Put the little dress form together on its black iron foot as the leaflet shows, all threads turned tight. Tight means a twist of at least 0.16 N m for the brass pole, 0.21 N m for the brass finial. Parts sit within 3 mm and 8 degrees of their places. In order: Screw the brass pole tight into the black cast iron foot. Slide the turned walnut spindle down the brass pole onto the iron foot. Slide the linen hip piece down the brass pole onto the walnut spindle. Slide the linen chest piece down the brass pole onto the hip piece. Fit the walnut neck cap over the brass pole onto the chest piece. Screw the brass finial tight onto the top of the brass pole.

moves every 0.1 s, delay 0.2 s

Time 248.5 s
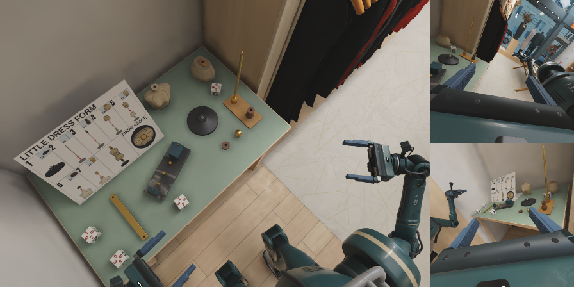C570 R605705310401507513514516598110e666748244 L477686245570507572570474434110e465746175

hold
R500498500 L500498500
R500494500e500494500 L500494500e500494500
R500488500e500488500 L500488500e500488500
R500483500e500482499 L500483500e501482500
R500478500e500479501 L500478500e499478500
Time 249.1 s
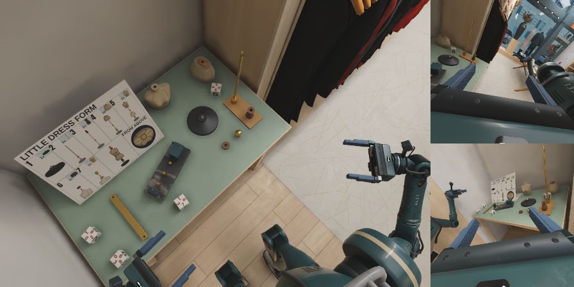C570 R605703310401507513514516598110e666745244 L477683245570507572570474434110e464744175

R500473500e501476503 L500473500e497475501
R500473500e501476503 L500473500e497475501
R500476500e501477501 L500477500e499477501
R500479500e500479500 L500479500e500479500
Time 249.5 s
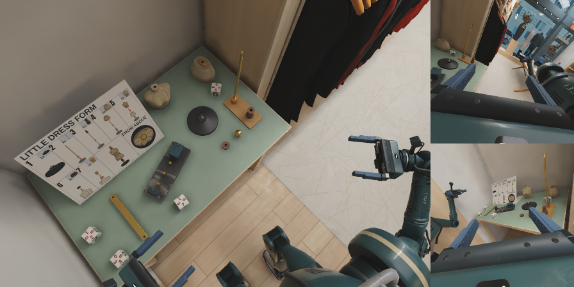C570 R605692310401507513514516598110e666736245 L477672245570507572570474434110e463734176

R500480500e500480499 L500480500e501480500
R500480500e499479500 L500479500e501479500
R500478500e500478500 L500479500e501478500
R500477500e500478500 L500478500e500478500
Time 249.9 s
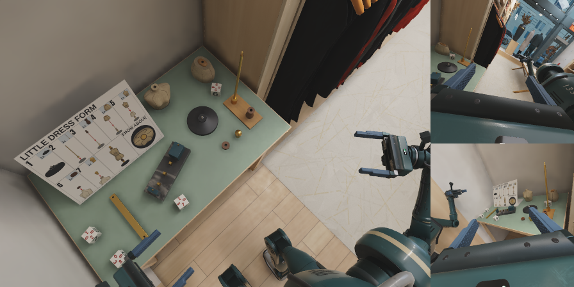C570 R605684310401507513514516598110e666727245 L477664245570507572570474434110e464725176

R500479500e500479499 L500479500e501479499
R500478500e500478500 L500478500e500478500
R500478500e500478500 L500478500e500478500
R500479500e500479500 L500479500e500479500
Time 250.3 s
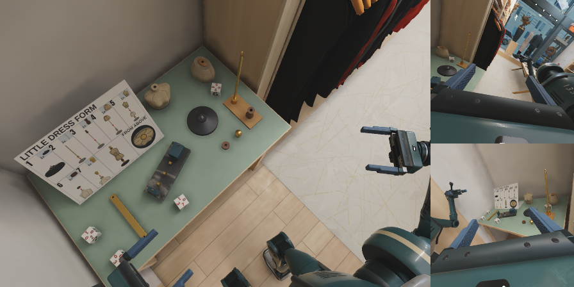C570 R605674310401507513514516598110e666718245 L477655245570507572570474434110e464716176

R500480500e500479500 L500479500e500479500
R500480500e500479499 L500479500e500479500
R500479500e500479500 L500479500e500479500
R500479500e500479500 L500480500e500480500
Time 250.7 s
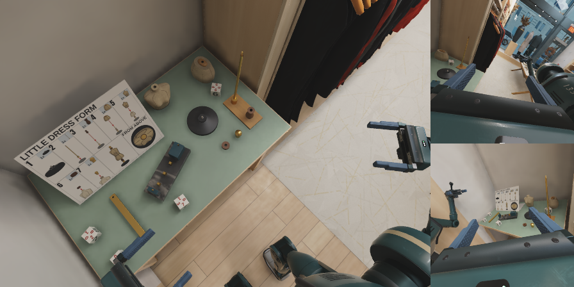C570 R605665310401507513514516598110e667709245 L477646245570507572570474434110e464707176

R500482500e499480499 L500482500e502481499
R500487500e497483496 L500487500e504485498
R500494500e498490497
hold
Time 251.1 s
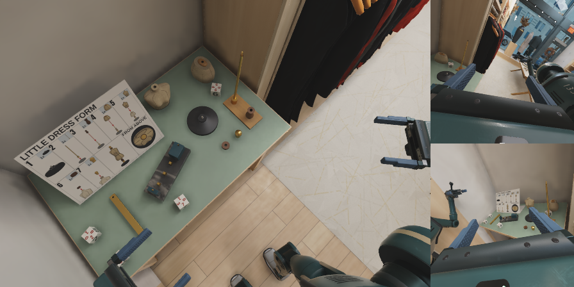C570 R605658310401507513514515598110e666701244 L477638245570507572571474434110e464699175

hold
L500498500
hold
hold
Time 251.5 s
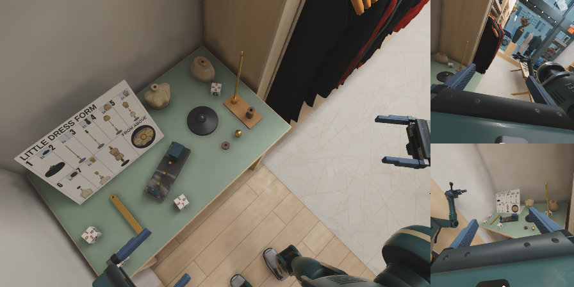C570 R605658310401507513514516598110e666700244 L477638245570507572570474434110e465699175

L501507502499499502500
L503517505497497505500
L506532508495494509500
L509546512493491513500
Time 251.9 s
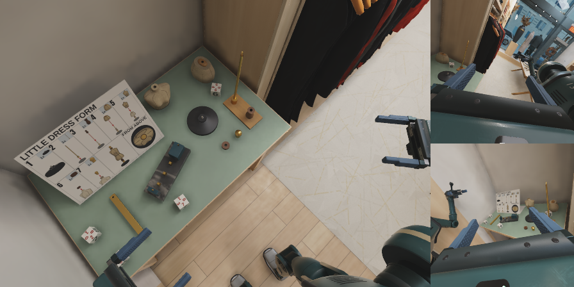C570 R605658310401507513514516598110e666700244 L478641246568510573572475436110e465699174

L511555514491489516500
L510558515489488517500e515512480
L510560514488488516500
L510559514487488515500
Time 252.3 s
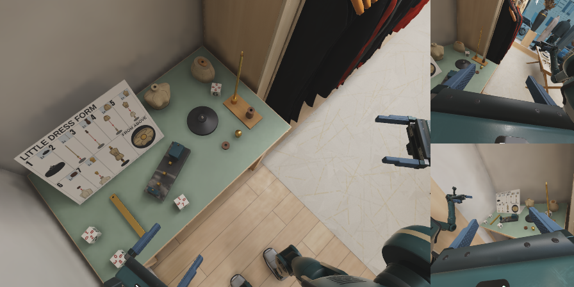C570 R605658310401507513514516598110e666700244 L482662252552532579585485450110e471704165

L510557513486488514500
L509555512486489513500e510506493
L507547510489491511500
L505533507492493508500
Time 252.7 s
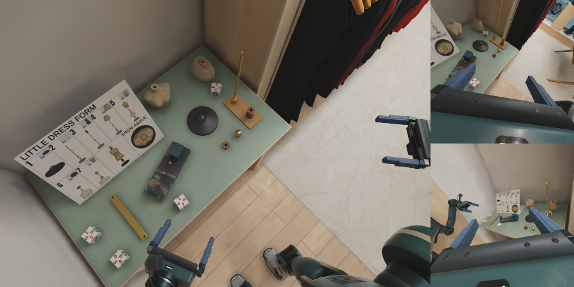C570 R605658310401507513514516598110e666700244 L486687258530556577594495467110e476707160

L503519503495496505500
L501507501
hold
hold
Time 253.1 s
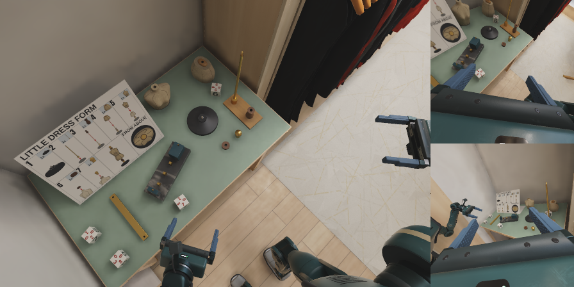C570 R605658310401507513514516598110e666700244 L487696260520564574597500474110e478708160

hold
B502499504
B505497513
B510494525
B515491537
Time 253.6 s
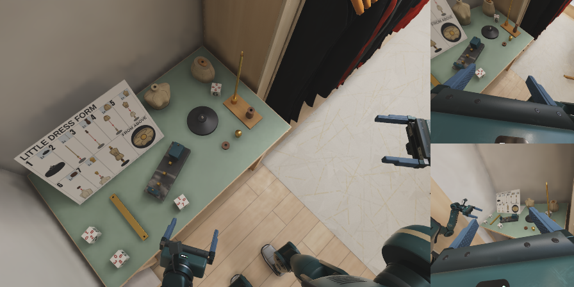C570 R604658311401507512513515598110e665700246 L486696259519564575597500475110e478708160

B519488548
B523486559
B527485567
B530483573
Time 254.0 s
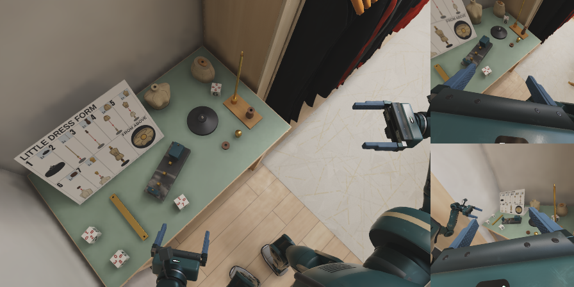C570 R588658323400507499500516599110e657700266 L478696256509564576599500488110e483708156

B532482578
B533482581
B534482582
B533482581
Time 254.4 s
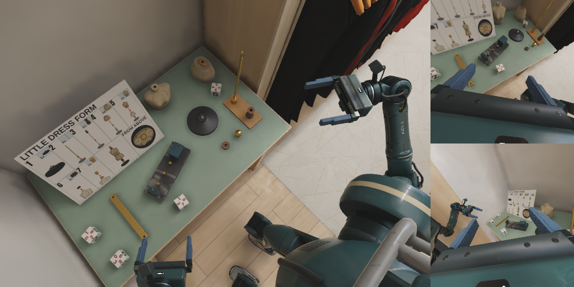C570 R557658338403507477478516596110e637700297 L464696248492564577600500510110e491708152

B531483577
B529484572
B527485566
B523487557
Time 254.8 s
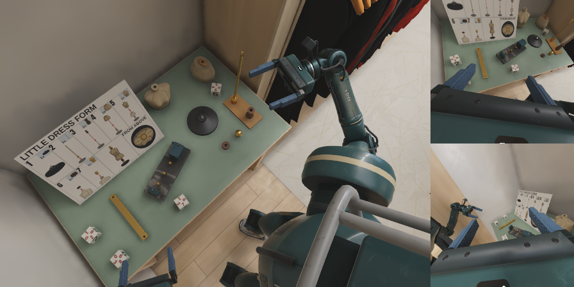C570 R523658345411507455457516589110e610700324 L453696237475564573595500532110e500708149

B519489548
B514491536
B510494525
B505497513
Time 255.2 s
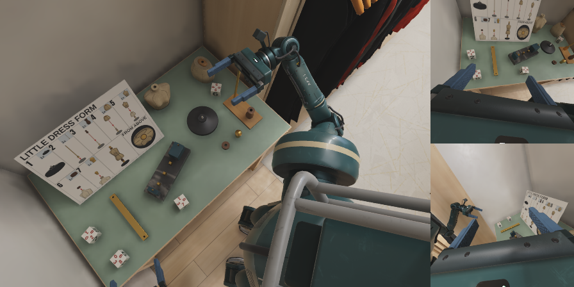C570 R500658346418507443445516582110e590700337 L446696229465564569589500545110e506708149

hold
hold
hold
hold
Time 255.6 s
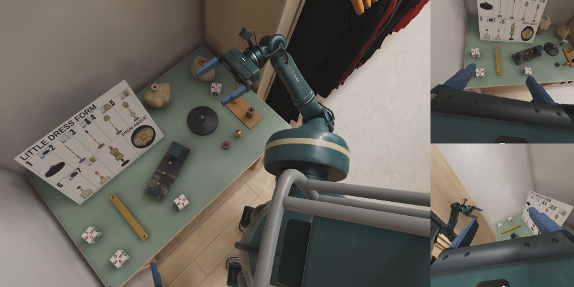C570 R497658345419507441443516581110e587700339 L446696227464564568588500547110e507708149

hold
hold
R495499505502497498487
R489498512505493495460
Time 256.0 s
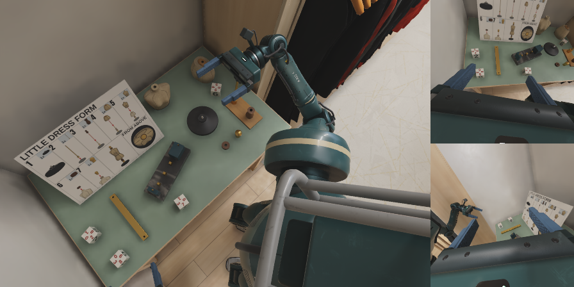C570 R497658345419507442443516581110e587700339 L446696227464564568588500547110e507708149

R482498521509488492500
R478498527512484489460
R477497531514481488461
R479497533515480487461
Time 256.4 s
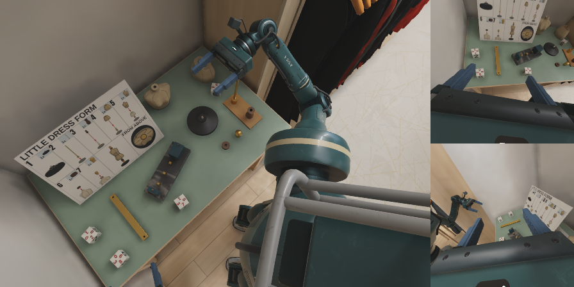C570 R491657353431522431432513572077e580688356 L446696227464564568588500547110e507708149

R485497534517480488500
R491497534518480489500
R500499532519481490500
R508500531520482491500
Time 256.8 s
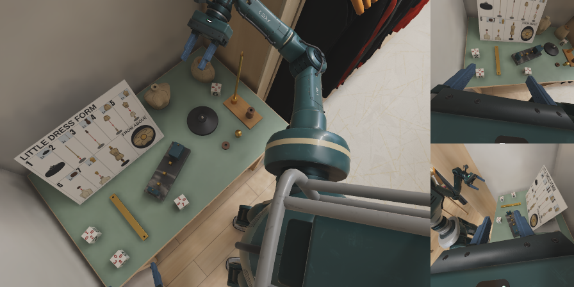C570 R484656367459549423416512553041e567657373 L446696228464564568588500547110e507708149

R515502529521481493500
R520503527522481494500
R525506525522481495500
R528508523522482497500
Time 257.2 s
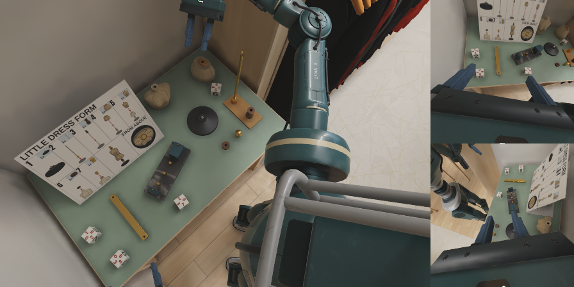C570 R489657379485573434406509532038e559631374 L446696227464564568588500547110e507708149

R527509519519484498500e509499499
R523509513516487499500e515501498
R521508510514488500500e517503498
R519508508512490501500e518506498
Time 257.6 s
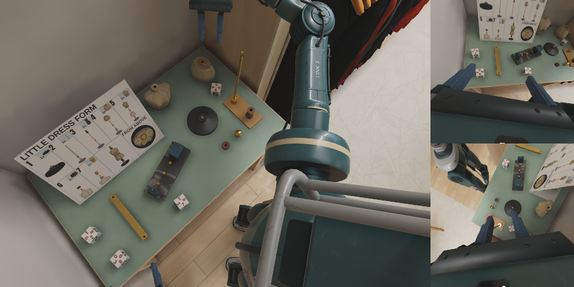C570 R500660388500589454401506511038e562630374 L446696228464564568588500547110e507708149

R515508506510492501500e515503498
R512508504510493501500
R513508503509493501500
R514507503509493501500
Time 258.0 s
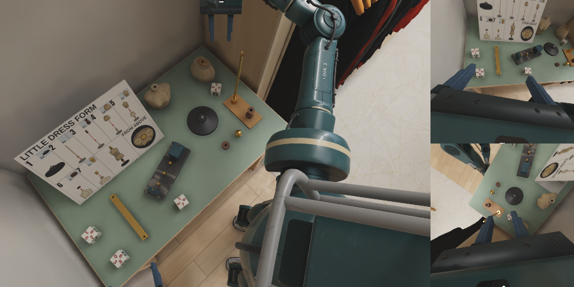C570 R507663391503595469400503499038e569631373 L446696228464564568588500547110e507708149

R518510504510492501500
R524515505515489503500
R526517505516488504500
R522514503513489503500
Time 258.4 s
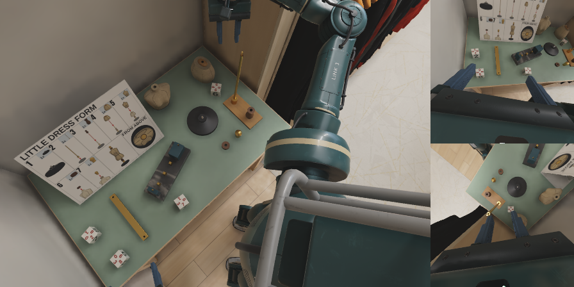C570 R515668392503599486401502487038e580622367 L446696228464564568588500547110e507708149

R513509502508493502500
R505504501
hold
hold
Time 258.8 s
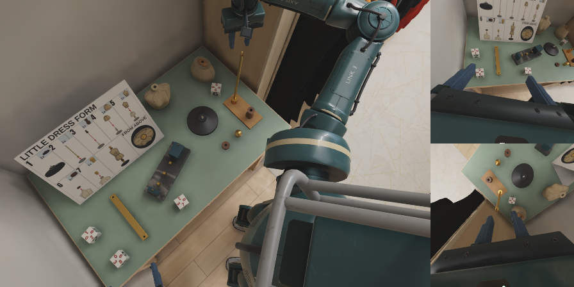C570 R521672393500600499403500477038e589618362 L446696227464564568588500547110e507708149

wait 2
R503507500
R506516499501500500497
R508526499
R508533499501500500493
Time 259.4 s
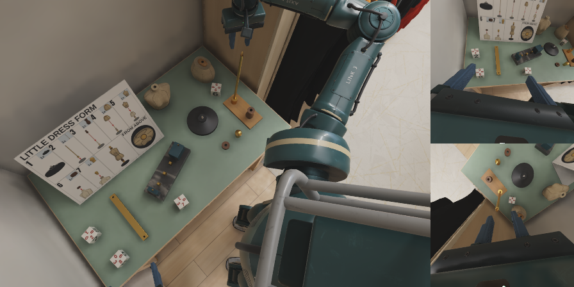C570 R522674393501600499403500477036e589618361 L446696227464564568588500547110e507708149

R506537499
R503535500500500500496
R501529500
R500522500
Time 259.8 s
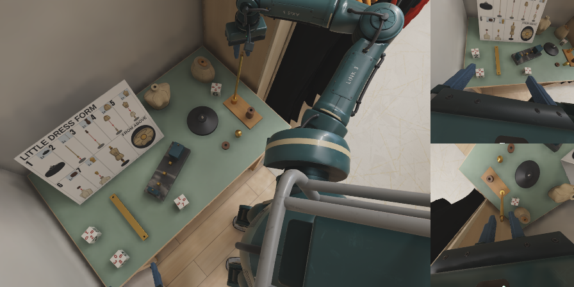C570 R525687393501600500403500477024e590618361 L446696227464564568588500547110e507708149

R500511499
R500504499
R500500500
R500500500500500500476
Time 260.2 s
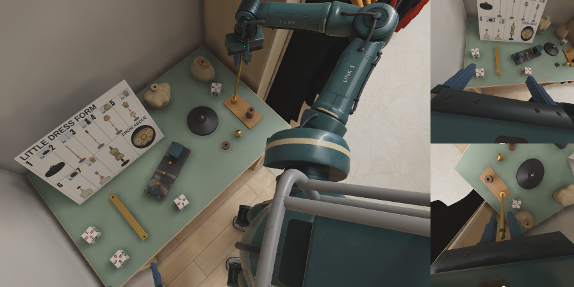C570 R525695392501600499403500477024e589619362 L446696227464564568588500547110e507708149

hold
R500500500
hold
hold
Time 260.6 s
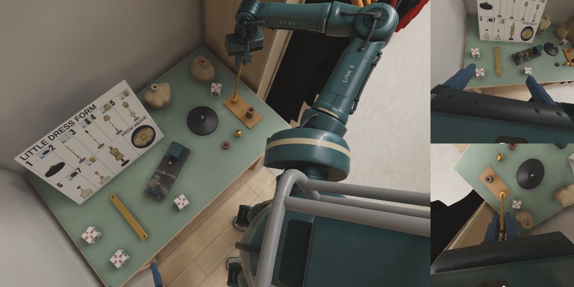C570 R525695392500600499403500477010e589619362 L446696227464564568588500547110e507708149

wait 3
R500492500
R499484500
R496477498500497500500
R491475494500493500500
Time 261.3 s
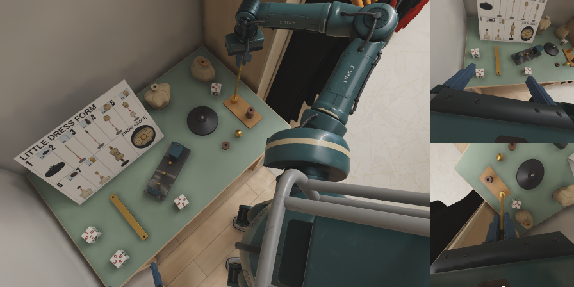C570 R525693393501600499403500477010e590619361 L446696228464564568588500547110e507708149

R482480489501485500500
R474487484500478500500
R469491481500473501500
R467491480499472501500
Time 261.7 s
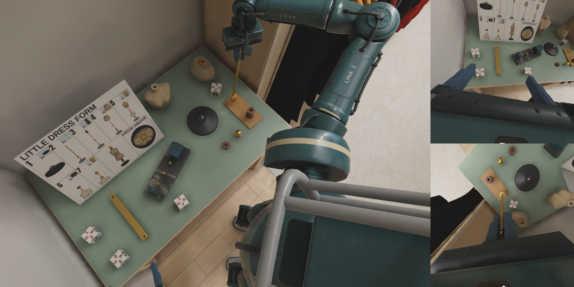C570 R520685389501600500407501462010e587620363 L446696227464564568588500547110e507708149

R467490479500472501500
R468491479500472500500
R467491479500472501500
R468492480499473501500
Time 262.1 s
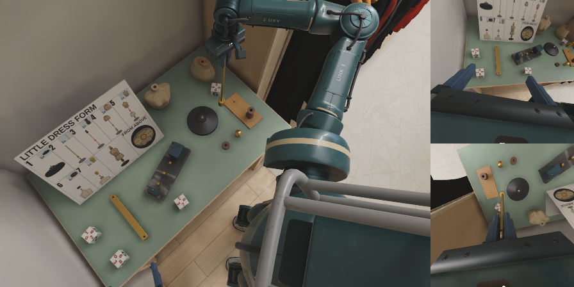C570 R506681381501600500429501429010e578627369 L446696228464564568588500547110e507708149

R470493482499474501500
R474498484500478500500
R482505489500485500500
R490511494499492501500
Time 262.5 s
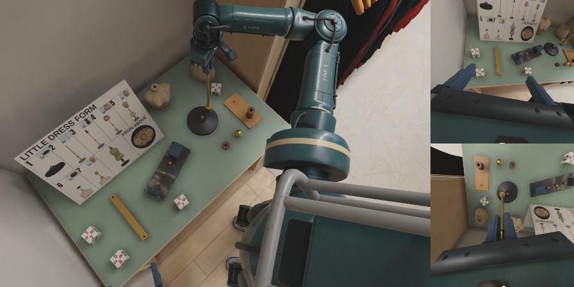C570 R494679373501600500462501408010e565641374 L446696228464564568588500547110e507708149

R497509498
hold
hold
hold
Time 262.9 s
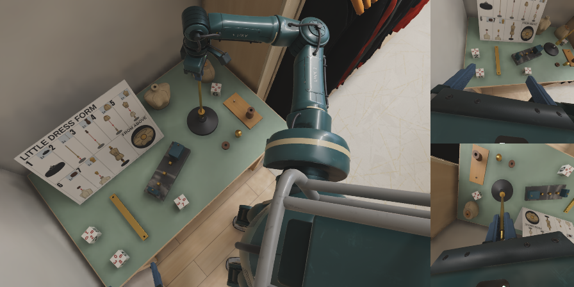C570 R490682371501600500472500404010e563643375 L446696228464564568588500547110e507708149

hold
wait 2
R501500499
R501502499
R501504500
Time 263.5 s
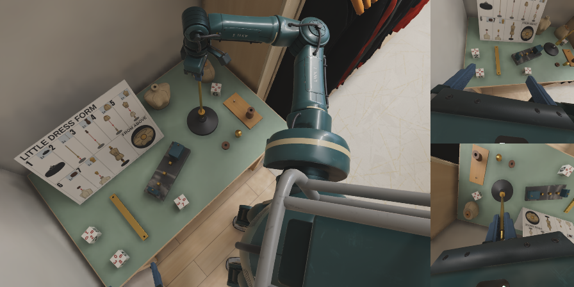C570 R490682371501600500471500404010e563643375 L446696228464564568588500547110e507708149

R501505500
R501505500
R501504499
R500504499
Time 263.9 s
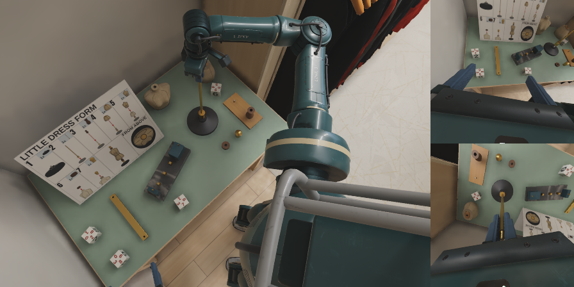C570 R490685371501600500471500404010e564642375 L446696228464564568588500547110e507708149

R500504500
R500504500
R500504500
R500505500
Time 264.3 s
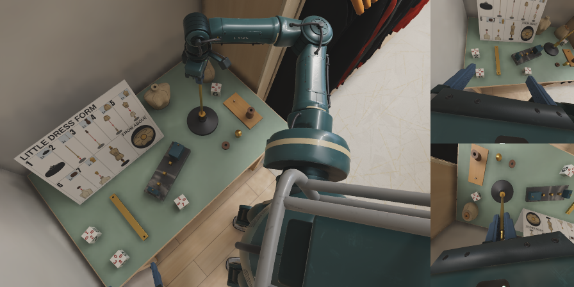C570 R490687371501600500471500404010e564642375 L446696228464564568588500547110e507708149

R501505500
R501503499
R500499500
hold
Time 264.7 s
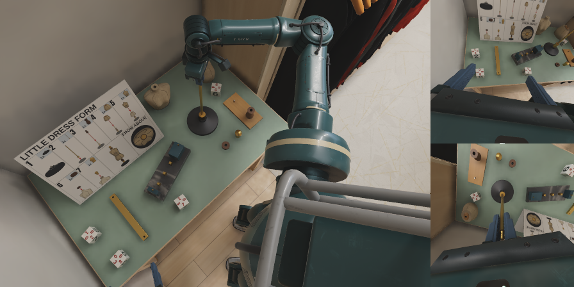C570 R490688371501600500471500404010e564641374 L446696227464564568588500547110e507708149

hold
hold
hold
hold
hold
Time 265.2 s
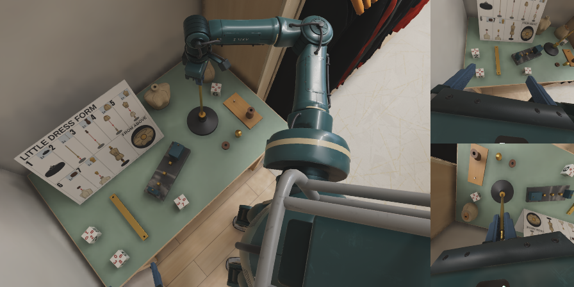C570 R490688371501600500471500404010e564642375 L446696227464564568588500547110e507708149

R499499501500502500500
R499499501500514500500
R499499500500528500500
R500499500500542500500
R500499500500551500500
R500499500501554500500
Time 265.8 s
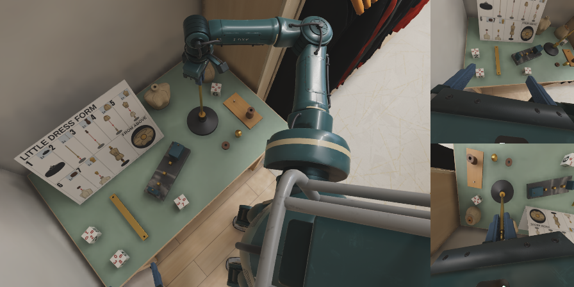C570 R490688371501600500447500415010e564642375 L446696227464564568588500547110e507708149

R500499500501555499500
R500499500500555499500
R500499500501555499500
R500499500501555499500
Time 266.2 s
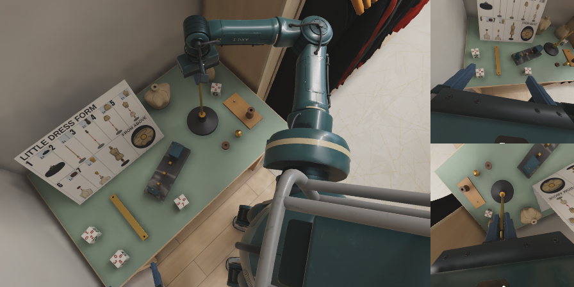C570 R490688370501600500403501476010e564642375 L446696228464564568588500547110e507708149

R500499500500554499500
R500499500500554499500
R500499499501555499500
R500499499500554499500
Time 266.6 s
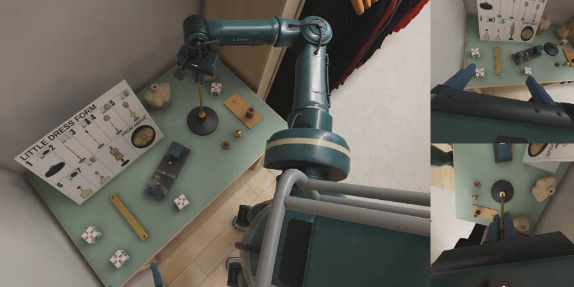C570 R490688370500600500414500551010e564642375 L446696228464564568588500547110e507708149

R500499499500554499500
R500499499500554499500
R500499499500555499500
R500499499500555499500
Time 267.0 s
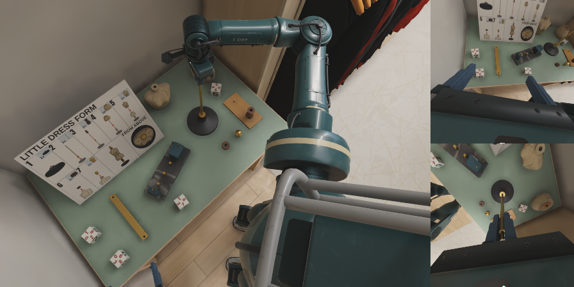C570 R490688370500600500474500597010e564642375 L446696228464564568588500547110e507708149

R500499499500555499500
R500499499500555499500
R500499499500554499500
R500500499500554499500
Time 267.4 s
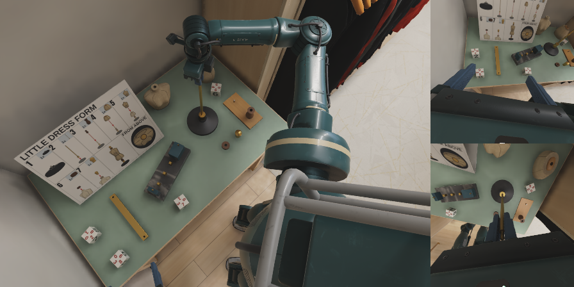C570 R490688371500600500551500586010e564642375 L446696228464564568588500547110e507708149

R500500500500554499500
R500500500500554500500
R499499499500554500500
R499499499500555500500
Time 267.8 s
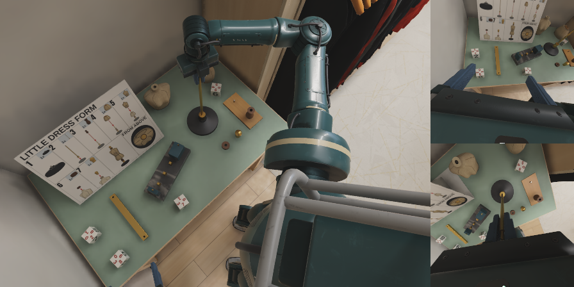C570 R490688371500600500597499526010e564642375 L446696228464564568588500547110e507708149

R499499500500555500500
R500500500500556500500
R500500500500554500500
R499499500500546500500
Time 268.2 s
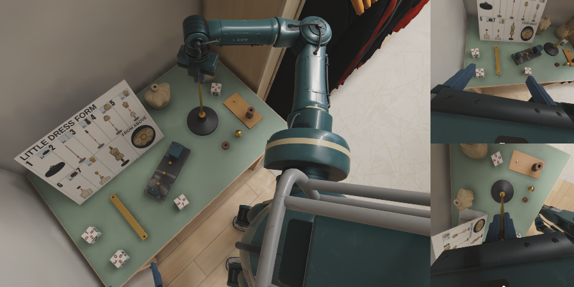C570 R490688371501600500586499450010e564642375 L446696228464564568588500547110e507708149

R499500500500535500510
R499500500500508500500
R500501500500480500500
R500501500500459500500
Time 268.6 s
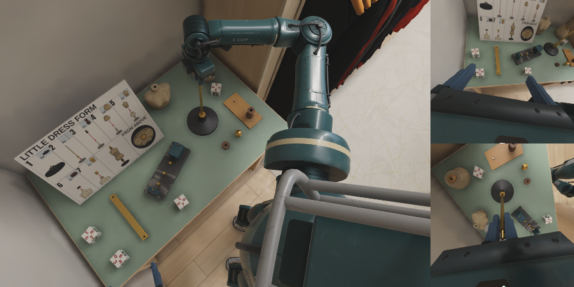C570 R490688371501600500545500410019e564642375 L446696227464564568588500547110e507708149

R500500500500448500500
R499500499500445499500
R499500499500445499500
R499500500499444500500
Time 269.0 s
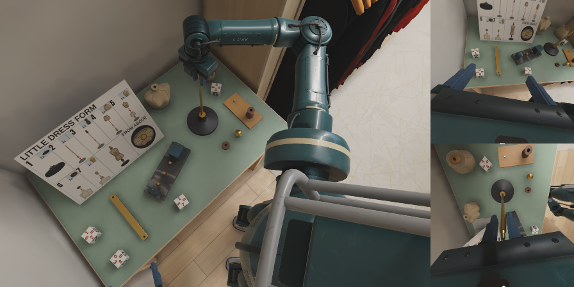C570 R490688371501600500587500451020e563643375 L446696227464564568588500547110e507708149

R500500500499444500500
R500500500500444500500
R500500499500444500500
R500500499499444500500
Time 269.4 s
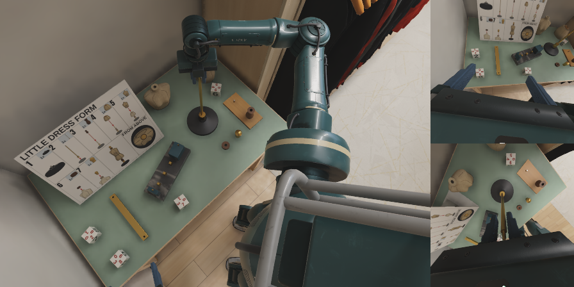C570 R490688371501600500596499529020e563643375 L446696227464564568588500547110e507708149

R500500499499444500500
R500500500500445501500
R500500499500444501500
R501500499500444500500
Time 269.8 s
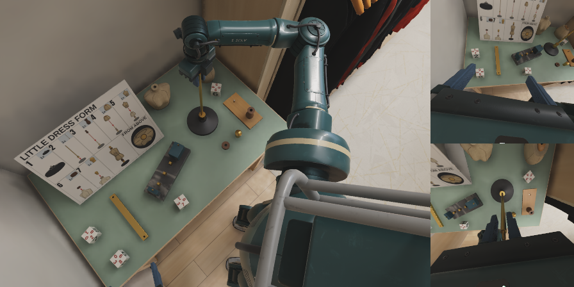C570 R489688370501600500546500589020e563643375 L446696227464564568588500547110e507708149

R501500500500443499500
R501500501500444500500
R500500500499444500500
R501500500499444500500
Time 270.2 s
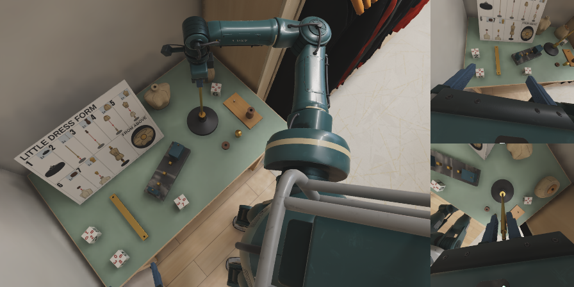C570 R490688370501600501469500595020e564642375 L446696227464564568588500547110e507708149

R501500500499444500500
R501500501500444500500
R500500500500444500500
R500500500500444500500
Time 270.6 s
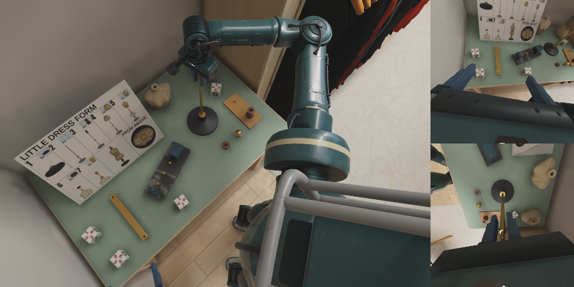C570 R490688370501600500410501543020e564642375 L446696227464564568588500547110e507708149

R500500500500444500500
R500500501500444500500
R500500501500444500500
R500500501499444500500
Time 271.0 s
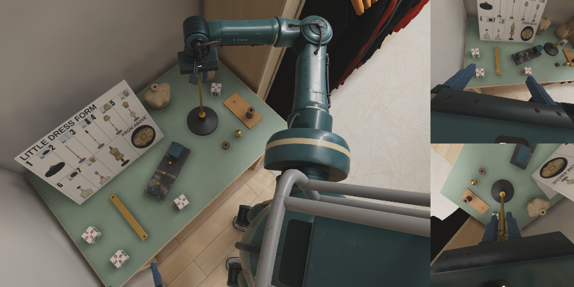C570 R490688370501600500406501466020e564642375 L446696227464564568588500547110e507708149

R500500500499446500500
R500500500500452500500
R500500500500461500500
R500500500500477500500
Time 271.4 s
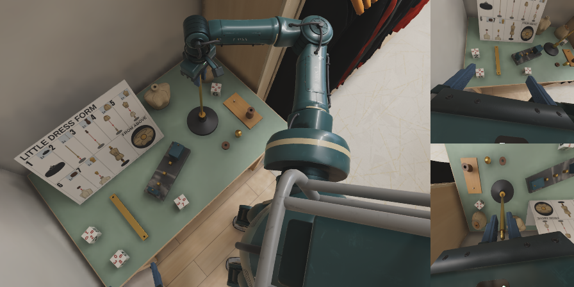C570 R490688371501600500457500410020e564641375 L446696227464564568588500547110e507708149

R500500500
hold
hold
R500500500500515500480
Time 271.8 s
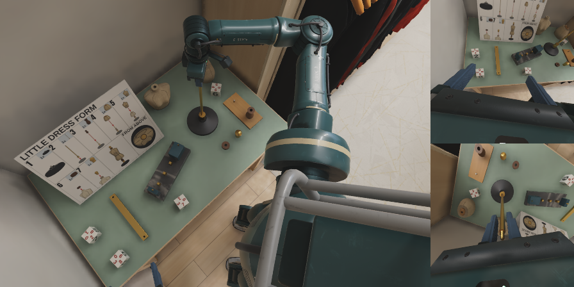C570 R490688371501600500484500401020e564641375 L446696227464564568588500547110e507708149

R500500500500530500500
R500500500500543500500
R500500500501551500500
R500500500501556499500
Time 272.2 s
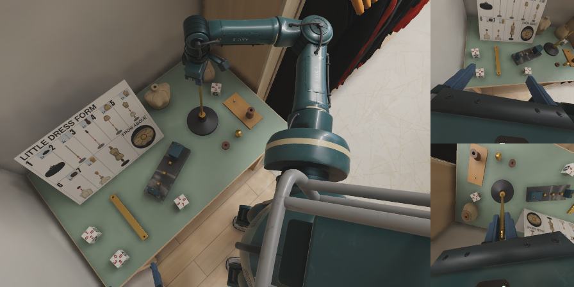C570 R490688371501600500458500409010e564641375 L446696227464564568588500547110e507708149

R500500500500556499500
R500500500501556500500
R500500499501556499500
R500500500501556499500
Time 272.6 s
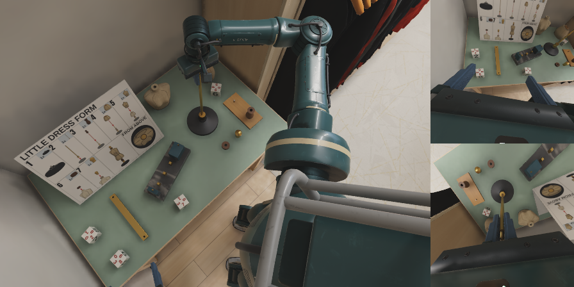C570 R490688371501600500406501466010e564641375 L446696227464564568588500547110e507708149

R500500499501556499500
R500500499501556499500
R500500499500556499500
R500500499500556499500
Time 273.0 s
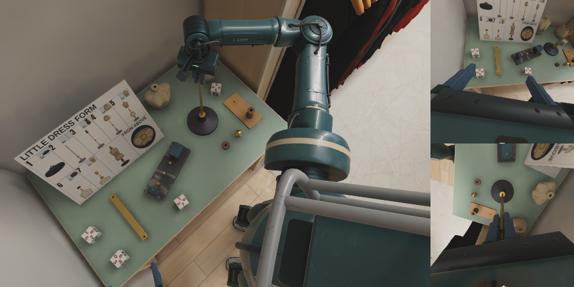C570 R490688370500600500410500544010e564642375 L446696228464564568588500547110e507708149

R500500499500555499500
R500500499500556499500
R499500499500557499500
R499500499500557499500
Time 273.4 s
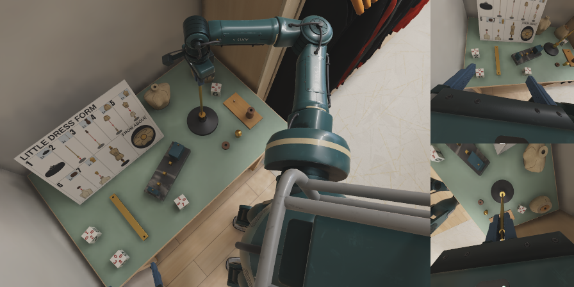C570 R490688371500600500468500595010e564641375 L446696228464564568588500547110e507708149

R499500499500556499500
R500500500500556499500
R500500500500556499500
R500500500500556499500
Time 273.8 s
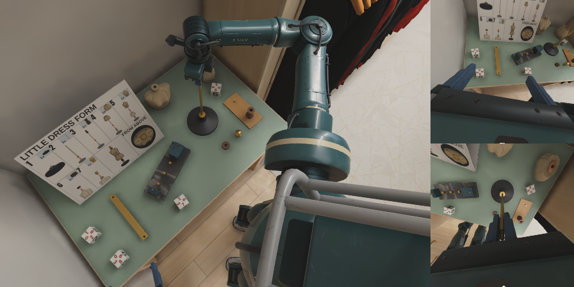C570 R490688371500600500546500589010e564642375 L446696228464564568588500547110e507708149

R499500500500555500500
R499500500500556500500
R499500500500556500500
R499500500500557500500
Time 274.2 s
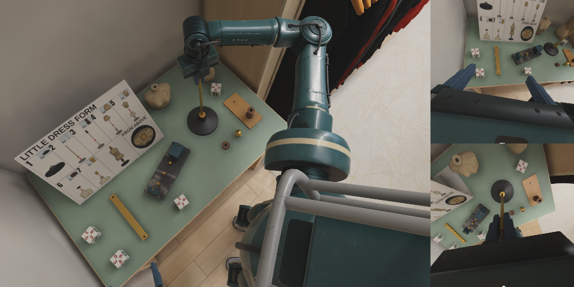C570 R490689371500600500596499529010e564642375 L446696227464564568588500547110e507708149

R499500500500556500500
R500500500500556500500
R500500501500555500500
R500500501500549500500
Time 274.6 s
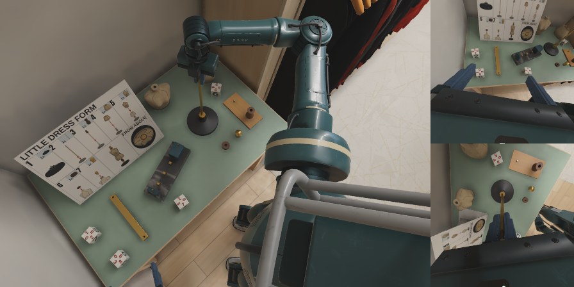C570 R490689371501600500587500451010e564642375 L446696227464564568588500547110e507708149

R499500500500537500510
R499500500500508500500
R499500500500480500500
R500500500500458500500
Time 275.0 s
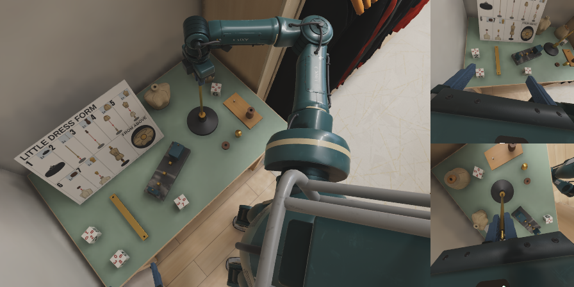C570 R490689371501600500544500410019e564642375 L446696227464564568588500547110e507708149

R500500500500449500500
R500500500500444500500
R499500500500444500500
R499500500500444500500
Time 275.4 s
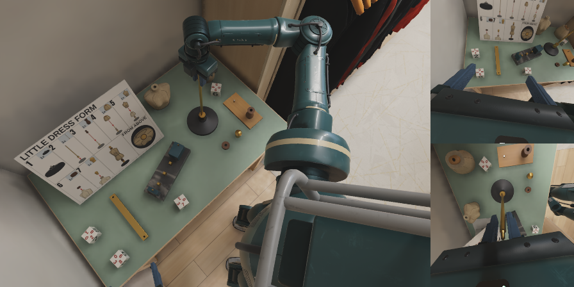C570 R490689371501600500587500450020e564642375 L446696227464564568588500547110e507708149

R500500500500444500500
R500500500500444500500
R500500499500444500500
R500500499500444500500
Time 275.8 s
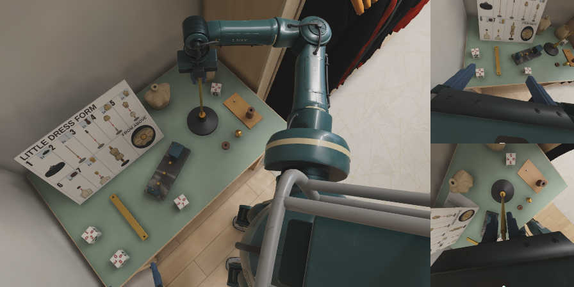C570 R489689371500600500596499528020e564642375 L446696227464564568588500547110e507708149

R500499499500444500500
R500499500500444500500
R500500500499444500500
R501500500499445500500
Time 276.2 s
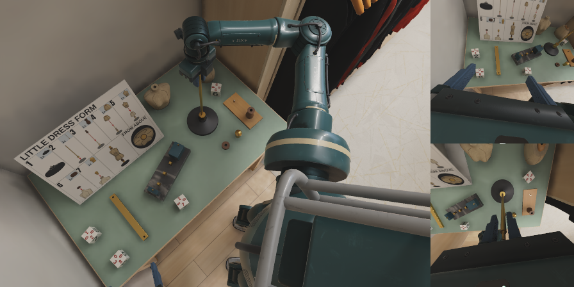C570 R489688370501600500546500589020e564642375 L446696227464564568588500547110e507708149

R501500499500444500500
R501500499500444500500
R500500500500444500500
R500500501500445500500
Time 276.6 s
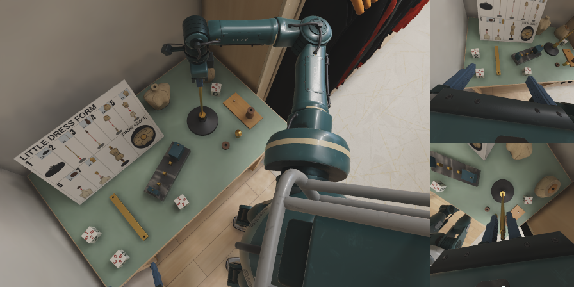C570 R490688370501600500469500595020e564642375 L446696227464564568588500547110e507708149

R501500500500444500500
R501500500500444500500
R501500500499444500500
R500500501499445500500
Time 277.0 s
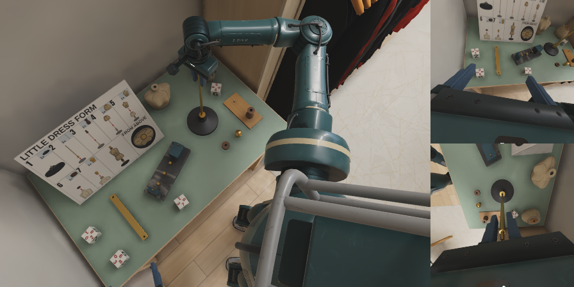C570 R490688370501600500410501544020e564641375 L446696227464564568588500547110e507708149

R500500501500444500500
R500500500500443500500
R500500500500444500500
R500501501500444500500
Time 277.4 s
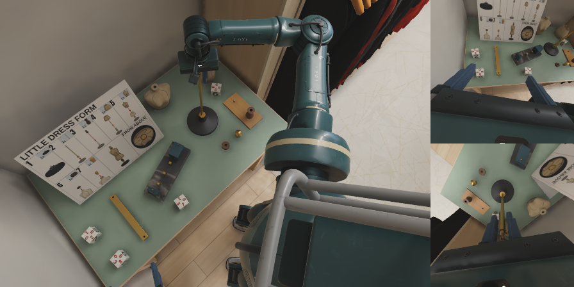C570 R490688371501600500406501467020e564641375 L446696227464564568588500547110e507708149

R500501501500445500500
R500500500500452499500
R500499500500462499500
R499500500500477500500
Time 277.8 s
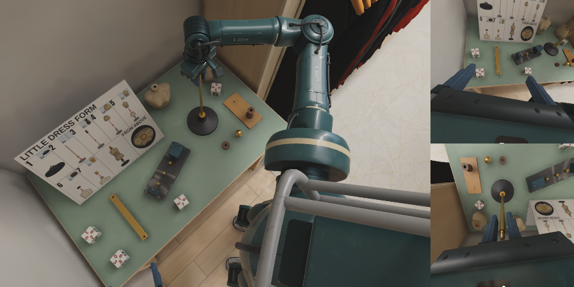C570 R490689371501600500457501410020e564641375 L446696227464564568588500547110e507708149

hold
hold
hold
R501500500500515500480
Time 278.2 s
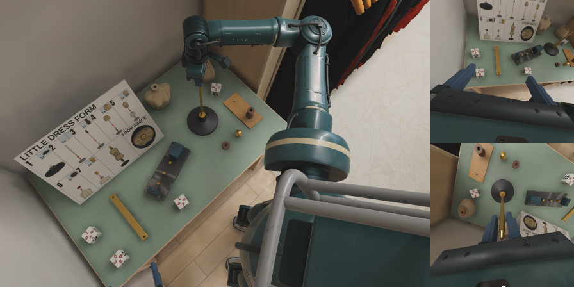C570 R490689371501600500483501401020e564642375 L446696227464564568588500547110e507708149

R501500500500530500500
R500500500500544500500
R500500500500551500500
R500500500501556500500
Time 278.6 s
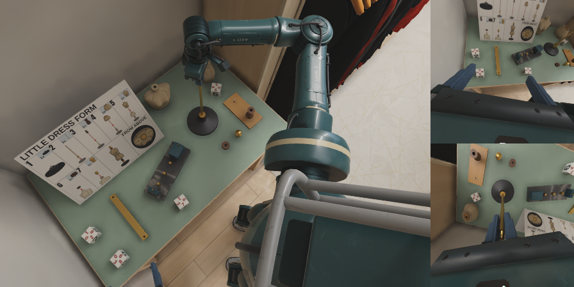C570 R490689371501600500457501409010e564641375 L446696227464564568588500547110e507708149

R500500500501556500500
R500500500501555500500
R500500499501555500500
R500500500501556499500
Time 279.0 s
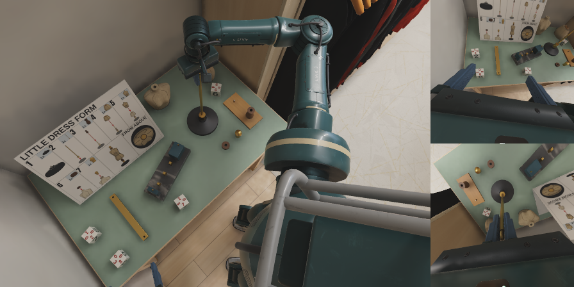C570 R490689370501600500406501466009e564641375 L446696227464564568588500547110e507708149

R500500500501556499500
R500500499501556499500
R500500499501556499500
R500500499500556499500
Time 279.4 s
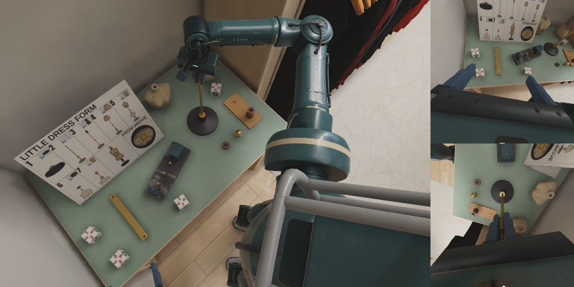C570 R490689370500600500410500544009e564641375 L446696228464564568588500547110e507708149

R500500499500555499500
R500500499500555499500
R499500499500556499500
R499500499500556499500
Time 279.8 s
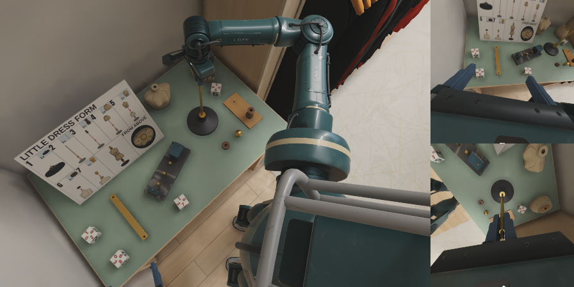C570 R490689370500600500469500595009e564641375 L446696228464564568588500547110e507708149

R499500499500556499500
R500500500500556499500
R500500500500556499500
R500500500500556500500
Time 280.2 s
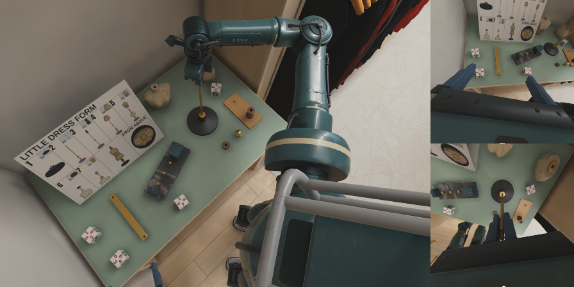C570 R490689371500600500546499589009e564642375 L446696228464564568588500547110e507708149

R499500500500555500500
R499500500500556500500
R499500500500556500500
R499500500500556500500
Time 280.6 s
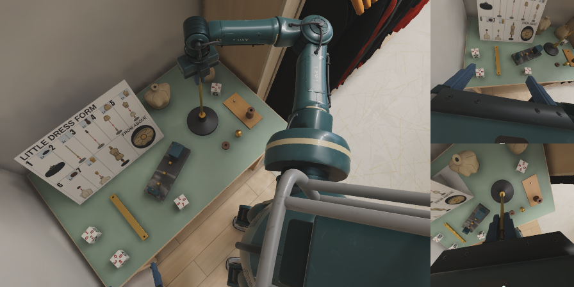C570 R490689371500600500596499529009e564642375 L446696227464564568588500547110e507708149

R499500500500556500500
R499500501500556500500
R500500501500554500500
R500500500500549500500
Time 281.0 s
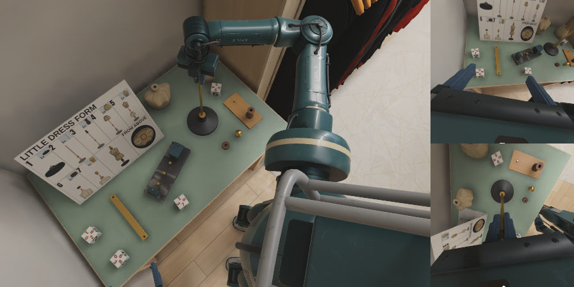C570 R490689371501600500587500451009e564641375 L446696227464564568588500547110e507708149

R499500500500537500510
R499500501500508500500
R500500500500480500500
R500500500500459500500
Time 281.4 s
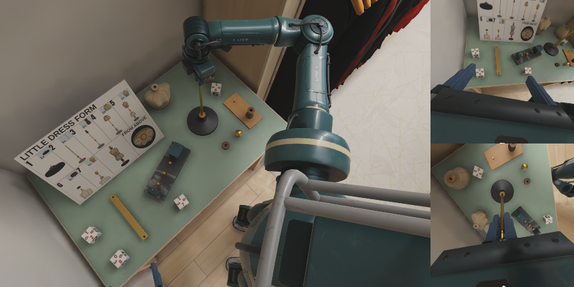C570 R490689371501600500544500410018e564641375 L446696227464564568588500547110e507708149

R500500500500449500500
R499500500500445500500
R499500499500444500500
R499500499500444500500
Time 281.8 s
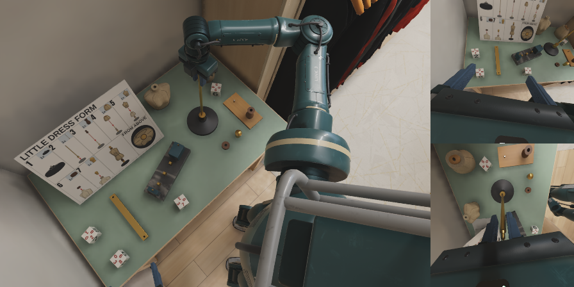C570 R490689371500600500587500451019e564641375 L446696227464564568588500547110e507708149

R500500500500444500500
R500500500500444500500
R500500500500444499500
R500500499500445500500
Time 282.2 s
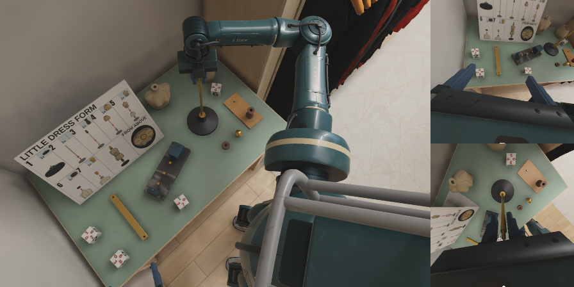C570 R489689371500600500596500529019e564642375 L446696227464564568588500547110e507708149

R500500499499444500500
R501500499500444500500
R500500500500444500500
R501500500500445500500
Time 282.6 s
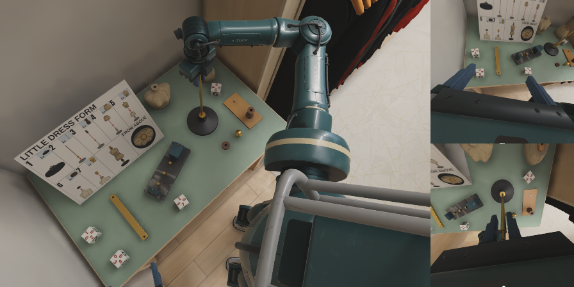C570 R489689370501600500546500589019e563642375 L446696227464564568588500547110e507708149

R500500500499444500500
R501500500499444500500
R500500500500444500500
R501500500500445500500
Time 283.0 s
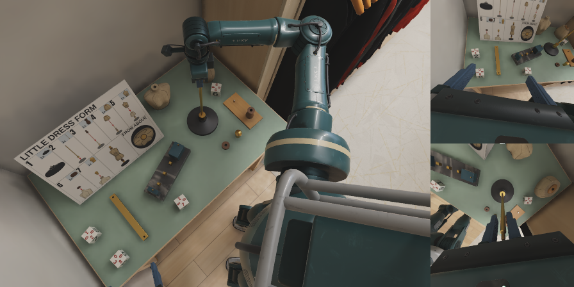C570 R490689370501600500468500595019e564642375 L446696227464564568588500547110e507708149

R500500500500445500500
R501500500499444500500
R500500500499444500500
R500500501500444500500
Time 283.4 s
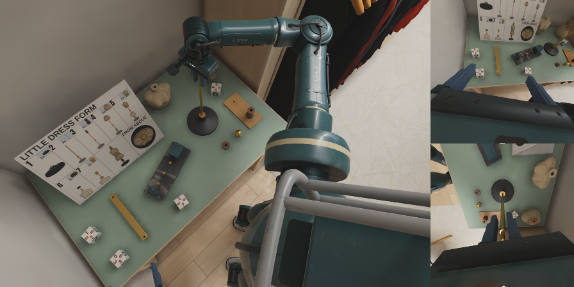C570 R490689370501600500410501544019e564641375 L446696227464564568588500547110e507708149

R500500501500444500500
R501500500500444500500
R500500500499444500500
R500500500500444500500
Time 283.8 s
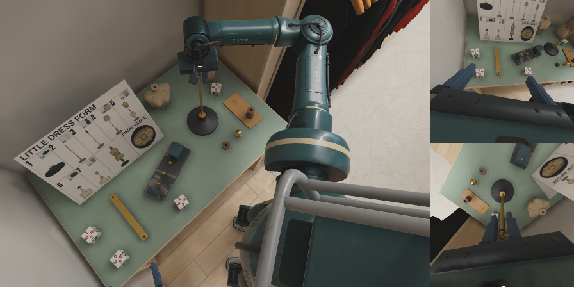C570 R490689371501600500406501466019e564641375 L446696227464564568588500547110e507708149

R500500501500445500500
R500500501500452500500
R500500501500461500500
R500500500500478500500
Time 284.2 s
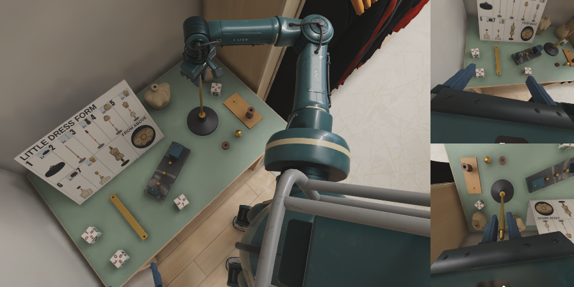C570 R490689371501600500457501410019e564641375 L446696227464564568588500547110e507708149

R500500500500491499500
hold
hold
R500500500500515500480
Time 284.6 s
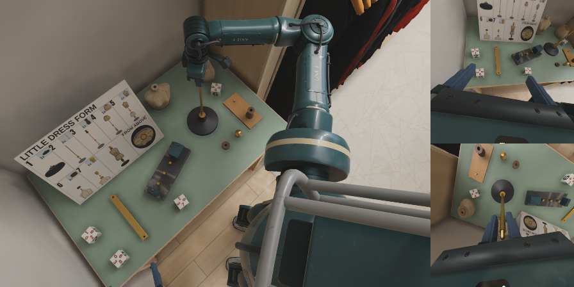C570 R490689371501600500484500401019e564642375 L446696227464564568588500547110e507708149

R500500499500531501500
R500500499500544500500
R500500500501551500500
R501500500501555500500
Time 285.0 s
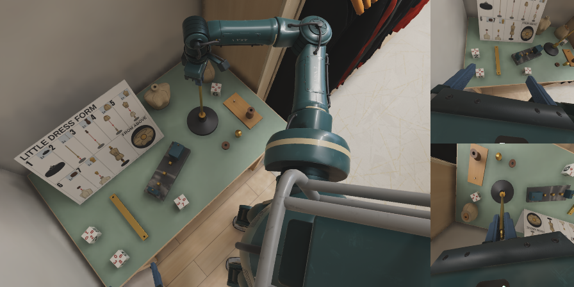C570 R490689371501600500457500410010e564641375 L446696227464564568588500547110e507708149

R501500500501557500500
R500500499501557500500
R500500499501555500500
R500500499501555499500
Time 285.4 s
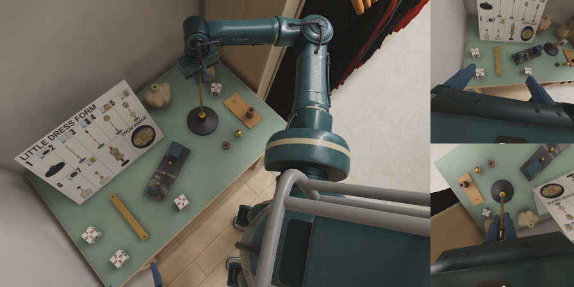C570 R490689371501600500406501466009e564641375 L446696227464564568588500547110e507708149

R500500499501556499500
R500500499501556499500
R500500499501556499500
R500500499501556499500
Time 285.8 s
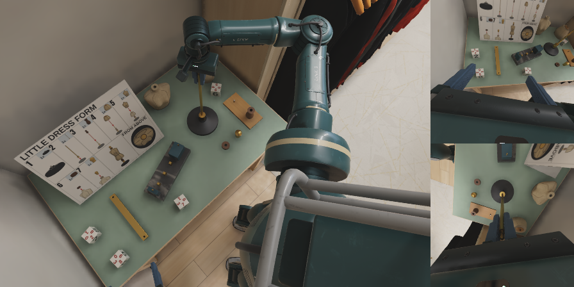C570 R490689370500600500410501543009e564641375 L446696228464564568588500547110e507708149

R500500499500555499500
R500500499500556499500
R500500499500557499500
R499500500500555499500
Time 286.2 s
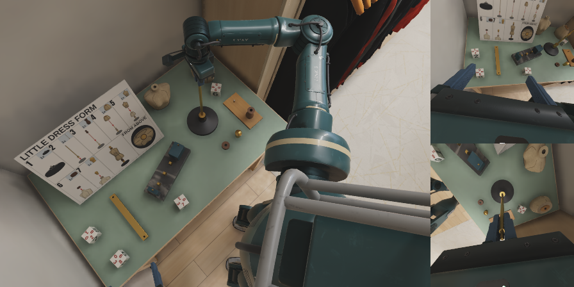C570 R490689370500600500469500595009e564641375 L446696228464564568588500547110e507708149

R499500500500556499500
R499500500500557499500
R500500500500556500500
R500500500500555500500
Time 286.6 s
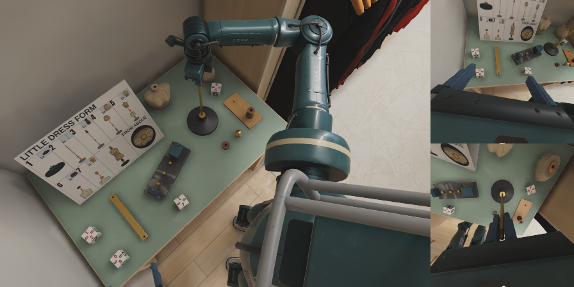C570 R489689371500600500547500588009e564642375 L446696227464564568588500547110e507708149

R499500500500556500500
R499500501500556499500
R499500501500556500500
R500500501500556500500
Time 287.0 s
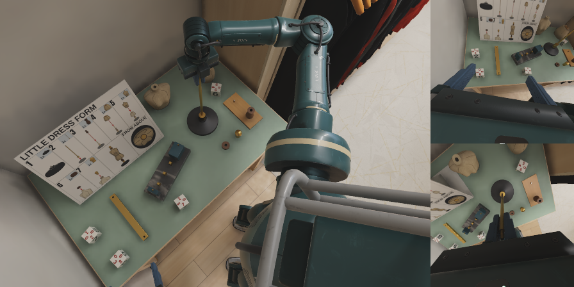C570 R490689371500600501596499528009e564642375 L446696227464564568588500547110e507708149

R500500501500556500500
R499500501500556500500
R499500501500555500500
R500500501500548500500
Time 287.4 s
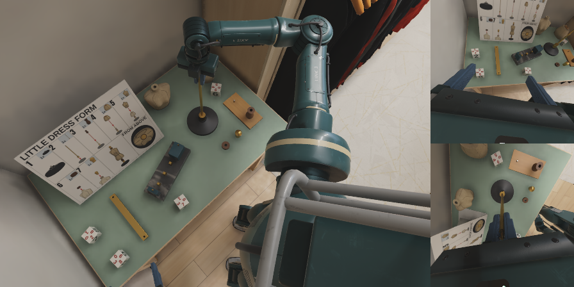C570 R490689371501600501587500451009e564641375 L446696227464564568588500547110e507708149

R500500501500536500510
R500500501500509500500
R500500501500481500500
R499500500500460500500
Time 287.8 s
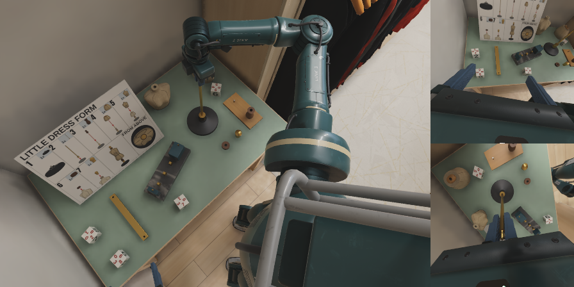C570 R490689371501600500544500410019e564641375 L446696227464564568588500547110e507708149

R499500500500451500500
R499500499499447500500
R500500500499446500500
R500500500500446500500
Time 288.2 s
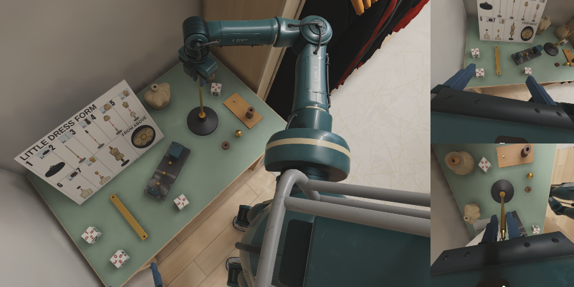C570 R490689371501600500585500448019e564642375 L446696227464564568588500547110e507708149

R500500500500447500500
R499500499500446500500
R499500499500446500500
R500500499500446500500
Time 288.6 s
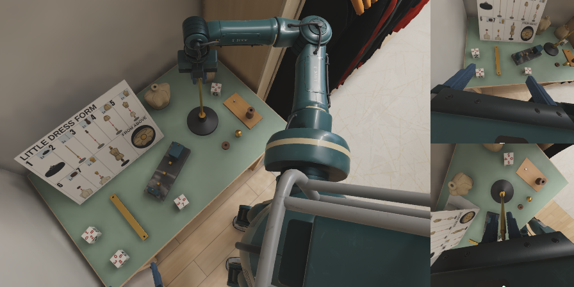C570 R490689371501600500597499523019e563642375 L446696227464564568588500547110e507708149

R500500500499446500500
R501500500499446500500
R500500500500447500500
R501500499500446500500
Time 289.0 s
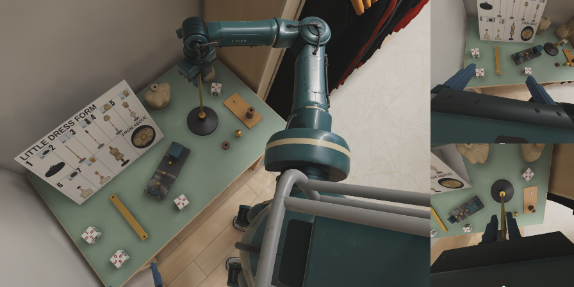C570 R489689370501600500554500584019e563642375 L446696227464564568588500547110e507708149

R500500499499446500500
R501500500499447500500
R500500500500447501500
R501500500500446501500
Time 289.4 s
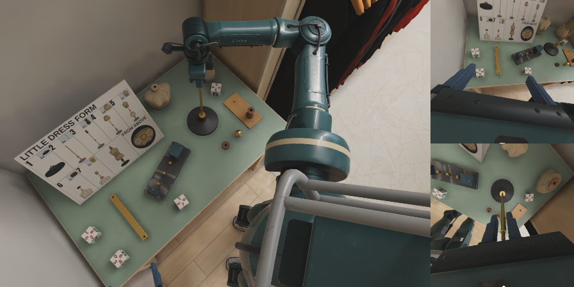C570 R490689370501600500481501598019e563642375 L446696227464564568588500547110e507708149

R501500500500446500500
R501500500499447499500
R500500500499446500500
R500500500500446500500
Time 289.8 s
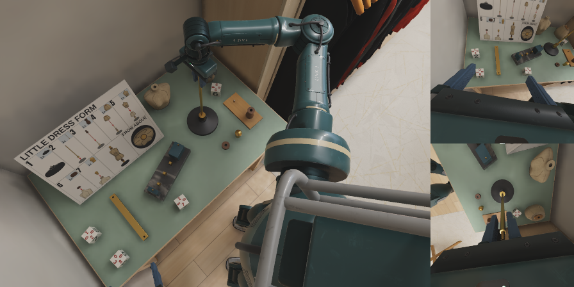C570 R490689370501600500418501557019e564641375 L446696227464564568588500547110e507708149

R500500500500447500500
R500500501500454500500
R500500501500463500500
R501500500500478500500
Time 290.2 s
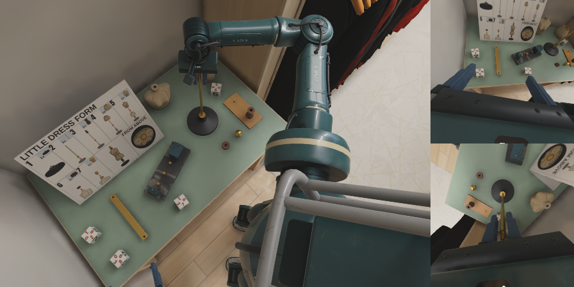C570 R490689370501600500401501485019e564641375 L446696227464564568588500547110e507708149

hold
hold
hold
R500500500500514500480
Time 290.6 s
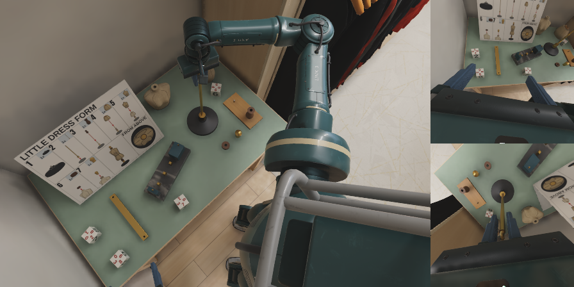C570 R490689370501600500409501460019e564640374 L446696227464564568588500547110e507708149

R500500500500529500500
R500500500500543500500
R500500500500550500500
R500500500500553499500
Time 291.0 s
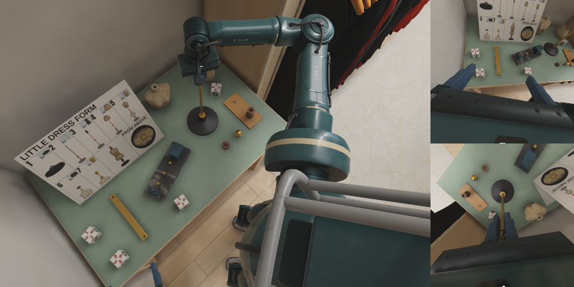C570 R490689370501600500401501485010e564640374 L446696227464564568588500547110e507708149

R500500500500555499500
R500500500500554499500
R500500499500554499500
R500500499500555499500
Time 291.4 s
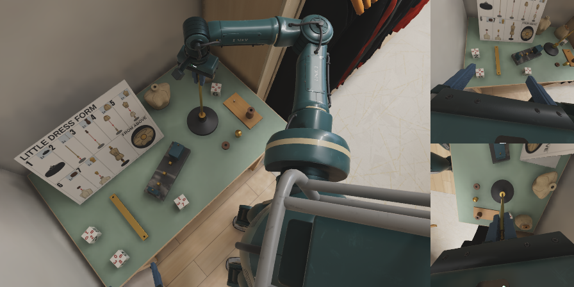C570 R490689370500600500418500558009e564641375 L446696227464564568588500547110e507708149

R500500500500555499500
R500500500500555499500
R500500499500554499500
R500500499500553499500
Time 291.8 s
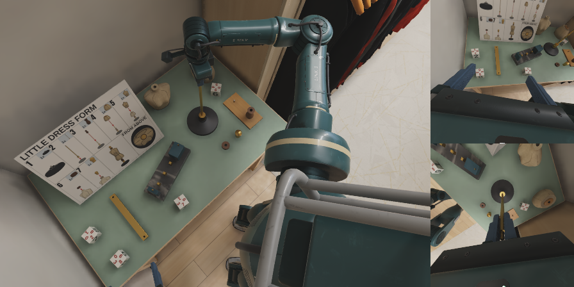C570 R490689370500600500483500598009e564641375 L446696228464564568588500547110e507708149

R500500500500554499500
R500500500500555499500
R500500500500555499500
R500500500500554500500
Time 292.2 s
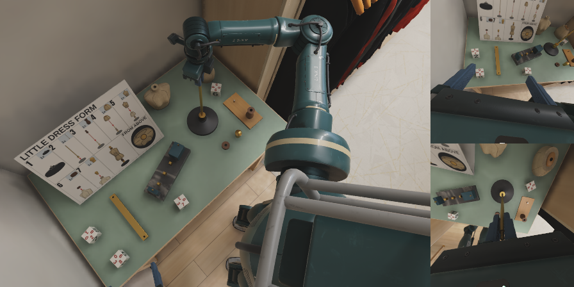C570 R490689371500600500556500583009e564641375 L446696228464564568588500547110e507708149

R499500500500553500500
R499500500500547500500
R499500500500539500500
R499500499500529500500
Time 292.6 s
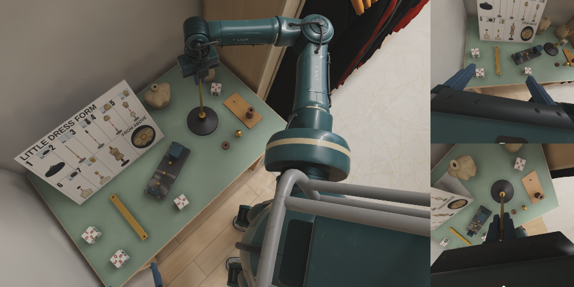C570 R490689371501600500598499521010e564641375 L446696227464564568588500547110e507708149

R499500499500520500500
R499500500500511500500
hold
hold
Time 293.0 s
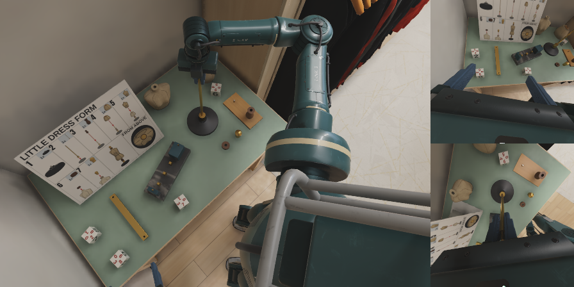C570 R490689371501600500599499485010e564641375 L446696227464564568588500547110e507708149

hold
R500500500
hold
hold
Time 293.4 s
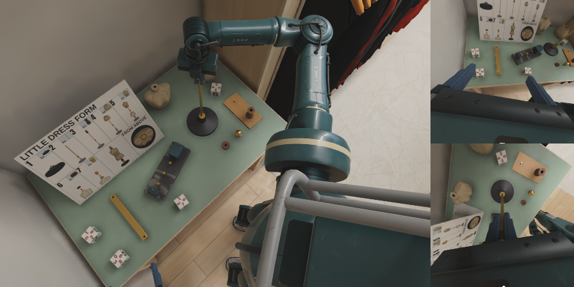C570 R490689370501600500598499483009e564641375 L446696227464564568588500547110e507708149

hold
R500500500
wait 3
R500500500500500500510
R499500501
hold
R500500501
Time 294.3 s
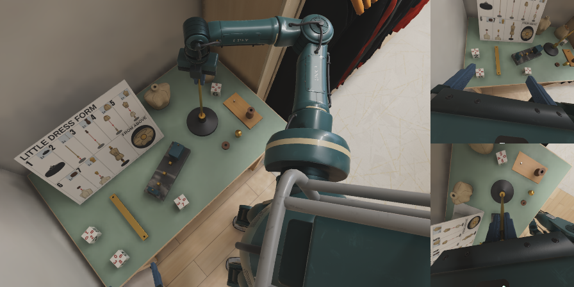C570 R490689370500600500598500483016e564641375 L446696227464564568588500547110e507708149

R500498501500500500506
R500490500
R500481500500500500512
R501471501500499500500
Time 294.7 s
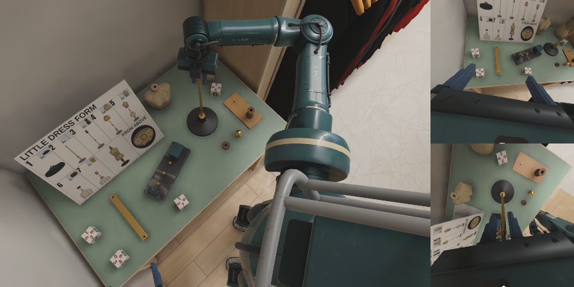C570 R490689371500600500598500483025e564641375 L446696227464564568588500547110e507708149

R504469505501496499513
R511483515503488500500e511478498
R518501526505480500506e530445491
R525515533506475500500e536439485
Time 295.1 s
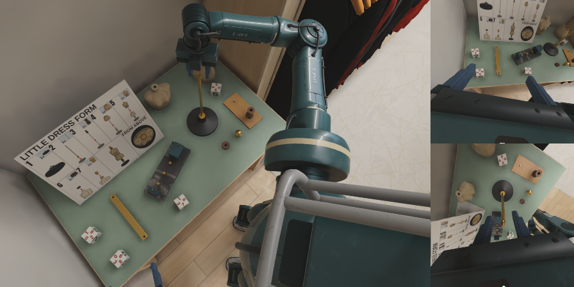C570 R490677372500600501599500487047e563642375 L446696227464564568588500547110e507708149

R527524535507471501503e531455483
R526527534507470502500
R526527532507470503500
R524525528508470504500
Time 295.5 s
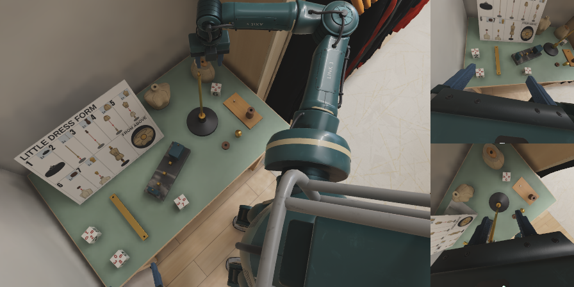C570 R500685386498600509597500524055e577623369 L446696227464564568588500547110e507708149

R521524523508471504500
R519524518508471505500
R517523514508471507500
R514523509508471509500
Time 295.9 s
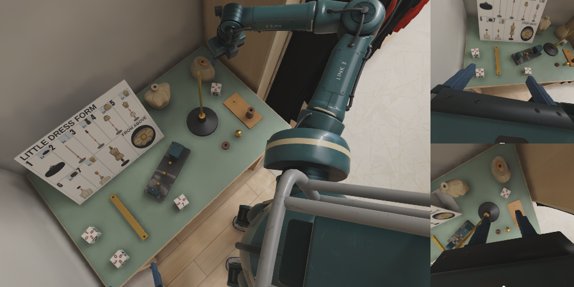C570 R510695396487598516579500561055e585618363 L446696227464564568588500547110e507708149

R511523503507472510500
R507525494507472512500
R502528485507474514500
R495532475506478516500
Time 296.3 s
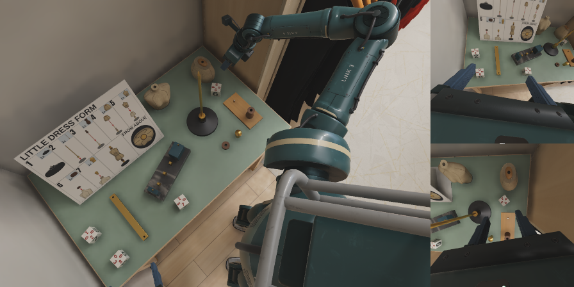C570 R515705399467593517548501588055e593619359 L446696227464564568588500547110e507708149

R489536467506482517500
R484539464505488516500
R482539465503493514500
R481536470502497512500
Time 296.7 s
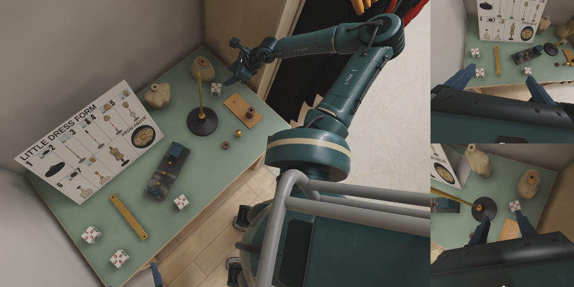C570 R513719388442581511520501598055e596627360 L446696227464564568588500547110e507708149

R482533475502501511500
R484534477502503509500
R483535478502504509500
R484533479502504508500
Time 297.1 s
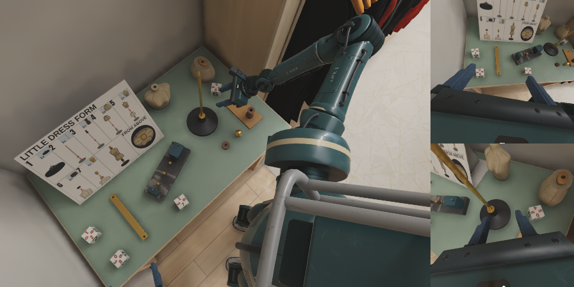C570 R506734376429570512518501598055e583634369 L446696227464564568588500547110e507708149

R487526483501503507500
R492516490501502504500
R496507496501501502500
hold
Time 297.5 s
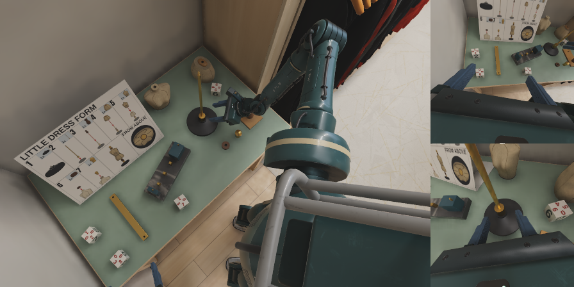C570 R500746369423562517522500598055e570645373 L446696228464564568588500547110e507708149

hold
hold
hold
R494505501
R487510502500500500492
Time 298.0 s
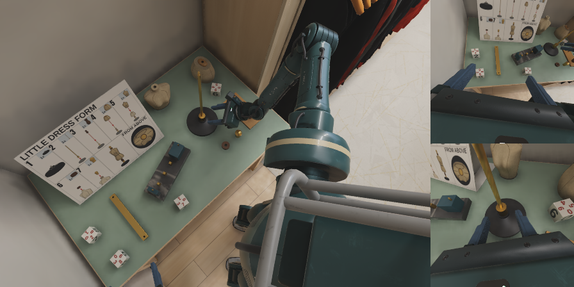C570 R499747368423561518523500597055e569646374 L446696227464564568588500547110e507708149

R479516504
R475519506500500500487
R477518505
R483513504
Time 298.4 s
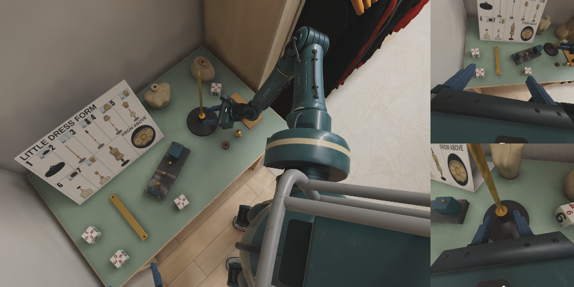C570 R492753370422561518522500597040e562652374 L446696227464564568588500547110e507708149

R491507502
hold
hold
R501500500500500500460
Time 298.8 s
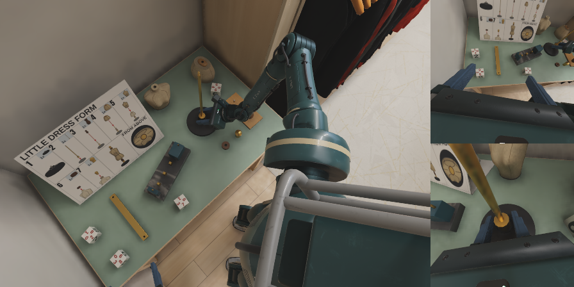C570 R487756371423561518522500597040e558655374 L446696227464564568588500547110e507708149

hold
hold
R500500500
R500500500500501500500
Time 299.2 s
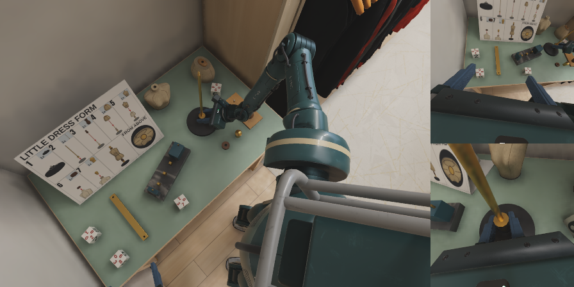C570 R487756371423561518523500597027e558655374 L446696227464564568588500547110e507708149

R500500501500505500500
R500500501500510500500
R500500501500514500500
R500500502500514500500
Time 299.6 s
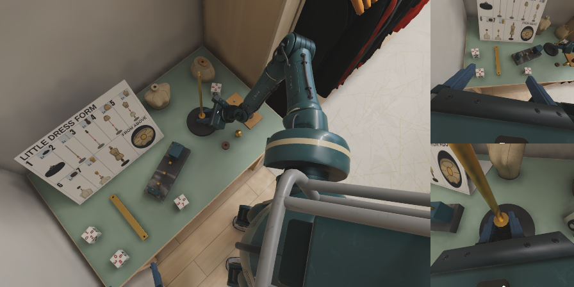C570 R487756371424561523529500596027e558656374 L446696227464564568588500547110e507708149

R500499501500514500500
R500499501500514500500
R500500501500514500500
R501500501501513500500
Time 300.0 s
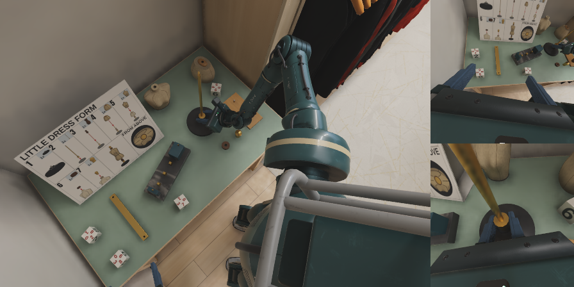C570 R488756372430561537547500589027e555658374 L446696228464564568588500547110e507708149

R501500501501509500500
hold
R500500500500502500500
hold
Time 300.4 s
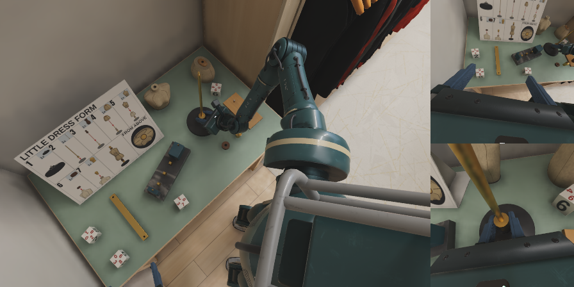C570 R488756372434561545556499583027e553660374 L446696227464564568588500547110e507708149

R500500500500502500510
R500500500500502500509
hold
hold
R501499499500500500506
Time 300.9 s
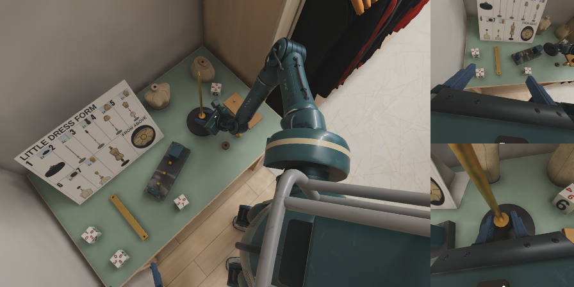C570 R488756372435561546557499582036e553660374 L446696227464564568588500547110e507708149

R505494496
R511489493500500500515
R518485489
R524482486500501500509
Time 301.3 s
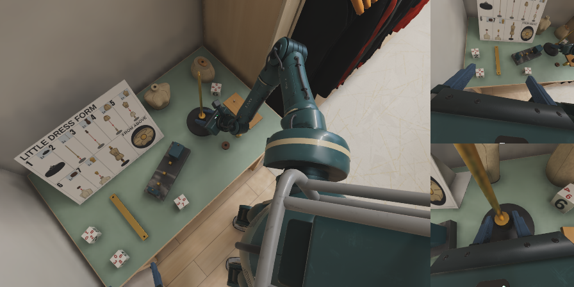C570 R490754371435561546557499582051e555658374 L446696227464564568588500547110e507708149

R532481485500502500500
R537481487500503500500
R544483490500504500500
R549485492500505500500
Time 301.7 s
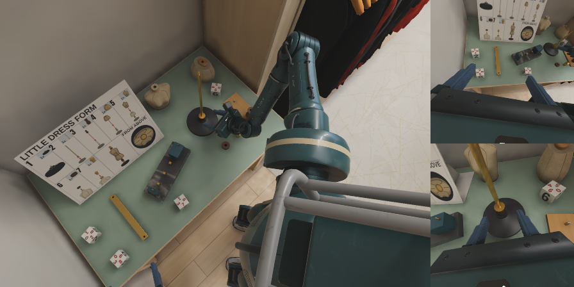C570 R502746365437561547559499580060e563652374 L446696227464564568588500547110e507708149

R552489494500506500500
R553493497500506499500
R553499502500506499500
R552506505499506500500
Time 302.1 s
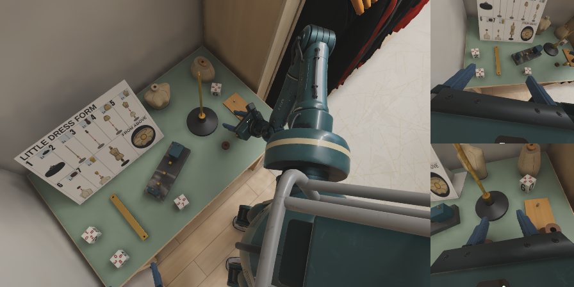C570 R523741362441561552566499575060e570645374 L446696227464564568588500547110e507708149

R548515508499507500500
R541520509500506500500
R531519509500504499500
R520514507500503499500
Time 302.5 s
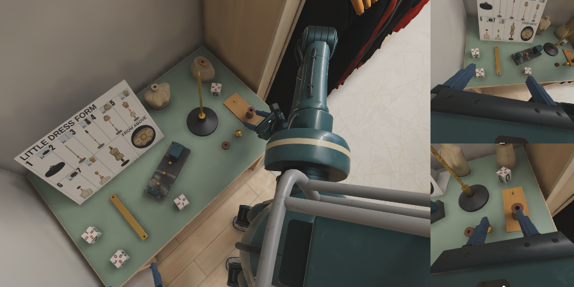C570 R543746365446562557572499569060e569648374 L446696227464564568588500547110e507708149

R510507503
R503503501
hold
hold
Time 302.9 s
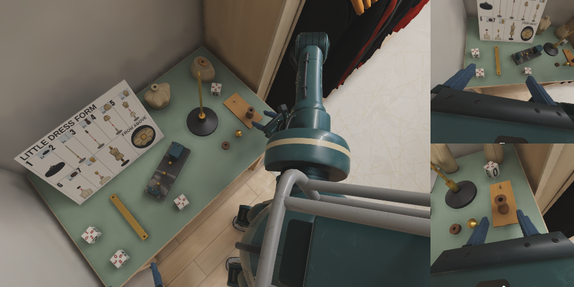C570 R549749367448562558574499568060e567652374 L446696227464564568588500547110e507708149

hold
R496505505
R491512512500501500493
R485519518
R482522521500500500488
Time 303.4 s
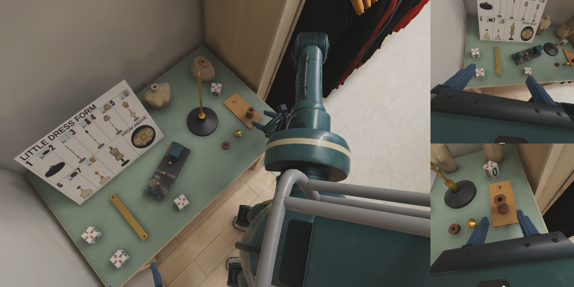C570 R548751369448562558574499568060e567653374 L446696227464564568588500547110e507708149

R483520519
R487515515
R493508508
hold
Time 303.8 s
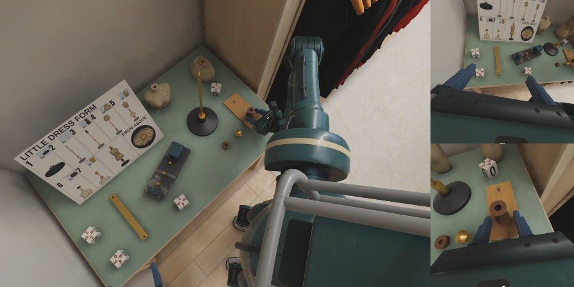C570 R541759376448562558574499567047e564657373 L446696227464564568588500547110e507708149

hold
R500500499500500500460
R500500500500500500460
R500500500500500500460
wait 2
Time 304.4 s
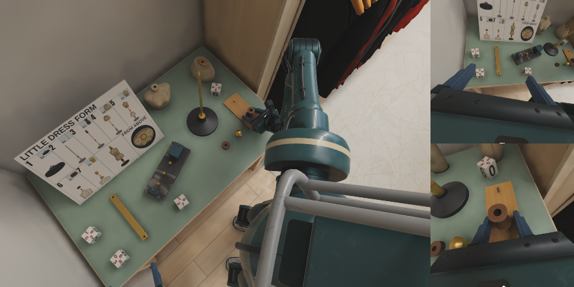C570 R540761378448562558574499567047e564657373 L446696227464564568588500547110e507708149

R500500500500500500460
R500500500500500500466
hold
hold
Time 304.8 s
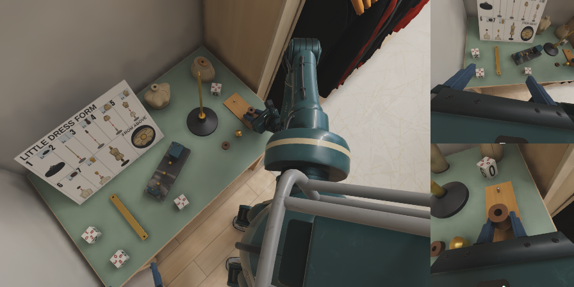C570 R540760378448562558574499567032e564657373 L446696227464564568588500547110e507708149

hold
R500491500
R500482500
R497473500500499500500
R492469500500497501500
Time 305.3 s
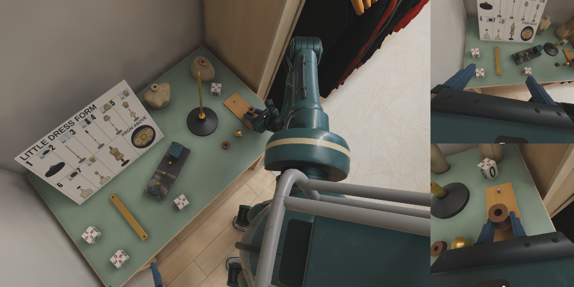C570 R540757378448562559574499567032e566654374 L446696228464564568588500547110e507708149

R484462502500495501500
R476456502500492500500
R472452502500490500500
R471451501500489501500e521451485
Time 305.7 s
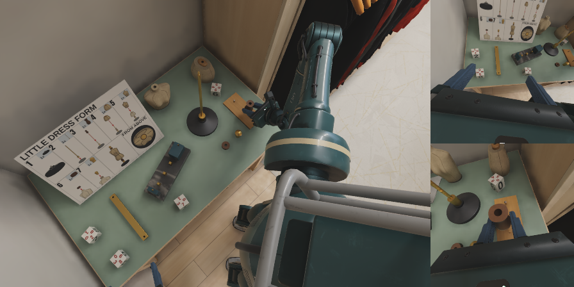C570 R534742378444562555570499572032e574638372 L446696228464564568588500547110e507708149

R471451499499488501500
R471451497500488500500
R471450495500488500500
R472451494500488501500
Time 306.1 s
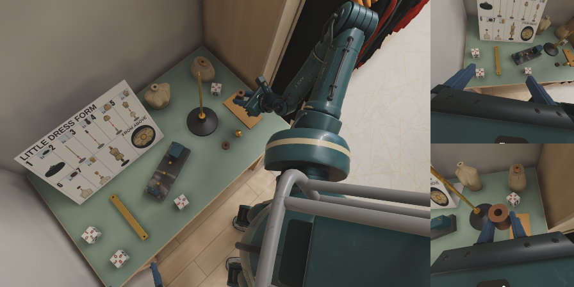C570 R521722378436562545557500582032e582618365 L446696228464564568588500547110e507708149

R473451492500487501500
R474451490500487501500
R474450486500487500500
R475451484500486500500
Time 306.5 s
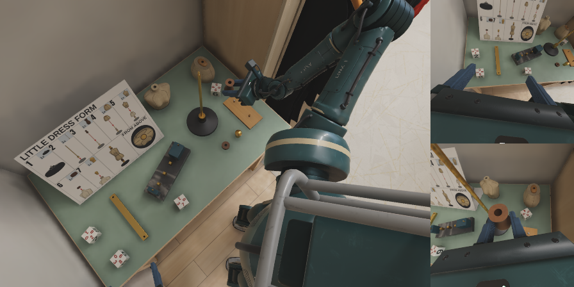C570 R510701374429562533542500591032e587603354 L446696228464564568588500547110e507708149

R475451480500485501500
R478453478500485501500
R480455475500486501500
R482460474500486500500
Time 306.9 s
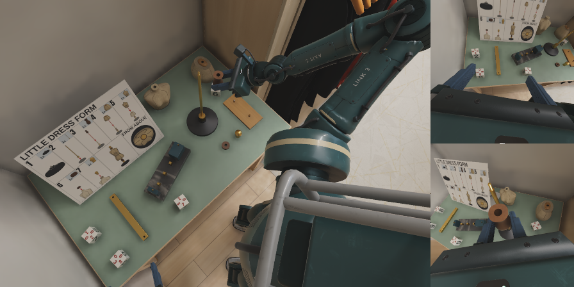C570 R500681366423562517522500597032e596598342 L446696227464564568588500547110e507708149

R486469478499489500500
R491478485499492500500
R496489493500496501500
R498497497500498501500
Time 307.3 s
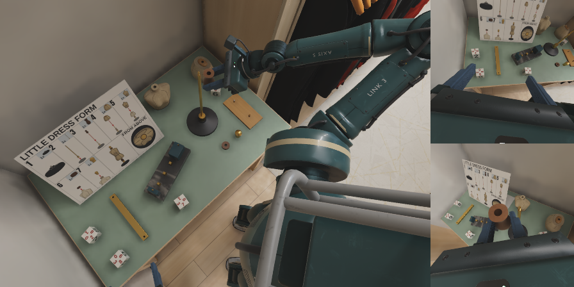C570 R494668357422562505507501600032e603602339 L446696227464564568588500547110e507708149

hold
hold
hold
hold
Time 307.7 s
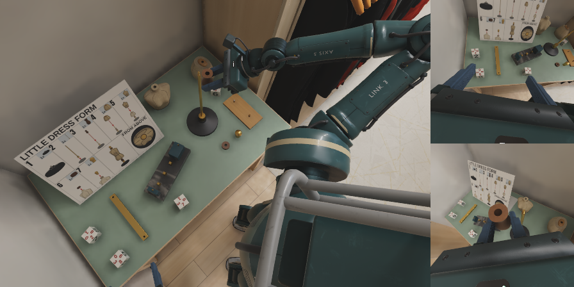C570 R494667356421562503505501600032e604603339 L446696227464564568588500547110e507708149

hold
R496500507
R492501515
R488502524
R486503529
R487506526
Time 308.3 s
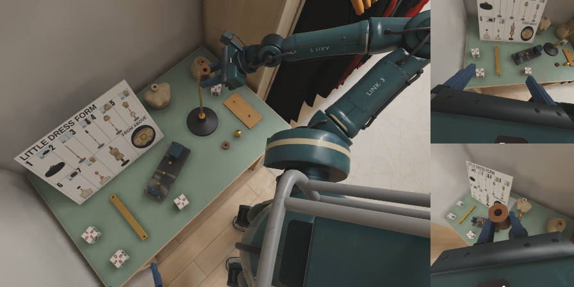C570 R491668362421562503505501600032e601605344 L446696227464564568588500547110e507708149

R491510518
R496514509
R499515503
R500514501
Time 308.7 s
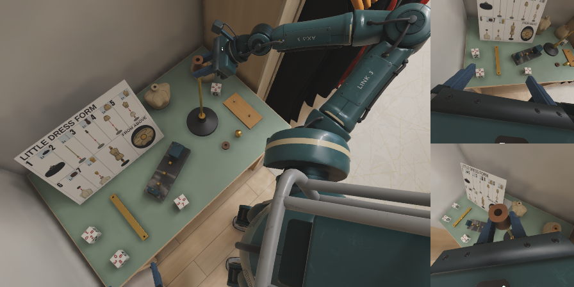C570 R487671370421562503505501600032e597609351 L446696227464564568588500547110e507708149

R500511500
R500506500
hold
hold
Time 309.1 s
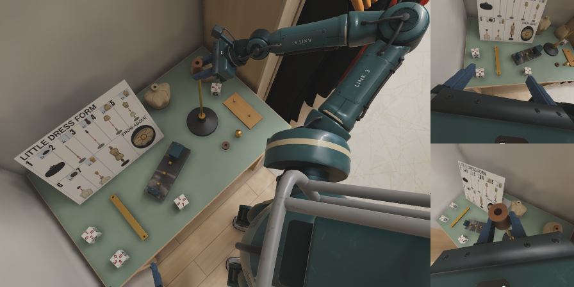C570 R487674370421561504505500600032e596610352 L446696227464564568588500547110e507708149

R501503500
R501500500
hold
hold
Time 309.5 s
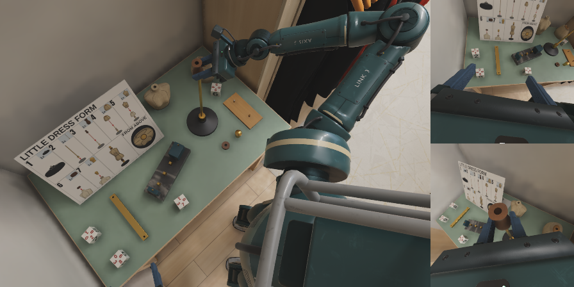C570 R487674370421561504505501600032e596610352 L446696227464564568588500547110e507708149

hold
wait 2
R499500500
R498500500
R499500499
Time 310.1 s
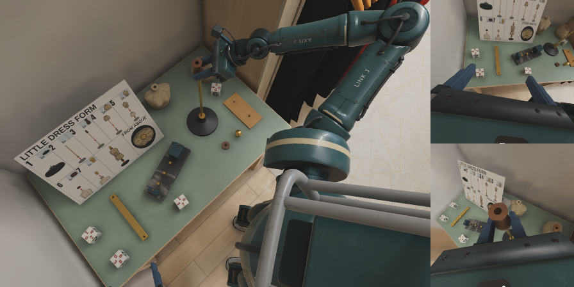C570 R487675370421562503505501600032e596609352 L446696227464564568588500547110e507708149

hold
R501500498
hold
R502500499
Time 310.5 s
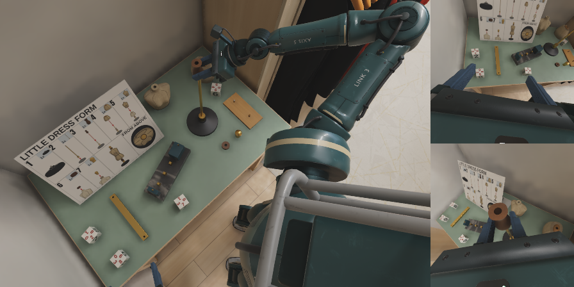C570 R487675370421562504505501600032e596609352 L446696227464564568588500547110e507708149

R502500500
R501500501
R501500502
R500500502
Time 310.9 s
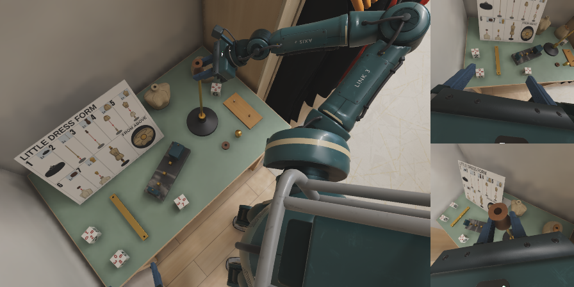C570 R487675370421562503505501600032e597609352 L446696227464564568588500547110e507708149

R499500502
R498500501
hold
hold
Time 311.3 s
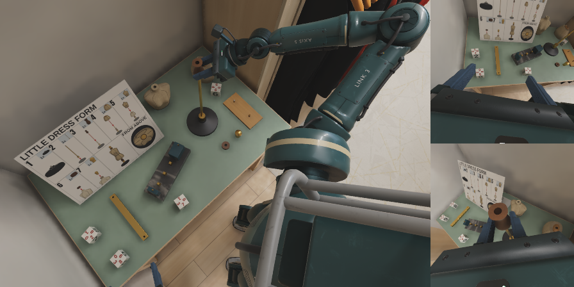C570 R487675370421562503505501600032e596610352 L446696227464564568588500547110e507708149

R500500499
R500502499
R500504499
R501505500
R501504500
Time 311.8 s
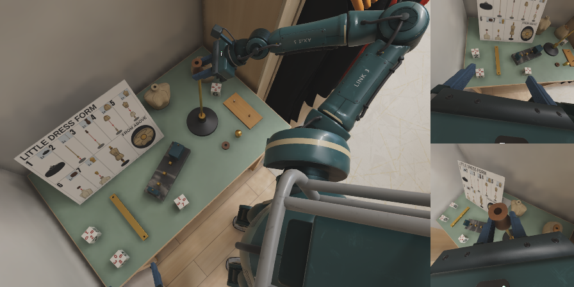C570 R487675370421562503505501600032e596609352 L446696227464564568588500547110e507708149

R500502500
hold
hold
hold
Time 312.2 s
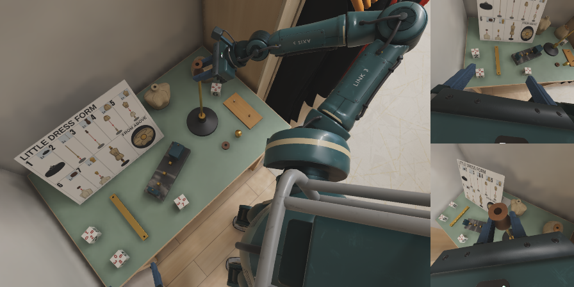C570 R487676370421562503505501600032e596610353 L446696227464564568588500547110e507708149

R500509500
R500520500
R500534500
R500542500
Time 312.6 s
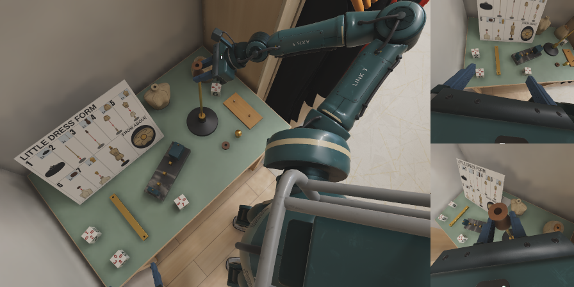C570 R487680370421562503505501600032e594611354 L446696227464564568588500547110e507708149

R499549500
R499551501
R500551501
R500551500
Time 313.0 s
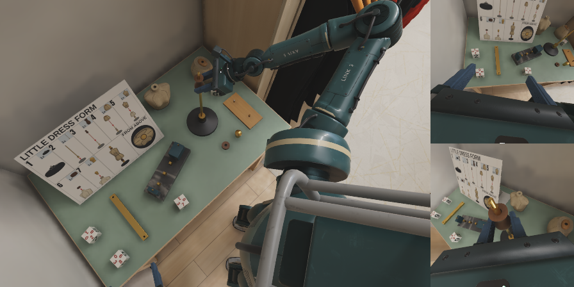C570 R487699370421562503505501600032e588618362 L446696227464564568588500547110e507708149

R500552500
R500551500
R500551500
R500551501
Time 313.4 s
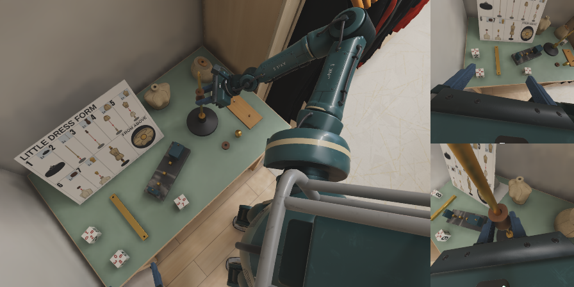C570 R487720370421562503505501600032e581631369 L446696227464564568588500547110e507708149

R500550501
R500547500
R500538500
R500527500
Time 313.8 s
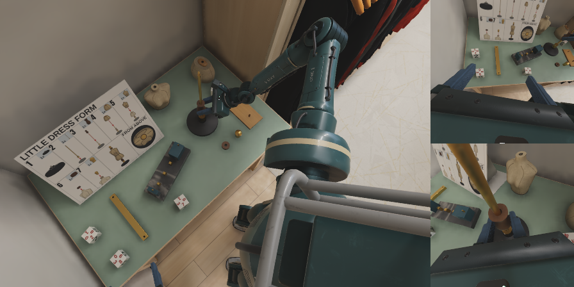C570 R487741370421562503505501600032e570643373 L446696227464564568588500547110e507708149

R500514500
hold
hold
hold
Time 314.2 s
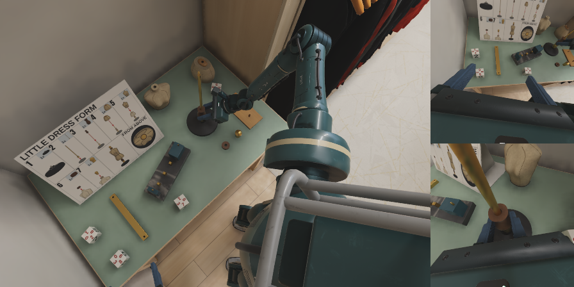C570 R487747370421561504505500600032e566648374 L446696227464564568588500547110e507708149

R500500500500500500500
hold
hold
hold
R500500500500500500510
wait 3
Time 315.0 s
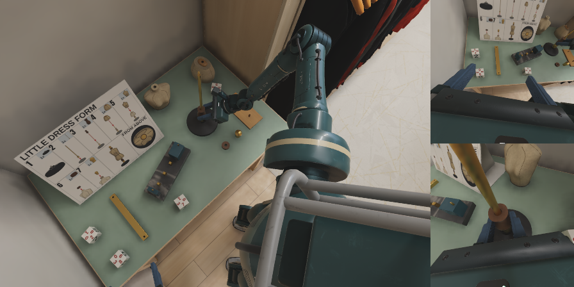C570 R487747370421561504505500600040e566648374 L446696227464564568588500547110e507708149

R502499500500500500507
R508495500500500499500
R516489500500501499516
R524483501500502500500
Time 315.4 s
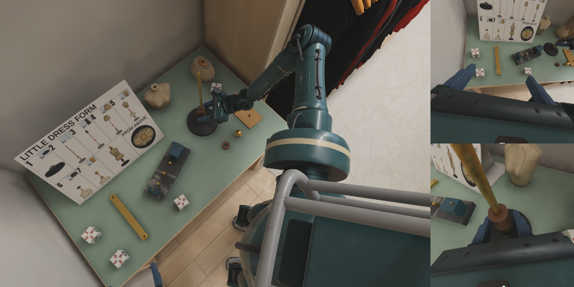C570 R488747370421561504505500600049e567647374 L446696227464564568588500547110e507708149

R527482503500506501540
R526488509500514501534
R522494518500521502536
R517500527500526502500
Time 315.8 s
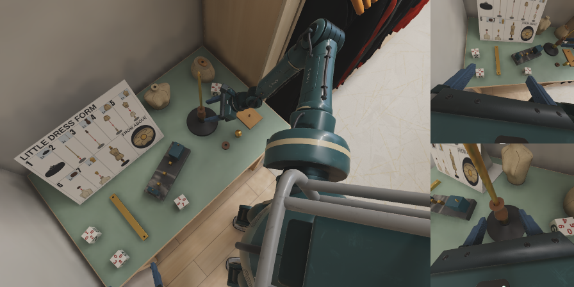C570 R498741371422561509511500599078e574639372 L446696227464564568588500547110e507708149

R512502534501528501500
R506502540501529501500
R500501545501529501500
R495501549501529501500
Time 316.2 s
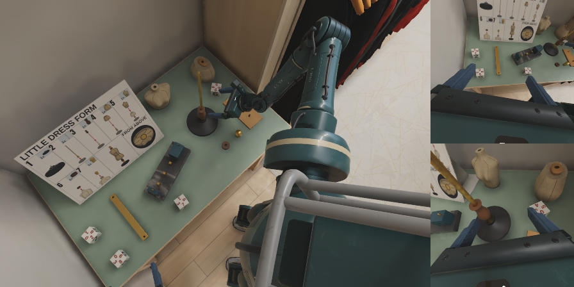C570 R504740383429560538547500588110e573640373 L446696227464564568588500547110e507708149

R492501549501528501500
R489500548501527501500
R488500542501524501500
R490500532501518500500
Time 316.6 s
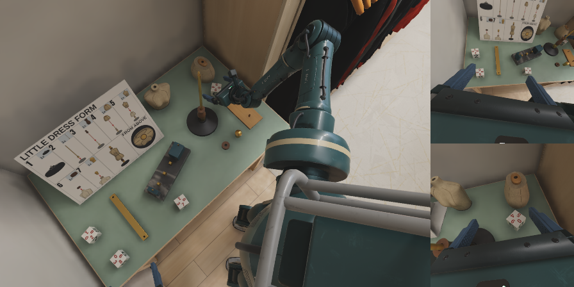C570 R502741403449558564578500563110e567646374 L446696227464564568588500547110e507708149

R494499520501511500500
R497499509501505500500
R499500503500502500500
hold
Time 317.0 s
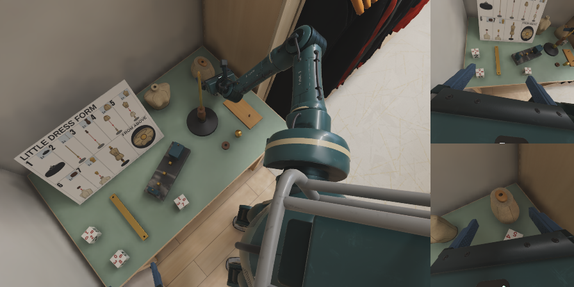C570 R499741415465557574590499544110e563650375 L446696227464564568588500547110e507708149

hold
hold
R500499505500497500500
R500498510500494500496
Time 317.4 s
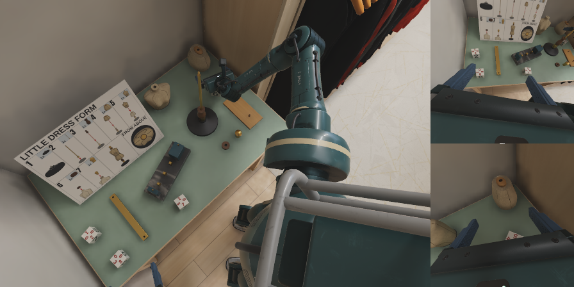C570 R498741415465557574590499543110e563650375 L446696227464564568588500547110e507708149

R501497517501491501500
R501497520500489501500
R501497519500490500500
R501497513500492500500
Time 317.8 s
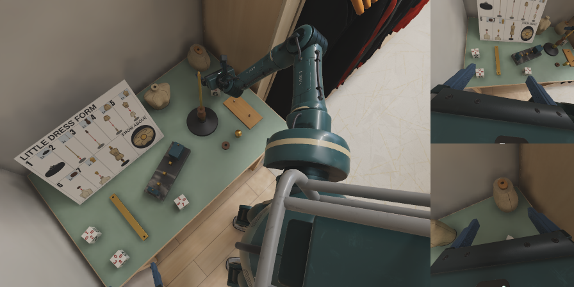C570 R498740420458556571586500551106e565648374 L446696227464564568588500547110e507708149

R500498506
hold
R500500501
hold
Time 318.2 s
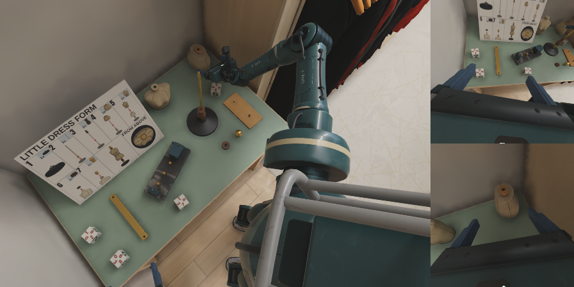C570 R498739424451556567581500559106e566647374 L446696227464564568588500547110e507708149

R500500500
hold
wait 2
R496500508500502500500
R492500515500505500500
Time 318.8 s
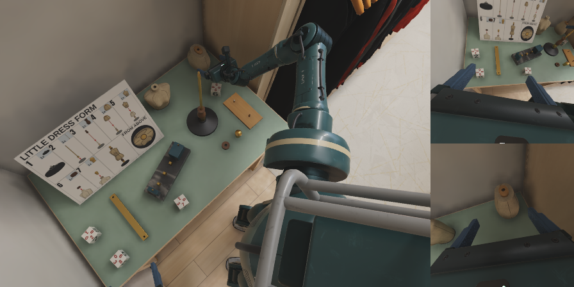C570 R498739424451556567581500559106e566647374 L446696227464564568588500547110e507708149

R489500519500506500500
R490500517500506500500
R495499511
hold
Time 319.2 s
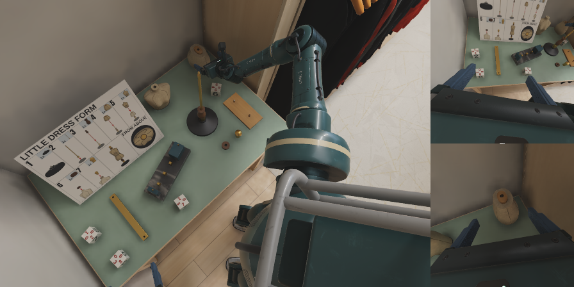C570 R495739431456556570585500553106e562650375 L446696227464564568588500547110e507708149

R500499501
hold
hold
R497504505
R494509512500500500497
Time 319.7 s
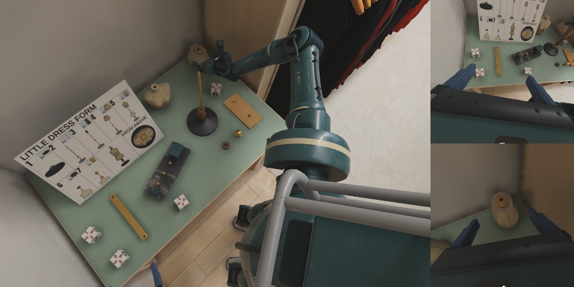C570 R494739432457556571585500552106e562650375 L446696227464564568588500547110e507708149

R489515519
R486518524500500499495
R485520526e470523497
R486520525500500500496
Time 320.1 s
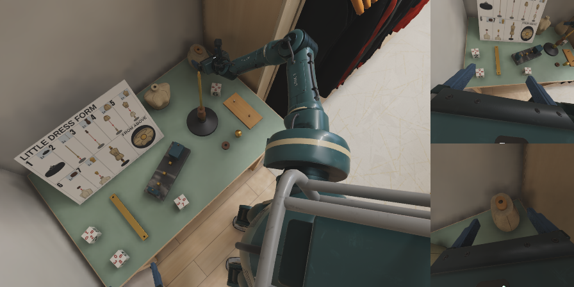C570 R491743438457556571585500552098e555657374 L446696227464564568588500547110e507708149

R487515520
R492512514
R496506508
hold
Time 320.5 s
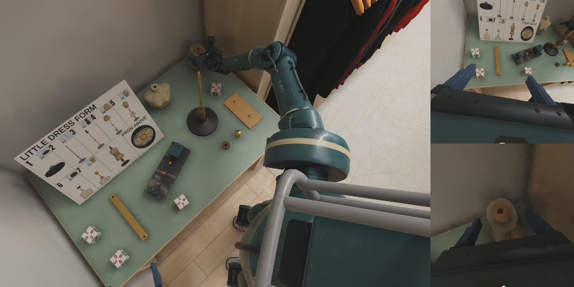C570 R485750448457556571585500552094e545666372 L446696227464564568588500547110e507708149

hold
R500500500501500500460
R500500500500500500460
R500500500500500500460
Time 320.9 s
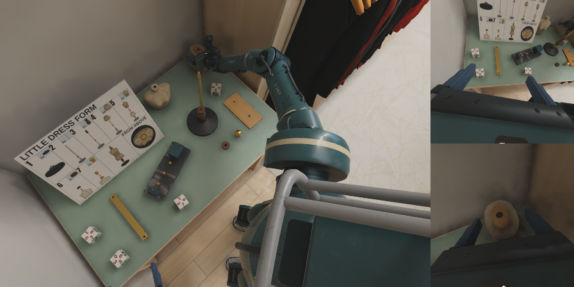C570 R485751449457556571585500552094e544667371 L446696227464564568588500547110e507708149

R500500500500500500460
R500500500500500500460
R500500500500500500490
R500500500500500500490
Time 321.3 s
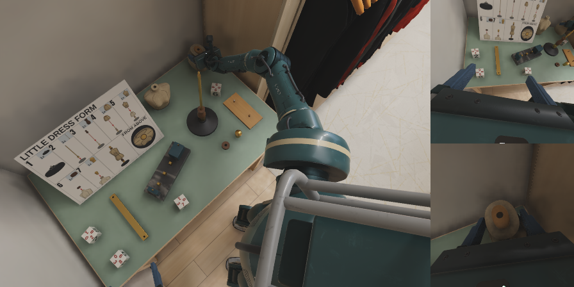C570 R484751449457556571585499552073e544667371 L446696227464564568588500547110e507708149

R500500500500500500490
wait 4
R500491500
R500481499
R504473492500497500500
R507471480500493500500
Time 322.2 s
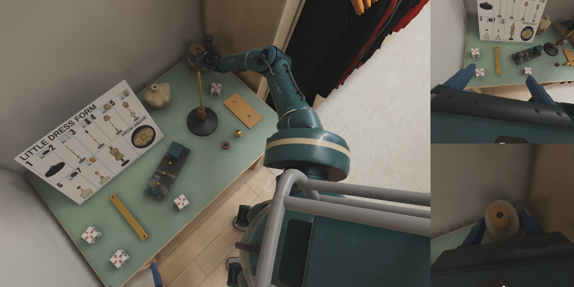C570 R485748449457556571585499552073e546664372 L446696228464564568588500547110e507708149

R512469468500489500500
R515467459500486500500
R516467455500484500500
R516466453500483501500
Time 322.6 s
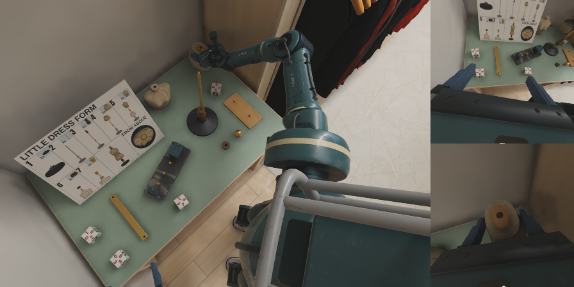C570 R489736437448557564578499563073e561650375 L446696228464564568588500547110e507708149

R515465453500482501500
R515465454500482500500
R515464454500481500500
R514464454500481500500
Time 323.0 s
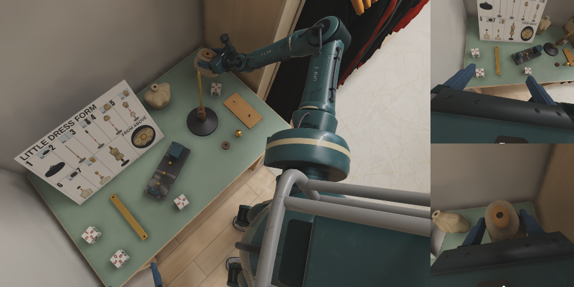C570 R496722418434557550560500580073e579636370 L446696228464564568588500547110e507708149

R514462454500480501500
R513462455500480501500
R514461455500480500500e553515460
R514461455500479500500e546520459
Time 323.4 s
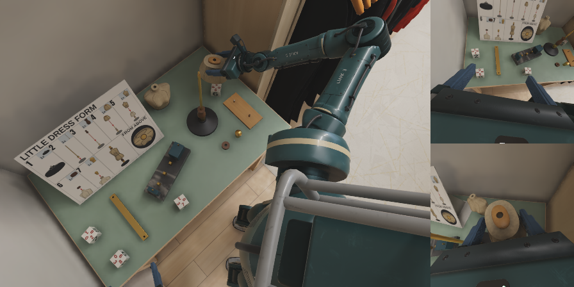C570 R502707399423556530536500593073e599631358 L446696228464564568588500547110e507708149

R512458456500478500500e539519461
R511458457500478500500e527518468
R511456459500478500500
R511455459500477500500
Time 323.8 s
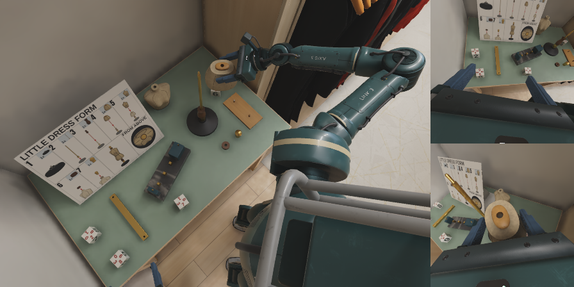C570 R507690381417556506508500600073e615637343 L446696227464564568588500547110e507708149

R510453461500476500500
R510452463500475500500
R508453466499476501500
R507455469499477501500
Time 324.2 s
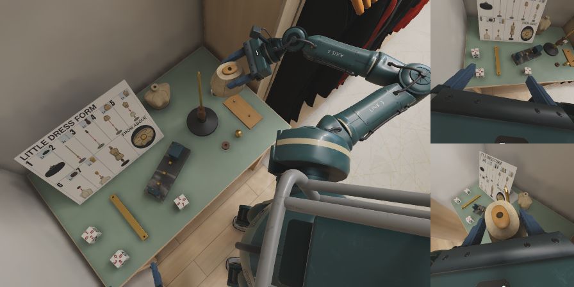C570 R511671364420556479475500597073e619640337 L446696227464564568588500547110e507708149

R505463476500481500500
R503474484500486500500
R502486492500492500500
hold
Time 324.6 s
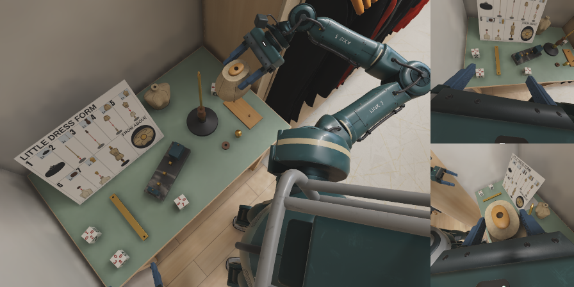C570 R513656354428556458450500587073e617640341 L446696227464564568588500547110e507708149

hold
hold
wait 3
R492499505
R482500510
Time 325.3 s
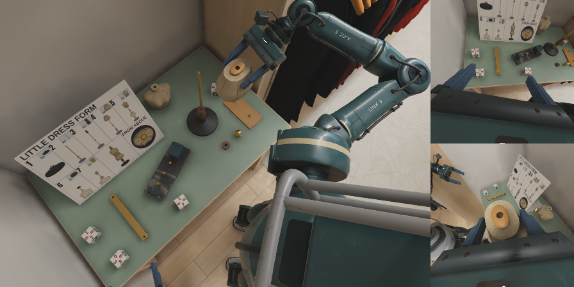C570 R514655354429556456448500585073e616640342 L446696227464564568588500547110e507708149

R471501516500501500500
R465502520
R461501523e468499533
R461501523500501500500e466500531
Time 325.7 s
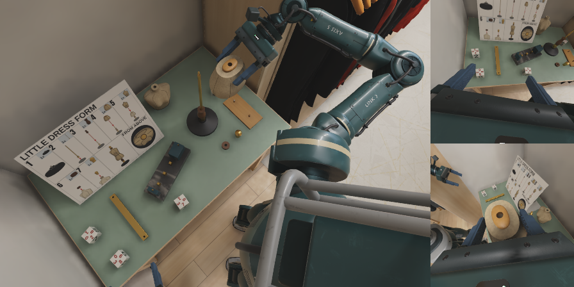C570 R505655358429556457448500586073e609638351 L446696227464564568588500547110e507708149

R465503520e470501525
R472506516
R484511509
R494517503
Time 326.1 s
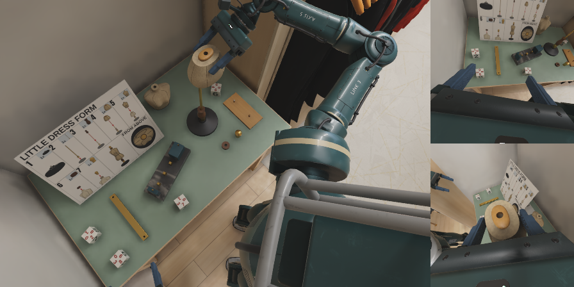C570 R490657367429556457449501586073e596638362 L446696228464564568588500547110e507708149

R500516500
R501512499
R501506500
hold
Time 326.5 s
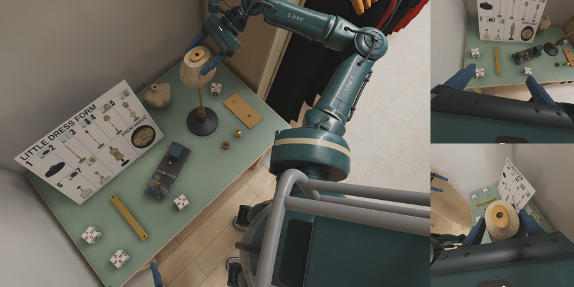C570 R487663369429556458449500586073e595638363 L446696227464564568588500547110e508708149

hold
hold
R500508500
R500518500
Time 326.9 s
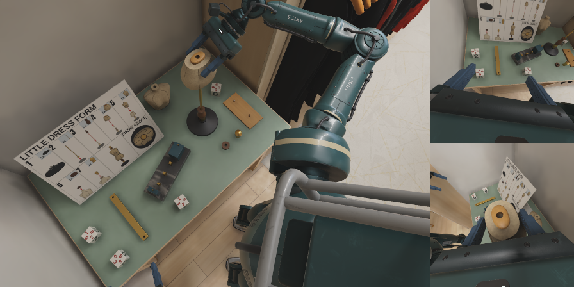C570 R487664369429556458449500586073e595638363 L446696227464564568588500547110e508708149

R500530500
R500539500
R500545500
R500548500
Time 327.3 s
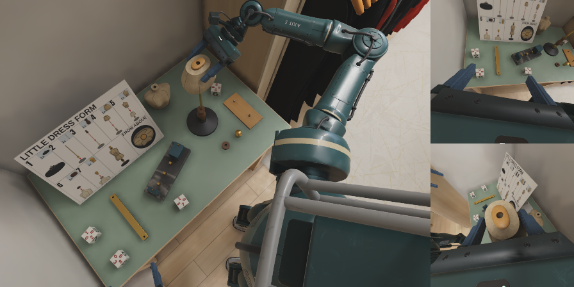C570 R487675369429556458449500586073e595639363 L446696227464564568588500547110e508708149

R500547500500501500500e495509504
R500547500
R500547500
R500547500
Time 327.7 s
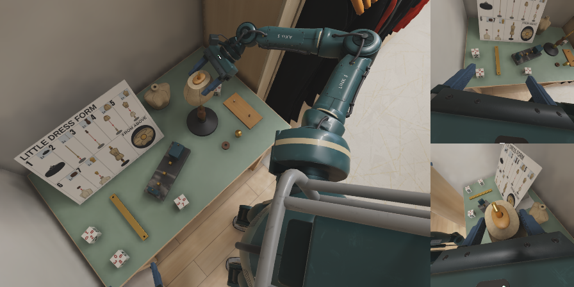C570 R487695369428556458450501586073e593642364 L446696227464564568588500547110e507708149

R500546500
R500544500
R500535500
R500524500
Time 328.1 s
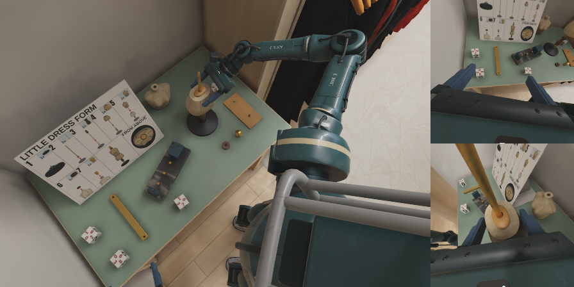C570 R488714368428556458450501587073e587645368 L446696227464564568588500547110e507708149

R501512500
hold
hold
Re501504499
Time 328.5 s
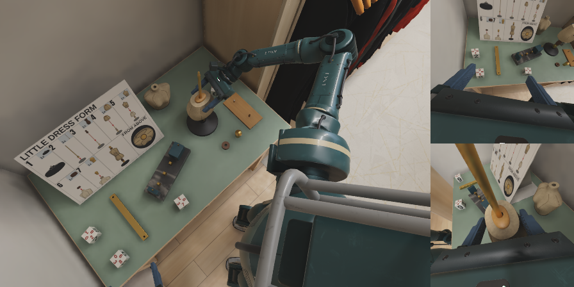C570 R488721368428556458450500587073e584647369 L446696227464564568588500547110e507708149

Re505510497
R501500501e508516495
Re510520493
Re510522492
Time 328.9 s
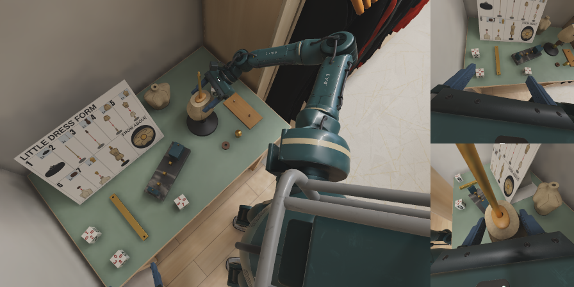C570 R488721368428556458450501586073e586650368 L446696227464564568588500547110e507709149

Re511524490
R501500501e509528489
Re508528488
Re506531487
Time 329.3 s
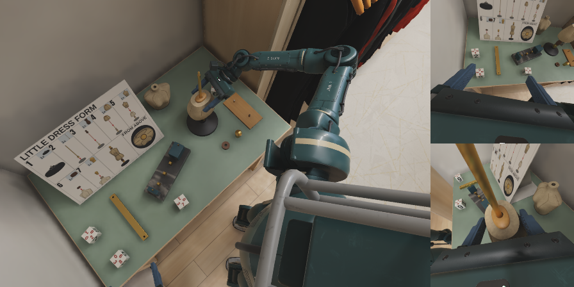C570 R488721368428556458450501586073e590660364 L446696227464564568588500547110e507708149

Re505533485
R501500502e503536482
Re500537481
R502500502500501500500e496538479
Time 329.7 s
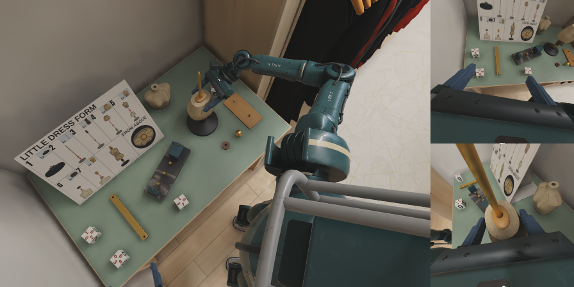C570 R487721368429556457449501586073e592673358 L446696227464564568588500547110e507708149

Re493539478
Re489539477
R502501502e484539477
R503501502e480537476
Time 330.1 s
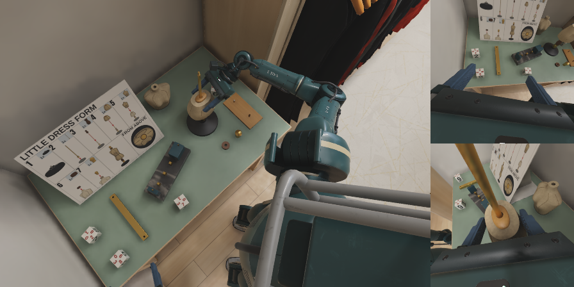C570 R487721368428556458450501586073e589689349 L446696227464564568588500547110e507708149

Re476534476
Re478526480
hold
hold
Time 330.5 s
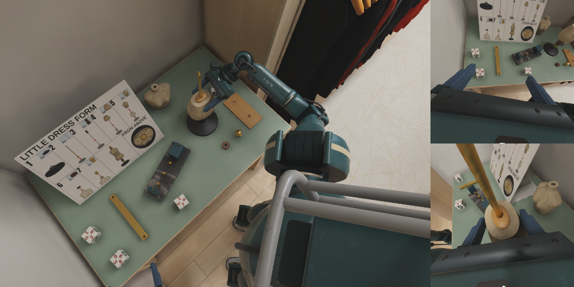C570 R487721368428555458449500586073e580703340 L446696227464564568588500547110e507708149

hold
R502502502501500499510
R503502502501500499515e506495504
R507496505e513488508
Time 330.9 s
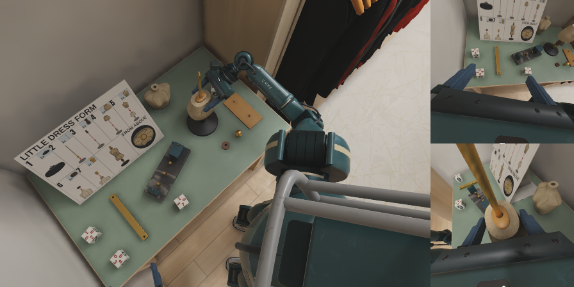C570 R487721368428556458450500586077e579704339 L446696227464564568588500547110e507708149

R513490507500500500509e518482511
R520484511e523476513
R524480514500500500505e525472514
R524477517e524469515
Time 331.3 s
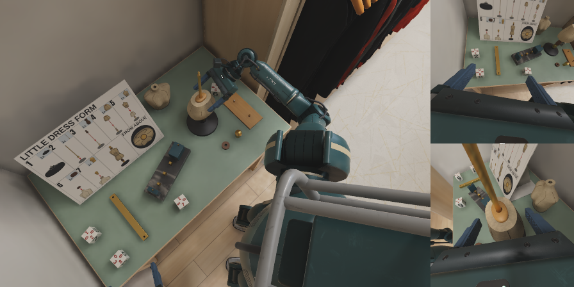C570 R492718371429556458450501586095e586697343 L446696227464564568588500547110e507708149

R519475518500501500488e516473513
R504470521501504498500e504478516
R489465523502506496472e493480521
R477463524502507495500e485478527
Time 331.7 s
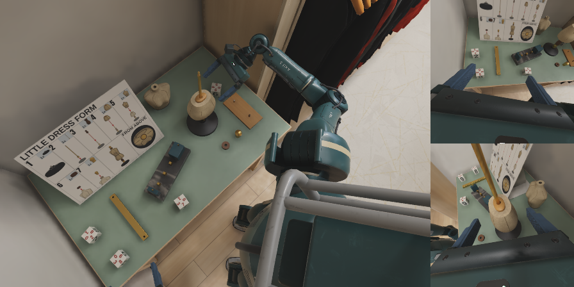C570 R499707379428557460452501588091e592686349 L446696227464564568588500547110e507708149

R471464525502509495483e481475528
R468466527503510495500e478472528
R466469529503510495500
R463476530502510495500e476455529
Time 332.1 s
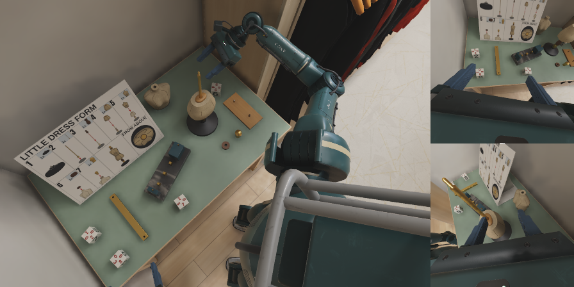C570 R488692389429564471463501593065e584676361 L446696227464564568588500547110e507708149

R460485530501510496500e476447526
R459504525501508498500e474448521
R461522519500507501500e473457515
R468539509500505502500e476469510
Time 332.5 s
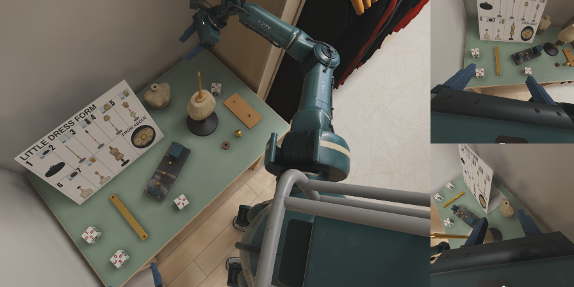C570 R472686401430568481475501597065e574656372 L446696227464564568588500547110e507708149

R476547500500503504500e478481506
R483551492499501505500e480488504
R487551488499500505500e477493503
R490550486500500504500e477500503 Le499502500
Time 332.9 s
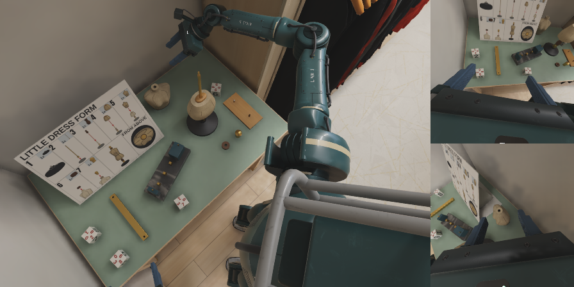C570 R461703402426565484480501598065e563645375 L446696227464564568588500547110e507708149

R491547487500500504500e478507502 Le501500500
R494539489
R495532490499500503500
R498517495
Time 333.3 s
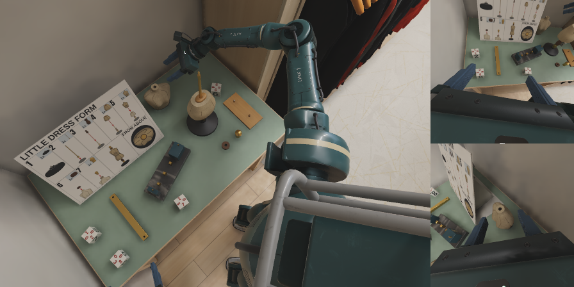C570 R458721397423562483479501598065e555646375 L446696227464564568588500547110e507708149

hold
hold
hold
hold
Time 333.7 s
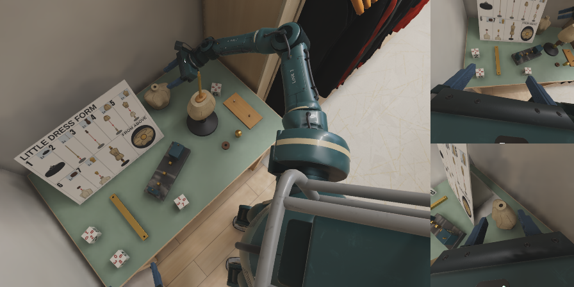C570 R457725396422560483479501598065e553648375 L446696227464564568588500547110e507709149

R493505498
R485511496500500500491
R476518494
R473521494501500500490
R475519494
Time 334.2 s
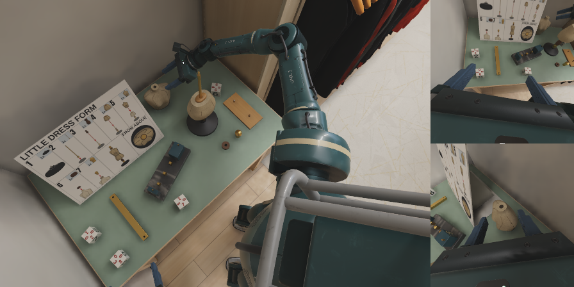C570 R453728395422560483479501598057e546650375 L446696227464564568588500547110e507709149

R481515496500500500500
R489508498
hold
R500500500
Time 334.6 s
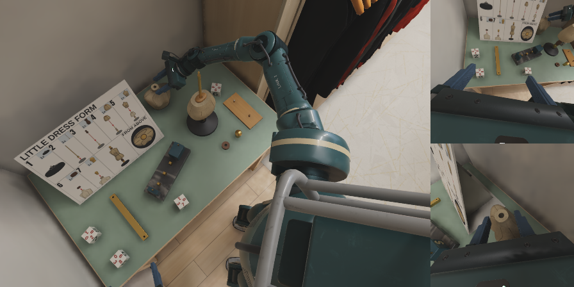C570 R444735393422560483479500598051e537655373 L446696227464564568588500547110e507709149

R501500500500500500460
R500500500500500500460
R500500500500500500460
R500500500500500500460
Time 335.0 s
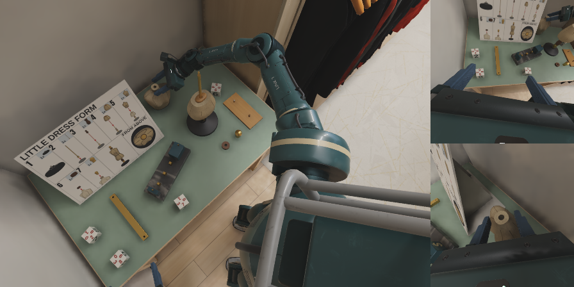C570 R443735393422560483479500598046e537655373 L446696227464564568588500547110e507709149

hold
hold
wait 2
R500491500
R501481500
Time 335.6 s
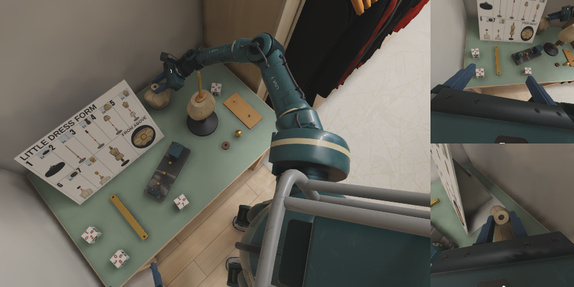C570 R443735393422560483479500598034e537655373 L446696227464564568588500547110e507709149

R502469500
R505462499500499500500
R507453498500498500500
R508447497500497500500e531485502
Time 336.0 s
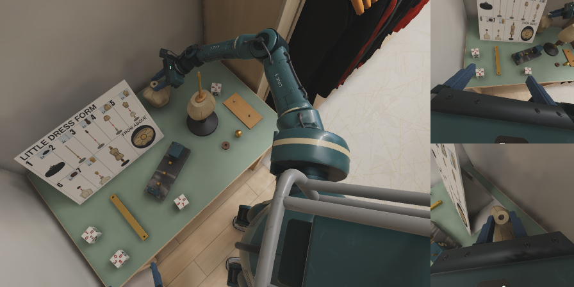C570 R444726393422561483479500598034e542648375 L446696228464564568588500547110e507709149

R509444496500497500500e532491501
R510444496500497500500e531496500
R510443495500497501500
R511445493500497500500
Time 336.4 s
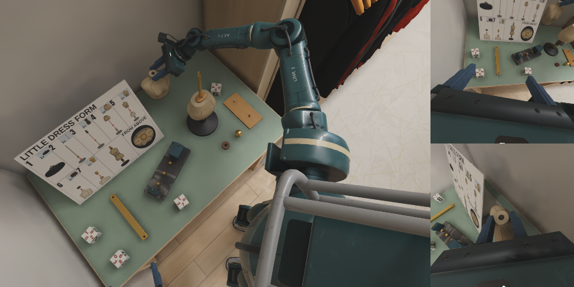C570 R447705392423561480475500597034e555644375 L446696228464564568588500547110e507708149

R512445491
R513446489499498500500
R515446488499497501500
R516447486500497501500
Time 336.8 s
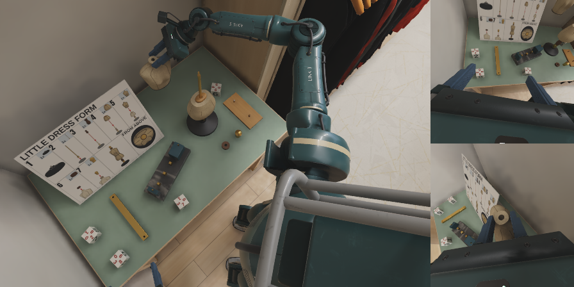C570 R452682388424561478472500596034e565645375 L446696228464564568588500547110e507709149

R517448484500497500500
R518448481500497500500
R519449479500497500500
R521452477500497500500
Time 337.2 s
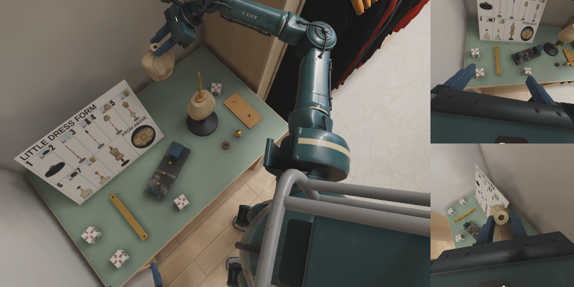C570 R459661383425561475469501595034e569646374 L446696228464564568588500547110e507708149

R524454474
R527458471499497501500
R530463468
R533469466e506509497
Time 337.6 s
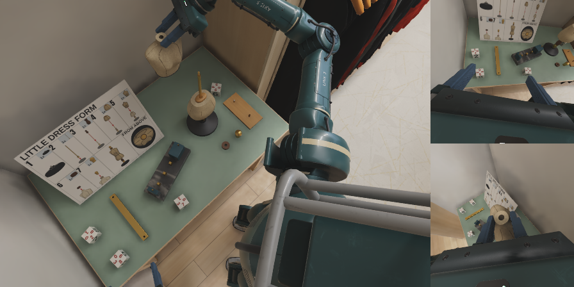C570 R468642373426561473466500594034e572647373 L446696228464564568588500547110e507708149

R537480464
R540491463
R540507467
R537516473500499500500
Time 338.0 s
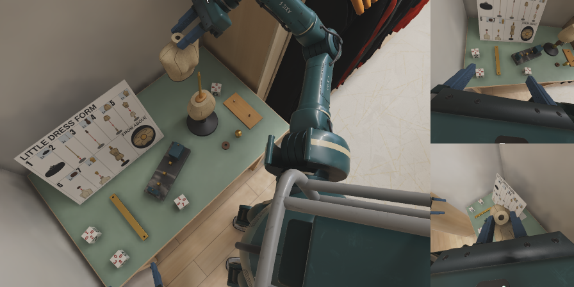C570 R482631360425560472465500594034e577652371 L446696227464564568588500547110e507708149

R528519480500500500500
R519515487e514519489
R509509493
hold
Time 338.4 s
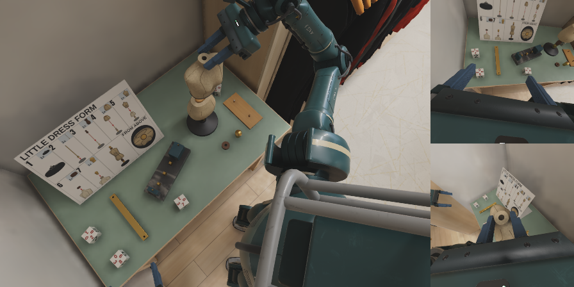C570 R496637350425560473466500594034e586661366 L446696228464564568588500547110e507708149

hold
hold
hold
R501499500
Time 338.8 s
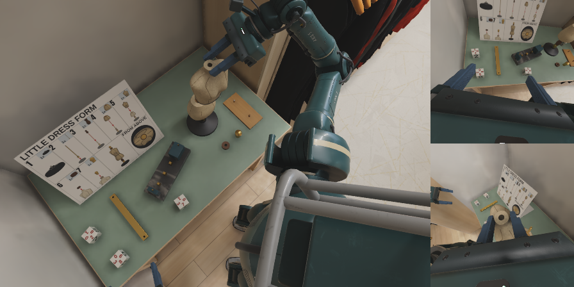C570 R497639349425560472465500594034e586662365 L446696227464564568588500547110e507708149

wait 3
R497500508
R493501518500500499500
R489501529500499498500
R486502536
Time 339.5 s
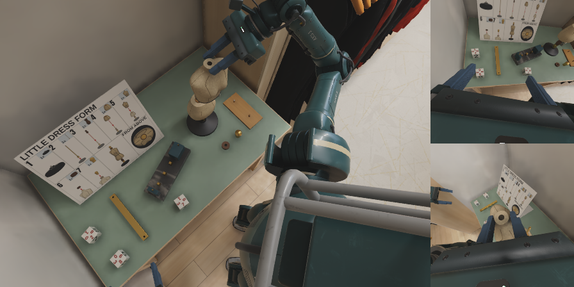C570 R496639352426561472465500594034e586662366 L446696227464564568588500547110e507708149

R485502538501499499500
R487503534501499498500
R492507522e493496504
R496511510
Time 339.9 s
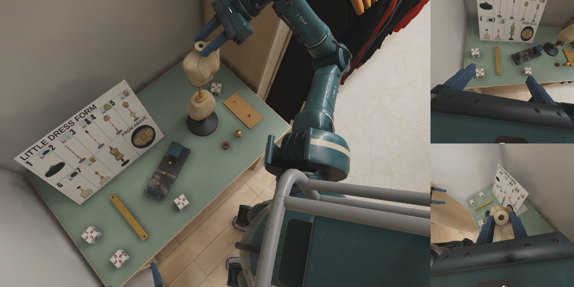C570 R490640367428563471463501593034e582656368 L446696228464564568588500547110e507708149

R499509503
hold
hold
hold
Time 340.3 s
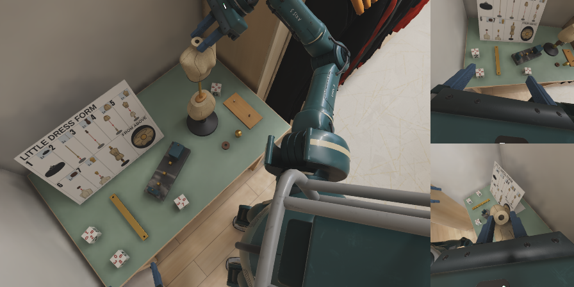C570 R489643370428563471463501593034e582657368 L446696228464564568588500547110e507709149

R501500500
R501502500
R500504500
R500505499
R500505499
R500505500
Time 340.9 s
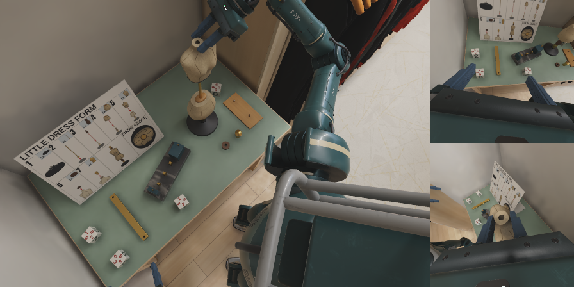C570 R489645370428563471463501593034e583658368 L446696227464564568588500547110e507709149

R500505500
R500505500
R500505500
R501504500
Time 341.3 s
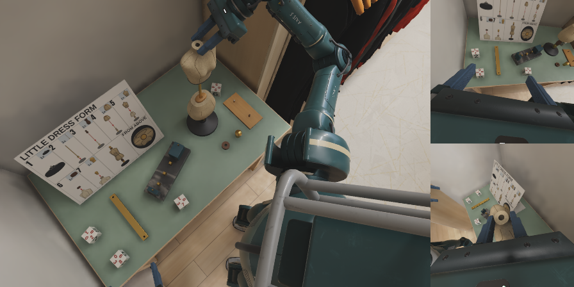C570 R489647370428563471463501593034e584658367 L446696228464564568588500547110e507709149

R501504500
R500500500
hold
hold
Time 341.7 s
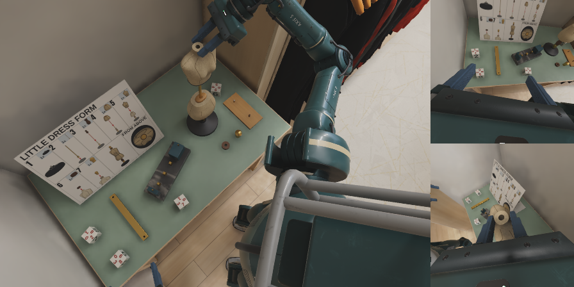C570 R489648370428563471463501593034e585659367 L446696227464564568588500547110e507709149

hold
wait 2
R499498499
R497497498
R495497497
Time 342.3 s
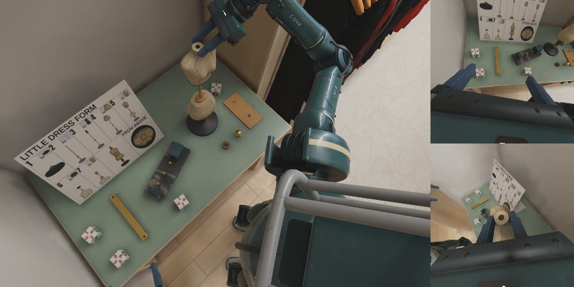C570 R489648370428563471463501593034e585659367 L446696227464564568588500547110e507709149

R496498497
R502498500
R507499502
R504500502
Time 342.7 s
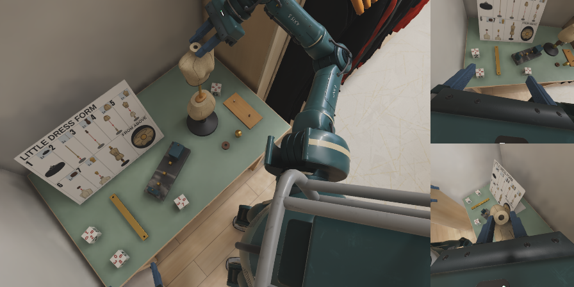C570 R488647369428564471463501593034e584658367 L446696228464564568588500547110e507709149

R499500500
R497501499
R498502500
R499502503
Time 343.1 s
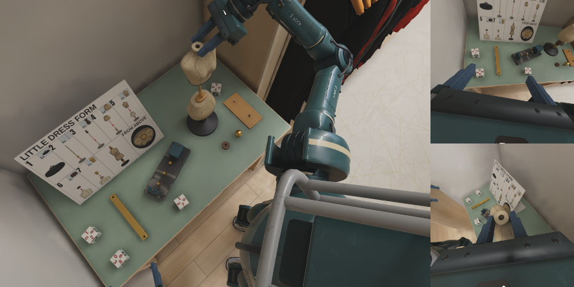C570 R489647369428563471463501593034e584658367 L446696228464564568588500547110e507709149

R499501505
R501500498
R503500491
R502500494
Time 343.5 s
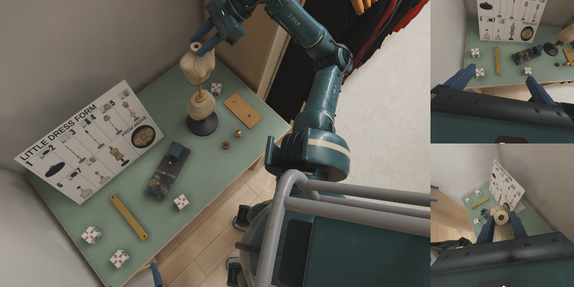C570 R488648370428563471463501593034e585658367 L446696227464564568588500547110e507709149

R500500501
R499502503
R499505501
R500504500
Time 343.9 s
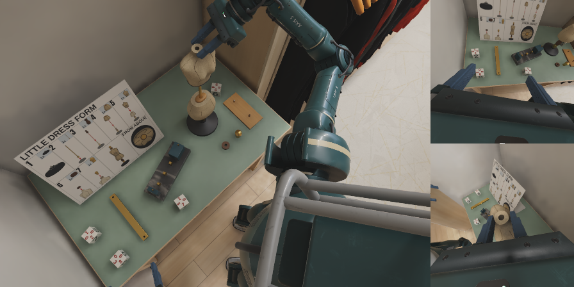C570 R489648369428563471463501593033e585658367 L446696227464564568588500547110e507709149

hold
hold
R500509500
R500520500e508510494
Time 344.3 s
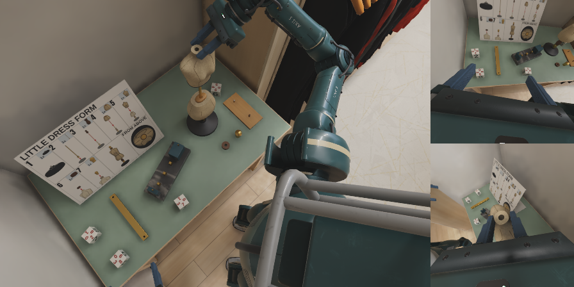C570 R488650369428563471463501593033e586659367 L446696227464564568588500547110e507709149

R500534500e513514490
R500543500e515514488
R500549500e516513487
R501549500e514512487
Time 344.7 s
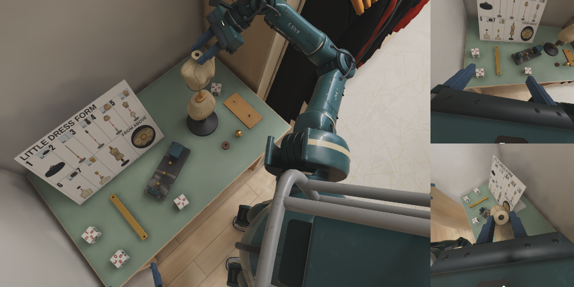C570 R488660369428563471463501593033e590663363 L446696228464564568588500547110e507709149

R501540500e511509490
R500529499e507506493
R500519499
R500512499
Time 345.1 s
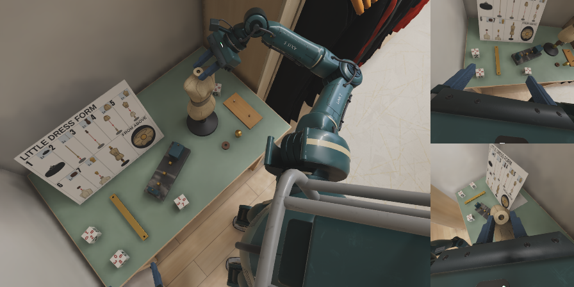C570 R489678369428563471463501593033e595667359 L446696228464564568588500547110e507709149

R500507499
hold
hold
R500500500500500500500
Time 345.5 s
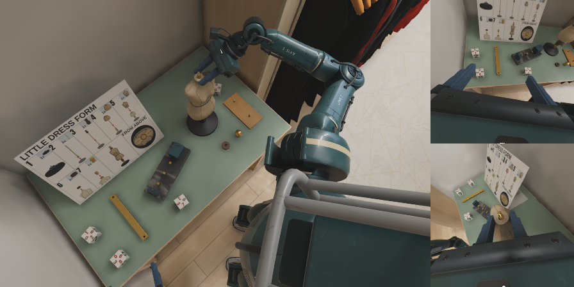C570 R489683369428563471464501593033e595667358 L446696227464564568588500547110e507708149

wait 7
R500500500500500500510
hold
hold
hold
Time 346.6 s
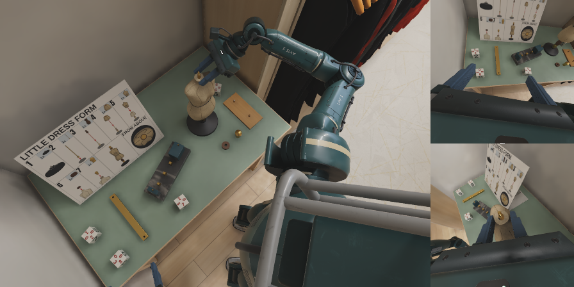C570 R489683369428563471464501593043e595667358 L446696227464564568588500547110e507708149

R501499501500500500507
R507494503
R514489505500500500512
R522483505
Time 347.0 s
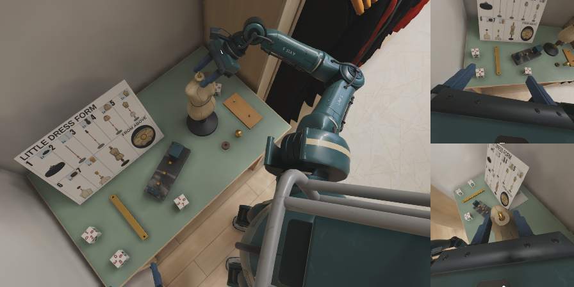C570 R489682369428563471463501593050e596667358 L446696227464564568588500547110e507708149

R527479502500500500506
R530481489e515508484
R532485475e519512477
R532488466e520513473
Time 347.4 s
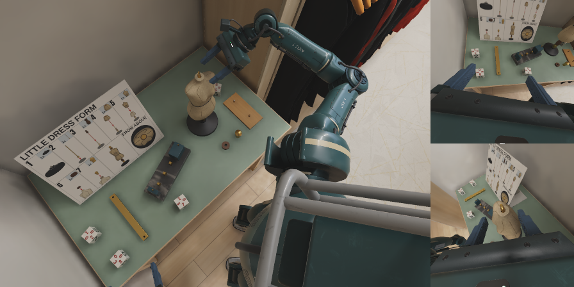C570 R498675371428563471464501593065e601669353 L446696228464564568588500547110e507708149

R530490464e519512472
R523493471
R516495480
R508498490
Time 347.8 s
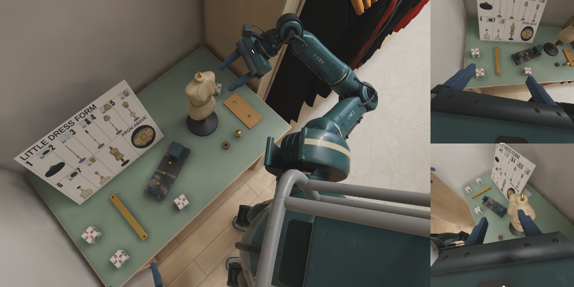C570 R511670357428563472464501593065e609674342 L446696227464564568588500547110e507708149

hold
R499500499500500499500
R499500500
hold
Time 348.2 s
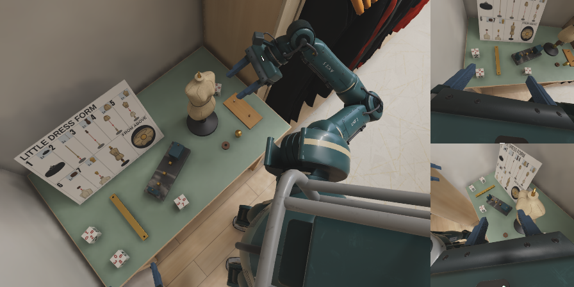C570 R514669354428563471464501593065e610675340 L446696227464564568588500547110e507708149

B500500499
B499500492
B497501481
B495501467
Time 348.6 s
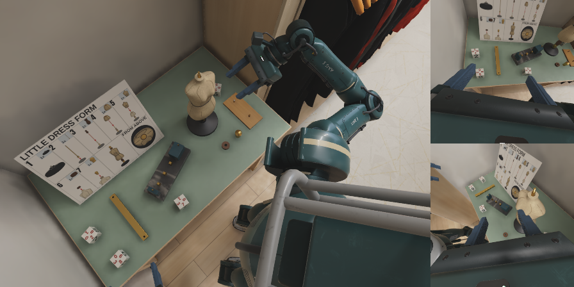C570 R514669354428563472464501593065e611674340 L446696228464564568588500547110e507708149

B492502454
B491502442
B489502434
B489502428
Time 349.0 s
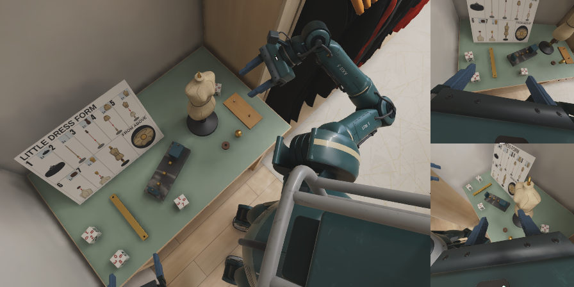C570 R529669356426563479474501597065e625674331 L447696238471564571593500537110e499708154

B488503423
B488503420
B488503421
B488503426
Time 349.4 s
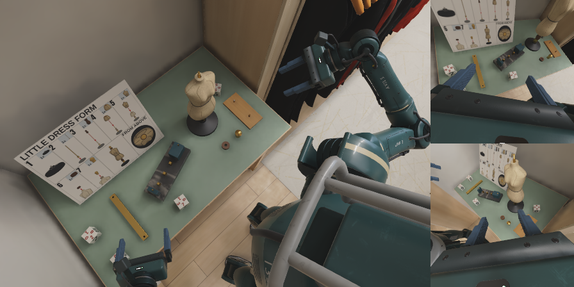C570 R559669357423563495495501600065e648674311 L454696259487564576599500517110e486708166

B489503431
B490502439
B492502449
B494501461
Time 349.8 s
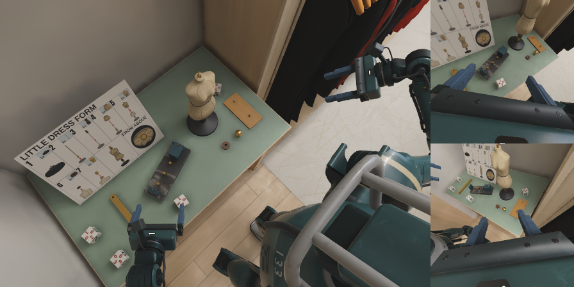C570 R588669350423563512516501599065e665674288 L465696277503564577600500496110e477708179

B496501474
B498500488
hold
hold
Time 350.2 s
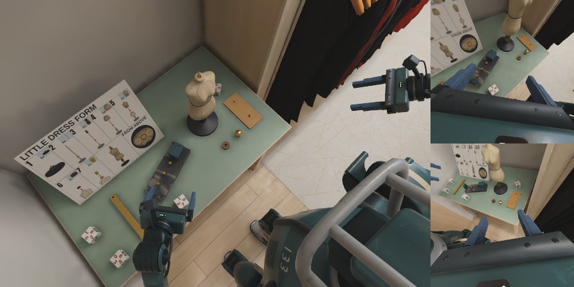C570 R601669345425563520526501597065e670674278 L471696285511564576599500486110e474708185

hold
hold
L504506505500501500484
L508513510500503500460
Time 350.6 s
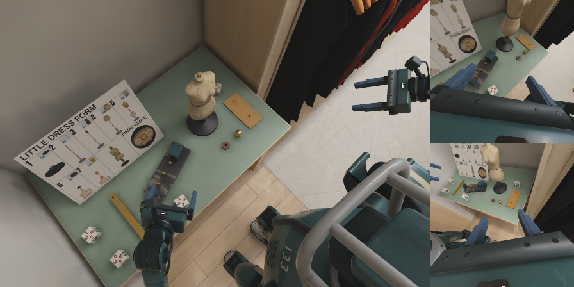C570 R601669346425563520526501597065e670674278 L471696285511564576599500486110e474708185

L514521518501505500460
L518528524501506500462
L521533528501506500500
L523536529501507500500
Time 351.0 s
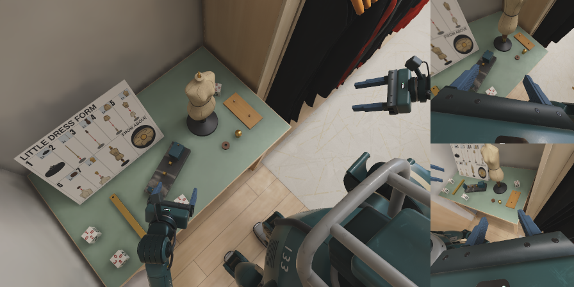C570 R601669346425563520526501597065e670674278 L475702290515563576598500481087e477711188

L523537529501508500500
L523537529501508500500e516509518
L523536530502507499500
L523537530502507499500
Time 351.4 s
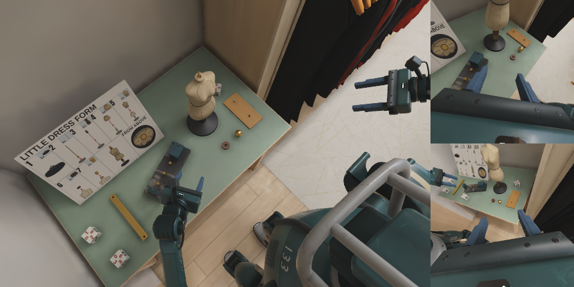C570 R601669346425563520526501597065e670674278 L484717302523563574595500470062e483715195

L523537530501507500500
L523537529501507500500
L523537530501508500500
L522536529501508500500
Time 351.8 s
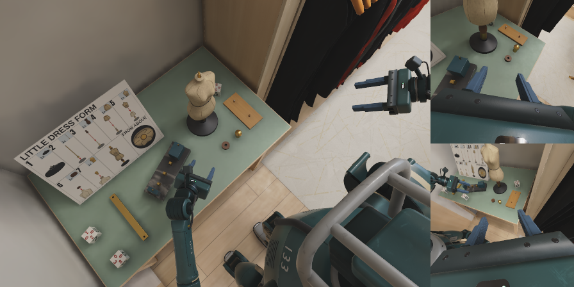C570 R601669346425563520526501597065e670674278 L494733315531561573592501460062e488717204

L521534528501507500500
L519532526501506499500
L515524520501505499500
L510516513500503500500
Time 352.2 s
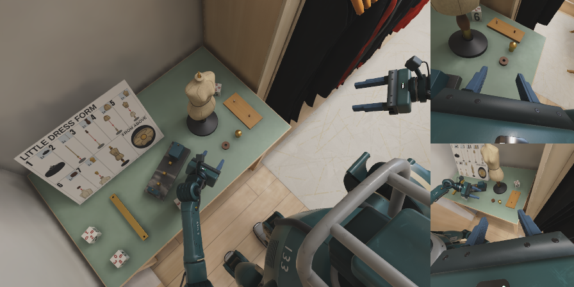C570 R601669346425563520526501597065e670674278 L503748327539560570587501450062e491716215

L505508507
hold
hold
hold
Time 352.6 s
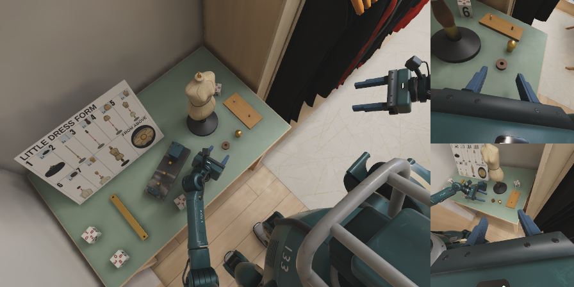C570 R601669346425563520526501597065e670674278 L507754333542560568585501447062e492716220

hold
L503505506
L508511513501500500492e510499514
L513517520e514497522
L515520524500500500489
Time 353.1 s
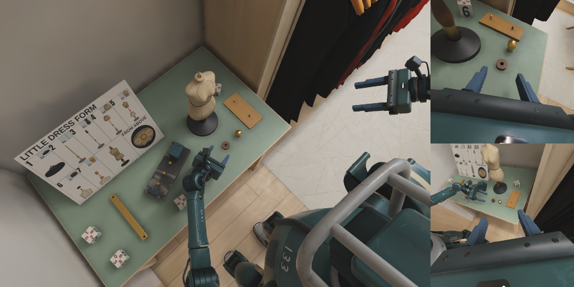C570 R601669345425563520526501597065e670674278 L508755334542560568585501447062e494716223

L514518522
L510514516
L505508508
hold
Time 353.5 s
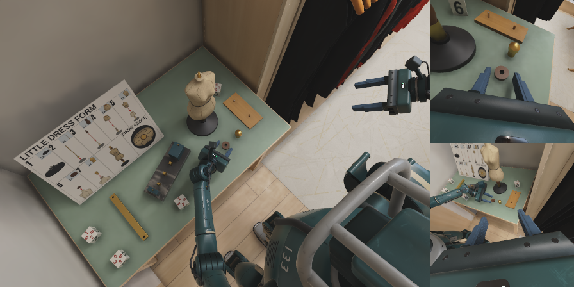C570 R601669346425563520526501597065e670674278 L514762343543559568585501447048e498713233

hold
L500500500500500500460
L500501500500500500460
L500500500500500500460
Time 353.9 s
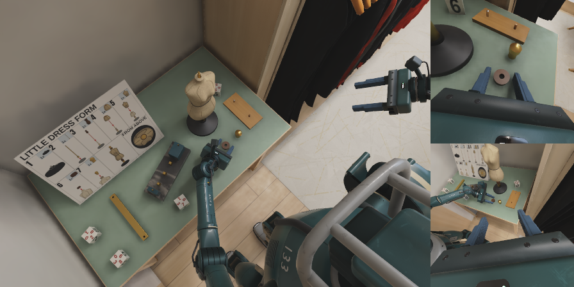C570 R601669346425563520526501597065e670674278 L514764344542559568585501447047e499712234

L500500500500500500466
hold
L500500500
hold
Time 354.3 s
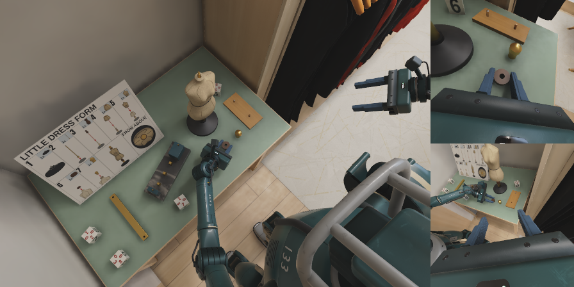C570 R601669346425563520526501597065e670674278 L514764344542560568585501447032e499712234

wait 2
L500491500
L499481501
L499469503500499500500
L498461505
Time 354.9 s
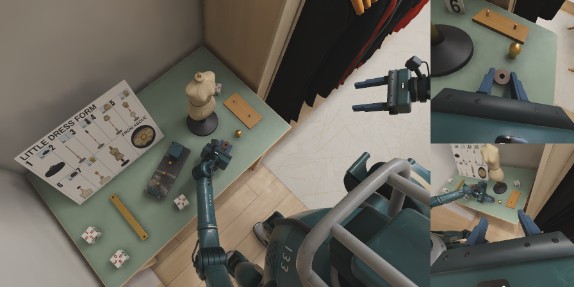C570 R601669346425563520526501597065e670674278 L514761344542559568585501447032e498713233

L496452507500498500500e495499501
L495446509500497500500e496497505
L495443510500497500500e495494510
L495442511500497500500
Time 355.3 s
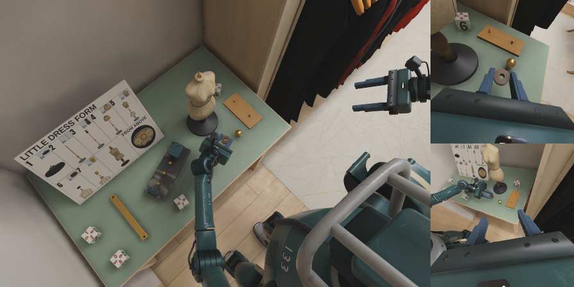C570 R601669346425563520526501597065e670674278 L513744346541560569586501449032e496712233

L495443512500497500500
L494444512500497500500
L493444513500496500500
L494445513500496500500e496482523
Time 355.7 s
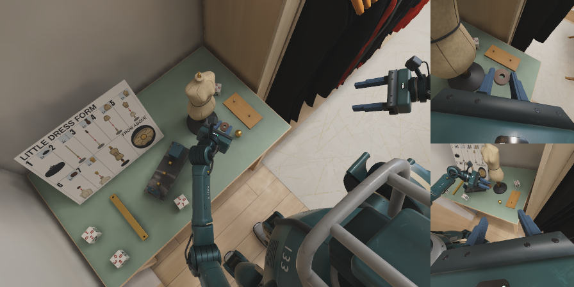C570 R601669346425563520526501597065e670674278 L511720351537560571588501453032e492707240

L493444514500496500500e490477525
L493445514500496500500e483472524
L491445516501495500500e478466524
L491446518501495500500e480463524
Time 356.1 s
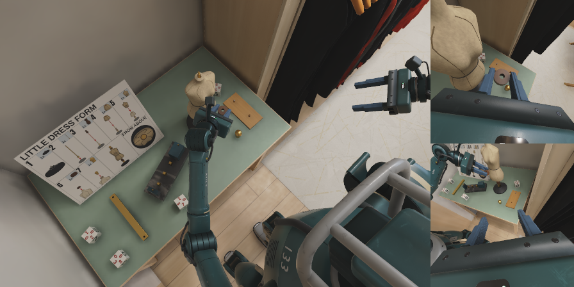C570 R601669346425563520526501597065e670674278 L508697356533560573591501458032e487698250

L489450519500494500500e486462524
L490453520500494499500e487460522
L490464518500494500500e491466517
L492476514500496500500
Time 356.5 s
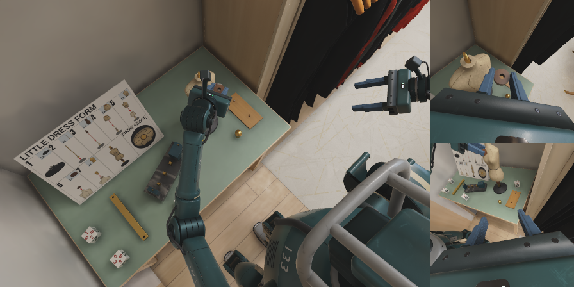C570 R601669346425563520526501597065e670674278 L504675363527559576594501466032e481682260

L496488507501498500500
L499496502501499500500
hold
hold
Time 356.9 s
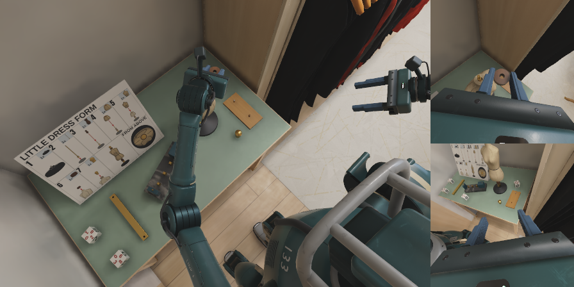C570 R601669346425563520526501597065e670674278 L502667368524559577595501470032e480676263

hold
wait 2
L493501502
L486501505
L477501508
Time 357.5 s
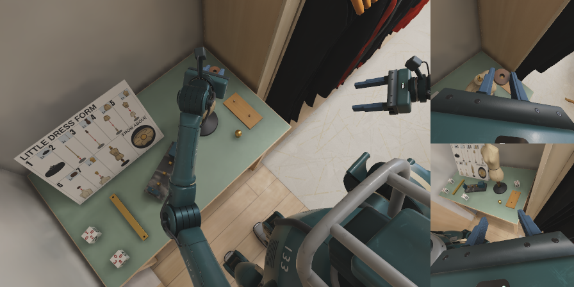C570 R601669346425563520526501597065e670674278 L501667368523559577595501470032e479676263

L473502509
L477507507
L485510504
L493513502
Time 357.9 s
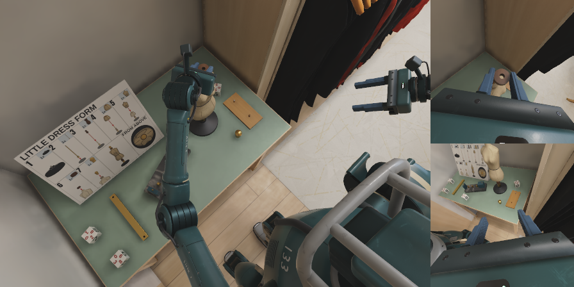C570 R601669346425563520526501597065e670674278 L491668371524559577595501470032e477673263

L498513500
L500509500
hold
hold
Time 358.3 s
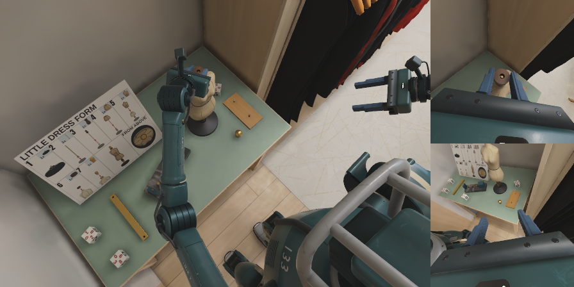C570 R601669346425563520526501597065e670674278 L490673372523559577595501470032e477675262

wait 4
L501500500
L501501500
L501502500
L501504500
L500505499
L500506499
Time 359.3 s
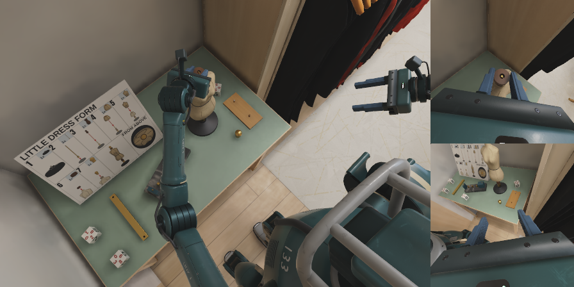C570 R601669346425563520526501597065e670674278 L490673372524559577595501470032e477675262

L499507500
L499500500
hold
hold
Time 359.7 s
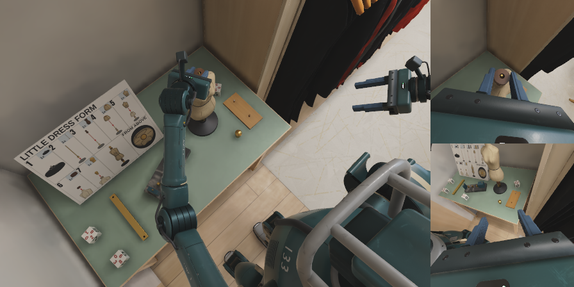C570 R601669345425563520526501597065e670674278 L490674372523558578595501470032e477676261

hold
hold
hold
L500497500
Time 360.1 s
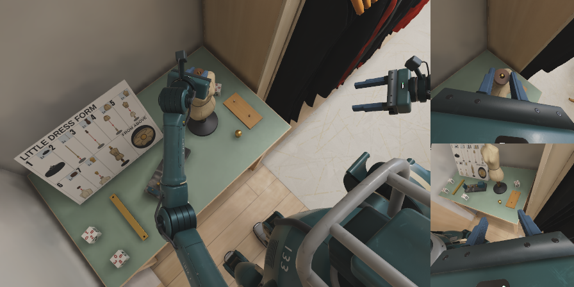C570 R601669346425563520526501597065e670674278 L490674372523559577595501470032e477675261

L500495500
hold
hold
hold
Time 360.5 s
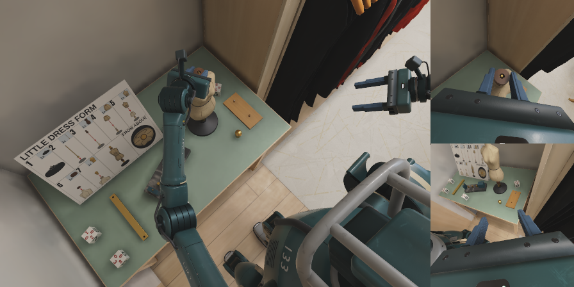C570 R601669346425563520526501597065e670674278 L490673372523559577595501470032e477675262

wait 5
L499501500
L499502500
L499504500
L500505500
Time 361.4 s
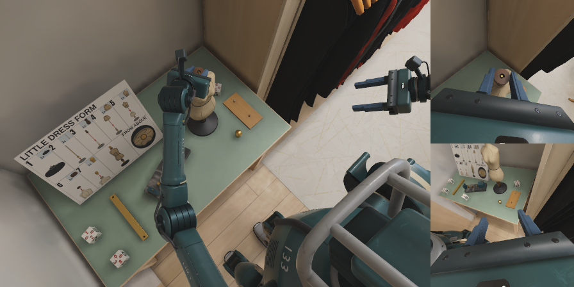C570 R601669346425563520526501597065e670674278 L490673372523559577595501470032e477675261

L500506500
L500506500
L500506500
L500504500
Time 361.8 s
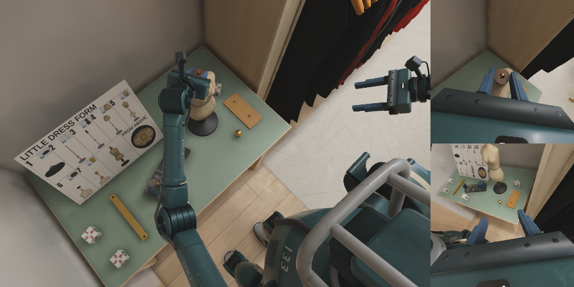C570 R601669346425563520526501597065e670674278 L490676372523559577595501470032e477676261

hold
hold
R494506500500497498497
R486514500499492496492
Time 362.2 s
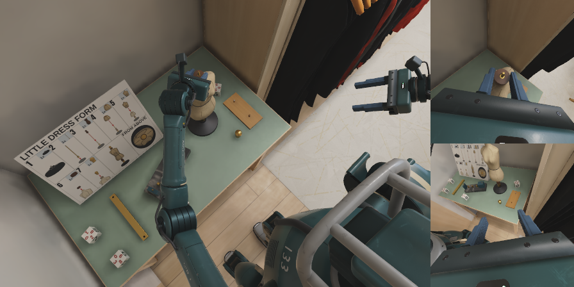C570 R601669346425563520526501597065e670674278 L490677372523559577595501470032e477677261

R476524501499486492500
R470532501499483490500e503484533
R466537501499480488500e500482543
R464539501500479488500e495479551
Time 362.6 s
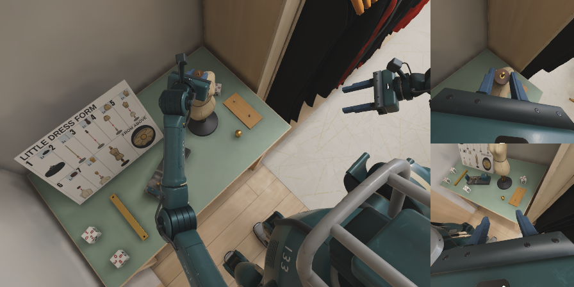C570 R592678346429571506509500600057e671670287 L490677372523559577595501470032e477677261

R463540502501478487500e492473556
R463541502502478487500e486468560
R463540503503478488500e478466562
R464539503504478488500e468461564
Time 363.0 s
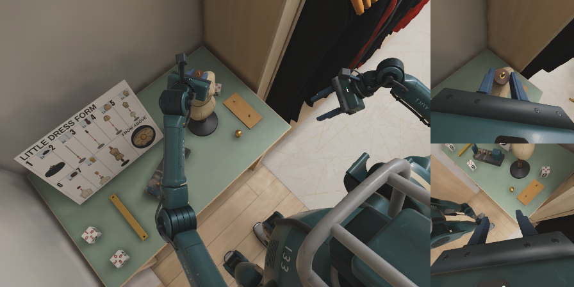C570 R577695346445582487478501598057e668659310 L490677372523559577596501470032e477677261

R464538504506478488500
R463539504507477489500
R462539505507478490500
R463539506508478490500e434487546
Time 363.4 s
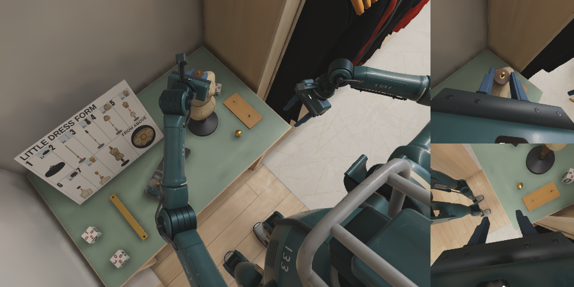C570 R563711347465591478448501586057e651644336 L490677372523559577595501470032e477677261

R462539506509478491500
R461538507510478492500
R462538508510478492500
R462537508511478493500
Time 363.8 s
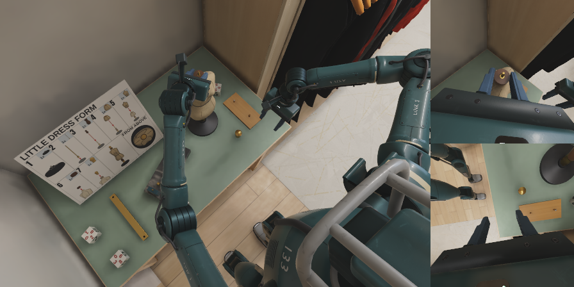C570 R548728350485597482424501565057e622641352 L490677372523559577595501470032e477677261

R462536507511479494500
R465533507511481496500
R473527506509484497500
R481518504506489498500
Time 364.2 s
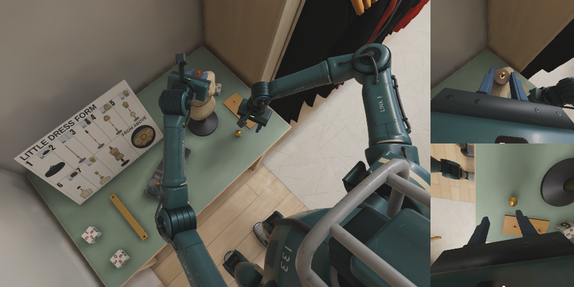C570 R533743353498600494408501539057e596646355 L489677372523559577595501470032e477677261

R490509503
hold
hold
hold
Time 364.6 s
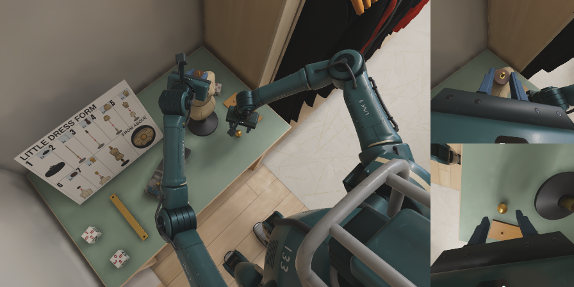C570 R528748354501600499405501530057e588649355 L489677372524559577595501470032e477677261

hold
L500500501500500500510
hold
hold
hold
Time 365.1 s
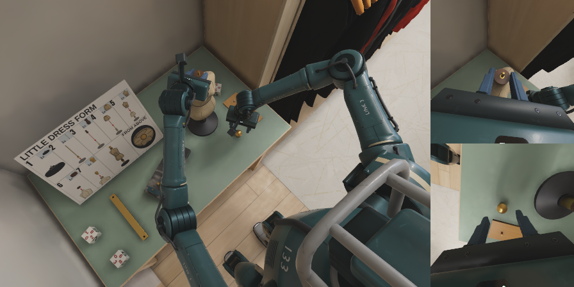C570 R528748354500600499405501530057e588649355 L489677372523559577595501470039e477677261

R500504500 L499497496500500500508
R501513500 L497492489
R501524500500499500492e491511498 L494486480500500500511
R501533500 L491482474
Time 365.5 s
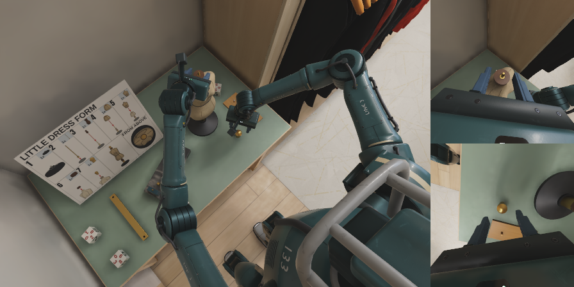C570 R528749354500600499405501530057e588650355 L489676371523559577595501470050e476677260

R501534500501500500488 L489481467499500500505
R501529500 L487484460
R500519500500500500460 L486486454e482512474
R500508500500500500460 L485489452e483513472
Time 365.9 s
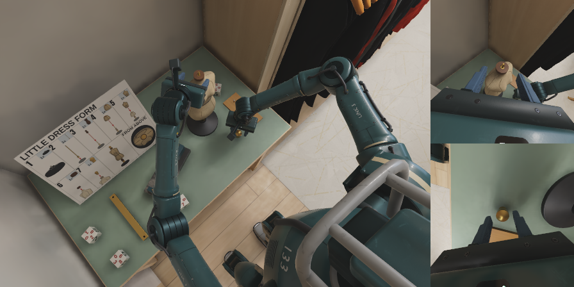C570 R529761354501600500405501530043e584657353 L486669359523559577596501471064e469680253

R500502500500500500466 L486491458e485511474
L489494468
L494496480
hold
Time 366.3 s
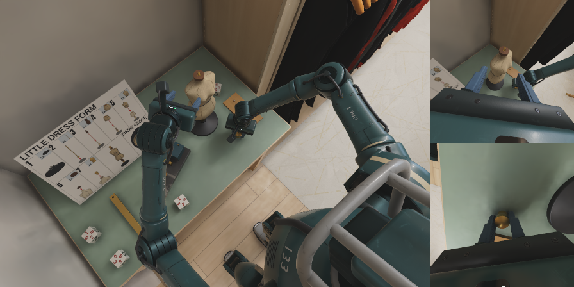C570 R529765354501600500404501530028e583659352 L480664341523559578596501471064e463684243

hold
hold
hold
hold
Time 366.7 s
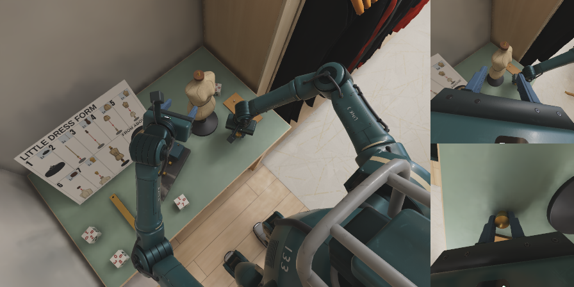C570 R529765354501600500404501530028e583658352 L479663337523559577596501471064e462685241

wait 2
R500492500e507500501 L499500500
R500483500e513496503
R498471502500499501500
R497463504500497500500
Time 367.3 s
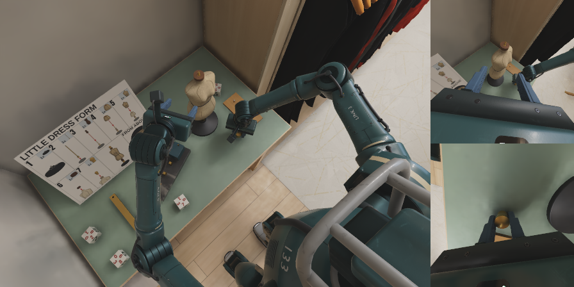C570 R529762354501600500404501530028e585658353 L479663337523559577596501471064e462684241

R495454507500494500500
R494449508500493500500
R493447508500492500500
R493447508500492500500
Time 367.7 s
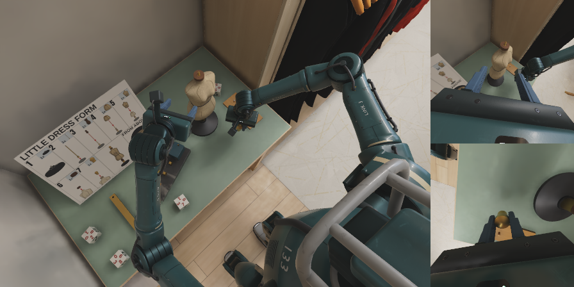C570 R527744356500600500403500523028e590649355 L479663337523559577596501471064e462685242

R492447508500491500500
R492448508500491499500
R491448507500490499500e499475498
R489447507500490500500
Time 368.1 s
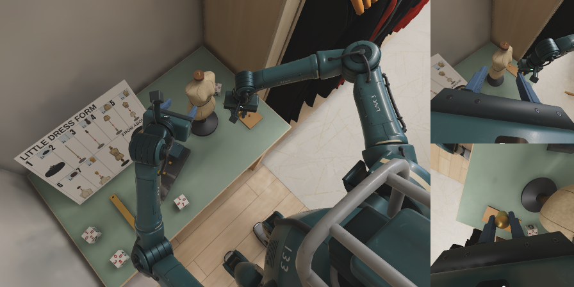C570 R524722360500600500401500510028e593639355 L479663337523559577596501471064e462685241

R488447507500489500500
R487447507500489500500
R485448506500488500500
R483449506500487500500
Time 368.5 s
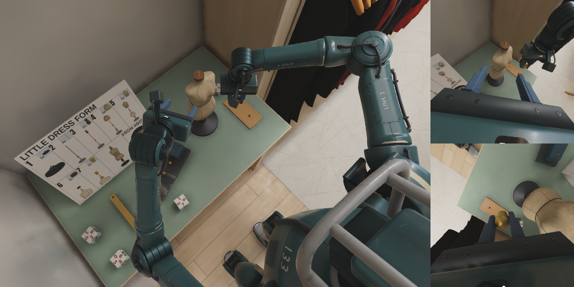C570 R519700363500600500400500495028e592630354 L479663337523559577596501471064e462685241

R481450507500485500500
R477451508500483500500e475481491
R472455509500479500500
R467461512501477500500
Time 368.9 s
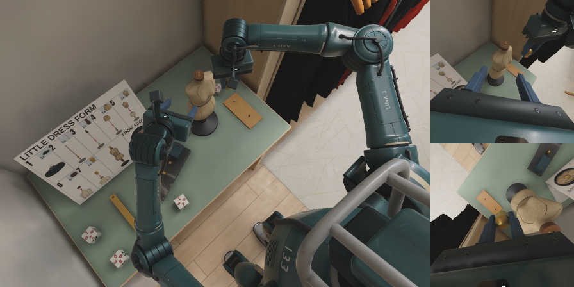C570 R511679366500600500404500474028e584623351 L479663337523559577596501471064e462685241

R464476516500475500500
R464490519500475500500
R471502517501480500500
R480505513501486500500
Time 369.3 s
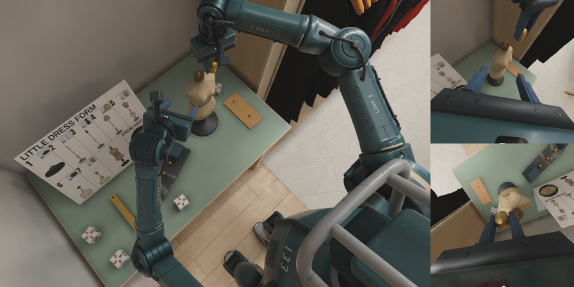C570 R497668372500600499418500442028e565621344 L479663337523559577596501471064e462684241

R491504508501493500500
R497502504
L501500500
hold
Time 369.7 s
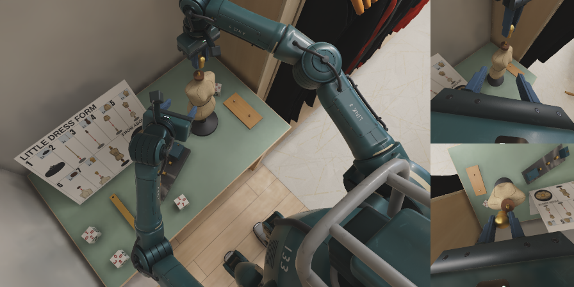C570 R491669375500600500426500432028e556624340 L479664337523559577596501471064e462684241

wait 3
R500500499
R499500496
R499500495
R499500494
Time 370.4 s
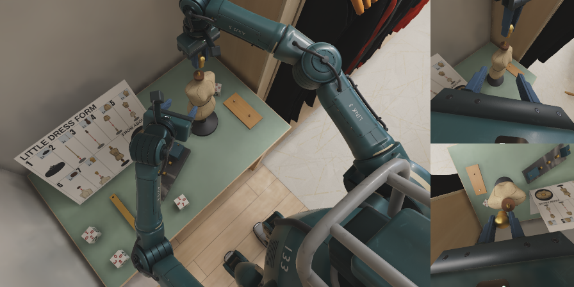C570 R491669375500600500426500433028e557624340 L479664337523559577596501471064e462685241

R499501495
R498501494
R498501494
R498501494
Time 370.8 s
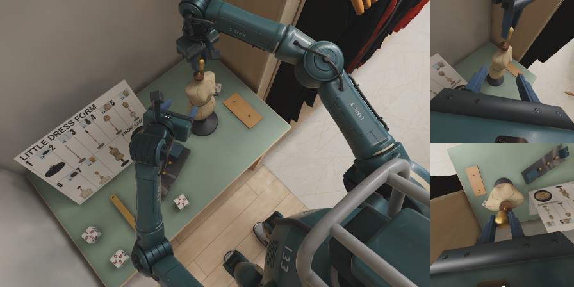C570 R491670373500600500426500433028e558624341 L479664337523559577596501471064e462685241

R499502496
R499504497
R500506499
R500506499
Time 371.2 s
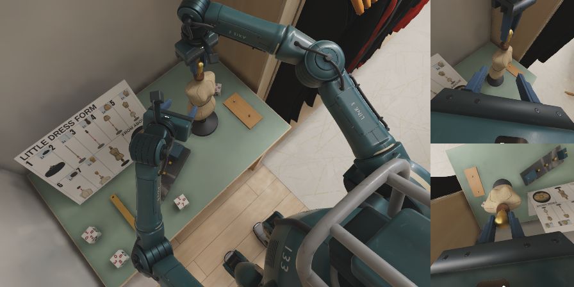C570 R490671371500600500426500433028e558624341 L479664337523559577596501471064e462685241

R500505500
R500505500
R500505500
R500506500
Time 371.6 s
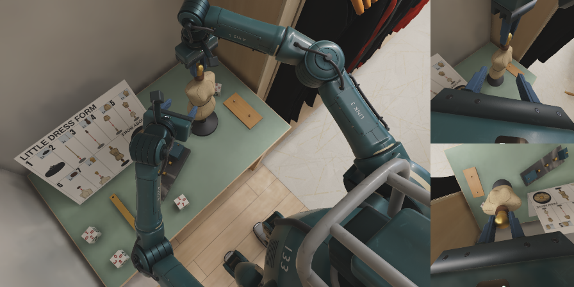C570 R490673371500600500426500433028e558625341 L479664337523559577596501471064e462685241

R500499500
hold
hold
hold
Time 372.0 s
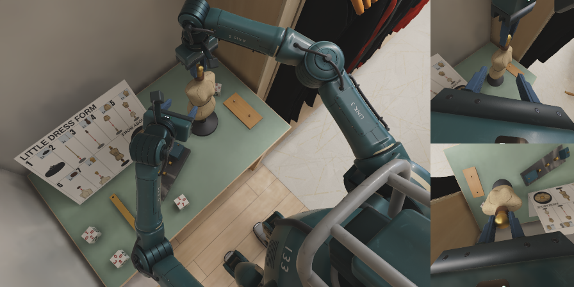C570 R490674371500600500426501433028e559625342 L479664337523559577596501471064e462685241

hold
hold
R500500500500514500500
R500500500500531500500
R500500500500545500500
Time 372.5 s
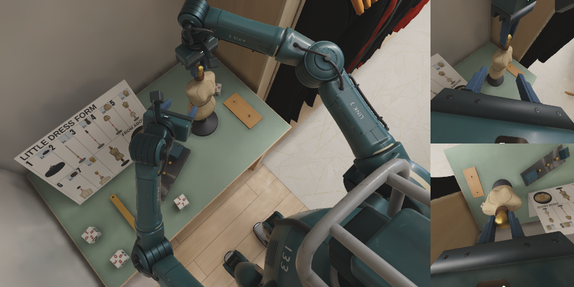C570 R490674371500600500422500437028e559625342 L479664337523559577596501471064e462685241

R500500500500553500500
R500500500500557500500
R500500500500557500500
R500500500500558500500
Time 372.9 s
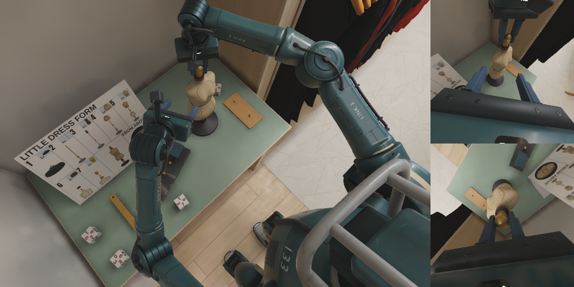C570 R490674371500600500400500504028e558625341 L479664337523559577596501471064e462685241

R501500500500559500500
R501500500500558500500
R501500500500557500500e501494499
R500500500500558500500
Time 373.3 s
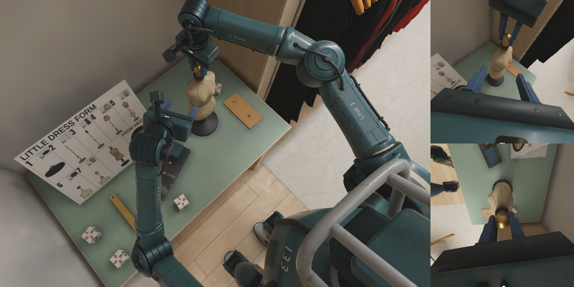C570 R490674371500600500435500576028e559624341 L479664337523559577596501471064e462685241

R500500500500558500500
R500500500500558500500
R501500500500557500500
R501500500500558500500
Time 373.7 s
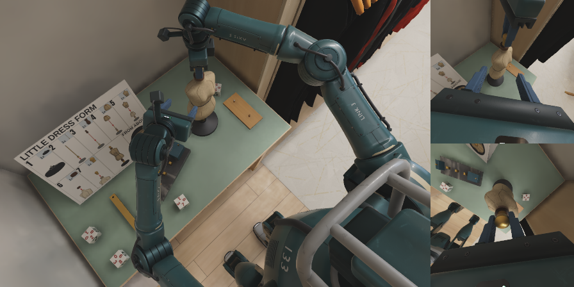C570 R490674371500600500512500599028e559622341 L479664337523559577596501471064e462685241

R501500500500558500500
R500500500500557500500
R500500500500558500500e498494497
R500500500500559500500
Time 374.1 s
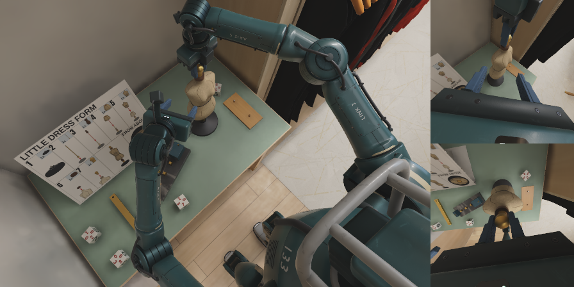C570 R490674370500600500581500559028e559621341 L479664337523559577596501471064e462685241

R500500500500558500500
R500500500500557500500
R500500500500557500500
R500500499500558500500
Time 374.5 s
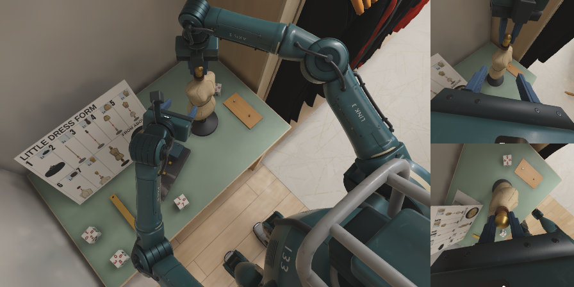C570 R490674370500600500598500480028e558619339 L479664337523559577596501471064e462685241

R500500500500559500500
R500500500500558500500
R500500500500556500500e497495496
R500500499500550500500
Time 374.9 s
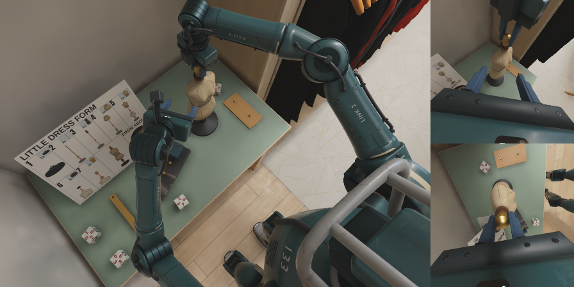C570 R490674371500600500552500415028e558618339 L479664337523559577596501471064e462685241

R500501499500538500510
R500500500500509500500
R500500500500480500500
R500500500500459500500
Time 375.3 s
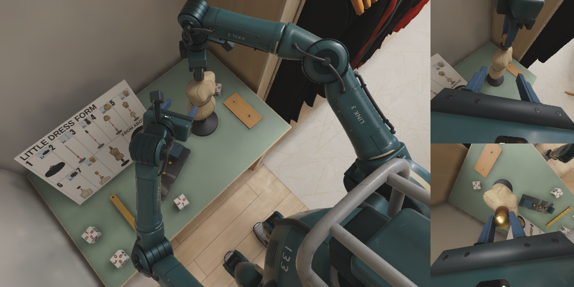C570 R490674370500600501505500400038e557617337 L479664337523559577596501471064e462685241

R501501500500448500500
R501500500500445500500
R500500500500444500500
R500500500500444500500
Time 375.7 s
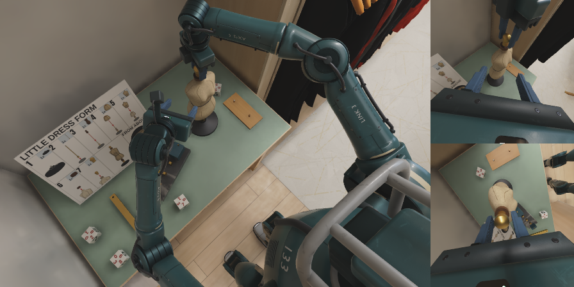C570 R490674370500600500566500425038e558618339 L479664337523559577596501471064e462685241

R500500501500444500500
R501500501500445500500
R500500500500444500500e500501500
R500500500500444500500
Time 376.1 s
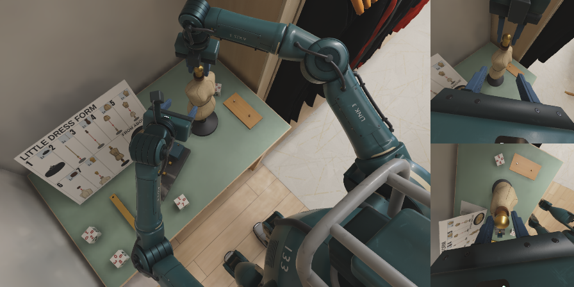C570 R490674370500600500600500495038e559620340 L479664337523559577596501471064e462685241

R499500500500444500500
R500500501500444500500
R501500501500444500500
R500500500500444500500
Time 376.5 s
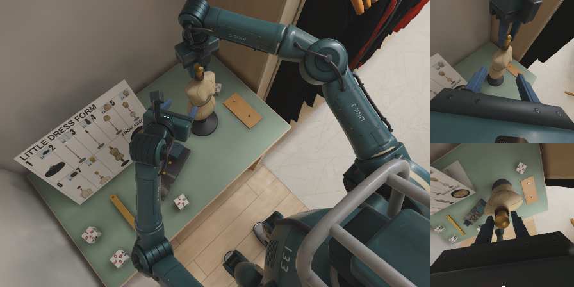C570 R490674371500600500573500568038e558621340 L479664337523559577596501471064e462685241

R500501500500444500500
R499500500500445500500
R500500500500444500500
R500500500500444500500
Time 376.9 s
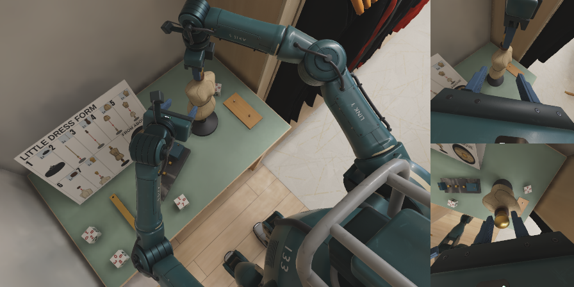C570 R490674371500600500502500600038e559623341 L479664337523559577596501471064e462685241

R500500500500444500500
R500500500500444500500
R500500500500444500500e501499500
R500500500500444500500
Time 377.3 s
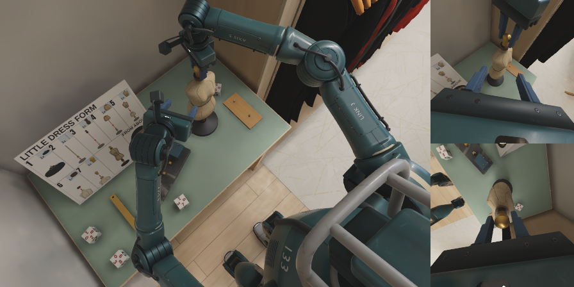C570 R490674371500600500430500571038e559624341 L479664337523559577596501471064e462685241

R499499500500444500500
R499501500500443500500
R500500500500445500500
R501500500500445500500
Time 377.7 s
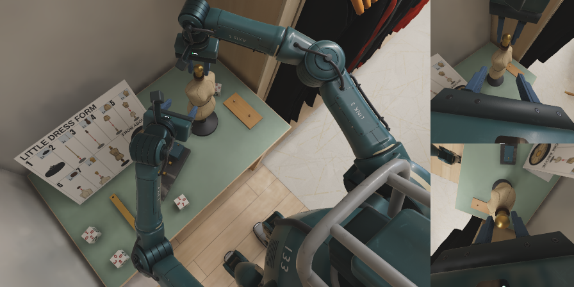C570 R490674371500600500400500499038e559625342 L479664337523559577596501471064e462685241

R500500500500445500500
R500500500500451500500
R499500499500462500500
R500500500500477500500
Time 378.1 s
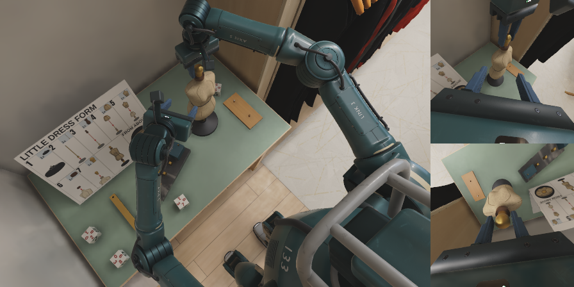C570 R490674371500600500428500431038e559626342 L479664337523559577596501471064e462685241

hold
hold
hold
R500500500500515500462
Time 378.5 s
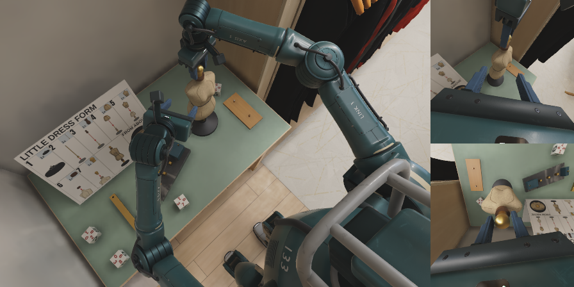C570 R490674371500600500444500417038e559626342 L479664337523559577596501471064e462685241

R500500500500530500500
R500500500500544500500
R500500500500551500500
R500500501500555500500e499495498
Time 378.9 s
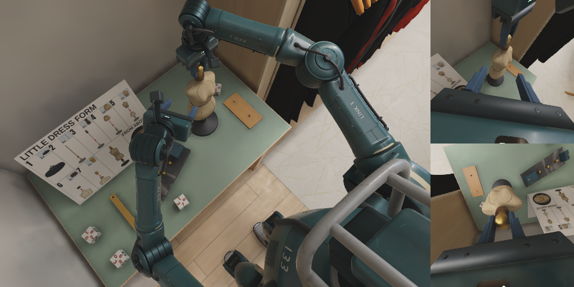C570 R490674370500600500418500443028e559626342 L479664337523559577596501471064e462685241

R500500501500556500500
R500500501500557500500
R501500501500556500500
R501500501500556500500
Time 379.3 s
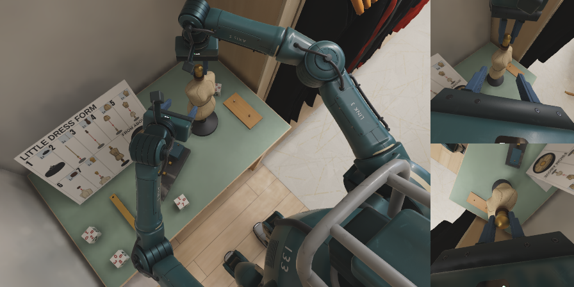C570 R490674371500600500402500519028e559625341 L479664337523559577596501471064e462685241

R501500501500556500500
R501500500500556500500
R501500500500556500500
R501500500500556500500
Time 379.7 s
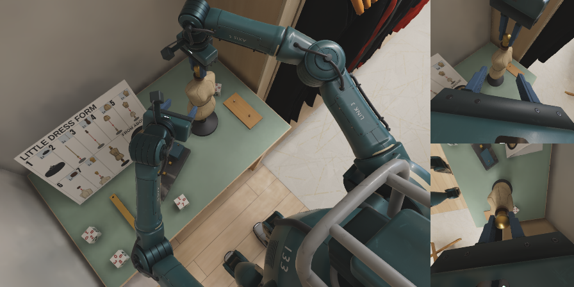C570 R490674371500600500445500583028e559624341 L479664337523559577596501471064e462685241

R501500500500556500500e499494498
R501500500500557500500
R501500500500556500500
R501500500500556500500
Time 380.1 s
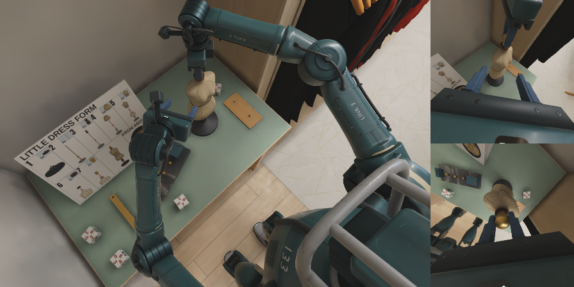C570 R490674371500600500522500598028e559622341 L479664337523559577596501471064e462685241

R501500500500556500500
R501500500500556500500
R501500499500556500500
R500500499500557500500
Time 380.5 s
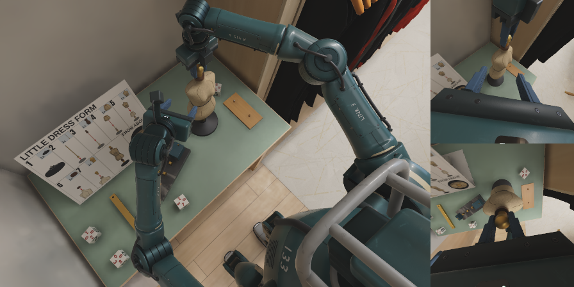C570 R490675371500600500585500553028e559621340 L479664337523559577596501471064e462685241

R500500499500556500500
R500500499500556500500e499493497
R500500499500555500500
R500500499500556500500
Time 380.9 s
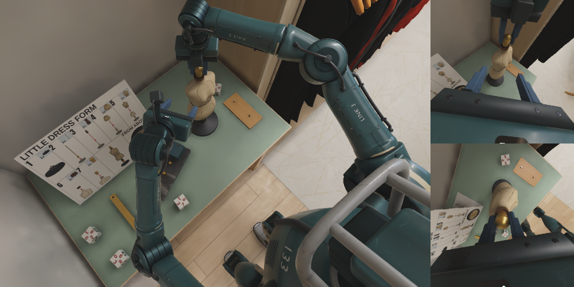C570 R490675371500600500597500476028e558620339 L479664337523559577596501471064e462685241

R500500499500557500500
R500500499500556500500
R500500499500555500500
R499500500500548500500
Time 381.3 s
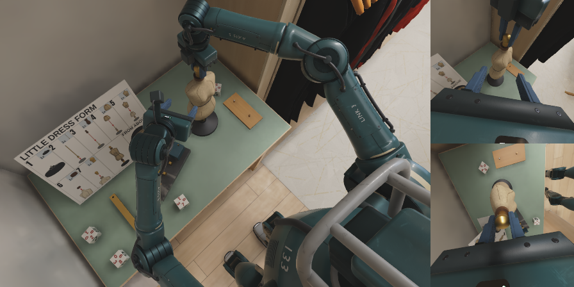C570 R490675370500600500550500413028e558618339 L479664337523559577596501471064e462684241

R499500500500536500510
R500500500500508500500
R500500499500480500500
R501500500500459500500
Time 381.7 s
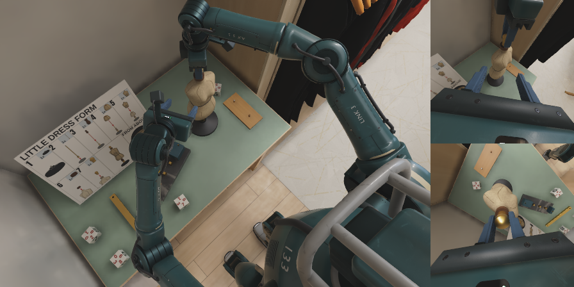C570 R490675370500600500505500400037e557617338 L479664337523559577596501471064e462684241

R501500500500449500500
R500500500500445500500
R500500500501444500500
R500500501501444500500e501501501
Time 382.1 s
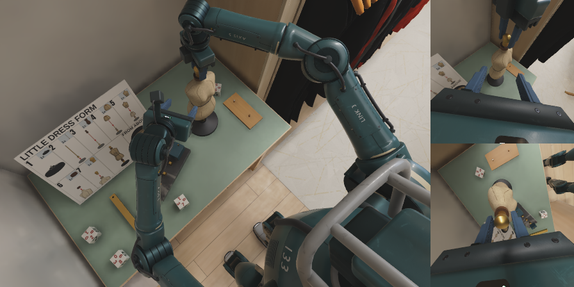C570 R490675370500600500566500425038e558619339 L479664337523559577596501471064e462684241

R501500500500444500500
R500500500500443500500
R501500501500443500500
R500500501500445500500
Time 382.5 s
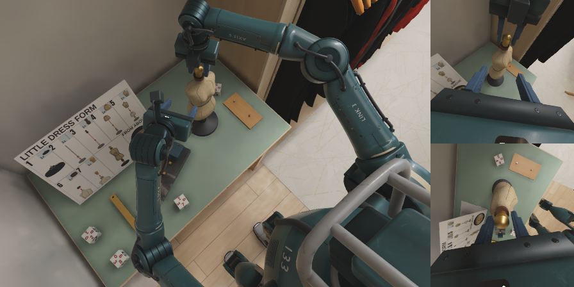C570 R490675370500600500600500495038e559620340 L479664337523559577596501471064e462684241

R500500500500445500500
R500500500500444500500
R500500500500444500500
R500500501500444500500
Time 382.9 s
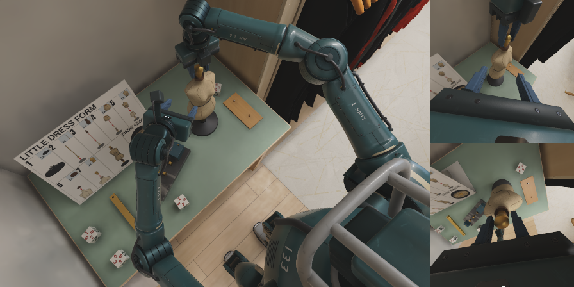C570 R490674370500600500573500568038e559621341 L479664337523559577596501471064e462684241

R500500501500444500500
R500500500500444500500
R500500500500443500500e500499499
R500500500500443500500
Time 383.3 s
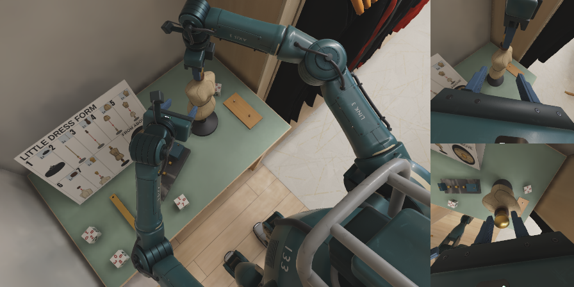C570 R490674371500600500503500600038e559623341 L479664337523559577596501471064e462684241

R499500500500444500500
R500500500500445500500
R500500500500445500500
R500500500500444500500
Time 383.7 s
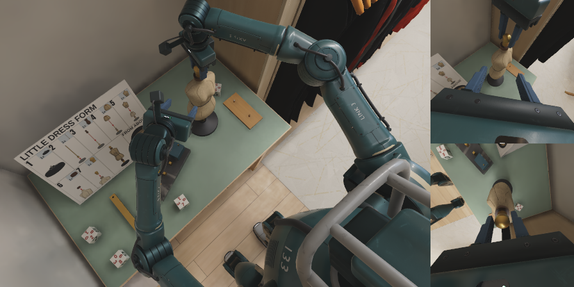C570 R490674371500600500430500571038e559624341 L479664337523559577596501471064e462685241

R499501500500444500500
R499500500500444500500
R500500500500444500500
R500500500500444500500
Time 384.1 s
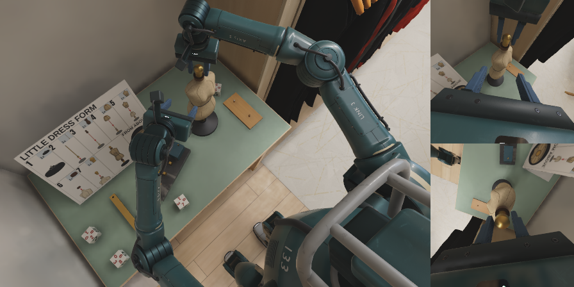C570 R490675371500600500400500500038e559625342 L479664337523559577596501471064e462685241

R500500500500445500500
R500500500500452500500
R500500500500462500500
R500500500500477500500
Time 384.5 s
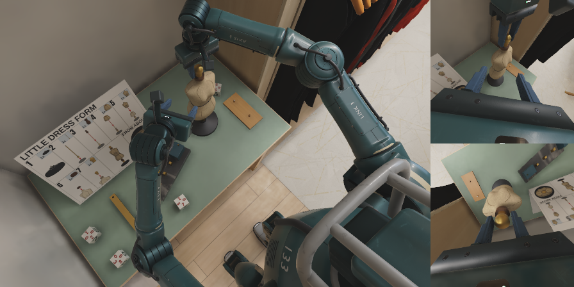C570 R490674371500600500428500431038e559626342 L479664337523559577596501471064e462685241

hold
hold
hold
R500500500500514500462
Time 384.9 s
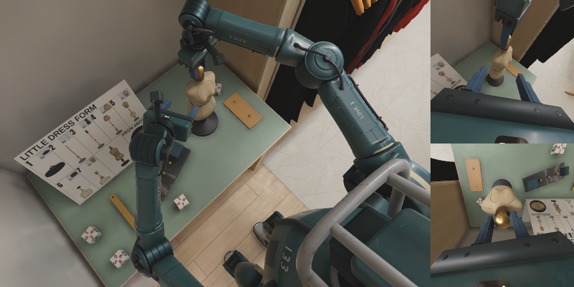C570 R490674371500600500443500418038e559627342 L479664337523559577596501471064e462685241

R500500500500530500500
R500500500500544500500
R500500500500552500500e498495499
R500500500500555500500
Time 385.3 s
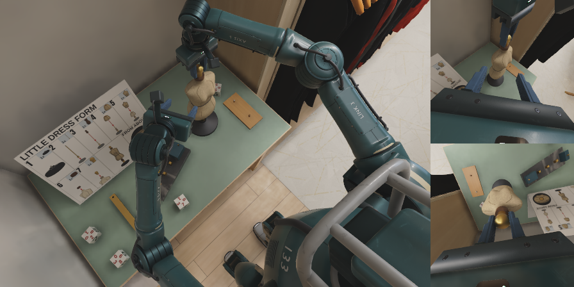C570 R490675371500600500417500444028e559626342 L479664337523559577596501471064e462685241

R500500500500555500500
R501500501500556500500
R501500501500557500500
R501500500500556500500
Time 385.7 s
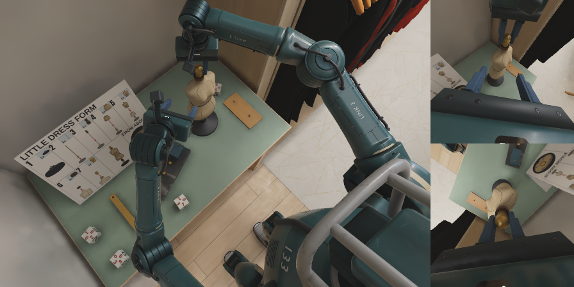C570 R490675371500600500402500519028e559625342 L479664337523559577596501471064e462685241

R500500500500555500500
R500500500500556500500
R500500500500557500500e499495498
R501500500500557500500
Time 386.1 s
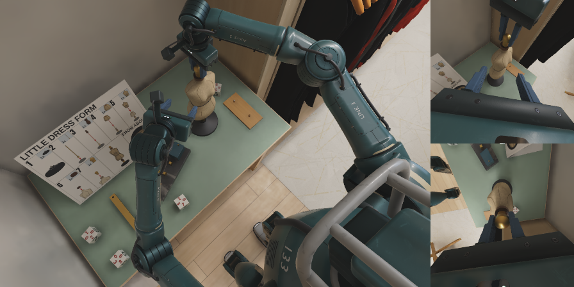C570 R490675371500600500445500583028e559624342 L479664337523559577596501471064e462685241

R501500500500555500500
R501500500500555500500
R501500500500556500500
R500500500500556500500
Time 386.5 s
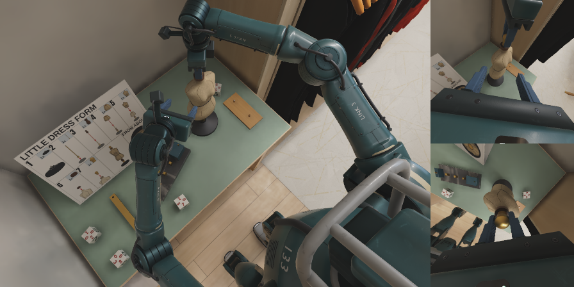C570 R490675371500600500522500598028e559623341 L479664337523559577596501471064e462685241

R500500500500555500500
R500500500500555500500e500494496
R500500500500556500500
R500500499500556500500
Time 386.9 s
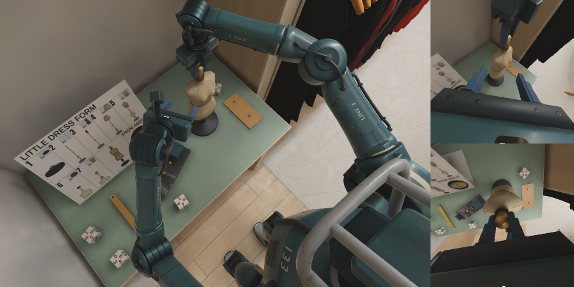C570 R490675371500600500585500553028e559621340 L479664337523559577596501471064e462685241

R500500500500557500500
R500500500500555500500
R500500499500556500500
R500500499500556500500
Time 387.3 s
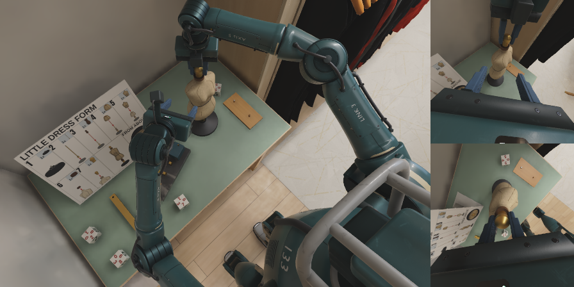C570 R490675370500600500597500476028e558620339 L479664337523559577596501471064e462685241

R500500500500555500500
R500500500500556500500
R500500500500555500500
R500500499500549500500e499493496
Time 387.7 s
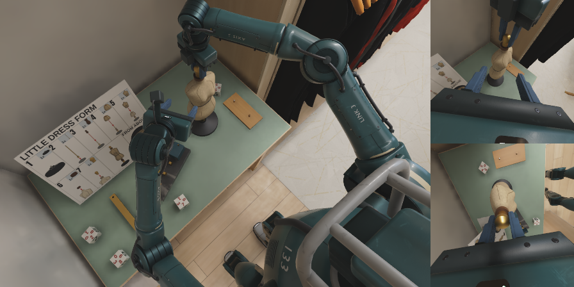C570 R490675371500600500550500414028e558619339 L479664337523559577596501471064e462685241

R500500500500536500510
R500500500500508500500
R500500500501480500500
R500500500500459500500
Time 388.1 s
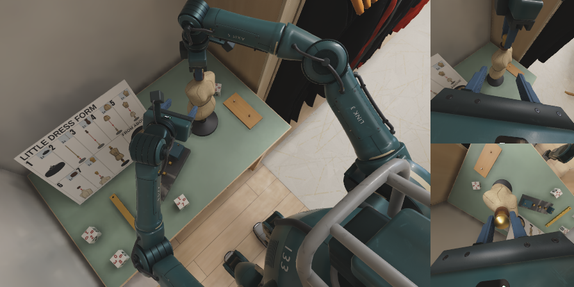C570 R490675370500600500505500400038e557617338 L479664337523559577596501471064e462685241

R500500500500449500500
R500500500500444500500
R501500500500444500500
R501500500500444500500
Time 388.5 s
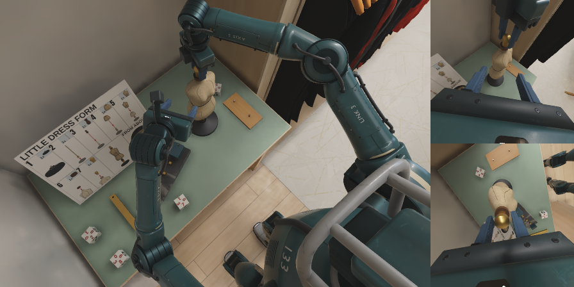C570 R490675370500600500566500425038e558618339 L479664337523559577596501471064e462685241

R500500501500444500500
R500500500500444500500
R500500500500444500500
R501500501500444500500
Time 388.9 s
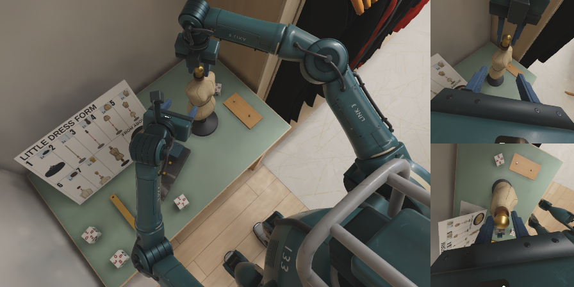C570 R490675370500600500600500495038e558620340 L479664337523559577596501471064e462685241

R500500501500444500500
R500500500500445500500
R500501500500445500500e501500500
R500500500500444500500
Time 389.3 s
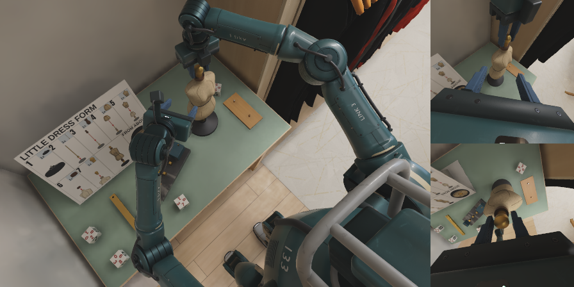C570 R490675371500600500573500568038e559622341 L479664337523559577596501471064e462685241

R500500500500444500500
R500500500500444500500
R500500501500444500500
R499500500500444500500
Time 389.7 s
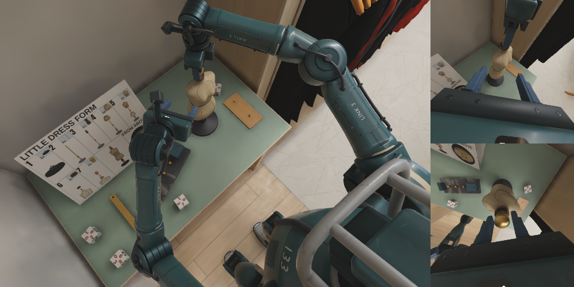C570 R490675371500600500503500600038e559623341 L479664337523559577596501471064e462685241

R500500500500444500500
R500500500500444500500
R500500501500444500500
R500500500500444500500
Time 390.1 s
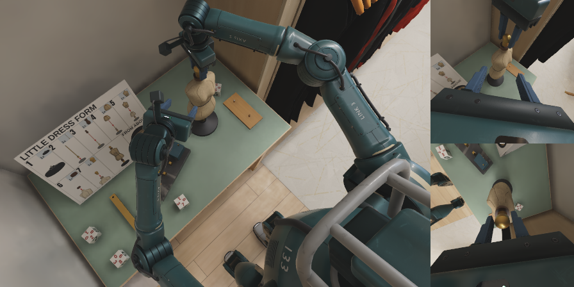C570 R490675371500600501430500571038e559624342 L479664337523559577596501471064e462685241

R500500500500444500500
R500500500500444500500
R499500500500444500500
R499500500500444499500
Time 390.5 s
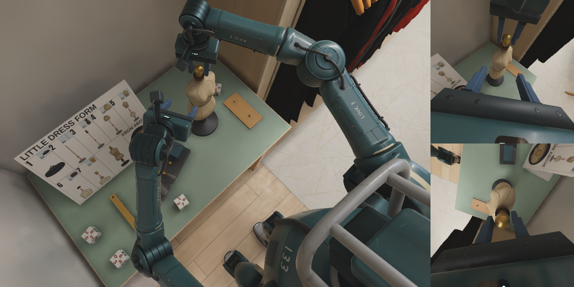C570 R490675371500600501400500499038e559626342 L479664337523559577596501471064e462685241

R500501499500446499500
R500500499500452500500e500499500
R500500500500462500500
R500499500500477500500
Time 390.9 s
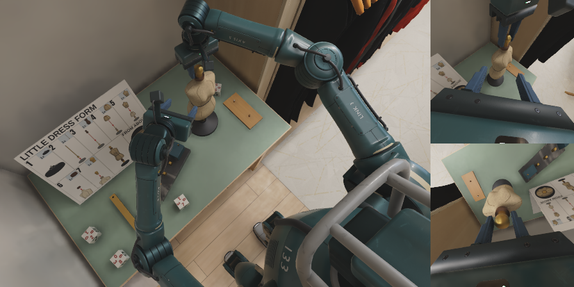C570 R490675370500600500428500431038e559627342 L479664337523559577596501471064e462685241

hold
hold
R500500500500500500500
hold
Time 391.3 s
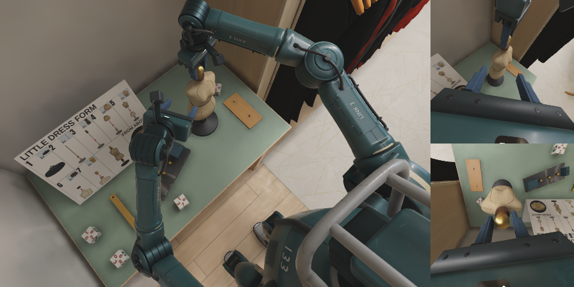C570 R490675370500600500443500418038e559626342 L479664337523559577596501471064e462685241

R500500500500502500462
R500500500500515500500
R500500501500529500500
R500500501500543500500
R500500500500551500500
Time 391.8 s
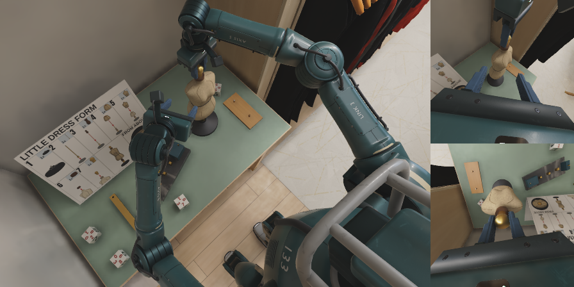C570 R490675371500600500428500430028e559626342 L479664337523559577596501471064e462685242

R500500500500555500500
R500500501500556500500
R500500501500556500500
R500500501500555500500e501494498
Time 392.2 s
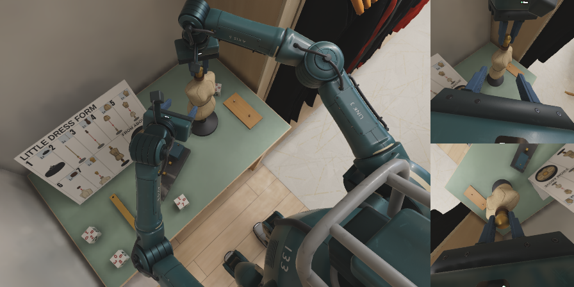C570 R490675371500600500400500500028e559626342 L479664337523559577596501471064e462685241

R501500501500556500500
R501500500500557500500
R501500501500556500500
R501500501500556500500
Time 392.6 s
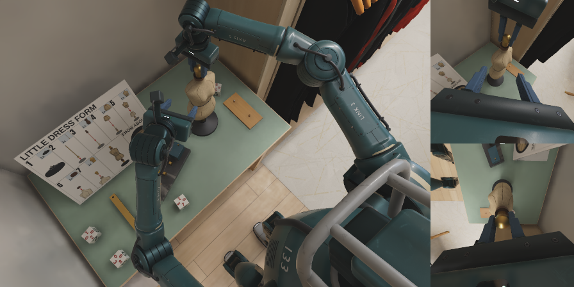C570 R490675370500600500430500571028e559624341 L479664337523559577596501471064e462685241

R501500500500556500500
R501500500500556500500
R501500500500556500500
R501500500500555500500
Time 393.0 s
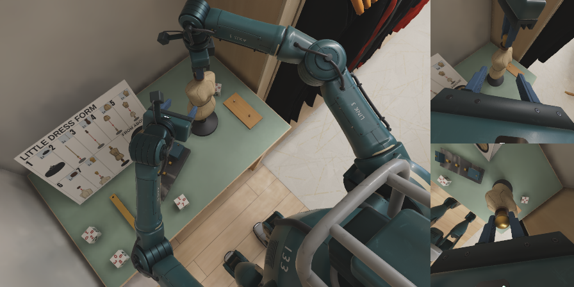C570 R490675371500600500502500600028e559623341 L479664337523559577596501471064e462685241

R501500500500556500500
R501500500500556500500
R501500500500556500500e499493497
R501500499500556500500
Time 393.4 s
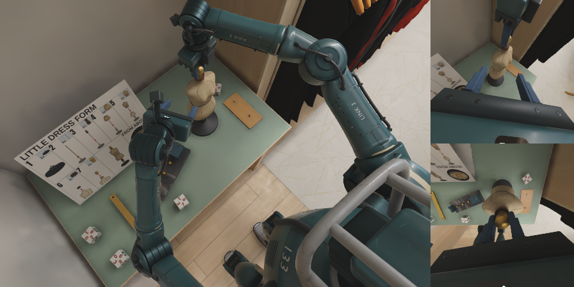C570 R490675371500600500573500568028e559622341 L479664337523559577596501471064e462685241

R500500499500556500500
R500500499500556500500
R500500499500556500500
R500500499500556500500
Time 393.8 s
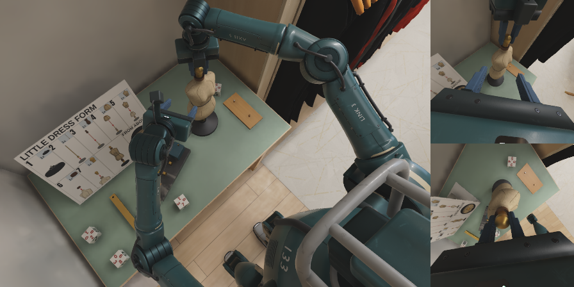C570 R490675371500600500600500495028e559620340 L479664337523559577596501471064e462685241

R500500499500556500500
R500500499500555500500
R500500499500556500500
R500500500500555500500
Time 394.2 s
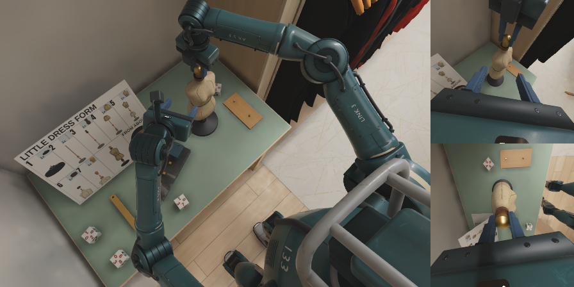C570 R490675370500600500566500425028e558619339 L479664337523559577596501471064e462685241

R499500500500549500500
R499500499500536500510
R500500499500508500500
R500500500500479500500e501498499
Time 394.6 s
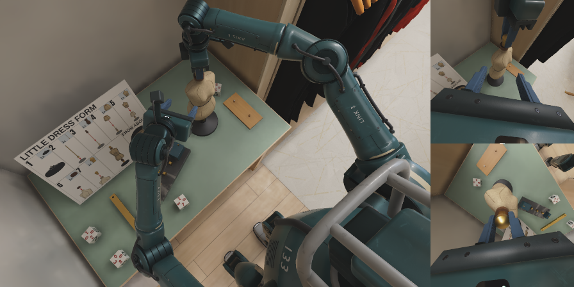C570 R490675370500600500505500400031e557618338 L479664337523559577596501471064e462685241

R501500501500458500500
R500500500500448500500
R501500500500445500500
R500500500500444500500
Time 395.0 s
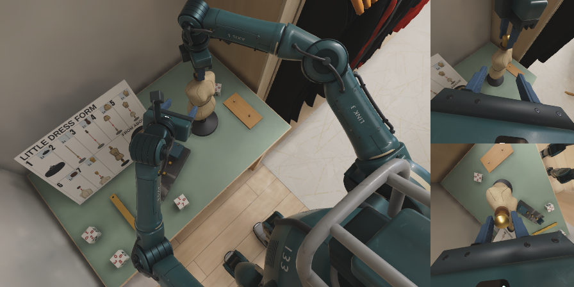C570 R490675370500600500551500414038e558618338 L479664337523559577596501471064e462685241

R500500500500443500500
R500500501500443500500
R501500501500444500500
R501501500500444500500
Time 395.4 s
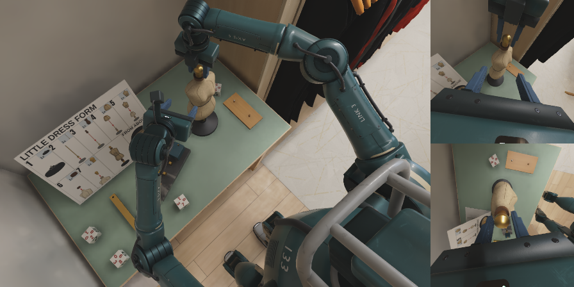C570 R490675370500600500597500477038e558620340 L479664337523559577596501471064e462685241

R500501500500444500500
R500500500500443500500
R500500500500443500500
R500500501500444500500
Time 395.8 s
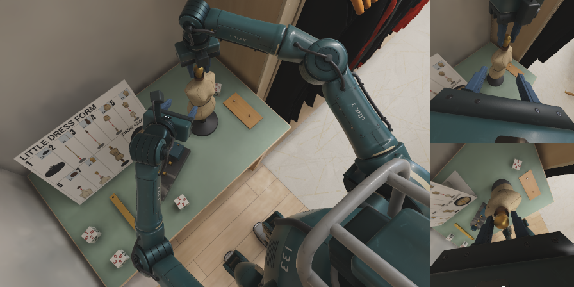C570 R490675370500600500584500555038e559622341 L479664337523559577596501471064e462685241

R500500501500444500500
R500500500500444500500e500500500
R500500500500443500500
R500499500500443500500
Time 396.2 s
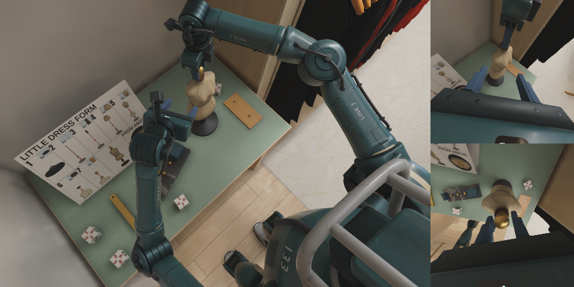C570 R490675371500600500518500598038e559623341 L479664337523559577596501471064e462685241

R500500500500443500500
R500500501500444500500
R499501500500444500500
R499500500500444500500
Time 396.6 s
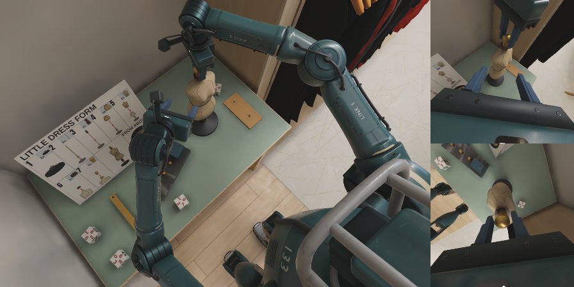C570 R490675371500600500441500581038e559624342 L479664337523559577596501471064e462685241

R500500500500443500500
R500500500500443500500
R500500500500443500500
R500500500500445500500
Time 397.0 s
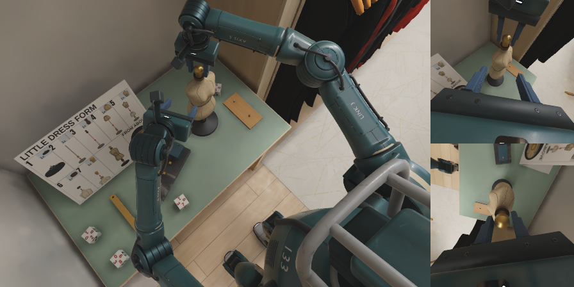C570 R490675371500600500401500513038e559626342 L479664337523559577596501471064e462685241

R500500500500452500500
R500500499500461500500
R500500500500477500500
hold
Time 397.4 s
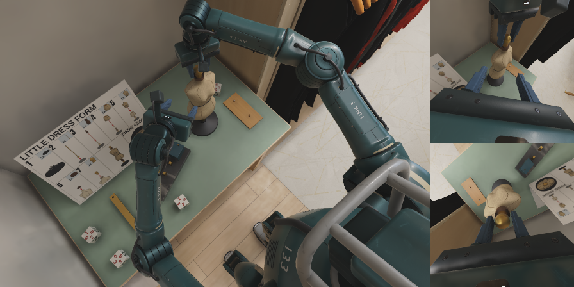C570 R490675371500600500415500447038e559627342 L479664337523559577596501471064e462685241

hold
hold
R499500500500514500462e498496498
R500500500500529500500
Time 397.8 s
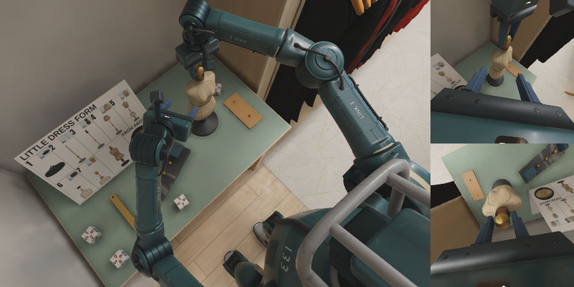C570 R490675371500600500420500441038e559627342 L479664337523559577596501471064e462685241

R500500500500542500500
R501500500500550500500
R500500500500554500500
R500500500500554500500
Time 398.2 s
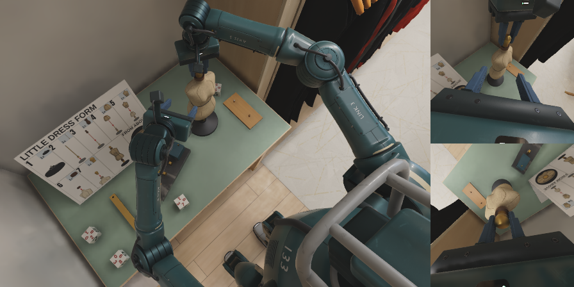C570 R490675371500600500400500491028e559626342 L479664337523559577596501471064e462685241

R500500500500553500500
R500500500500554500500
R500500500500555500500
R500500500500555500500
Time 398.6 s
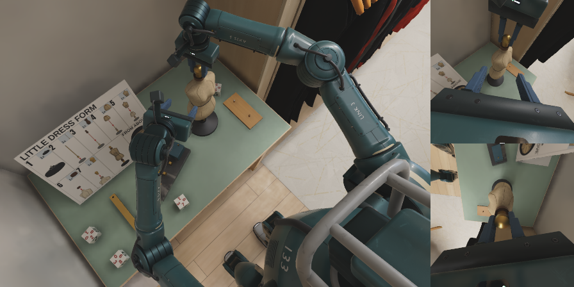C570 R490675371500600501422500562028e559625342 L479664337523559577596501471064e462685242

R500500500500554500500e500494498
R500500500500554500500
R500500500500555500500
R500500500500555500500
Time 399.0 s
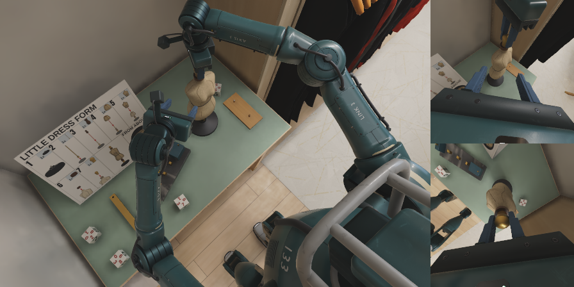C570 R490675371500600500488500599028e559623341 L479663337523559577596501471064e462684241

R500500500500555500500
R500500500500554500500
R500500500500554500500
R500500500500554500500
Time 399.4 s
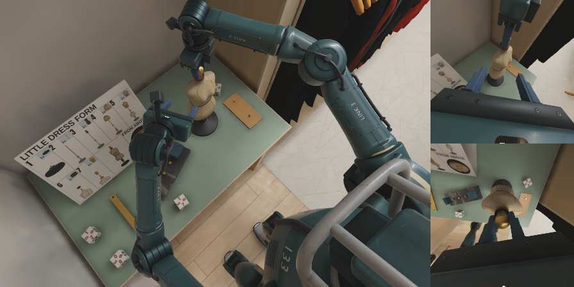C570 R490675370500600500561500579028e559622341 L479664337523559577596501471064e462685241

R500500500500555500500
R500500500500555501500e500493498
R500500500500554501500
R500500500500555500500
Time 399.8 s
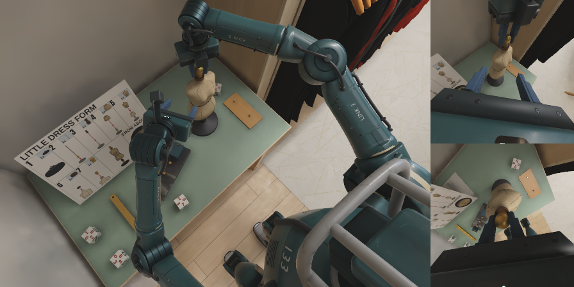C570 R490675370500600500599500514028e558621340 L479664337523559577596501471064e462685241

R500500500500556500500
R500500500500554500500
R500500500500548500500
R500500500500540500500
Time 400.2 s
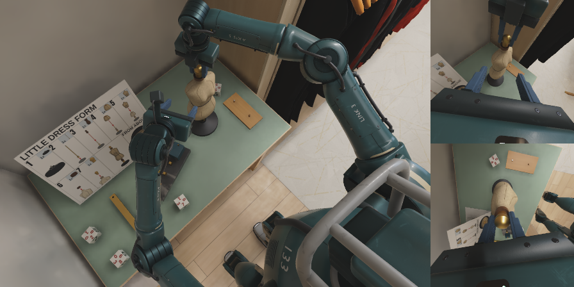C570 R490675370500600500582500442028e558619339 L479664337523559577596501471064e462685241

R501500500500531500500
R500500500500522500500
R500500500500512500500
hold
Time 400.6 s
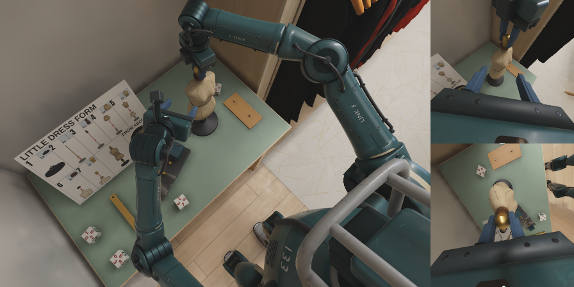C570 R490675370500600500549500413028e558618339 L479664337523559577596501471064e462685241

R500499500500502500500
hold
R500499499500501500510
hold
R500500500
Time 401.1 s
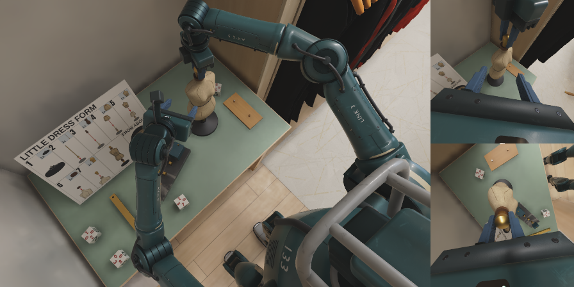C570 R490675370500600500546500411029e558618339 L479664337523559577596501471064e462685241

hold
R500500500500500500508
R500492500
R501483500500500500512
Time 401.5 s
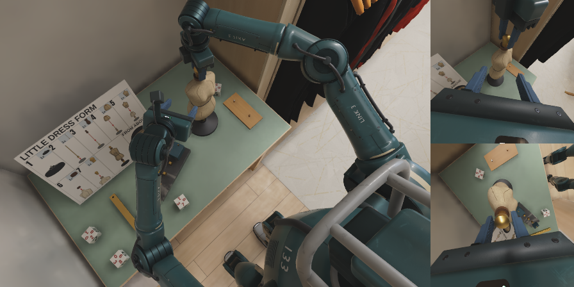C570 R490675370500600500545500411042e558618339 L479664337523559577596501471064e462685241

R502474498
R505468495500500500505
R512464489
R520463484
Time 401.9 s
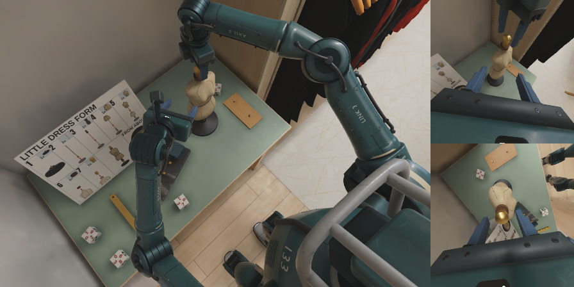C570 R490667370500600500545500411060e558614337 L479664337523559577596501471064e462685241

R526464480
R528464478e534470498
R527465477
R525468479
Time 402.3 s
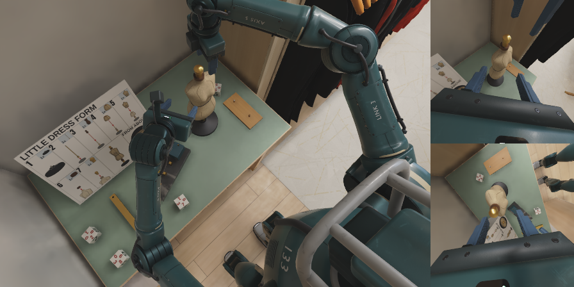C570 R499652363500600501545501411060e571603337 L479664337523559577596501470064e462685241

R520475484
R514483490
R507492495
R502497498
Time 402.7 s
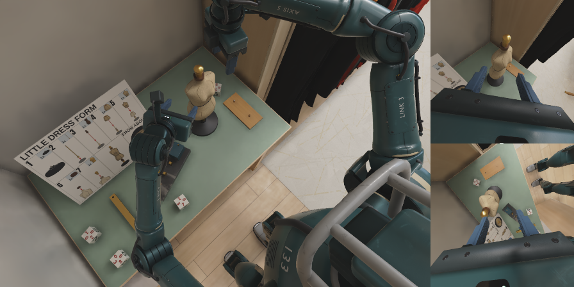C570 R508640355499600500545501411060e581596336 L479663337523559577596501470064e462685241

hold
hold
hold
hold
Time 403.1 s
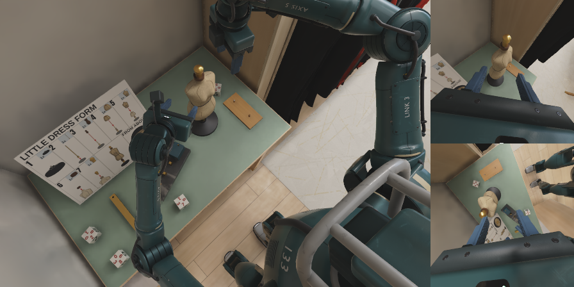C570 R509639355500600500545500411060e581595336 L479664337523559577596501471064e462685241

hold
hold
hold
hold
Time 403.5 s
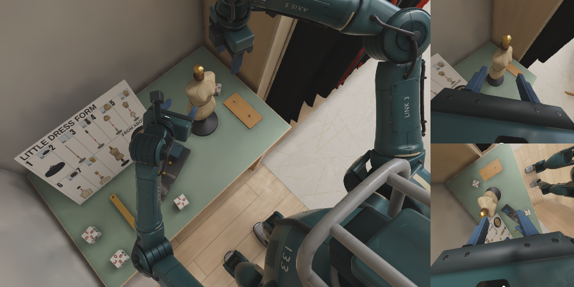C570 R509639355500600500545500411060e581595336 L479664337523559577596501471064e462685241

hold
hold
hold
hold
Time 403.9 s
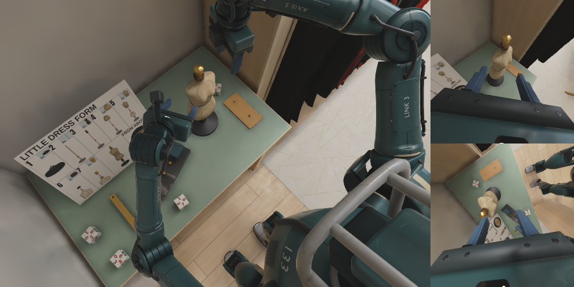C570 R509639355500600500545500411060e581595336 L479664337523559577596501471064e462685241

done
